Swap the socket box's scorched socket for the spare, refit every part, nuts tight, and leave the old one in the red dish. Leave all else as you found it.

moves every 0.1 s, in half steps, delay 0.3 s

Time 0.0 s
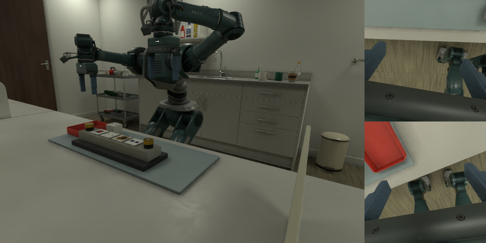C515 R391534487500600500428500569110e366488557 L483514429501600500428500569110e546463469

hold
B501501500
B502504502
B504509504
B507514505
B509518507
B511521508
B513525510
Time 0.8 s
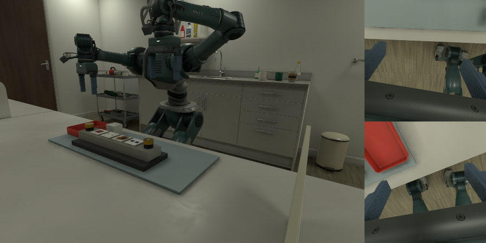C515 R392534485500600500427500569110e367488554 L484513428501600500427500568110e547463468

B515529511
B516532512
B517534513
B518535514
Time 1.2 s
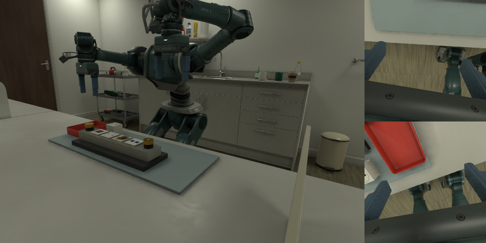C515 R398534473500600500426500567110e371488542 L491514419501600500426500567110e553463460

B519537515
B519538515
B519538515
B519538515
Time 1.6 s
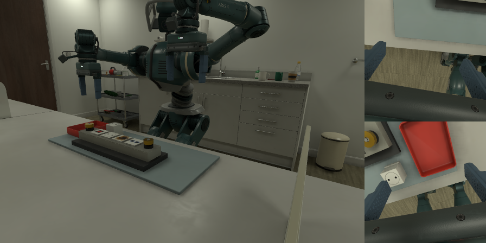C515 R407534455500600500423500564110e378488523 L503514404501600500423500564110e563463448

B519537514
B519536514
B518534513
B516532513
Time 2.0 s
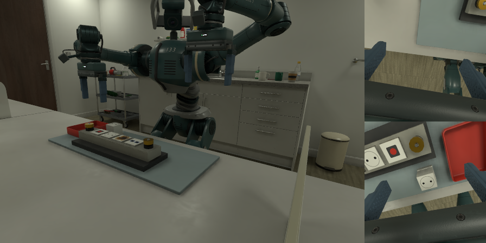C515 R419534435500600500420500560110e387488501 L517514388501600501420500560110e575463435

B514529512
B513527510
B512523509
B510519507
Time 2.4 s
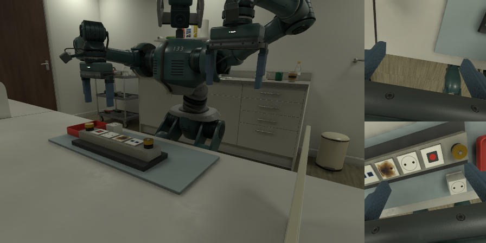C515 R431534417500600500418500557110e395488482 L530514374501600501418500557110e586463423

B508515506
B506511504
B503506503
hold
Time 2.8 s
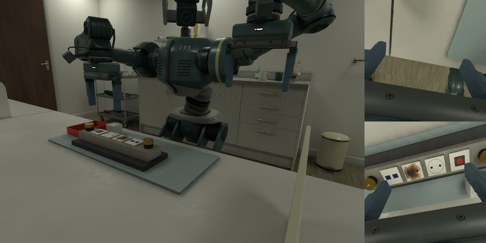C515 R439534405500600500416500555110e402488469 L540514365501600501416500555110e595463416

hold
hold
hold
hold
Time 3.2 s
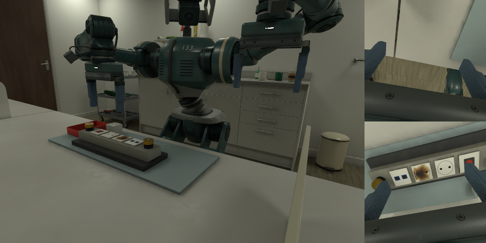C515 R442534401500600500416500554110e404488465 L543514362501600501416500554110e597463413

R491500516
R479500533
R465498555
R454498575
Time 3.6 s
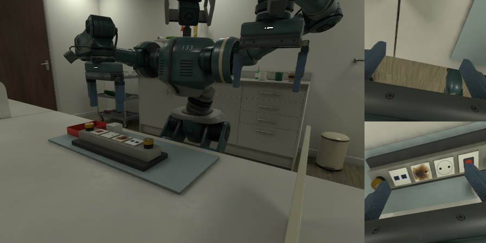C515 R442534402500600500416500554110e404488465 L543514362501600501416500554110e597463413

R446498587
R443498591
R446498585
R454498575
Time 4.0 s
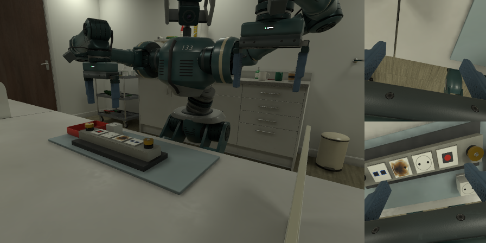C515 R434534415500600499416500554110e394489474 L543514362501600501416500554110e597463413

R467498554
R479498533
R490500514
R498500504
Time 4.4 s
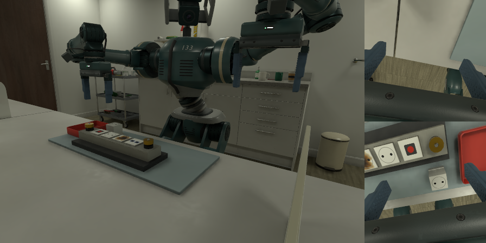C515 R423533432500600499416500554110e382490492 L543514362501600501416500554110e597463413

hold
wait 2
L503500501
L507502500500496500500
L513504501501494502500
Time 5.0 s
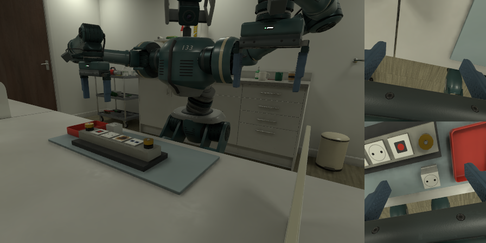C515 R421533435500600500416500554110e380490496 L543514362501600501416500554110e597463413

L517506500501492504500
L523510502501488504500e519514511
L528514503503484505500e522514514
L529516504504484507500e525524515
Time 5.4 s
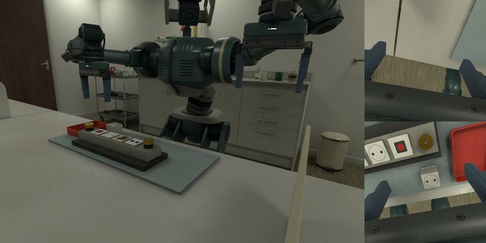C515 R421533435500600500416500554110e380490496 L545514362500600501414499551110e598465414

L529522507506482508500e526532514
L527528508506480508500e529540514
L524532510507480510500e528546513
L516538513508482512500e523550509
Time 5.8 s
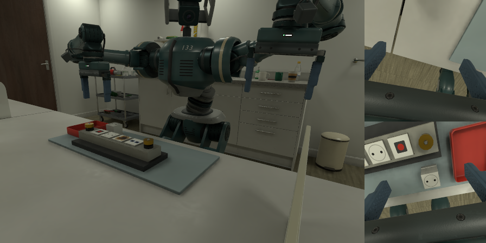C515 R421533435500600500416500554110e380490496 L551517363495600503409494541110e603469417

L505544514511482512500e518554505
L494548516512484514500e517564503
L482550517513488513500e511568498
L466548518513490513500e501564487
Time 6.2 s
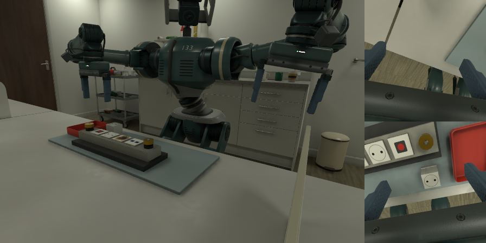C515 R421533435500600500416500554110e380490496 L555525366486599507405485527110e609479419

L451548521513492513500e489566481
L437542521513498513500e480572475
L425536522512502511500e473562470
L414528522511506509500e460556462
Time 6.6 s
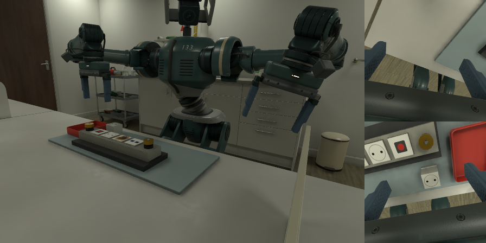C515 R421533435500600500416500554110e380490496 L549536369476596515405473516110e611492419

L405520528509508506500e452548458
L402512530507512503500e445538455
L400504531504514502500e439526452
L403496534502516499500e433512451
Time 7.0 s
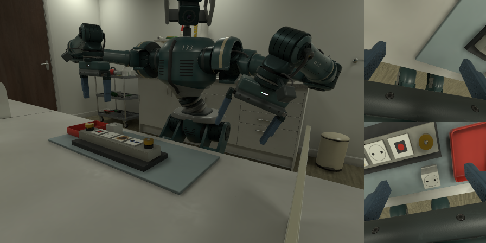C515 R421533435500600500416500554110e380490496 L532543374469592524408465515110e605506412

L406490537498516497500e433504454
L413486535494518494500e429496456
L420484535490518492500e432484459
L429482534487516492500e432474464
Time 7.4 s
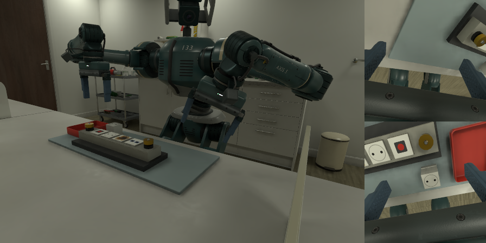C515 R421533435500600500416500554110e380490496 L511543381473592529410465525110e592512402

L439480534486514490500e435468469
L446480531485514488500e439466474
L453482527483512490500e439460478
L462484523483510490500e453458484
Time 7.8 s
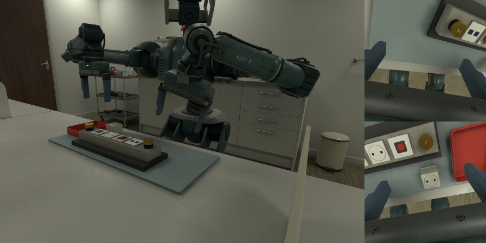C515 R421533435500600500416500554110e380490496 L494540389482595525412473538110e576509393

L470486520483508490500e453460488
L477486516483508490500e460462491
L481488511486506493500e468468495
L484492508487504495500e472472497
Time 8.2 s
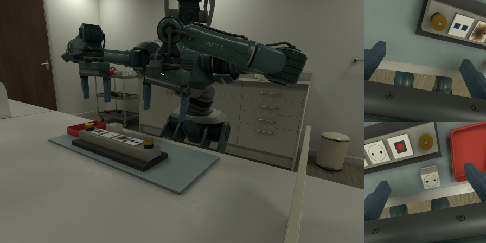C515 R421533435500600500416500554110e380490496 L485536394492599514413487548110e564501388

L488492508489504495500e477476498
L493494504492504496500e487484499
L497496502e493488500
hold
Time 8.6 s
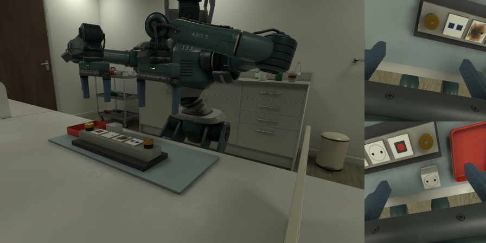C515 R421533435500600500416500554110e380490496 L481534397498600503415497553110e556494387

hold
R497502499500528500460 L498506497500526500460
R496506498500558500460 L497510495497554499460
R495508496500582500460 L494514492497576499460
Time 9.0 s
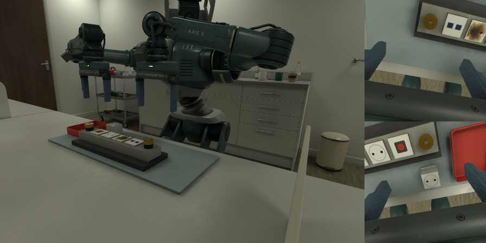C515 R421533435500600500416500554110e380490496 L480533397500600500416500554110e554491387

R494510494500596500460 L491518490500590500460
R493514493500602500460e500498500 L488524486500594500460
R492516491500602500500e500498500 L487528485498596501465
R491516490500602500500e500498500 L487536485497596499500
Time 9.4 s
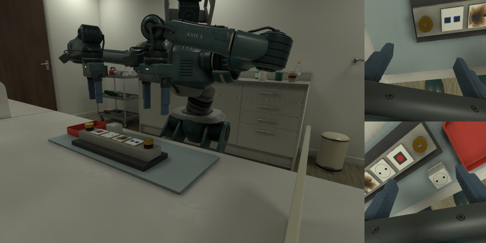C515 R420534434500600500449500586081e380490496 L479535396500600500446500584085e553493387

R489520488500602500500 L489542483499596498500
R488524489500602500500 L490544485500596500500e493512500
R488528489500602500500 L493542490498596501500
R489530491500602500500 L496536493498584501500
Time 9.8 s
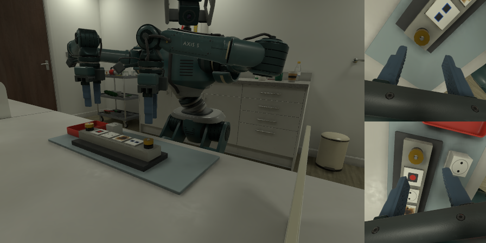C515 R419538432500600500522500597046e380490496 L477542393500600500514500599049e551496386

R492532491500602500500 L498534497500566500500
R493532493500602500500 L497538499500538500500
R497528495500600500500 L500538500498514501500
R498524497500590500500e500504500 L501530502
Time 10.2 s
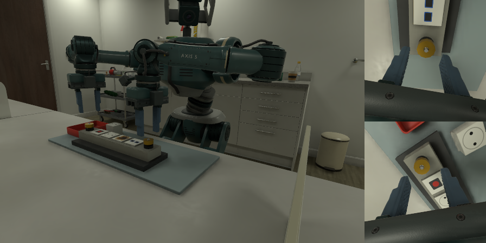C515 R416544430500600500583500555046e380492496 L475551391500600500571500570046e550500386

R499524498499572503500 L500518500
R500530500501542502500 L500510500
R500536500500514500500
R500530500
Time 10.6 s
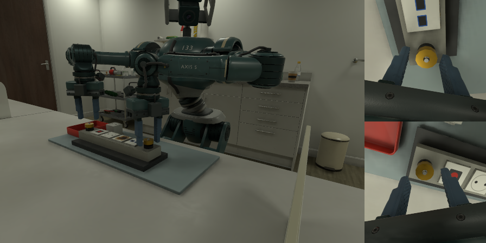C515 R415550429500600500599500489046e380495495 L475558391500600500579500561046e551503387

R498520501
R500510500
hold
hold
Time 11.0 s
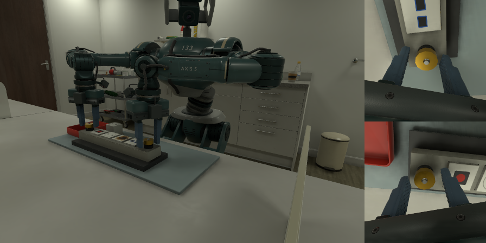C515 R415556429500600500597500477046e380498495 L475559391500600500579500562046e551504387

hold
L499500503
R499500503 L498500504
hold
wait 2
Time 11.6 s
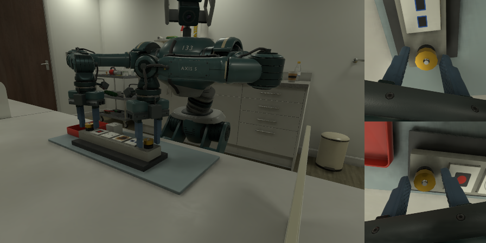C515 R415557429500600500597500477046e380498495 L475559391500600500579500562046e551504387

R500500500500500500471 L500500500500500500471
hold
hold
hold
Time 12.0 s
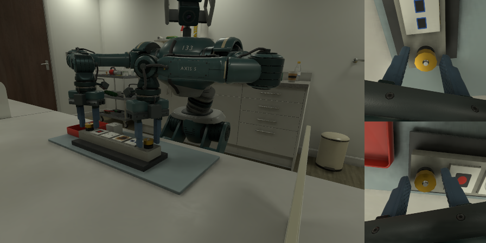C515 R415557429500600500597500477046e380498495 L475559391500600500579500562046e550504387

hold
hold
R500500500500476500500 L500500500500476500500
R500498500500434500500 L500500500502432499500
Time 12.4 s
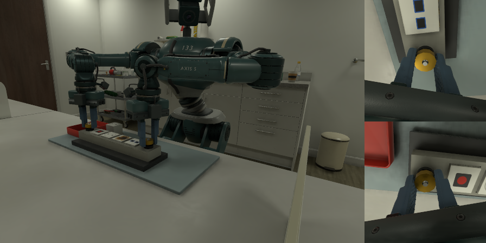C515 R415557429500600500597500478027e380498495 L475559391500600500579500562027e550504387

R500498500500402500500 L498500501502400499500e497496499
R500500500500390500500 L500500500502388499500
R500500500500390500500 L500500500500388500500
R502500499500390500500 L500500500501388502500
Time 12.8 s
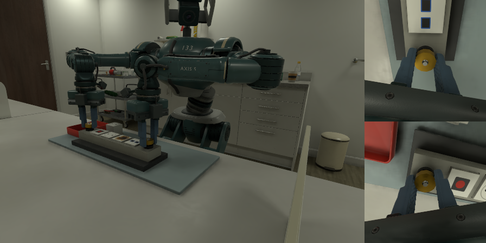C515 R415557429500600500600500499027e380498495 L475559391500600500564500577028e550504387

R502500499500390500500e500496500 L498500501501388502500
R502498499500390500500 L498500501501390502500
R503498501500388500500 L498500501501390502500
R503498501502390499500 L498500501501390502500
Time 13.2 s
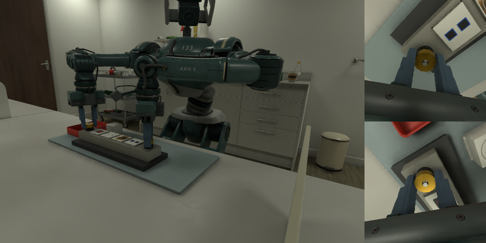C515 R415557429500600500569500572027e380498495 L475559391501600500487500599027e550505387

R503498501502390499500 L498500501501390502500e500504500
R503498501502390499500e498494501 L498500501501390502500
R501498502502388499500 L498500501501390502500
R501498502502388499500 L498500501501390502500
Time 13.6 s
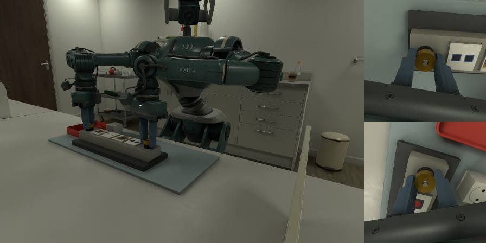C515 R415557429499600500495500600027e380498495 L475559391501600499419501558027e550506387

R501500502502390499500 L498500501502390503500e501504502
R501500502502390499500 L498500501501390502500
R501498502500390500500 L498500501499388503500
R501498502500390500500 L498500501499390503500
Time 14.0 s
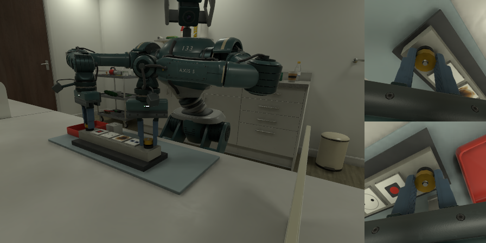C515 R415557429500600500423500564027e380497495 L475559391502600500402502481027e549508387

R501500502500414500500 L497500499499414503500
R501500502500458500500 L497500499499458503500e500500500
hold
hold
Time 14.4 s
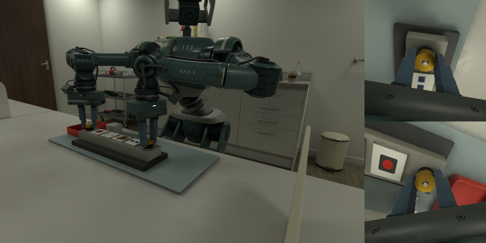C515 R415557429500600500401500488027e380497495 L475559391501600500447501415027e549509388

hold
L500500500500500500500
hold
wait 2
R499500503502550499510 L498500501499550503510
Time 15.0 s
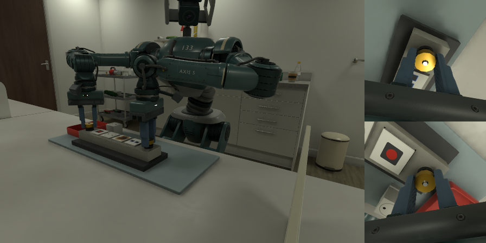C515 R415557429500600500405500470027e380497495 L475559391501600500464501407027e549509387

R499500503502598499509 L498500501499600503509
R499500503500620500500 L498500501498618501500
R499500503500622500500 L500500500499620498500e499490498
R501498502500622500500 L500500500499620498500
R500500500500622500500 L500500500500620500500
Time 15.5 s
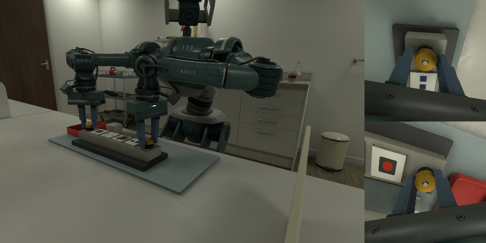C515 R415557429500600500401500514027e380498495 L475559391500600500426500433036e550509387

R500500500500622500500e500498500 L500500500500620500500e506490498
R499500498500620500500 L502500499498620501500
R499500498500620500500 L500498500498620501500
R500500500500620500500 L500500500499620498500
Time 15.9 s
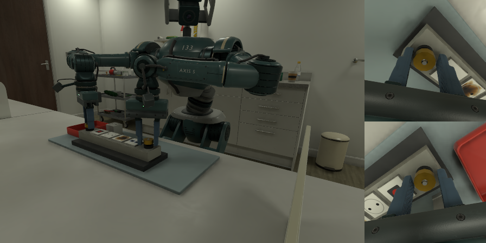C515 R415557430500600500450500587036e380499495 L475559392501600500401501515036e550508387

R500500500500620500500 L500500500499620498500e499490498
R500500500500620500500e500498500 L500500500500620500500
R500500500500620500500 L500500500500620500500
R500498500500620500500 L500500500500620500500
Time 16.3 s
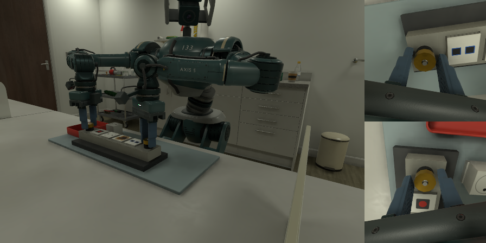C515 R415557429500600500536500593036e380499495 L475559391501600500450500586036e550506387

R500500500500620500500 L500502500497620499500
R500500500500620500500 L500500500498620501500
R500502500500620500500e500498500 L500500500500620500500e499488498
R500500500500620500500 L500500500500620500500
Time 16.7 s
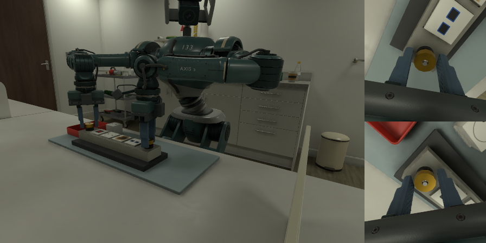C515 R415557429500600500595500531036e380499495 L475559391500600500535499594036e550504387

R500500500501620502500 L500498500498620501500
R500500500500620500500 L500500500498620501500
R500500500500620500500 L500500500497620499500
R498500501500620500500 L500500500499620498500e497494499
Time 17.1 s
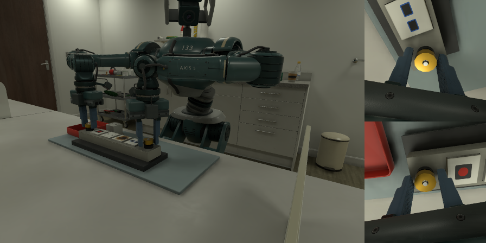C515 R415557429500600500584500445036e380499496 L475559391500600500595499531036e550503387

R500500500500620500500 L500500500500620500500
R500500500500620500500e500500500 L500500500500620500500
R500500500502620499500 L500500500498620501500
R502500499500612500500 L500500500498612501500
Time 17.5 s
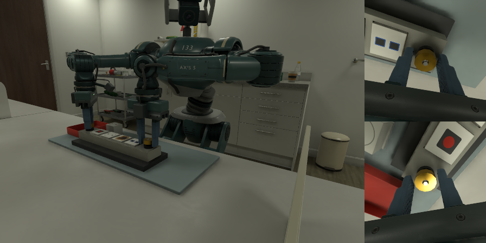C515 R415557429500600500510500401036e380500496 L475559391501600500584499446036e550503387

R502500499500570500500 L500500500500570500500
R500500500500526500500 L500500500500526500500
hold
hold
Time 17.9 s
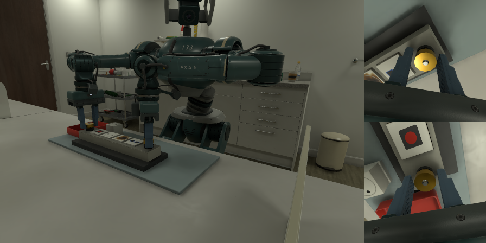C515 R415557429500600500434500425036e380501496 L475559391500600500517500402036e550502387

R500500500500450500486 L500500500500450500486e497494499
R500500500500400500500 L500500500502400499500
R500500500500380500500e501490497 L500498500502382499500
R500500500500380500500 L500500500501382502500
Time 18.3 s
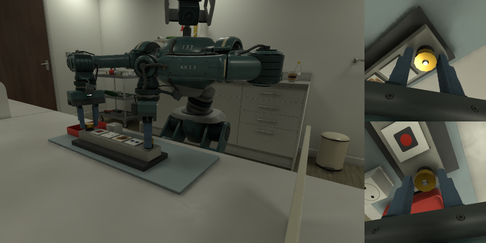C515 R415557429500600500433500426036e380501496 L475559391500600500516500401036e550502387

R500498500500382500500 L500498500500380500500
R500498500500382500500 L500498500500380500493e500500500
R500500500500380500500 L498498501500380500500
R500500500500380500494 L498498501501380502500
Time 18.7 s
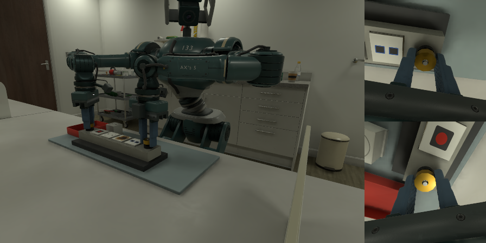C515 R415557429500600500514500401028e380500495 L475559391500600500586500449028e550502387

R500500500500378500500 L498498501501378502500e500500500
R500500500500380500500 L498498501503380501500
R500500500500380500500 L498498501501380502500
R500500500500378500500e500494500 L498498501501380502500
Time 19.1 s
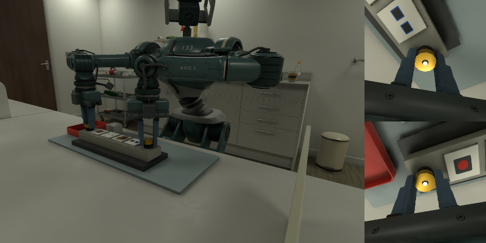C515 R415557429500600500585500448027e380500495 L475559391501600500594500535027e550503387

R500500500500378500500 L498498501501380502500
R500500500500380500500 L498498501501380502500
R500500500500380500500 L498498501501380502500
R500500500502380499500 L498498501501380502500e504502499
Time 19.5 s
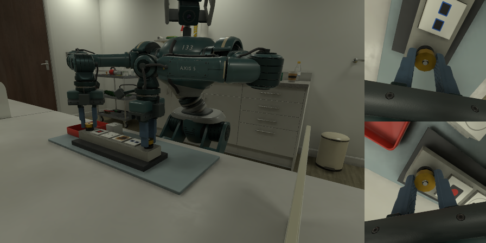C515 R415557429500600500594500534027e380499495 L475559391501600500532500595027e550504387

R500500500502380499500e501494497 L498498501501380502500
R500500500500380500500 L498498501501380502500
R500500500500380500500 L498498501501380502500
R500500500502380499500 L498498501501380502500
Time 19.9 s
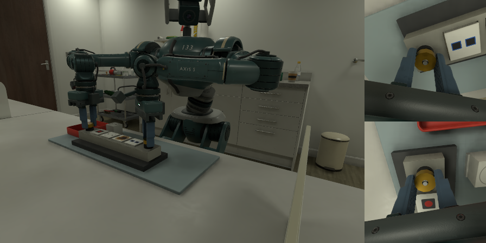C515 R415557429500600500533500594027e380499495 L475559391501600500447501585027e550505387

R500500500502380499500 L500498500501380502500
R500500500502380499500 L500498500501380502500e506506501
R500500500500378500500 L500498500501378502500
R500500500500378500500 L500498500499378503500
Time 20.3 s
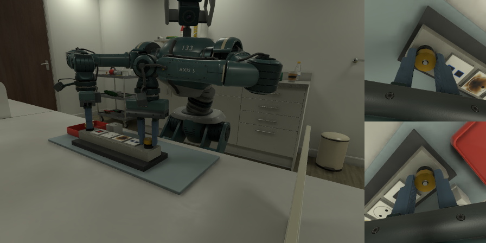C515 R415557429500600500447500585027e380498495 L475559391502600500401502512027e549507387

R500500500500380500500 L500498500499380503500e503504501
R500500500500388500500e498490501 L500498500501388502500
R500500500500430500500 L500498500501430502500
R500500500500474500500 L500498500501474502500
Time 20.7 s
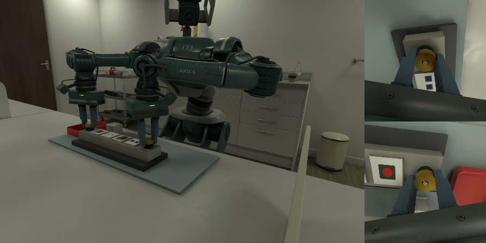C515 R415557429500600500401500512027e380498495 L475558391501600500428501430027e550509387

hold
hold
L500498500500500500500
hold
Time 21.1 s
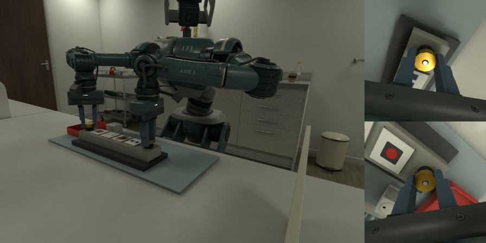C515 R415557429500600500405500470027e380497495 L475558391501600500464500407027e550510387

R500500500502526499510 L500498500500526500510
R500500500502574499509 L500498500498574501509
R500500500500608500500 L500500500498608501500e502488499
R500500500500618500500 L500502500500618500500
R500500500500620500500 L500502500499620498500
R500500500500620500500 L500502500499620498500
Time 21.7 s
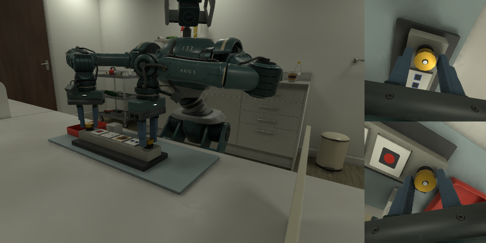C515 R415557429500600501400500494036e380497495 L475558391500600500442500419037e550509387

R500498500500620500500 L500500500500620500500e502490499
R500500500500620500500 L500500500500620500500
R500500500500620500500 L500500500498620501500
R500500500500620500500 L500500500498620501500
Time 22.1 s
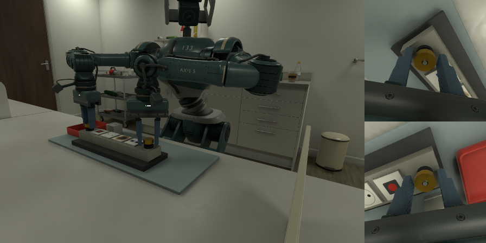C515 R415557429500600500432500573036e380498495 L475558391501600500400501493036e550508387

R500500500501620502500 L500498500500620500500e499488498
R500500500501620502500 L500500500499620498500
R500500500500620500500 L500500500497620499500
R500500500500622500500e500498500 L501500502498620501500
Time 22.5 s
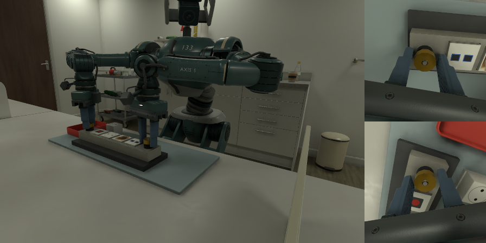C515 R415557429500600500514500599036e380498495 L475558391500600500432500573036e550506387

R500500500500620500500 L500500500500620500500
R500500500500620500500 L500500500499620498500
R500500500500620500500 L500500500499620498500e499488498
R500500500501620502500 L500500500498620501500
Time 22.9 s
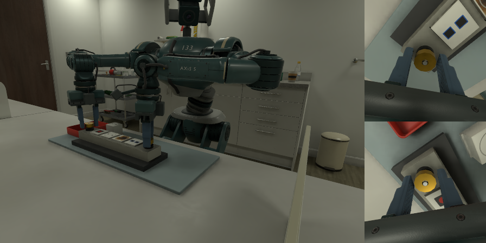C515 R415557429500600500586500551036e380499495 L475558391500600500514500599036e550505387

R500500500501620502500e500498500 L500500500498620501500
R500500500500620500500 L500500500500620500500
R500500500500620500500 L500500500500620500500
R500502500500620500500 L500500500500620500500
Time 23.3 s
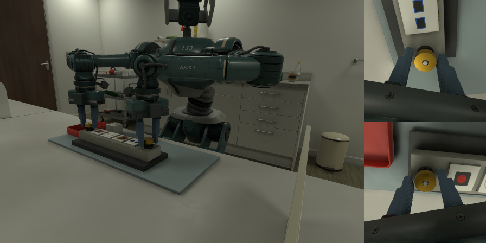C515 R415557429500600500594500465036e380500495 L475558391500600500586500551036e550503387

R500500500500620500500e500500500 L500500500498620501500
R500498500500620500500 L500500500498620501500
R500498500500620500500 L500500500497620499500
R501500502502620499500 L500498500499620498500e502490499
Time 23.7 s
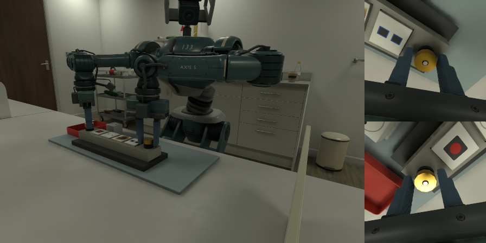C515 R415557429500600500532500405036e380500496 L475558391500600500594500466036e550502387

R500500500502594499500 L500500500500594500500
R500500500500546500500 L500500500500546500500
hold
hold
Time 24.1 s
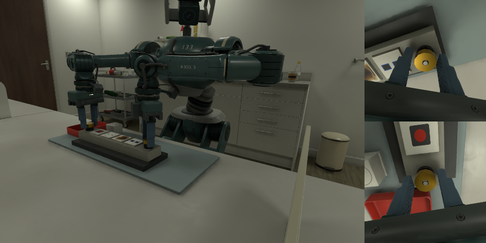C515 R415557429500600500447500415036e380501496 L475558391501600500532500405036e550501387

hold
R500500500501450502486 L500500500501450502486
R500500500501402502500 L500500500501402502500
R500500500500382500500e501490497 L500500500500382500500e500502500
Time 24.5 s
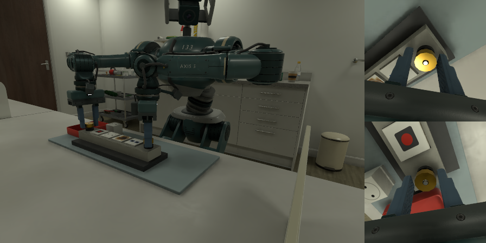C515 R415557429500600500431500428036e380501496 L475558391501600500513500401036e550501387

R500500500501380497500 L500500500502380499500
R500500500502380499500 L500500500503380501500
R501500502500380500494 L500500500503380501494e500502500
R501500502500380500500 L498500501502380499500
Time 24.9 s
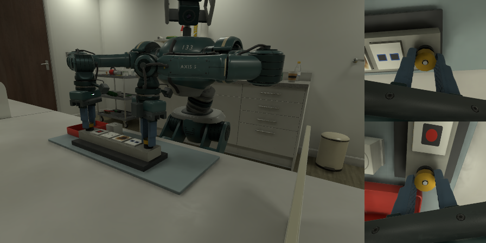C515 R415557429500600500492500400027e380500495 L475558391500600500573500431027e550502387

R501500502500380500500 L498500501503380501500
R501500502500380500500 L500500500501380502500
R501500502500380500500e500492500 L500500500501380502500e503502501
R501500502502380499500 L498500501503380501500
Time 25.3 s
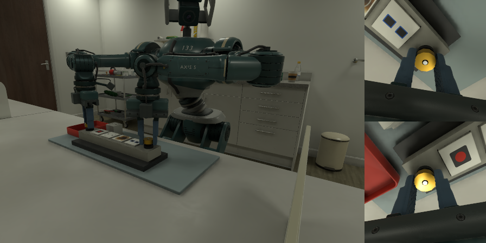C515 R415557429500600500572500431027e380500495 L475558391500600500599500513027e550502387

R501500502502380499500 L498500501503380501500
R501500502501380497500 L498500501503380501500
R499500503501380497500 L498500501503380501500e500502500
R499500503502380499500 L498500501503380501500
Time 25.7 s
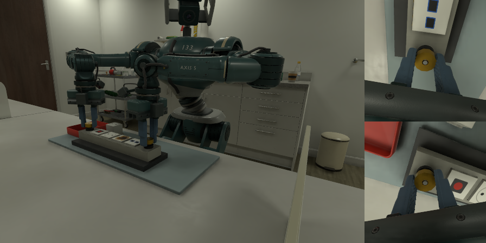C515 R415557429499600500599501512027e380499495 L475558391500600500552500585027e550504387

R498500501502380499500 L498500501503380501500
R498500501502380499500 L500500500503380501500
R498500501502380499500e501492497 L498500501503380501500
R498500501502380499500 L498500501501380502500e503504501
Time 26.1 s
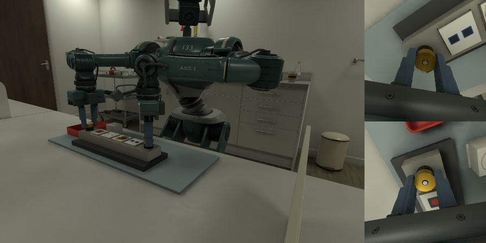C515 R415557429500600500553500585027e380499495 L475558391500600499467501594027e550505387

R498500501502380499500 L498500501502380503500
R498500501502380499500 L498500501502380503500
R500500500500380500500 L500500500501380502500e503504501
R500500500500380500500 L500500500501380502500
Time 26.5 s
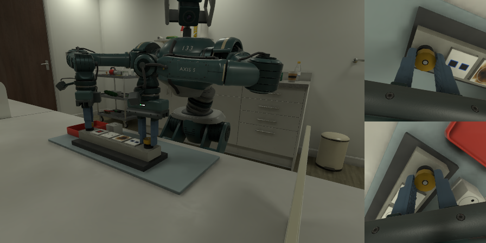C515 R415557429500600500467500595027e380498495 L475558391501600499406501534027e550506387

R500500500500380500500 L500500500502380503500
R500500500500380500500 L498500501502380503500
R500500500500388500500 L498500501501388502500e500502500
R500500500500428500500 L500500500501430502500
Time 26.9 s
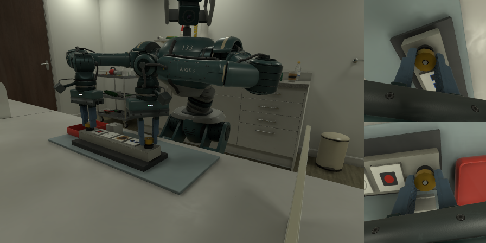C515 R415557429500600500406500534027e380497495 L475558391501600499415500448027e550507387

L500500500501474502500
hold
hold
R500500500502548499510 L500500500500550500510
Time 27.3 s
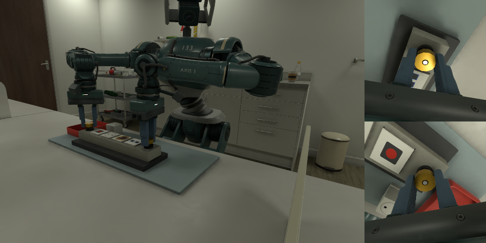C515 R415557429500600500404500470027e380498495 L475558391500600500463500407027e550508387

R500500500500598500509 L500500500500598500509
R500500500500618500500e500498500 L500500500500618500500
R500500500500618500500 L500500500498618501500
R500500500500618500500 L499498498498620501500
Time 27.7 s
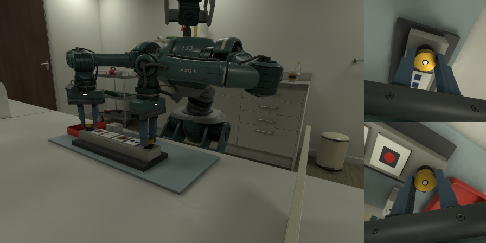C515 R415557429500600501400500494034e380498495 L475558391500600500442500419033e550508387

R500500500500618500500 L499500498497620499500e499490498
R500500500500620500500 L500500500497620499500
R500500500500620500500 L501500502500618500500
R500500500500618500500e500498500 L500500500500618500500
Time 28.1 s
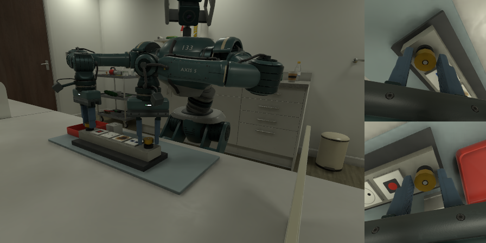C515 R415557429500600500431500573036e380498495 L475558391500600500400500493036e550508387

R500500500501618502500 L500500500497620499500
R500500500501618502500 L500500500497620499500e499488498
R500502500500618500500 L500500500500618500500
R500500500500620500500 L500500500500618500500
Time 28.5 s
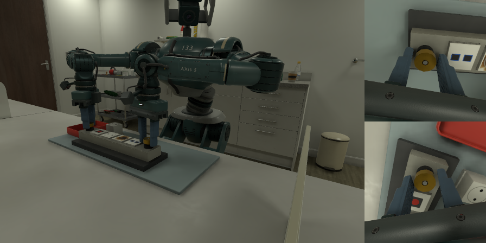C515 R415557429500600500513500599036e380498495 L475558391500600500431500573036e550506387

R500500500500620500500e500496500 L500500500497618499500
R500500500500618500500 L500500500497620499500
R500500500500618500500 L500500500498620501500
R500500500501620502500 L500500500500620500500e502492499
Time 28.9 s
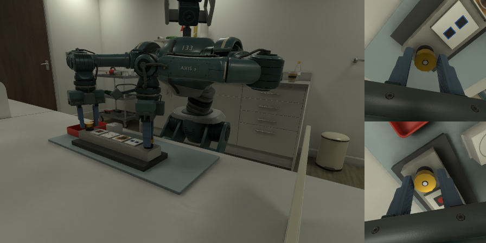C515 R415557429500600500585499553036e380499495 L475558391500600500512500599036e550505387

R500498500501618502500 L500500500500618500500
R500498500500618500500 L498500501498620501500
R500500500500618500500 L500500500498620501500
R500502500501618502500e501496497 L500500500497618499500e497492499
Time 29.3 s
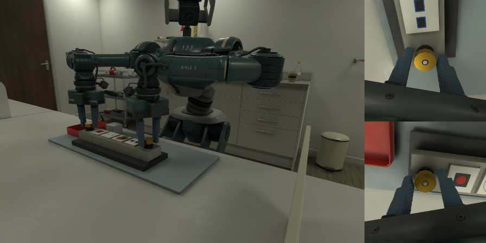C515 R415557429500600501595500468036e380499495 L475558391500600500585500553036e550503387

R500502500501620502500 L500500500497618499500
R500500500500620500500 L500500500498620501500
R500500500500620500500 L500500500500620500500
R500500500501618502500 L500500500500618500500e497492499
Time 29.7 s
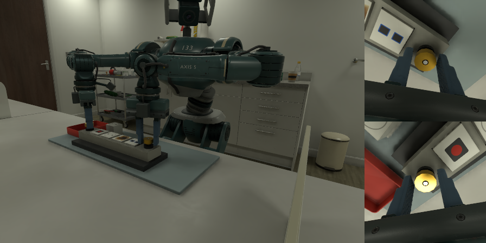C515 R415557429500600500536500407036e380499495 L475558391500600500595500469036e550503387

R500500500501610502500 L500500500498610501500
R500500500500570500500 L502500499498570501500
L500500500500526500500
hold
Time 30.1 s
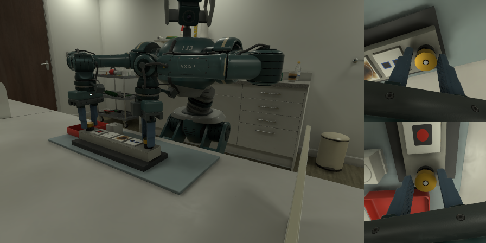C515 R415557429500600500451500413036e380500495 L475558391500600500536500407036e550502387

R500500500500500500500
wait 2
R500500500500450500486 L500500500500452500486
R500500500499402498500 L500500500500402500500
R500500500499382498500e500492500 L500500500502382499500e500500500
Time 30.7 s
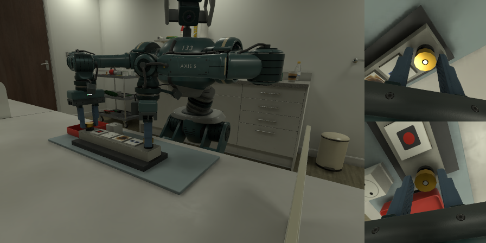C515 R415557429500600500434500425036e380500495 L475558391500600500516500401036e550501387

R500498500500380500500 L500500500502380499500
R500498500500380500500 L500500500500380500500
R500498500500382500494 L501500502500380500493
R500498500500382500500 L501500502503380501500e500500500
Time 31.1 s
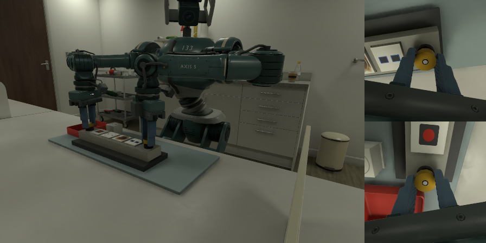C515 R415557429500600500485500401027e380500496 L475558391500600500566500425029e550502387

R500498500499380498500 L499500503503382501504
R500498500499380498500 L498500501501382502500
R500498500499382498500e500494500 L498500501500380500500
R500498500499382498500 L498500501503380501500
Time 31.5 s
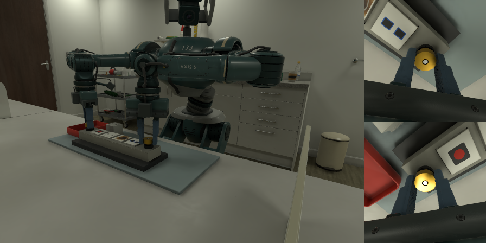C515 R415557429500600500567500426027e380499495 L475558391500600500600500505028e550502387

R500498500499380498500 L498500501503380501500
R500498500499382498500 L500500500501382502500
R500498500499382498500 L500500500500382500500e500502500
R500498500499382498500 L500500500502380499504
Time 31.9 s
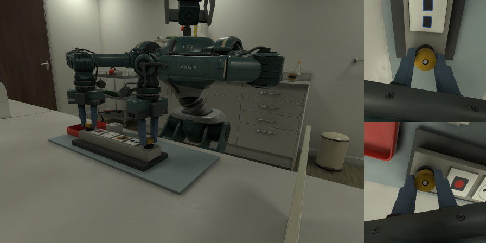C515 R415557429500600500600500505027e380499495 L475558391500600500560500580028e550503387

R500498500500380500500e501492497 L500500500502380499500
R500498500500380500500 L500500500503380501500e500502500
R500498500501382497500 L500500500503382501500
R500498500500380500500 L500500500503380501500
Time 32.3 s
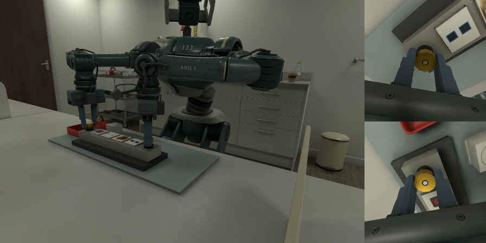C515 R415557429500600500560500580027e380499495 L475558391500600500476500597027e550505387

R500498500500382500500 L500500500503380501500
R500498500500380500500 L500500500501380502500
R500498500500382500500 L500500500501382502500e503504501
R500498500500380500500 L500500500501380502500
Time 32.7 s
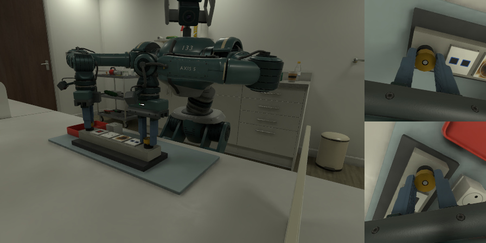C515 R415556429500600500476500597027e380498495 L475558391501600500410501543027e550506387

R500500500500380500500 L500500500503380501500
R500500500500380500500 L500500500503380501500
R500498500500390500500e500494500 L500500500500390500500e498504501
R500496500502430499500 L500496500500430500500
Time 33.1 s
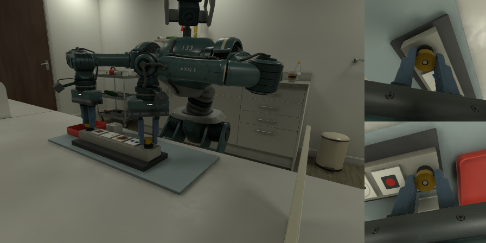C515 R415556429500600500410500543027e380498495 L475558391500600500410500457027e550507387

R500494500502474499500 L498494501500474500500
hold
L500498500
L500498500
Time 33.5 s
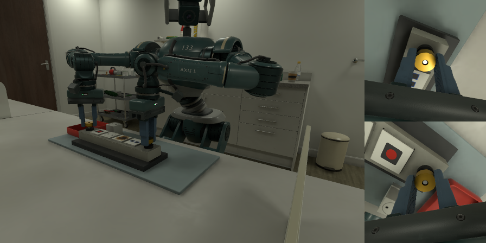C515 R415556429500600500404500472027e380497495 L475558391500600500462500408027e550509387

hold
R500496500 L500496500
R500480500 L500480500
R496464501498502501500 L502464499500506500500
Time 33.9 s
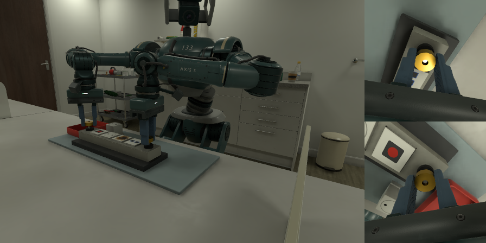C515 R415556429500600501405500470027e380497495 L475557391500600500464500407027e550508387

R475462505500518500500 L513460491500532500500
R450470508500536500500 L529470483500560500500
R420482510500554500500 L546484471498584501500
R408500514500566500500 L559496462497600499500
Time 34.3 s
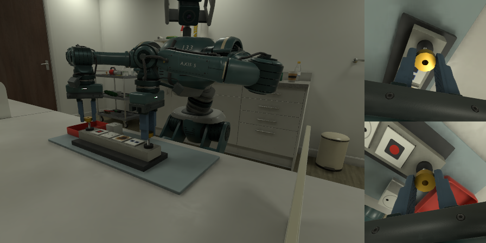C515 R414551429500600500404500472027e380495495 L476552391500600500459500409027e550507387

R419534512500574500500 L562510460499606498500e559492509
R441568509500572500500 L557526464499608498500e556498511
R467582505499560503500 L541548475499608498500e543508510
R488580503499546503500 L521568488499606498500e522518507
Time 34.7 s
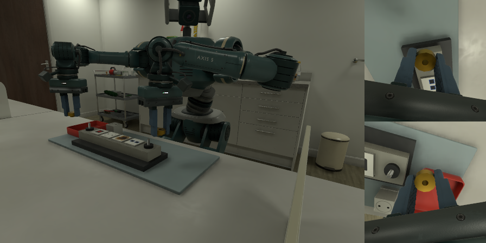C515 R397549432501600500401501514027e377494503 L486549384500600500412500452027e559505388

R498562501500526500500 L508568494500596500500
R500544500 L502560496498578501500
R500530500 L502552499498546501500
R500520500 L498542501
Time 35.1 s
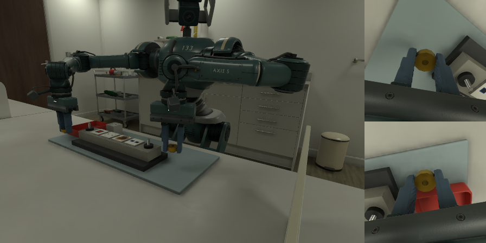C515 R391565433500600500415500553027e377501506 L494561380500600500404500528027e568506390

L498528501
R502502499 L500518500
L500508500500500500500
hold
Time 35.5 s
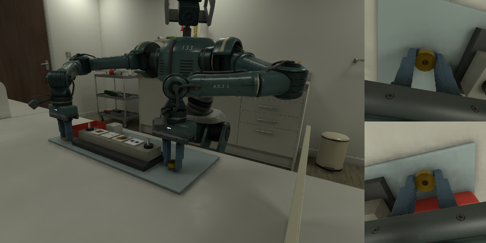C515 R391571433500600500416500554027e377504505 L494571380500600500416500554027e568510390

hold
R502500499500500500539 L500500500500500500540
L500500500500500500540
R500498500 L500498500500500500540
R500494500 L500494500500500500537
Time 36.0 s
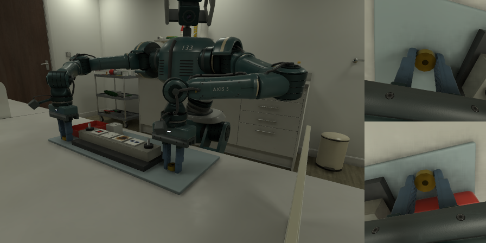C515 R391571433500600500416500554027e377504505 L494572380500600500416500554027e568511390

R500482500 L500484500
R500470500 L500470500
R500452500e498476504 L500450500
R498436501500504500500e496464505 L498434501500504500500
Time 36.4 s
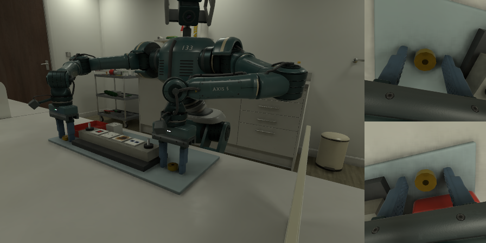C515 R391571433500600500416500554058e377504505 L494572380500600500416500554057e568511390

R501426504500526500500e496466508 L485418510500520500500e484470491
R505428511500554500500e496474512 L469414521500540500500e465468487
R510428522500576500500e496472522 L438430540500560500500e437472485
R517436539502590499500e494474531 L416464554499574498500e415486485
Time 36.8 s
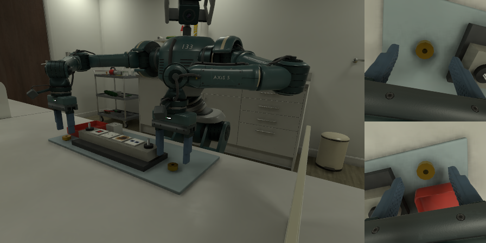C515 R391561433500600500416500555066e377498506 L493562380500600500416500555076e568507390

R520448551500596500500 L402484562499580498500e401492490
R525462558500598500500 L401494564500580500500e392498498
R523472552500598500500 L400496563500580500500e397496505
R518480541502596499500 L402498562500580500500
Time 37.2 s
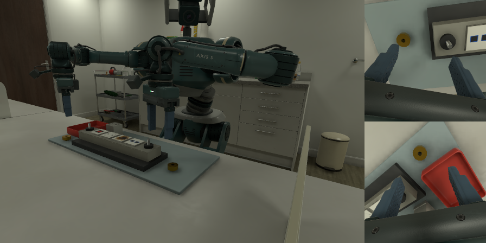C515 R394546438500600500454500589066e376493510 L481548387500600500445500584076e556502387

R512486528502584499500 L405498559498582501500
R508492519500568500500 L418498553498578501500
R504496509500540500500 L441498538500566500500
L462498523501552502500
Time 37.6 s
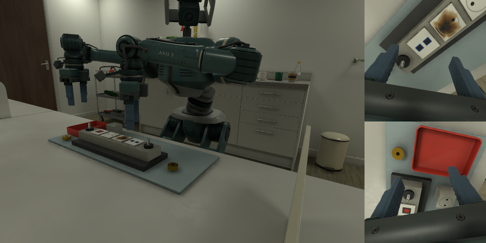C515 R398539449500600500524500597066e374490519 L460547401501600500502500600076e533501388

L482500510499530503500
hold
hold
hold
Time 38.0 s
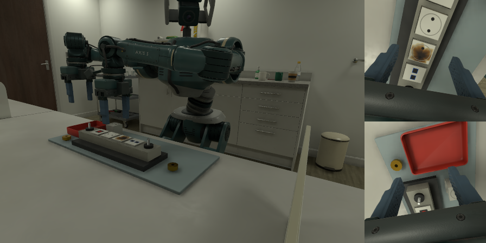C515 R399538451500600500554500584066e374490521 L446546410501600500550500587076e519500392

L500500500
L500502500
L500512500
L500524500
L500538500
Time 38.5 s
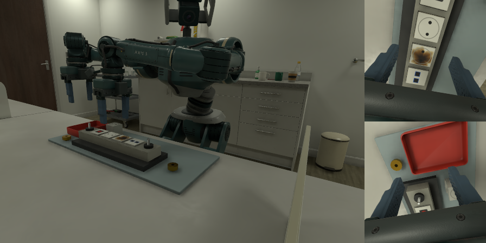C515 R399538451500600500553500585066e374490521 L446546410500600500554500584076e518500392

L499550498502500499500e501520502
L499560498e499522503
L500560500
L501548502
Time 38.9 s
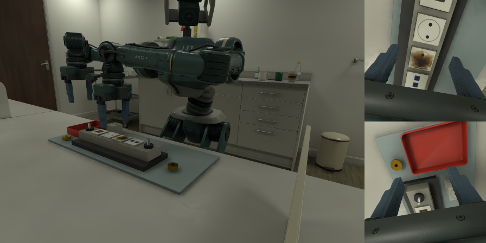C515 R399538451500600500553500585066e374490521 L446551410500600500554500584076e518503392

L500532500
L500516500
hold
hold
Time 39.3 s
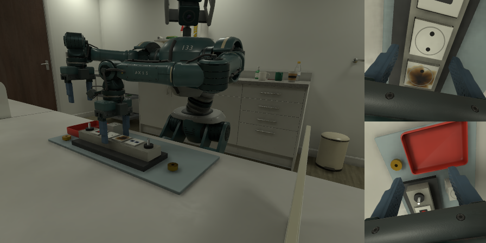C515 R399538451500600500553500585066e374490521 L446563410500600500554499584076e519508393

L500500500500500500476
hold
hold
hold
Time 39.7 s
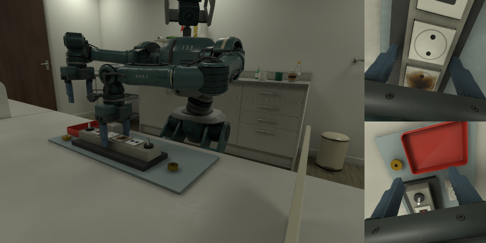C515 R399538451500600500553500585066e374490521 L446565410500600500554500584076e519509393

hold
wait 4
L500496500498500501500
L500488500
L500478500
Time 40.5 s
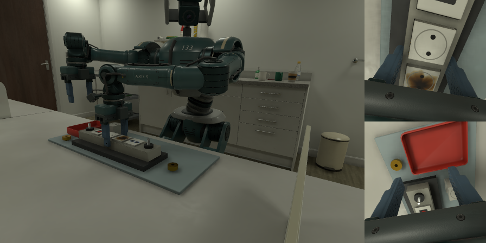C515 R399538451500600500553500585066e374490521 L446565410500600500554500584060e519509393

L500462500
L500446500
L500440500
L503442501
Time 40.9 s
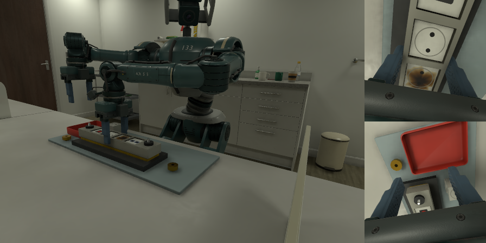C515 R399538451500600500553500585066e374490521 L446562410500600500554500584060e519508393

L512454504
L523468506
L539484512
L554494516
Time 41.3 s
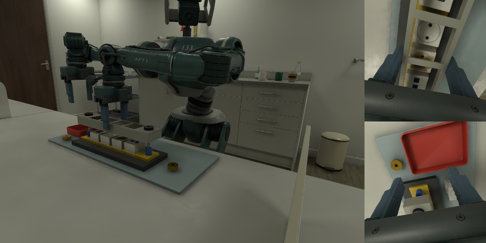C515 R399538451500600500553500585066e374490521 L446550410500600500554500584060e519503392

L563500518e552496484
L564500517
L564500517
L563500518
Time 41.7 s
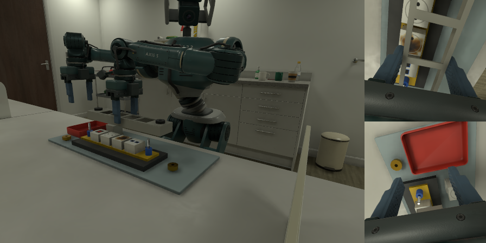C515 R399538451500600500553500585066e374490521 L455547413499600499554501584060e525502390

L564500520
L563500518
L551506514
L538514510
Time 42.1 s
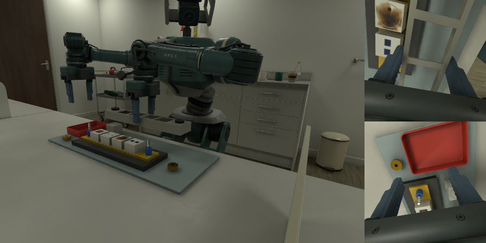C515 R399538451500600500553500585066e374490521 L469547417499600499554501584060e537501387

L522532507
L509548503
L502556499
L499558498
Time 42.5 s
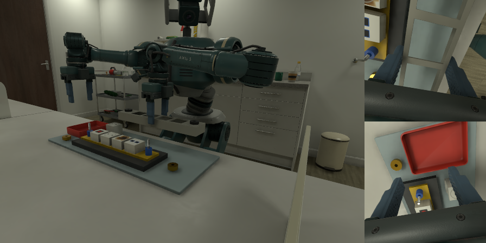C515 R399538451500600500553500585066e374490521 L479550419499600500554501584060e546503387

L498558501
L498554501
L500540500
L500524500
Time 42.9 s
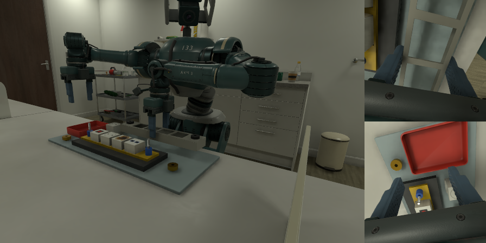C515 R399538451500600500553500585066e374490521 L480562420500600500554500584060e548509387

L500510500
hold
hold
L500504500500500500510
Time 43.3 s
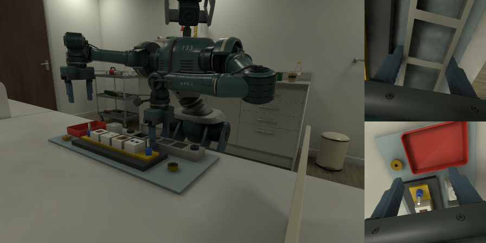C515 R399538451500600500553500585066e374490521 L480570420500600500554500584060e548514388

L500502500500500500509
L500500500
L500492500
L500472500
L497450499
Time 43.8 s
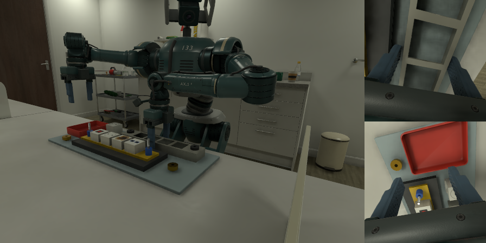C515 R399538451500600500553500585066e374490521 L480570420500600500554500584069e548514388

L479422495e480458492
L456408489e457448493
L422426478
L396456471
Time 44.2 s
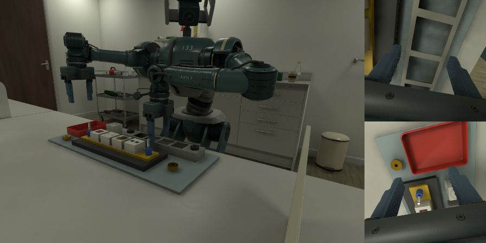C515 R399538451500600500553500585066e374490521 L479562419500600500554500584069e548511388

L385478469
L391488470
L418496476
L448498484
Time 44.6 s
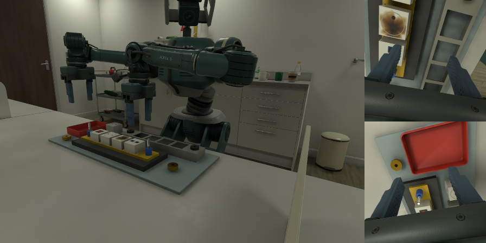C515 R399538451500600500553500585066e374490521 L461549415500600500554500584069e534503388

L476500492
hold
hold
hold
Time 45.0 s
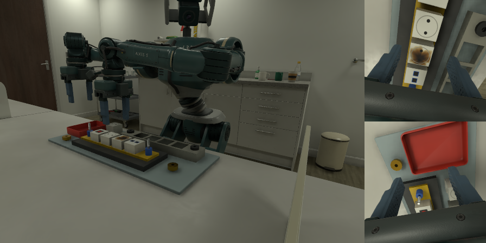C515 R399538451500600500553500585066e374490521 L446547410500600500554499584069e519501392

hold
L499516498
L499532498500498500500
L499550498
L500560500
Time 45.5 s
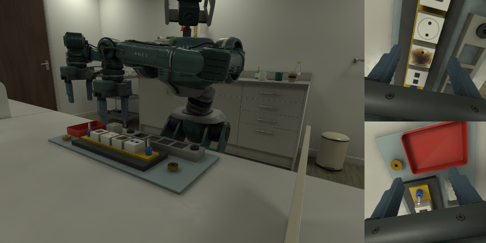C515 R399538451500600500553500585066e374490521 L445548410500600500554500584069e518501392

L502566499e504526502
L499564498
L500550500
L500532500
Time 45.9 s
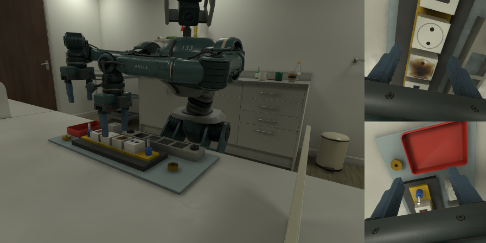C515 R399538451500600500553500585066e374490521 L445559410500600500553500585069e518506393

L500514500
L500504500
hold
hold
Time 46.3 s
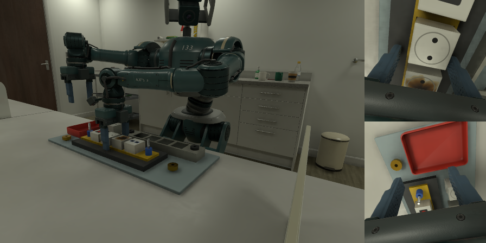C515 R399538451500600500553500585066e374490521 L446568410500600500553500585069e519511393

L500500500500500500475
hold
hold
hold
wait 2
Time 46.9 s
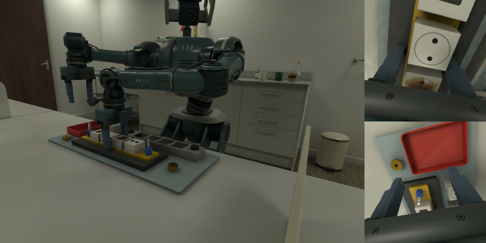C515 R399538451500600500553500585066e374490521 L446569410500600500553500585055e519511394

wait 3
L500496500
L500490500
L500482500
L500470500
L500458500
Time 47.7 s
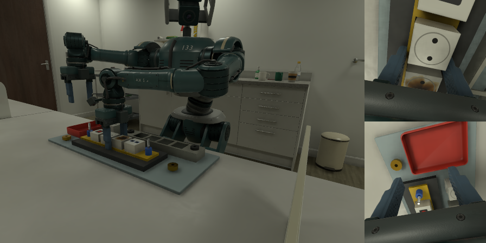C515 R399538451500600500553500585066e374490521 L446568410500600500553500585053e519511394

L500450500
L500448500
L500452500
L502456499498498501500
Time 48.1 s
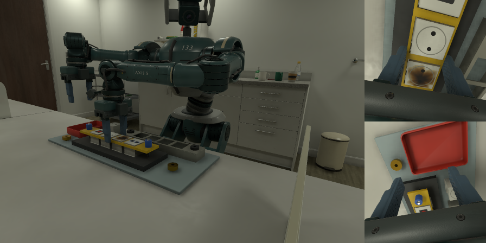C515 R399538451500600500553500585066e374490521 L445561410500600500553500585053e519508393

L506468491
L513484479500496500500
L520494465500492500500
R503500498 L528498452500486500500e533492488
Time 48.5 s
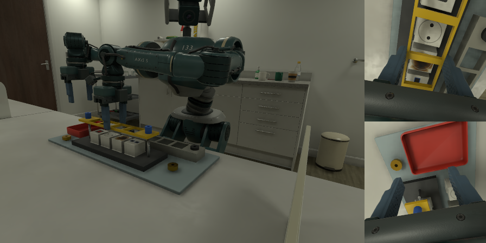C515 R399538451500600500553500585066e374490521 L446551410499600499552501585053e519503392

R515502487 L536498439500484500500
R531502474 L542500430500482500500
R552504455 L546500425500480500500
R570506439 L546500425500480500500
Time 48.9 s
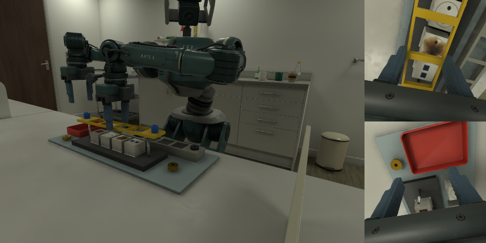C515 R400538451500600500553500585066e374490521 L451549401500600499546501589053e524502390

R583506427e525492401 L545500424500482500500
R588506426e536488396 L545500424500482500500
R588506426e544490398 L546500425500480500500
R588506426 L546498425500480500500
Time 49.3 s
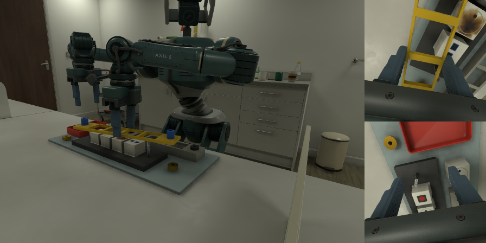C515 R412539440500600500553500585066e376489508 L461549385500600500533500594053e534502388

R588506423 L544498426500480500500
R587506425 L542500430500482500500
R581506431 L535500440499486498500
R572504439 L526498453497488499500
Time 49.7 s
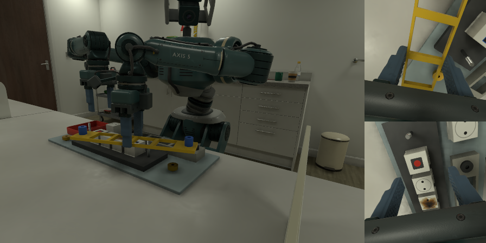C515 R431540424500600500553500585066e385487486 L470549369500600500519500598053e543501387

R552504455 L518498469498492501500
R533502473 L512500482500496500500
R514502488 L504500492500498500500
hold
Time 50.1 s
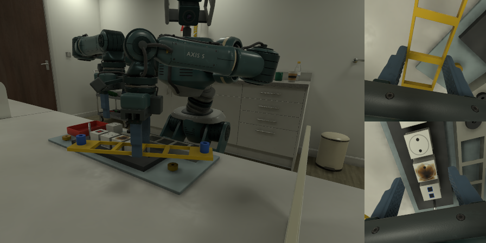C515 R448541409500600501553500585066e400488469 L477549357500600500508501600053e546501386

R500500500
hold
R500502500
R500514500
R500530500
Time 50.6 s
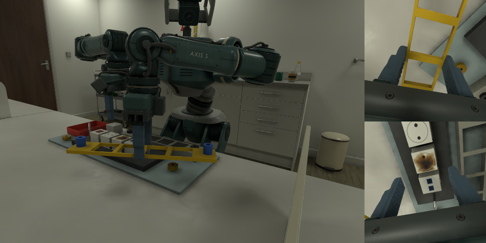C515 R451542407500600500553500585066e404488465 L478549356499600500507500600053e547501386

R499546498
R497558499
R500564500
R500562500
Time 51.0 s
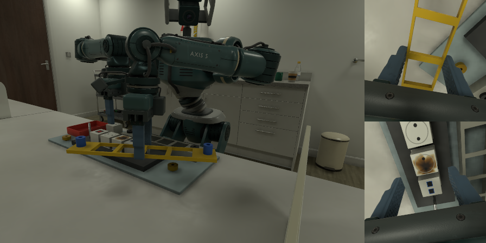C515 R451546407500600500553500585066e404490465 L478549356499600500507500600053e547501386

R500550500
R500534500
R500516500
hold
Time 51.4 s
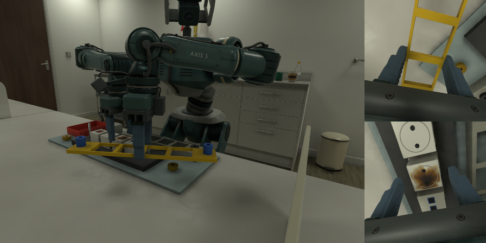C515 R450559407500600500553500585066e404497465 L478549356499600500507500600053e547501386

hold
R500498500499500498470
hold
R500500500500500500500
hold
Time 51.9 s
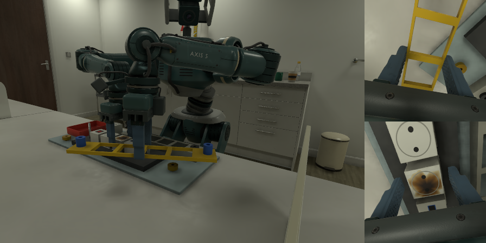C515 R450562407500600500553500585066e404499465 L478549356499600500507500600053e547501386

hold
hold
R500498500
R500484500500500500490
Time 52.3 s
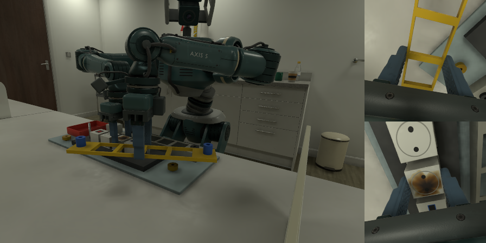C515 R450562407500600500553500585044e404499465 L478549356499600500507500600053e547501386

R500464500
R500438500
R496422505
R475426524
R452440547
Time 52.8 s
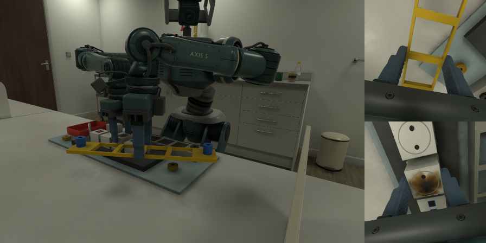C515 R450559407500600500553500585044e404497465 L478550356499600500507500600053e547501386

R432466570
R419488584
R412500588e430498596
R412502588e437498603 Le502492499
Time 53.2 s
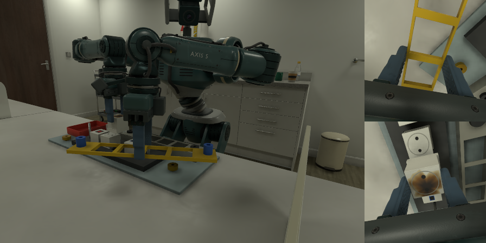C515 R445544412500600499553500585044e398490470 L478550356499600500507500600053e547501386

R415502589e444504610
R413500590e455504612
R415500589
R417506585
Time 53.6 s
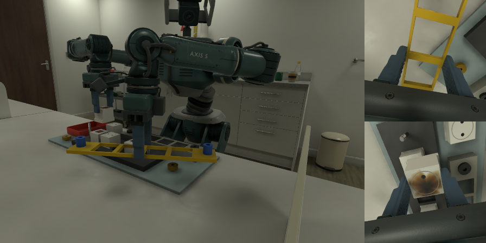C515 R428542430500600499553501585044e383489491 L478550356499600500507500600053e547501386

R427526574
R444548557
R469550533 L502500499
R489538512
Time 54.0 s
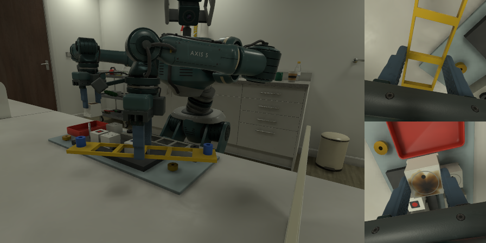C515 R409543449500600499553501585044e375491516 L478550356499600500507500600053e547500386

R498520501
R500506500500502500500
R500500500
hold
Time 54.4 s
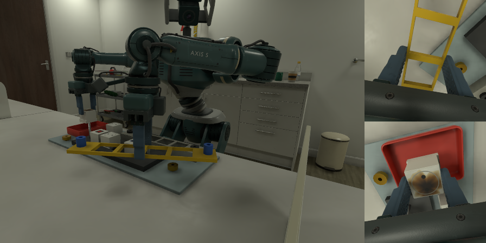C515 R402552457500600500553500585044e374495527 L479549356499600500507500600053e547500386

R500502500
R500508500
R500518500
R499532498
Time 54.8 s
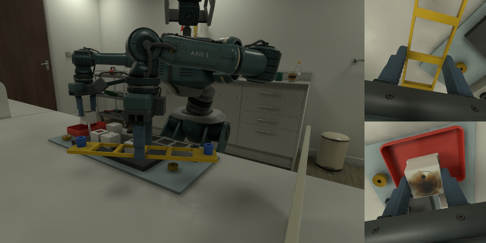C515 R402553457500600500554500584044e374495527 L479550356499600500507500600053e547500386

R500542500
R500536500
R500524500
R500512500
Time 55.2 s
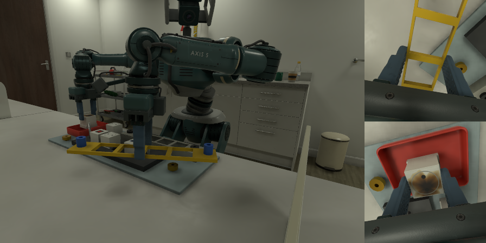C515 R401558457500600500554500584044e374497527 L479550356499600500507500600053e547500386

hold
hold
R501504502500500500520
R500502500
R500498500
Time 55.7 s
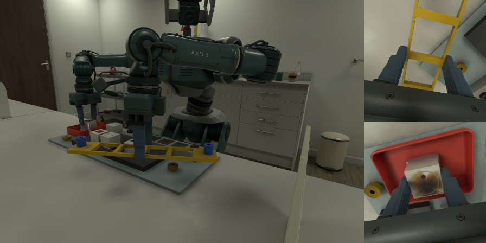C515 R401562457500600500554500584044e374499526 L479549356499600500507500600053e547500386

R502490499
R501472502e500484500
R504452499e499478498
R520434494e501474487
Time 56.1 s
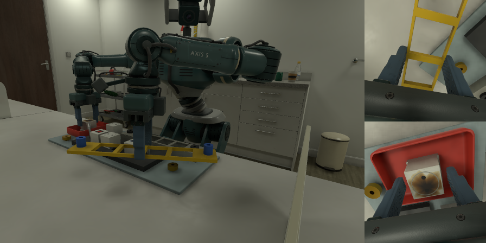C515 R401562457500600500554500584064e374499526 L479550356499600500507500600053e547500386

R544430487
R573450480
R593478473
R596494474
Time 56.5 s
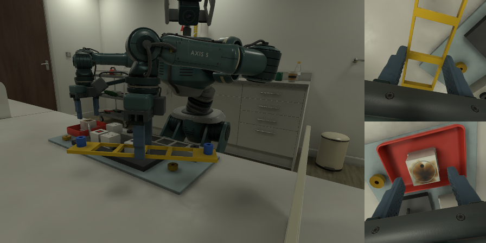C515 R403553457500600500554500584064e374495526 L479549356500600500507500600053e547500386

R585498476e518490420
R561500483
R537500490
R517500496
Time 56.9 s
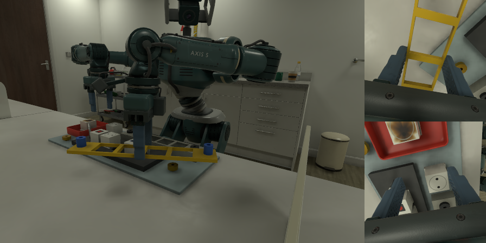C515 R421546452500600500554500584064e376492511 L479550355500600500507500600053e547500386

hold
hold
R500500500
R500502500
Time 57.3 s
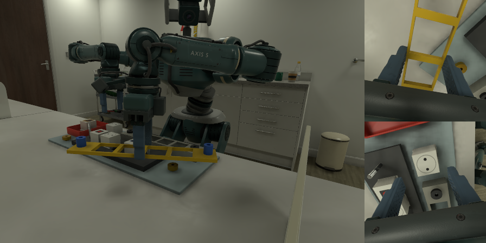C515 R430546449500600500554500584064e378491502 L479550356499600500507500600053e547500386

R501512502
R501524502
R499538503
R499550503
R500554500
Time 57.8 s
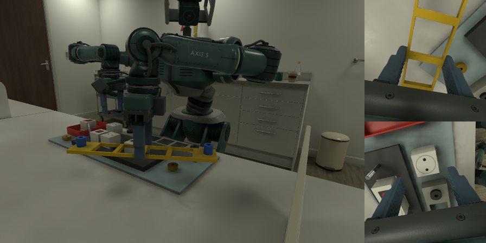C515 R431548449500600500554500584064e378491502 L479549356499600500507500600053e547500386

R500554500
R500544500
R500528500
R500512500
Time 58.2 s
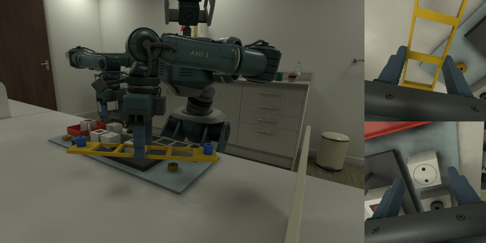C515 R431558449500600500554500584064e378496502 L479550356499600500507500600053e547500386

R500504500
hold
hold
R500500500502500499472
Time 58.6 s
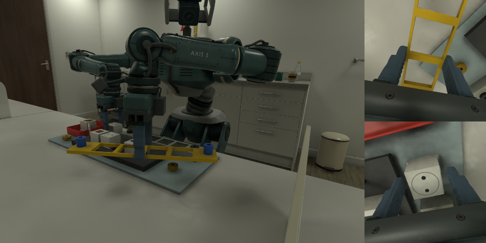C515 R431564449500600500554500584064e378500502 L479550356499600500507500600053e547500386

hold
hold
hold
hold
hold
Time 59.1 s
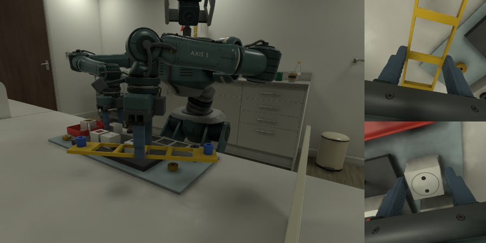C515 R431564449501600500554499584052e378500502 L479550356499600500507500600053e547500386

R500496500
R500484500
R500468500
R500446500e498468501
R501428497e502458499
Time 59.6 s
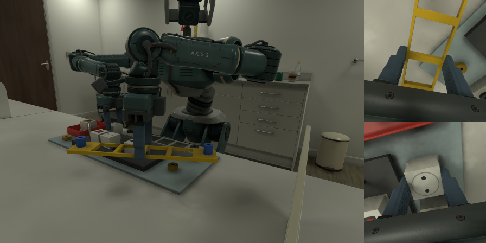C515 R431564449501600500554499584044e378500502 L479550356499600500507500600053e547500386

R508420480
R519426460
R532452433
R542482412
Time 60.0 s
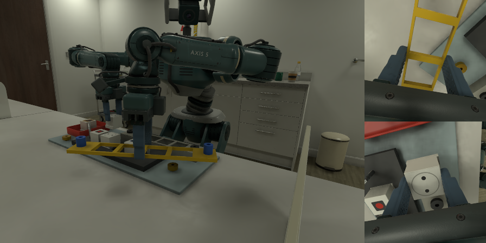C515 R431553449501600500554500584044e378494502 L479549356499600500507501600053e547500386

R547498401
R548502400498498501500
R548502400
R545506402
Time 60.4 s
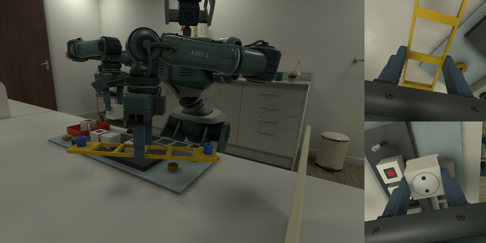C515 R437542436501600501554499584044e384489489 L479549356500600500507501600053e547500386

R536528420
R525552444
R513564469
R503562491
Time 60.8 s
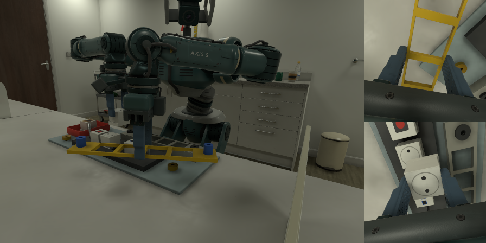C515 R447542414500600501553499585044e398489470 L479550356500600500507501600053e547500386

R500546500
R498528501
R498514501
hold
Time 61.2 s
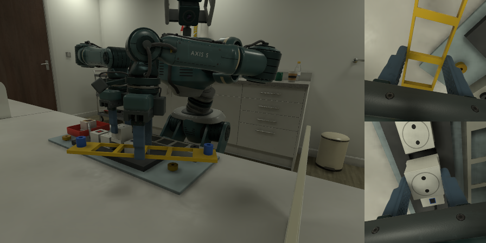C515 R451554407500600501553499585044e404495465 L479550356499600500507500600053e547500386

R500500500
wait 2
R500500500
R500502500
R500506500
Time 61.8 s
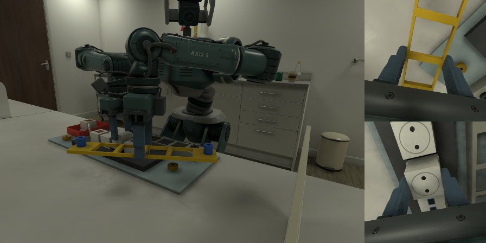C515 R450558407500600500553500585044e404497465 L479550356499600500507500600053e547500386

R500508500
R500508500
R500508500
R500508500
R500508500
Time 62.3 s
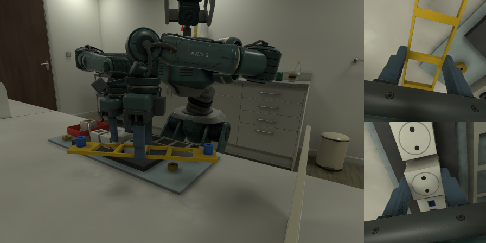C515 R450560407500600500553500585044e404498465 L479550356499600500507500600053e547500386

R500510500
R500510500
R500508500
R500506500
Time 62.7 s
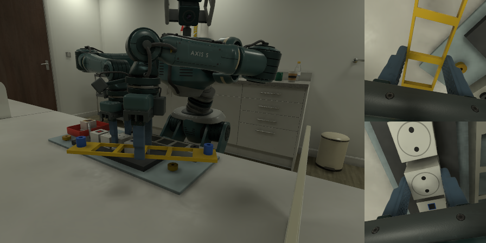C515 R450561407500600500553500585044e404499465 L479550356499600500507500600053e547500386

R500506500
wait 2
R500504500498500501520
hold
R500502500
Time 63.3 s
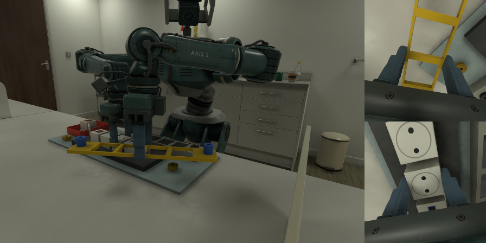C515 R450563407501600500553499585044e404500465 L479549356499600500507501600053e547500386

R500492500
R500472500
R499448503500498500500
R492422517501480502500
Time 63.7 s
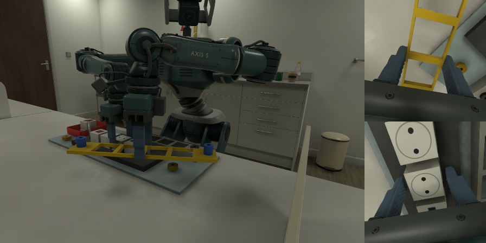C515 R450563407500600500553500585064e404500465 L479550356499600500507500600053e547500386

R483408536500460500500 L499500503
R468418563500440500500e452454547 L496498508500502500500
R456438588502426499500e436464570 L491498516500504500500
R450450601502420499500 L483500528502506499500
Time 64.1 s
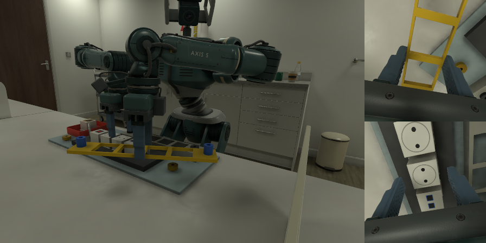C515 R450553408500600500548500588064e402495466 L479550355499600500507500600053e547500386

R448456605502418499500 L475500541502510499500
R448458605503420501500 L466500557500516500500
R449460607501420502500 L458500570500518500500
R452462600500418500500 L455500576500518500500
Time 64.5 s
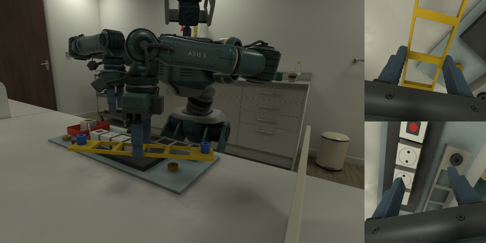C515 R441538425500600499499501600064e390487480 L477550359500600500510500600053e547500386

R455466591502420499500 L453500577500520500500
R467476566503432501500 L453500577500520500500
R480486542503448501500 L452500579500520500500e456498506
R492494520503472501500 L453500577500520500500e454492507
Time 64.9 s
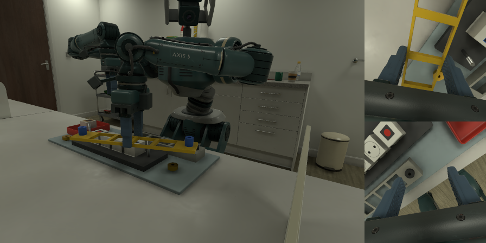C515 R431529447500600499442501582064e379486501 L468549373500600500522500598053e542501387

R497498507502490499500 L453500577502520499500
L455500576502520499500
L457500572500520500500
L462504562501516502500
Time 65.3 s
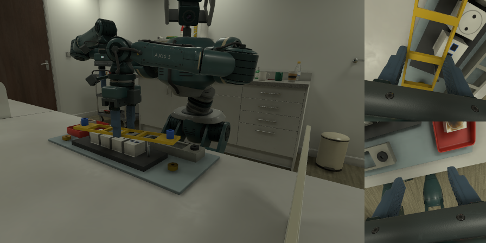C515 R426525458500600500416500554064e376487511 L458550390500600499536501593053e533501388

L470508549501512502500
L481512532500508500500
L487514521500506500500
L494510509
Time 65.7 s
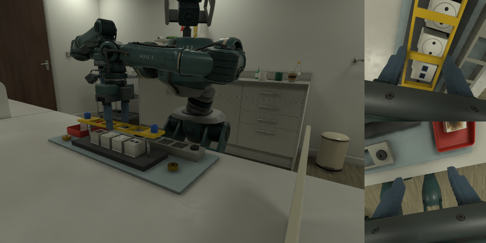C515 R426525458500600500415500553064e376487511 L449550405500600500549500587053e522502391

hold
hold
hold
L502500499
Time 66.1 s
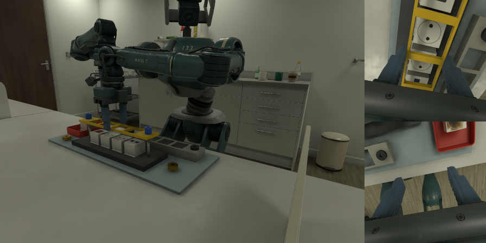C515 R426525458500600500415500553064e376487511 L445553410500600500553500585053e518503392

L502504499
L499506498
L499508498
L500510500
L500510500
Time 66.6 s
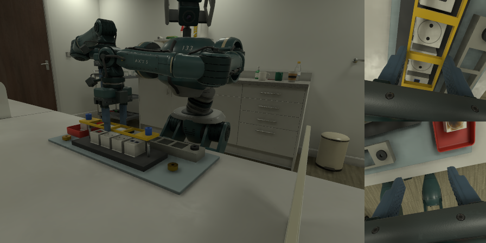C515 R426525458500600500415500553064e376487511 L446553410500600500553500585053e519504392

L500510500
L500510500
L500510500
L500510500
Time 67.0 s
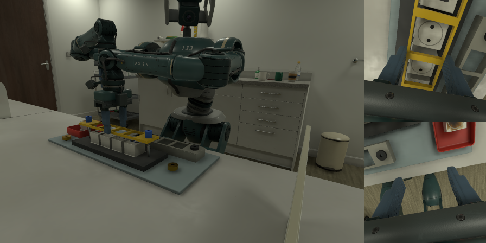C515 R426525458500600500415500553064e376487511 L446555410500600500553500585053e519505392

L500510500
L500510500
L500510500
L500510500
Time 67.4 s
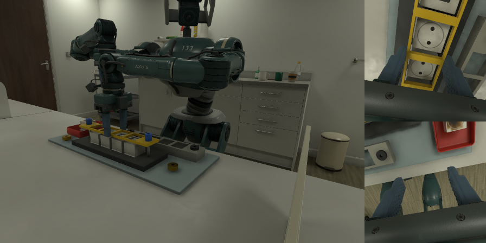C515 R426525458500600500415500553064e376487511 L446558410500600500553500585053e519506393

L500512500
L500512500
L500510500
L500508500
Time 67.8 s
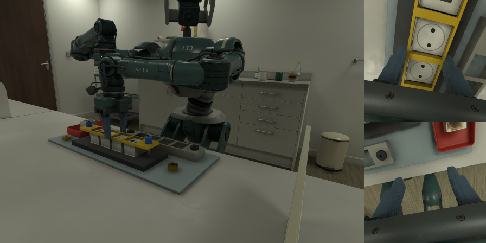C515 R426525458500600500415500553064e376487511 L446560410500600500553500585053e519507393

L500510500
L500510500
L500510500
L500510500
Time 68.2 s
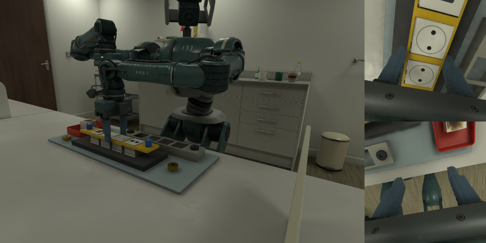C515 R426525458500600500415500553064e376487511 L446562410500600500553500585053e519508393

L500510500
L500510500
L500510500
L500510500
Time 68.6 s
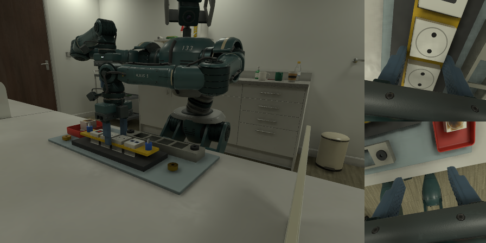C515 R426525458500600500415500553064e376487511 L446565410500600500553500585053e519509393

L500510500
L500510500
L500510500
L500510500
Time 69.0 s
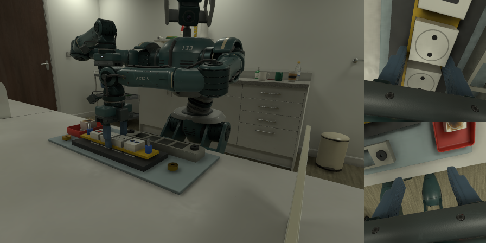C515 R426525458500600500415500553064e376487511 L446567410500600500553500585053e519511393

hold
hold
L500504500498500501517
L500502500
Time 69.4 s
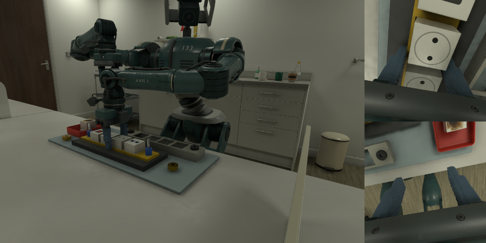C515 R426525458500600500415500553064e376487511 L446569410500600500553500585053e519512394

L500502500500500500500
L501498502
L501488502
L500474500e502480496
L500456500
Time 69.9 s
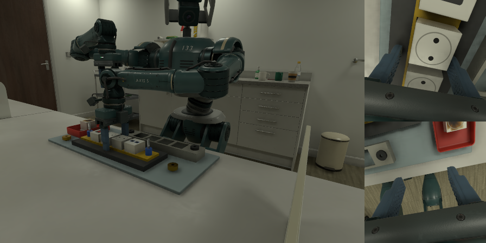C515 R426525458500600500415500553064e376487511 L445568410500600500553500585069e519512393

L506442501
L531436510
L563438518
L592460525
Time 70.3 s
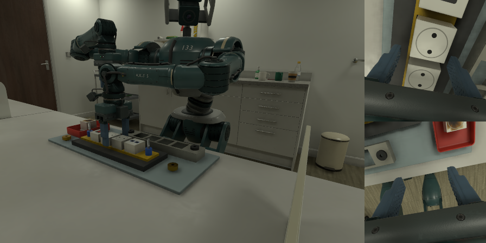C515 R426525458500600500415500553064e376486511 L446563410500600500553500585070e519508393

L607484529
L608498531
L597500529e578498491
L572502521
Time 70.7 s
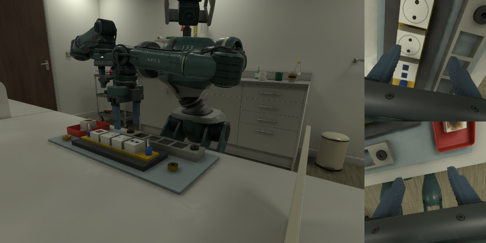C515 R426525458500600500415500553064e376487511 L457551413499600499553501585070e529503389

L545500513
L521500505
hold
L500502500
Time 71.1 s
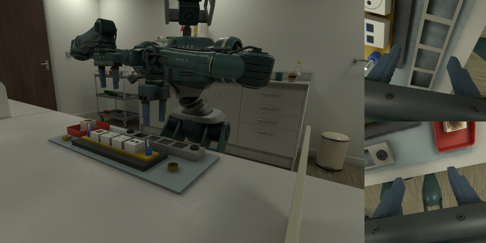C515 R426525458500600500415500553064e376486511 L477550419499600499553501585070e545503387

hold
hold
hold
L500512500
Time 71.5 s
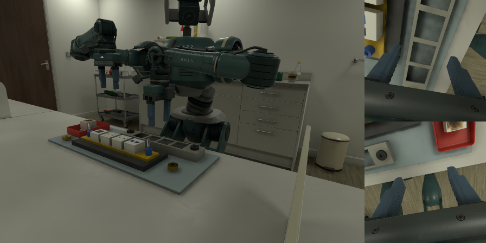C515 R426525458500600500415500553064e376486511 L480550419500600500553500585070e547504387

L500526500
L500540500
L498550501
L498558501
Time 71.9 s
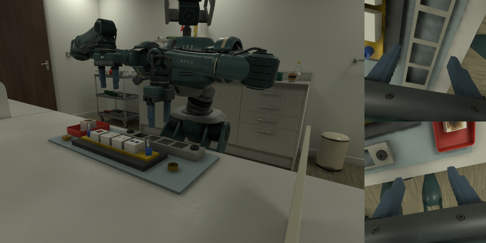C515 R426525458500600500415500553064e376486511 L480552420500600500553500585070e547504387

L500560500
L500550500
L500532500
L500516500
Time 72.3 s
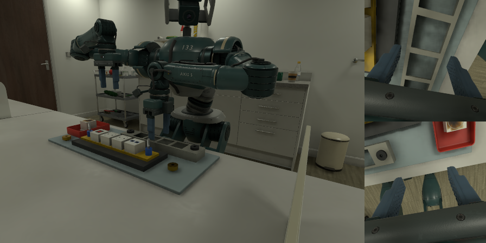C515 R426525458500600500415500553064e376486511 L480564420500600500553500585070e548510388

hold
hold
hold
L500500500500500500482
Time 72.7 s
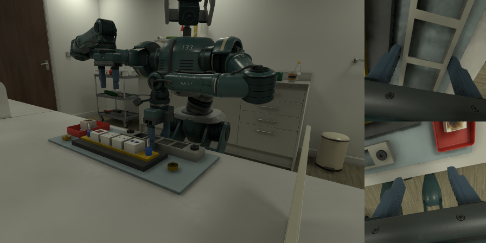C515 R426525458500600500415500553064e376486511 L480570420500600500553500585070e548513388

hold
hold
hold
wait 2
L500494500
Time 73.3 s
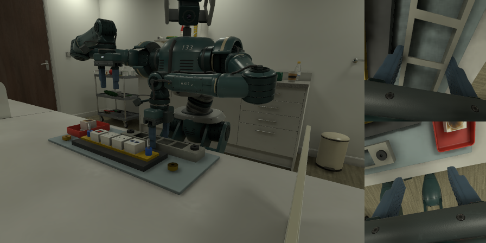C515 R426525458500600500415500553064e376486511 L480570420500600500553500585060e548514388

L500484500
L499468498
L500452500
L500440500
L500436500
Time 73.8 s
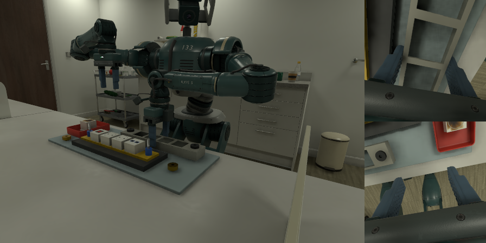C515 R426525458500600500415500553064e376486511 L480568420500600500553500585060e548513388

L497438499e488464496
L492444498e483462497
L477456494e479474497
L459474489
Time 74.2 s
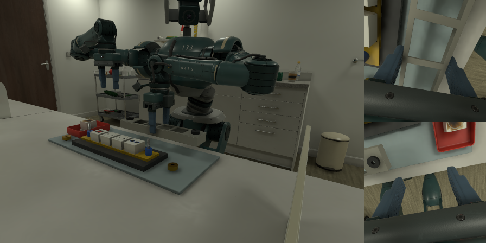C515 R426525458500600500415500553064e376486511 L480555419500600500553500585060e548508387

L447490485
L437498482
L434498482500500500500
L434498482
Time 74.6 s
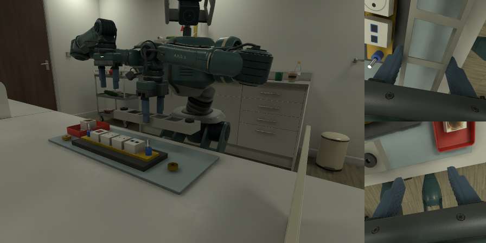C515 R426525458500600500415500553064e376486511 L473547418500600500553500585060e543502387

L434500482
L432500481
L437500482
L448504487
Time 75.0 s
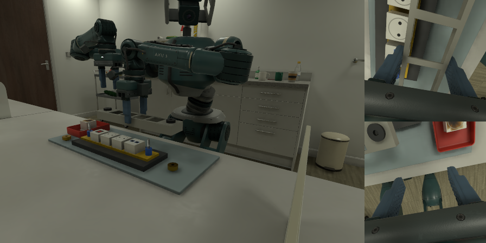C515 R426525458500600500415500553064e376486511 L459547414501600500553499585060e531502388

R500500500 L464516490
L481532493
L493538497
L497532499
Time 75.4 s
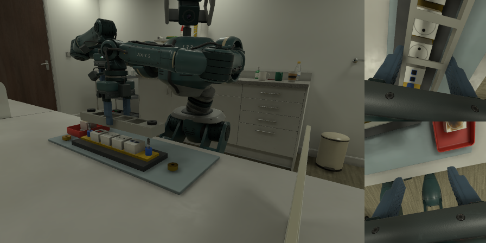C515 R426525458500600500415500553064e376486511 L447548411501600500553499585060e520501392

L500518500
L501506502
hold
hold
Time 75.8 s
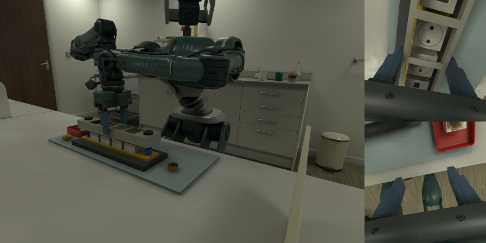C515 R426525458500600500415500553064e376486511 L445556410500600500553500585060e518505393

hold
L500500500500502500500
L500502500
L500504500
L500506500
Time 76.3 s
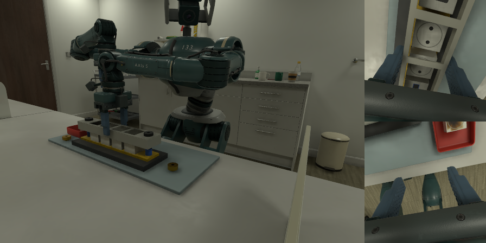C515 R426525458500600500415500553064e376486511 L446556410500600500553500585060e519505393

L500508500
L500510500
L500510500
L500512500
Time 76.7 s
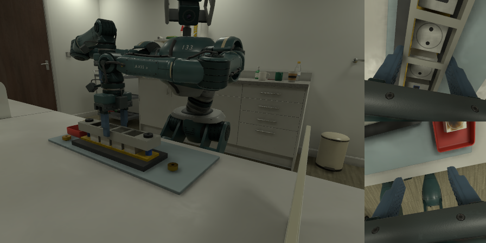C515 R426525458500600500415500553064e376486511 L446557410500600500554500584060e519506393

L500510500
L500510500
L500510500
L500510500
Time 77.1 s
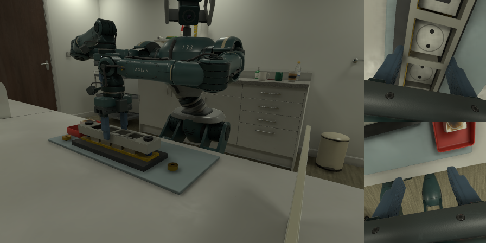C515 R426525458500600500415500553064e376486511 L445560410500600500554500584060e519507393

L500508500
L500508500e502498499
L500510500e502498499
L500510500
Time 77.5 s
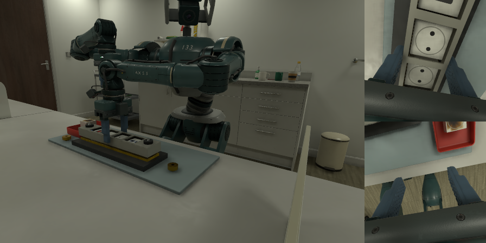C515 R426525458500600500415500553064e376486511 L446562410500600500554500584060e519508393

L500510500
L500514500
L500516500
L500492500
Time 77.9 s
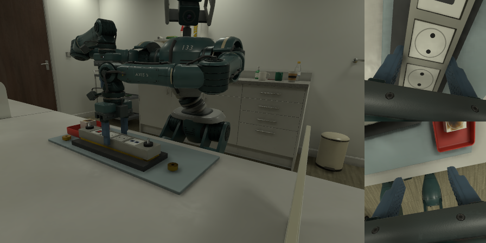C515 R426525458500600500415500553064e376487511 L445564410500600500554500584060e519509393

hold
hold
hold
hold
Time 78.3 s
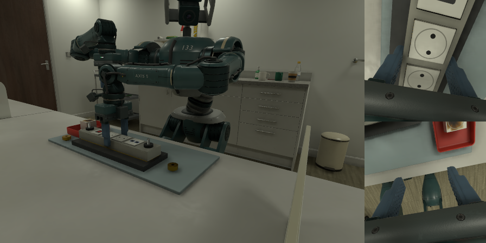C515 R426525458500600500415500553064e376487511 L446564410500600500554500584060e519509393

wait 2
L500500500
L500502500
L500504500
L500504500
L500504500
L500504500
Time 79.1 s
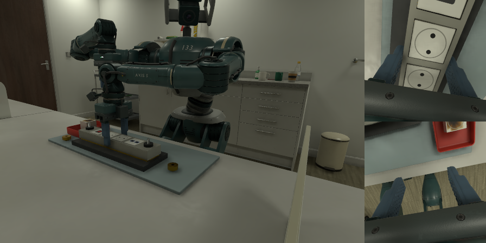C515 R426525458500600500415500553064e376487511 L446565410500600500554500584060e519509393

L500504500
L500504500
hold
hold
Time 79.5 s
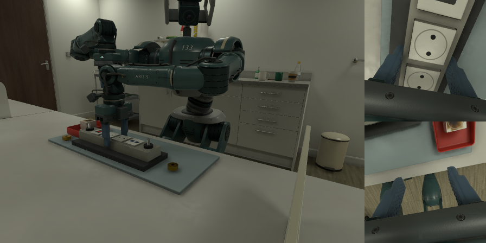C515 R426525458500600500415500553064e376487511 L445565410500600500554500584060e519509393

L500504500500500500512
hold
L500500500
L500492500
L500472500
L503452498500498500500
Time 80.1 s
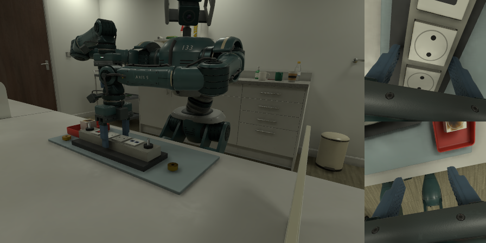C515 R426525458500600500415500553064e376487511 L445566410500600500554500584072e519510393

L524434486500480500500
R499500498 L546430471500458500500
R489508491 L572452454500440500500
R476520482 L592480443502426499500e597488476
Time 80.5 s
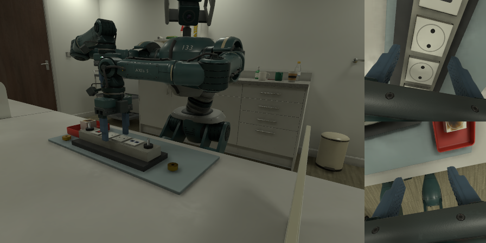C515 R426525458500600500415500553064e376487511 L446558410500600500552500585072e519507393

R457536469 L600496437502420499500
R442548457 L598500438502420499500
R430556451 L597502437502420499500
R428558447 L597502437502420499500
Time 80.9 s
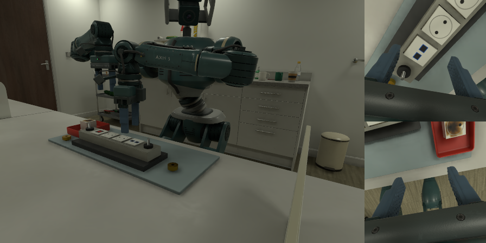C515 R422528455501600500415500553064e376488512 L463550399500600500507500600072e534503388

R425560447 L592504440500420500500
R427560446 L579510449500422500500
R433556451 L551518468502432499500
R442548457 L523522484502448499500
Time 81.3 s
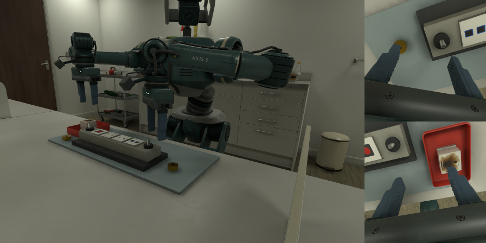C515 R407540444501600501416500554064e375494512 L484550386500600500449500586072e556503387

R457534469e504506485 L508516494500472500500e508496502
R474522479 Le503496501
R488508489
L498500501500500500500
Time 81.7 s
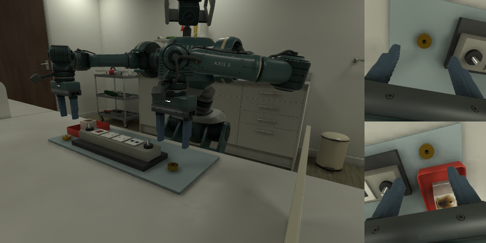C515 R393551435501600501416500554064e376499508 L494554380500600500416500555072e568505389

R500500500498500501500
hold
hold
R500512500500500500482 L500514500500500500474
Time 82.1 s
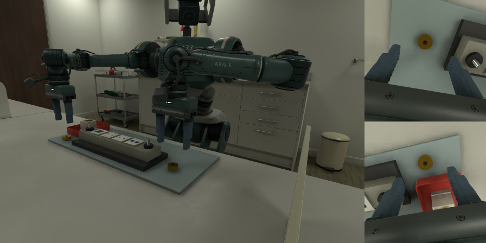C515 R391553433501600500415500553064e377499506 L494554380500600500415500553072e568504390

R500528500 L500532500
R500546500 L502550499
R500556500 L502558499
R500558500 L500558500
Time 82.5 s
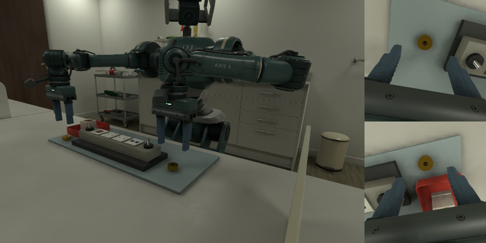C515 R391555433500600500415500553059e377500506 L494556380500600500415500553064e568505390

R500550500 L500550500
R500536500 L500538500
R500524500 L500524500
R500512500 L500512500
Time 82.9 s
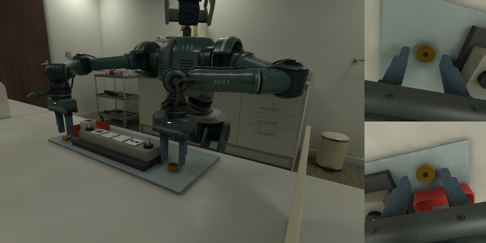C515 R391566433500600500415500553046e377504506 L494568379500600500415500553046e568509390

hold
hold
R500500500500500500476 L500500500500500500476
hold
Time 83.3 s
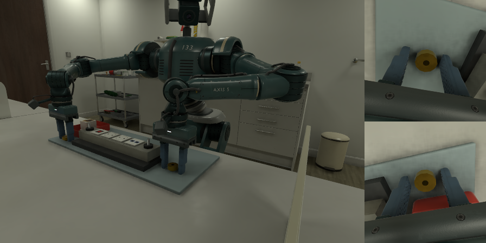C515 R391571433500600500415500553046e377507506 L494572379500600500415500553046e568512391

hold
hold
hold
hold
R500498500500500500494 L500498500
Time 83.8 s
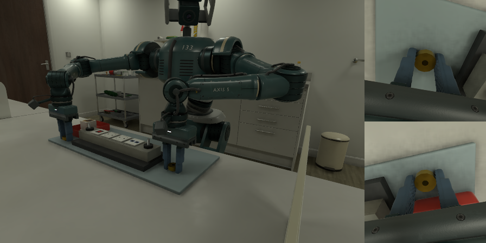C515 R391571433500600500415500553028e377507506 L494572379500600500415500553028e568512391

R500486500 L500488500
R500472500 L500472500
R502454499 L500454500e499476496
R502438499500498500500 L498440501499496498500
R511422498500482500500 L495430503500470500500
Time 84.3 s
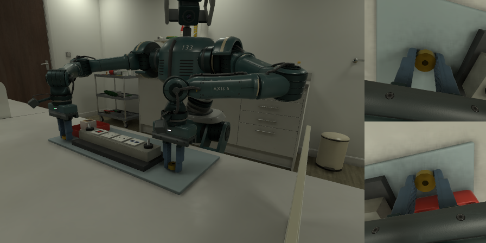C515 R391569433500600500415500553027e377506506 L494571379500600500415500553027e568512391

R527418497500464500500 L488432508502438499500
R557440491500446500500 L472444519502414499500
R583470487500434500500 L455460530502400499500
R589492488501428502500 L444478535501394502500e444492489
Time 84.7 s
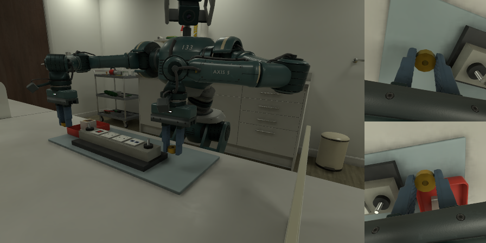C515 R393555432500600500411500545027e377501506 L493558380500600500408500540027e568507390

R579502488500428500500 L441494538501392502500
R553508493502440499500 L448504533501390502500
R529512497502454499500 L459506525500394500500
R512508499500474500500 L475508517500406500500
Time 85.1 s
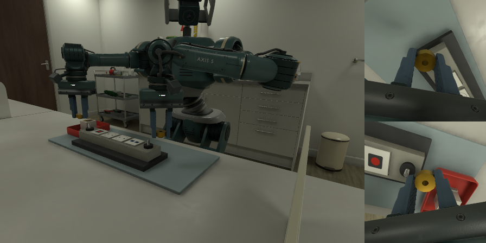C515 R409549430499600500400499498027e379498499 L483550386500600500405500468027e559504388

L487510509501422502500
R502500499 L495506503501454502500
L500502500500484500500
hold
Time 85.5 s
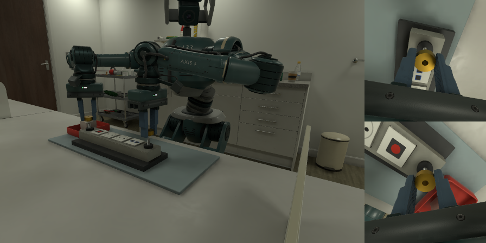C515 R415551429500600500405500470027e380499495 L476552391501600500451500413027e550507387

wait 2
R500502500
R498504501 L500504500
R498506501 L500506500
R500508500 L500508500
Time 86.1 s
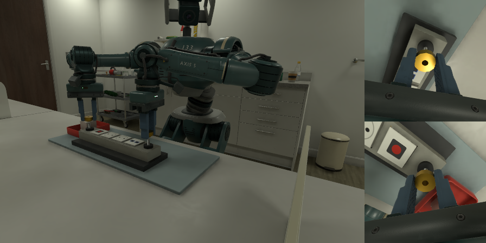C515 R415551429500600500405500470027e380499495 L475553391500600500463500407027e550508387

R500510500 L500510500
R500510500 L500510500
R500510500 L500510500
R500510500 L500510500
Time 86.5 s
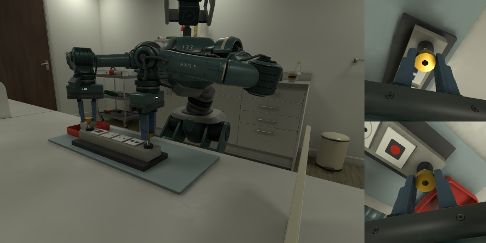C515 R415552429500600500405500470027e380500495 L475554391500600500463500407027e550508387

R500510500 L500510500
R500510500 L500508500
R500508500 L500508500e502494499
R500508500e498496501 L500510500e504496499
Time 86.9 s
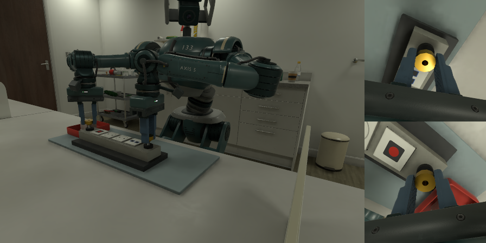C515 R415554429500600500405500470027e380501495 L475556391500600500463500407027e550509388

R500506500
hold
hold
R500502500499550498500 L500504500500548500500
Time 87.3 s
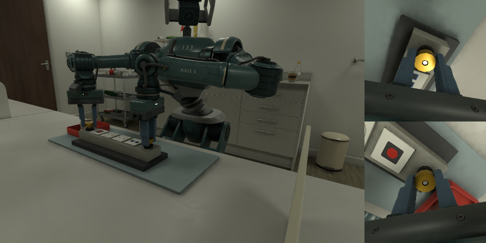C515 R415556429500600500405500470027e380501495 L475558391500600500463500407027e550509387

R500502500500598500500 L500504500498598501500
R500502500500618500500 L500504500498618501500
R500502500500620500500 L500502500498622501500
R500502500500620500500 L501502502497622499500e499488498
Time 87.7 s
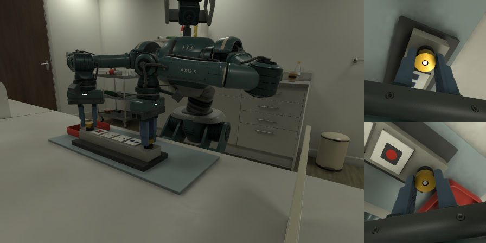C515 R415556429500600500401500484027e380501495 L475558391500600500451500413027e550509387

R500502500500620500500 L501502502497622499500
R502502499500620500500 L501502502500620500500
R502502499500620500500 L501502502500620500500
R502502499500620500500e500500500 L501502502499620498500e499490498
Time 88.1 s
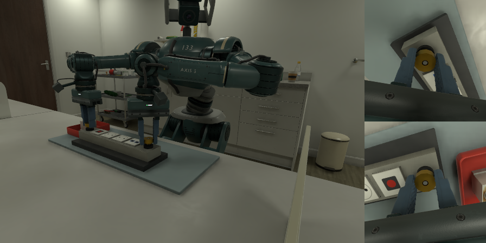C515 R415556429500600500425500566027e380502496 L475558391500600500402500482027e550508387

R502500499500620500500 L503502501497620499500
R502500499500620500500 L503502501497620499500
R502500499500620500500 L503502501499620498500
R502500499500620500500 L503502501499620498500e502490499
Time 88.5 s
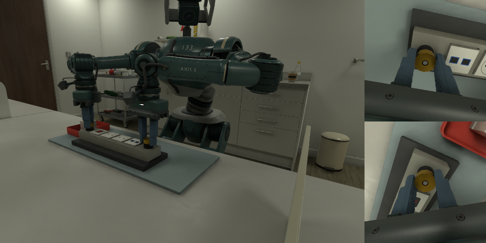C515 R415556429500600500503500600027e380503496 L475558391500600500424500565027e550506387

R502500499500620500500 L503502501497620499500
R502500499500618500500 L504502499497620499500
R501500497500620500500 L504502499497620499500
R501500497500620500500 L503502498497620499500e502490499
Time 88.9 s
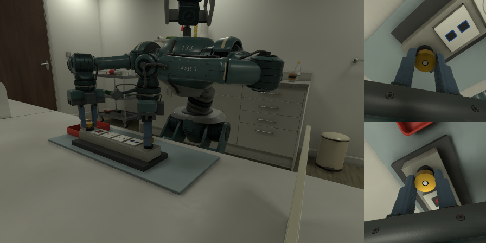C515 R415556429500600500580500560027e381504496 L475558391499600500503500600027e550505387

R501500497500620500500 L503502498497620499500
R501502497500620500500e500502500 L503502498496620501500
R501500497500620500500 L503502498496620501500
R501500497500620500500 L502502499497620499500
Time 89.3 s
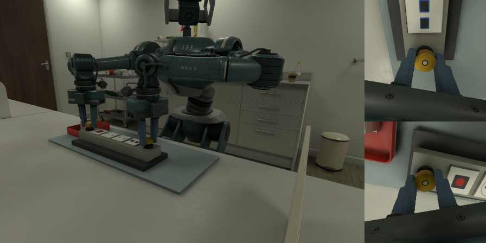C515 R415557429500600500597500476027e381506496 L475558392500600501579500561027e550504387

R501500497500620500500 L502502499497620499500e497492499
R501500497500620500500 L502502499498620501500
R501500497500620500500 L502502499498620501500
R501500497500620500500 L502502499497620499500
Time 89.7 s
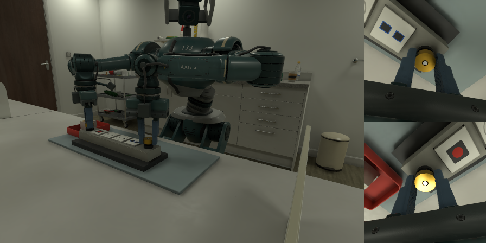C515 R415557429500600500543500410027e381507495 L475558392500600500597500477027e550503387

R502500499500612500500 L502502499497612499500e500496500
R502500499500572500500 L500502500498572501500
R502500499500526500500
hold
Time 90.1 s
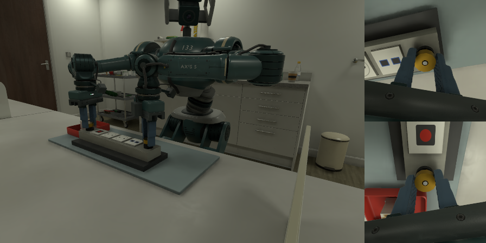C515 R415557429500600500457500410027e381509495 L475558391500600500543500410027e550502387

L500502500500500500500
hold
hold
R502502499500450500510 L500502500500450500510
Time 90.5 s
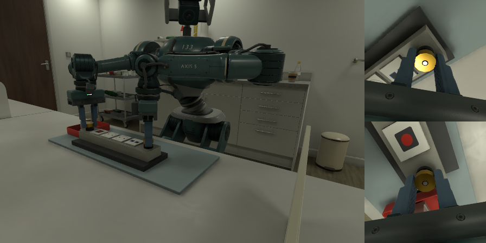C515 R415557429500600500431500428027e381509496 L475558391500600500513500401027e551501387

R502502499499402498509 L500502500500400500509e500502500
R499500498500382500500 L500500500500380500500
R498498501500380500500 L500498500500380500500
R498500501500380500500 L500500500503382501500e500502500
R498500501500382500500 L500500500503382501500
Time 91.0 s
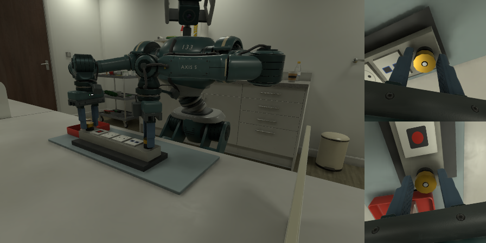C515 R415557429500600500460500408036e381509495 L476559391500600500547500412036e551502387

R498500501500380500500e497486502 L499500498500380500500
R500500500500380500500 L500500500500380500500
R500500500500380500500 L500500500501380502500
R500500500499380498500 L500502500503380501500e500502500
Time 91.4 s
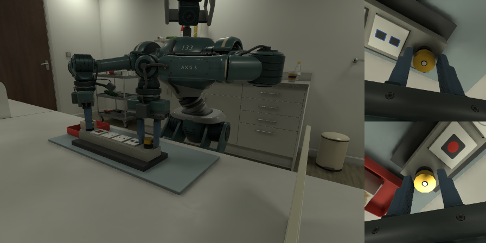C515 R415557429500600500546500411036e381507495 L476558391500600500598500480036e551503387

R500500500499382498500 L500500500502380499500
R500500500500382500500 L500498500500380500500
R500500500500380500500 L500500500501380502500
R500500500500380500500 L500500500503380501500
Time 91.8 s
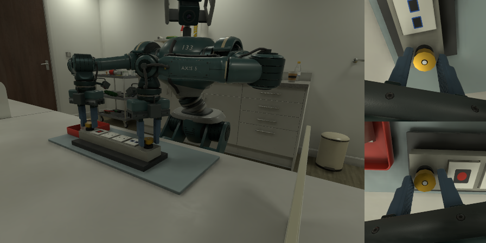C515 R415557429500600500598500480036e381505496 L476559391500600500577500564036e551504387

R499500498499380498500 L500502500502380499500e500500500
R500500500499380498500 L500500500502380499500
R500500500500380500500 L500500500501380502500
R500500500500380500500 L500502500501380502500
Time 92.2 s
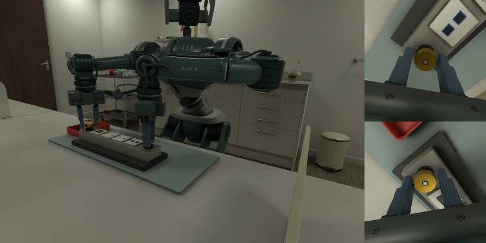C515 R415557429500600500578500563036e381505495 L476558391500600500499500600036e551505387

R500500500500380500500 L500500500500380500500
R500500500500380500500e498488501 L500500500502380499500e500502500
R500500500500382500500 L500500500503380501500
R500500500499380498500 L499500498501380502500
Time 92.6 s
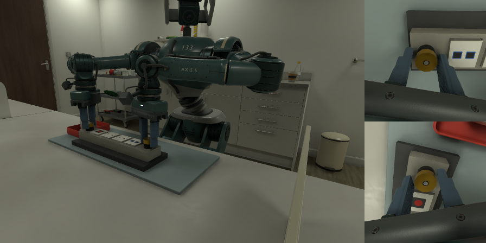C515 R415557429500600500500500600036e381504495 L476559391500600500422500562036e551506387

R500500500499380498500 L500500500500380500500
R500500500500382500500 L498500501500380500500
R500500500500380500500 L500500500501380502500e498506501
R500500500500388500500 L500500500501388502500
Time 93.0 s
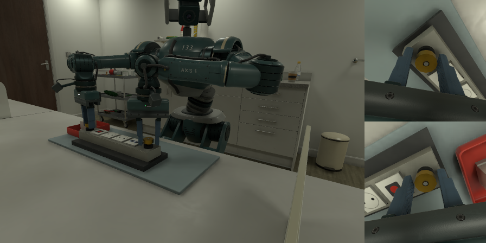C515 R415557429500600500422500563036e380502496 L476559391500600500402500478036e551508387

R500500500500430500500 L500498500501430502500
R500500500500474500500 L500500500500474500500
hold
hold
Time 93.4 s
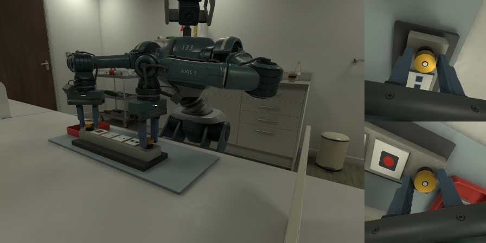C515 R415557429500600500402500482036e380502495 L475559391500600499454500411036e550510388

R500500500500550500486 L500500500500550500486
R500500500500600500500 L500500500500600500500
R500500500500618500500 L500500500500618500500e503486498
R500500500500620500500 L500500500499620498500
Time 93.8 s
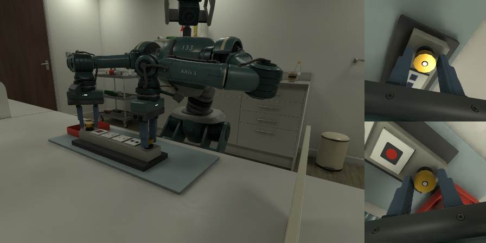C515 R415557429500600500404500471036e380502495 L475559391500600499464499407036e550510388

R500500500501622502500 L501500502499622498500
R500500500501622502494e500500500 L501500502500622500494
R500500500500620500500 L501500502500620500500
R500500500500620500500 L501500502498620501500
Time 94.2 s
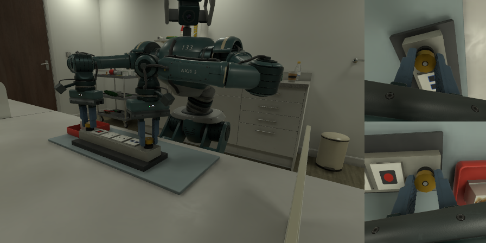C515 R415557429500600500412500548027e380503496 L475559391500600500408500460027e550508387

R500500500500620500500 L503500501498622501500e506490498
R500500500500620500500 L503500501498622501500
R500500500500620500500e500500500 L503500501497620499500
R500500500500620500500 L503500501497620499500
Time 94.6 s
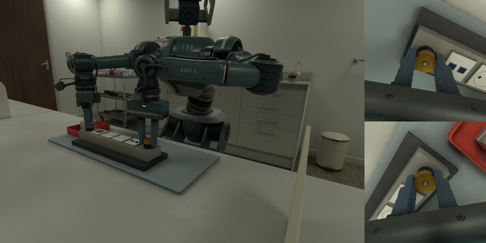C515 R415557429500600500482500598027e380503496 L475559391500600500411500546027e550507387

R502500499500622500500 L503500501499620498500
R502500499500622500500 L504500499499620498500
R501500497500620500500 L504500499497620499500e502490499
R501500497500620500500 L504500499497620499500
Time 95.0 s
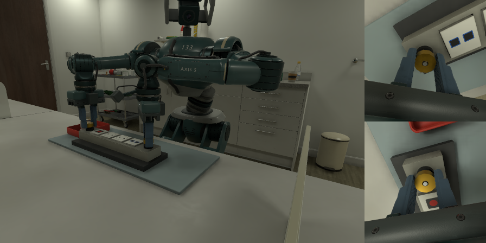C515 R415557429500600500565500576027e380504496 L475559391499600500481500598027e550505387

R499500498500620500500 L503500498497620499500
R499500498500620500500 L503500498497620499500
R499500498500620500500e502500499 L503500498496620501500e501488497
R499500498500620500500 L503500498497620502500
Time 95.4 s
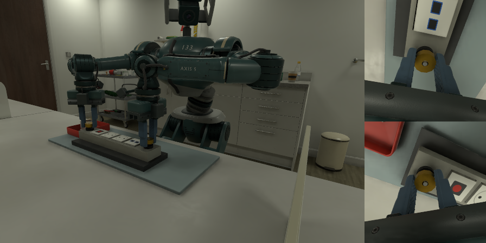C515 R415557429500600500600500496027e381506496 L475559392500600501564499577027e550504387

R499500498500622500500 L503500498498620501500
R499500498500620500500 L503500498498620501500
R499500498500620500500 L501500497498620501500
R499500498500622500500 L501500497498620501500e502488499
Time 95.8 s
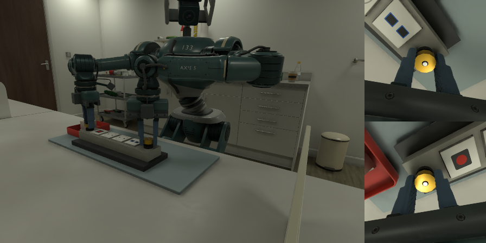C515 R415557429500600500560500420027e381506496 L475559392500600501600500498027e550503387

R499500498499622498500 L501500497497620502500
R500500500499612498500 L502500499497612502500
R500500500500570500500 L502500499498572501500
R500500500500526500500
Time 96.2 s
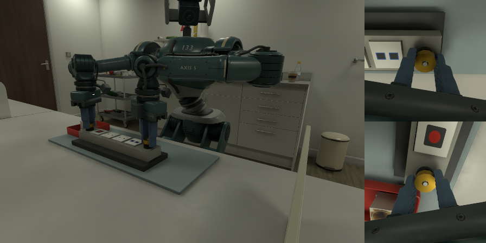C515 R415557429500600500475500403027e381509495 L475559391501600501562500421027e550502387

L500500500500504500500
hold
hold
R500500500500450500510e498492501 L500500500500450500510
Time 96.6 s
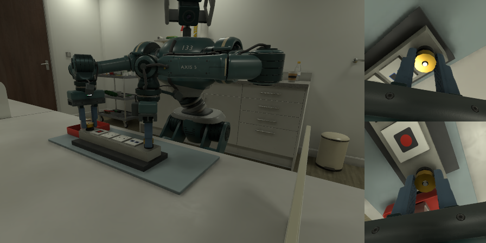C515 R415557429500600500429500429027e381510496 L475559391500600500513500401027e551501387

R500500500500400500509 L500500500500402500509
R500500500500380500500 L500500500500382500500
R500500500500380500500 L500500500500380500500
R500500500500380500500 L500500500503378501500e500500500
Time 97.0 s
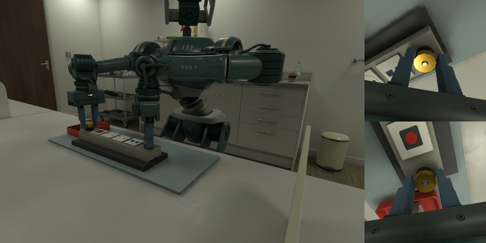C515 R415557429500600500448500414036e381509496 L475559391500600500536500407037e551502387

R500500500500380500500 L500500500503380501500
R500500500500380500500 L502500499502380499500
R500500500500380500500 L500500500500380500500
R500500500500380500500e497486502 L500500500500380500500
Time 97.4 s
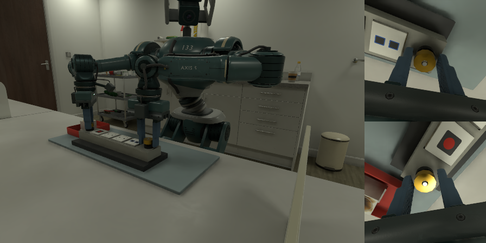C515 R415557429500600500534500406036e381508496 L475559391500600500595500469036e551503387

R500500500500380500500 L500500500502380499500e500500500
R500500500500380500500 L500498500503380501500
R500500500500380500500 L498500501501380502500
R500500500499380498500 L500500500500380500500
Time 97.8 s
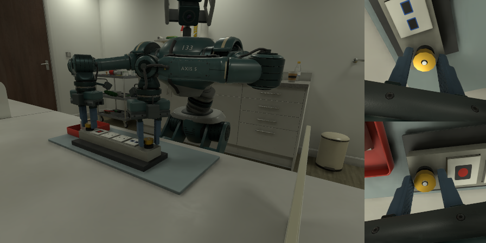C515 R415557429500600500594500467036e381506496 L476559391500600500584500554036e551504387

R500500500499380498500 L500500500502380499500e500502500
R500500500500380500500 L500500500503380501500
R500500500500380500500 L500500500503380501500
R500500500500380500500 L500500500502380499500
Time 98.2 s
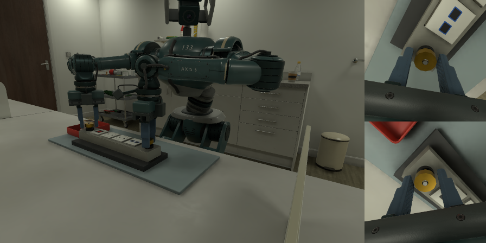C515 R415557429500600500585500553036e381504496 L476559391500600500511500599036e551505387

R500500500500380500500 L500500500500380500500
R500500500500380500500 L500500500500380500500e500502500
R500500500500380500500 L500500500501380502500
R500500500500380500500 L499500498503380501500
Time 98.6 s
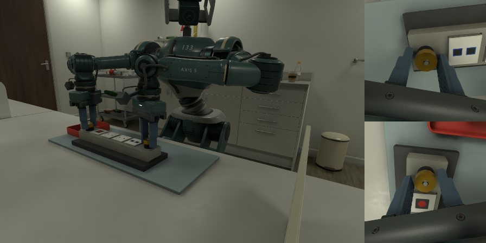C515 R415557429500600500512500599036e381504496 L475559391500600500429500571036e550506387

R500500500500380500500 L500500500503380501500
R500500500500380500500 L500500500500380500500e498506501
R500500500500380500500 L501500502500380500500
R500500500500380500500 L500500500503380501500
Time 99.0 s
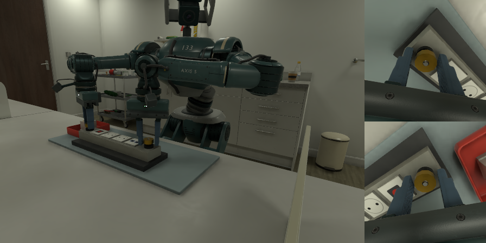C515 R415557429500600500430500572036e380503495 L476559391500600500401500489036e551508387

R500500500500388500500 L500500500503390501500e498506501
R500500500500430500500 L500500500500430500500
R500500500500474500500
L500500500500496500500
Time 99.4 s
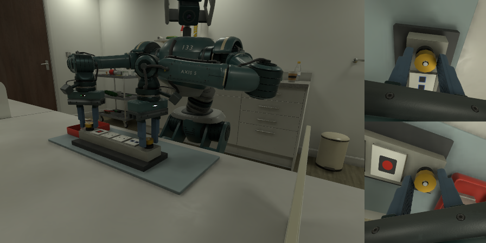C515 R415557429500600500400500492036e380502495 L475559391500600500445500416036e550510388

hold
R500500500500508500486 L500500500500508500486
R500500500500550500500e500496500 L500500500500550500500
R500500500500594500500 L500502500500594500500
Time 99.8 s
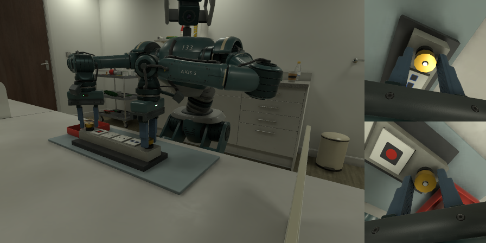C515 R415557429500600500404500471036e380502495 L476559391500600500464500407036e550510388

R500500500500616500500 L500502500498616501500
R500500500500620500500 L500502500498620501492
R500500500500620500492 L500502500497620499500e501488497
R500500500500620500500e500502500 L501500502497620499500
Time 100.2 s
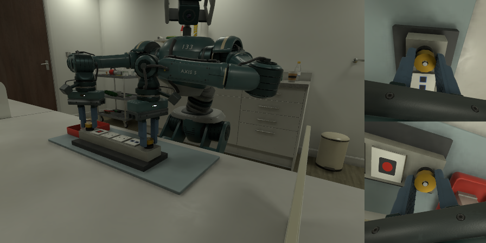C515 R415557429500600500401500517029e380502495 L475559391500600500426500433029e550509388

R500500500500620500500 L501502502498620501500
R500500500500620500500 L501502502500620500500
R500500500500620500500 L501502502499620498500
R500500500500620500500 L503502501499622498500
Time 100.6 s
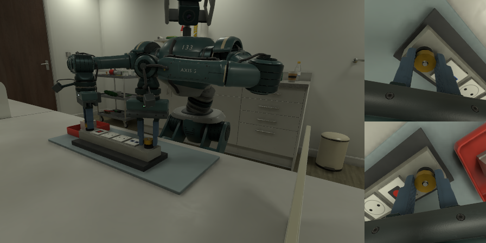C515 R415557429500600500451500587029e380503496 L475559391500600500401500515029e550507387

R500500500500620500500 L503502501498622501500
R500500500500620500500e500500500 L503500501498620501500e506490498
R500500500500620500500 L502500499497620499500
R500500500500620500500 L502500499497620499500
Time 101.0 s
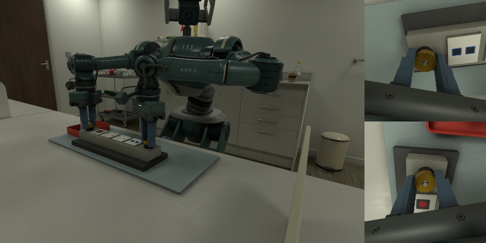C515 R415557429500600500537500593029e381504496 L475559391500600500450500586028e550506387

R500500500500620500500 L502500499497620499500
R499500498500622500500 L502500499497620499500e502490499
R499500498502622499500 L500500500497620499500
R499500498500620500500 L500500500496620501500
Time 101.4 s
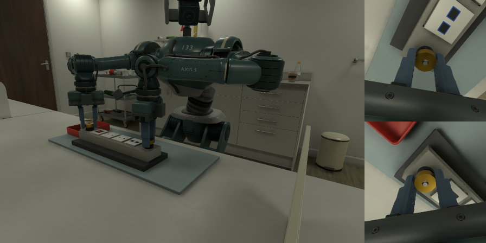C515 R415557429500600500595500530029e381505496 L475559391500600501535499594027e551505387

R499500498500620500500 L500500500498620501500
R499500498500622500500e500502500 L500500500498620501500e502492499
R500500500500622500500 L502500499498620501500
R500500500500620500500 L503500501498622501500
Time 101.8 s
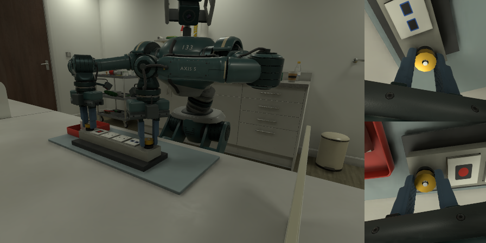C515 R415557429500600500584500445029e381507496 L475559391500600500595500532027e550504387

R500500500500620500500 L503500501498620501500
R502500499500620500504 L503500501498620501500e504490499
R502500499500620500504 L503500501498620501500
R502500499500612500500 L503500501498612501500
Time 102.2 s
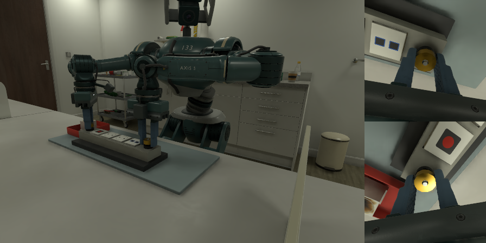C515 R415557429500600500509500400027e381508496 L475559391500600500584500446027e550503387

R502500499500570500500 L503500501498572501500
R502500499500526500500
hold
hold
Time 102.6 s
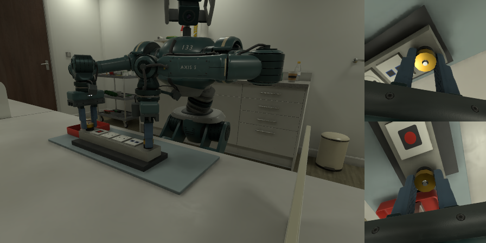C515 R415557429500600500433500426027e381510496 L475559391500600500518500402027e550502387

hold
hold
L500500500500500500500
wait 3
R502500499500450500510 L502500499500450500510
R502500499500400500509 L502500499502402499509
R502500499500380500500 L502500499502382499500
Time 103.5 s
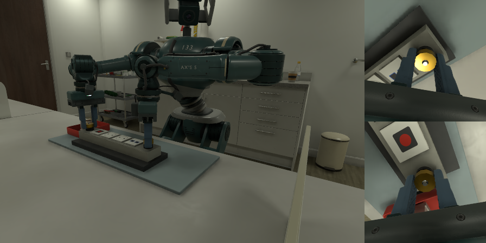C515 R415557429500600500429500429027e381510496 L475559391500600500513500401027e551502387

R500498500500380500500 L500500500502380499500e500500500
R500500500500380500500 L500500500500380500500
R500500500500380500500 L500500500500382500500
R500500500500380500500 L500500500502382499500
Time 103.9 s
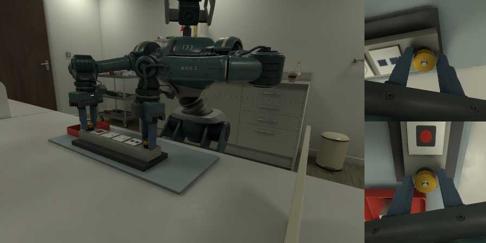C515 R415557429500600500479500402036e381509496 L475559391500600500564500423036e551503387

R500500500500382500500 L500500500503382501500
R500500500500382500500 L498500501501380502500e500500500
R500500500500380500500 L500500500500380500500
R500500500499380498500 L500500500502380499500
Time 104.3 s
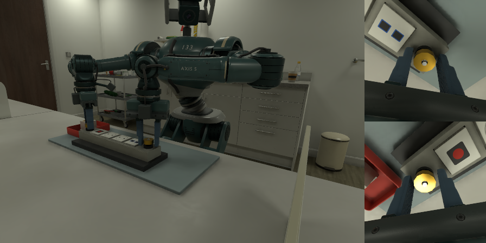C515 R415557429500600500563500422036e381507495 L476559391500600500600500501036e550504387

R500500500499380498500 L500500500503380501500
R500500500500382500500 L500500500502382499500
R500500500500382500500 L500500500502382499500e500502500
R500500500500380500500e498490501 L500500500500380500500
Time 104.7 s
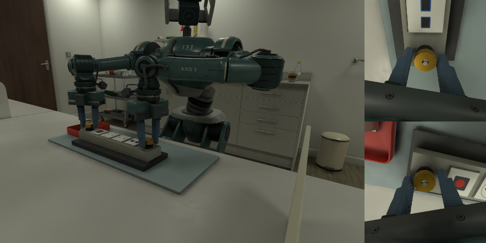C515 R415557429500600500600500499036e381506495 L475559391500600500563500578036e551505387

R498500501500388500500 L500500500500390500500
R500500500500430500500 L500500500501430502500
hold
R500500500500496500500 L500500500500496500500
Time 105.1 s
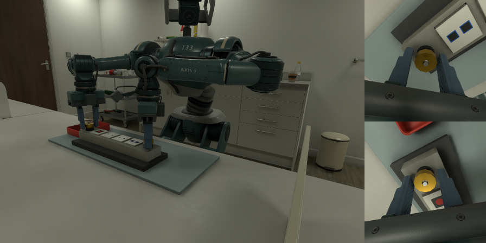C515 R415557429500600500564500577036e381505495 L475559391500600500479500598036e550506387

hold
hold
R499500498500550500483 L500500500500550500483
R499500498500600500500 L500500500500598500500
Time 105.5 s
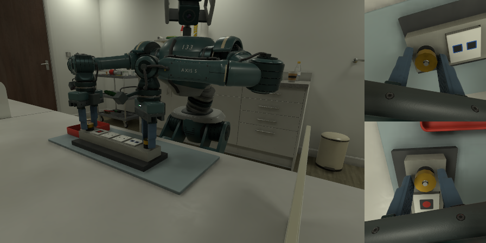C515 R415557429500600500537500593036e381504495 L475559391500600500450500587036e551507387

R500500500500618500500 L500500500500618500500
R500500500500618500500 L500500500500620500500e499490498
R500500500500620500500e498500504 L500500500497620499500
R499500498500620500500 L500500500497618499500
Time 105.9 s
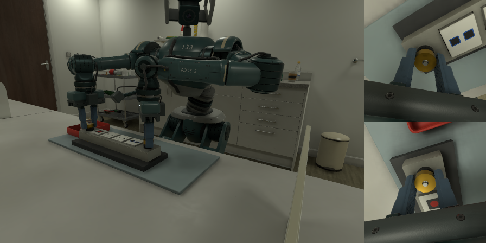C515 R415557429500600500567500574028e381505495 L475559391500600500483500599027e550506387

R499500498500620500490 L500500500498620501500
R499500498500620500500 L500500500498620501490
R499500498500620500500 L500502500498620501500e502490499
R499500498500620500500 L500502500498620501500
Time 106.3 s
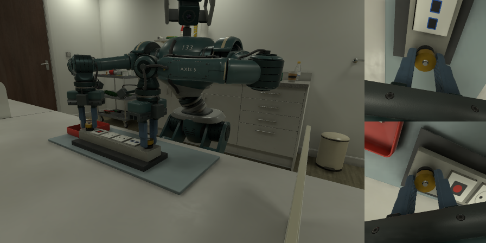C515 R415557429500600500600500495027e381506496 L475559391500600500565499576027e550505387

R499500498500618500500 L500502500497618502500
R499500498500614500500 L500502500498616501500
R500500500500496500500 L500500500500496500500
hold
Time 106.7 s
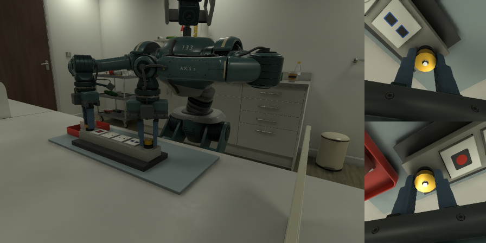C515 R415558429500600500560500420027e381508496 L475559391501600501600499497027e550503387

R500500500500474500500
hold
hold
R500500500500506500500 L501500502500504500500
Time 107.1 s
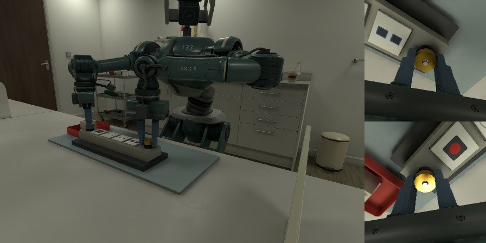C515 R415558429500600500542500409027e381508496 L475559391500600500597500477027e550504387

R500500500501512502500 L501500502500510500500
R500500500501510502500 L501500502500510500500
hold
hold
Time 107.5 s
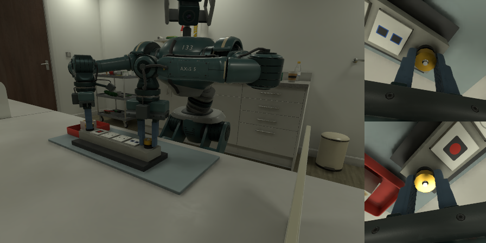C515 R415558429500600500540500408027e381508496 L475559391500600500597500476027e550504387

R500500500500546500500
R500500500500582500500
R500500500502564499500
hold
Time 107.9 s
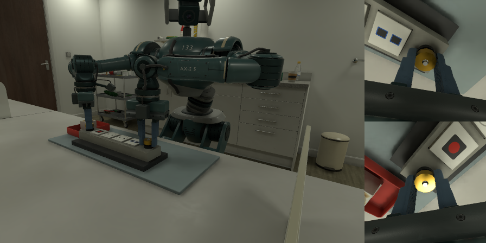C515 R415558429500600500534500406027e381508496 L475559391500600500597500474027e550504387

hold
hold
R500500500500502500540 L501500502501502502540
R500498500500502500540 L501498502501502502540
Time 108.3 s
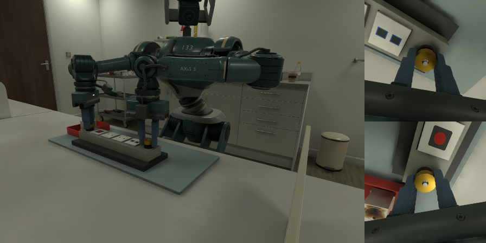C515 R415558429500600500499500400027e381509496 L475559391500600500596500474027e550504387

R500496500500502500540 L500496500500502500540
R500492500500502500540 L500490500500502500540
R500474500500500500540 L500472500500500500540
R501450502500500500540 L503450501500500500540e503472498
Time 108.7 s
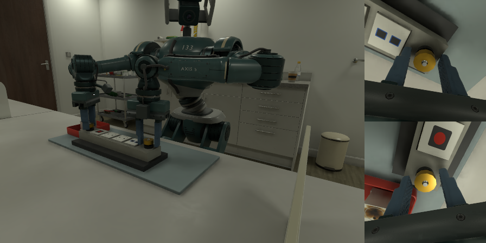C515 R415557429500600500498500400046e381509496 L475559391500600500596500473046e551504387

R502428513500500500540 L510428508500500500540e506464498
R502418525502500499533 L521418513500500500533e516462499
R502424539e487446521 L533424521e526462502
R504440545501500502500 L540438526e531472503
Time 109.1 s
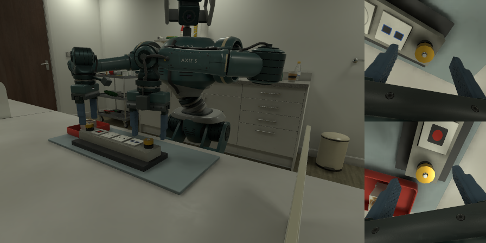C515 R415550430500600499497499400082e381507496 L476551392500600500596500472082e551501387

R502458539e490468524 L532456522
R502476525e495482518 L522476514
R500490510 L511490505
R499498503
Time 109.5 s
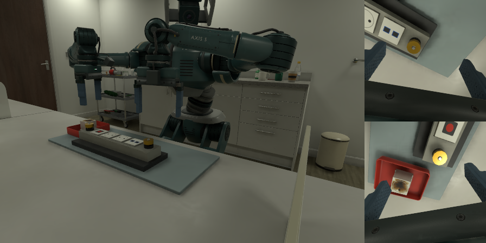C515 R416535438500600500497500400110e378497500 L483536396499600500596501473110e556493387

hold
hold
hold
hold
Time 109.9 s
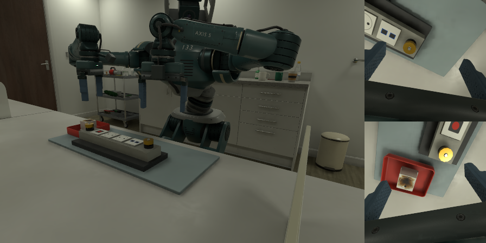C515 R416533440500600500497500400110e378495502 L485534397500600500596500473110e558492387

hold
hold
hold
hold
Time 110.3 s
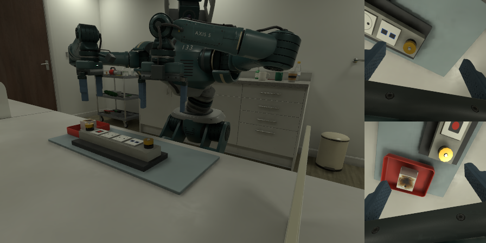C515 R416533440500600500497500400110e378495502 L485534397500600500596500473110e558492387

hold
hold
hold
hold
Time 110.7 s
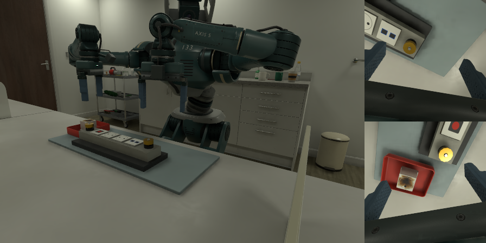C515 R416533440500600500497500400110e378495502 L485534397500600500596500473110e558492387

done
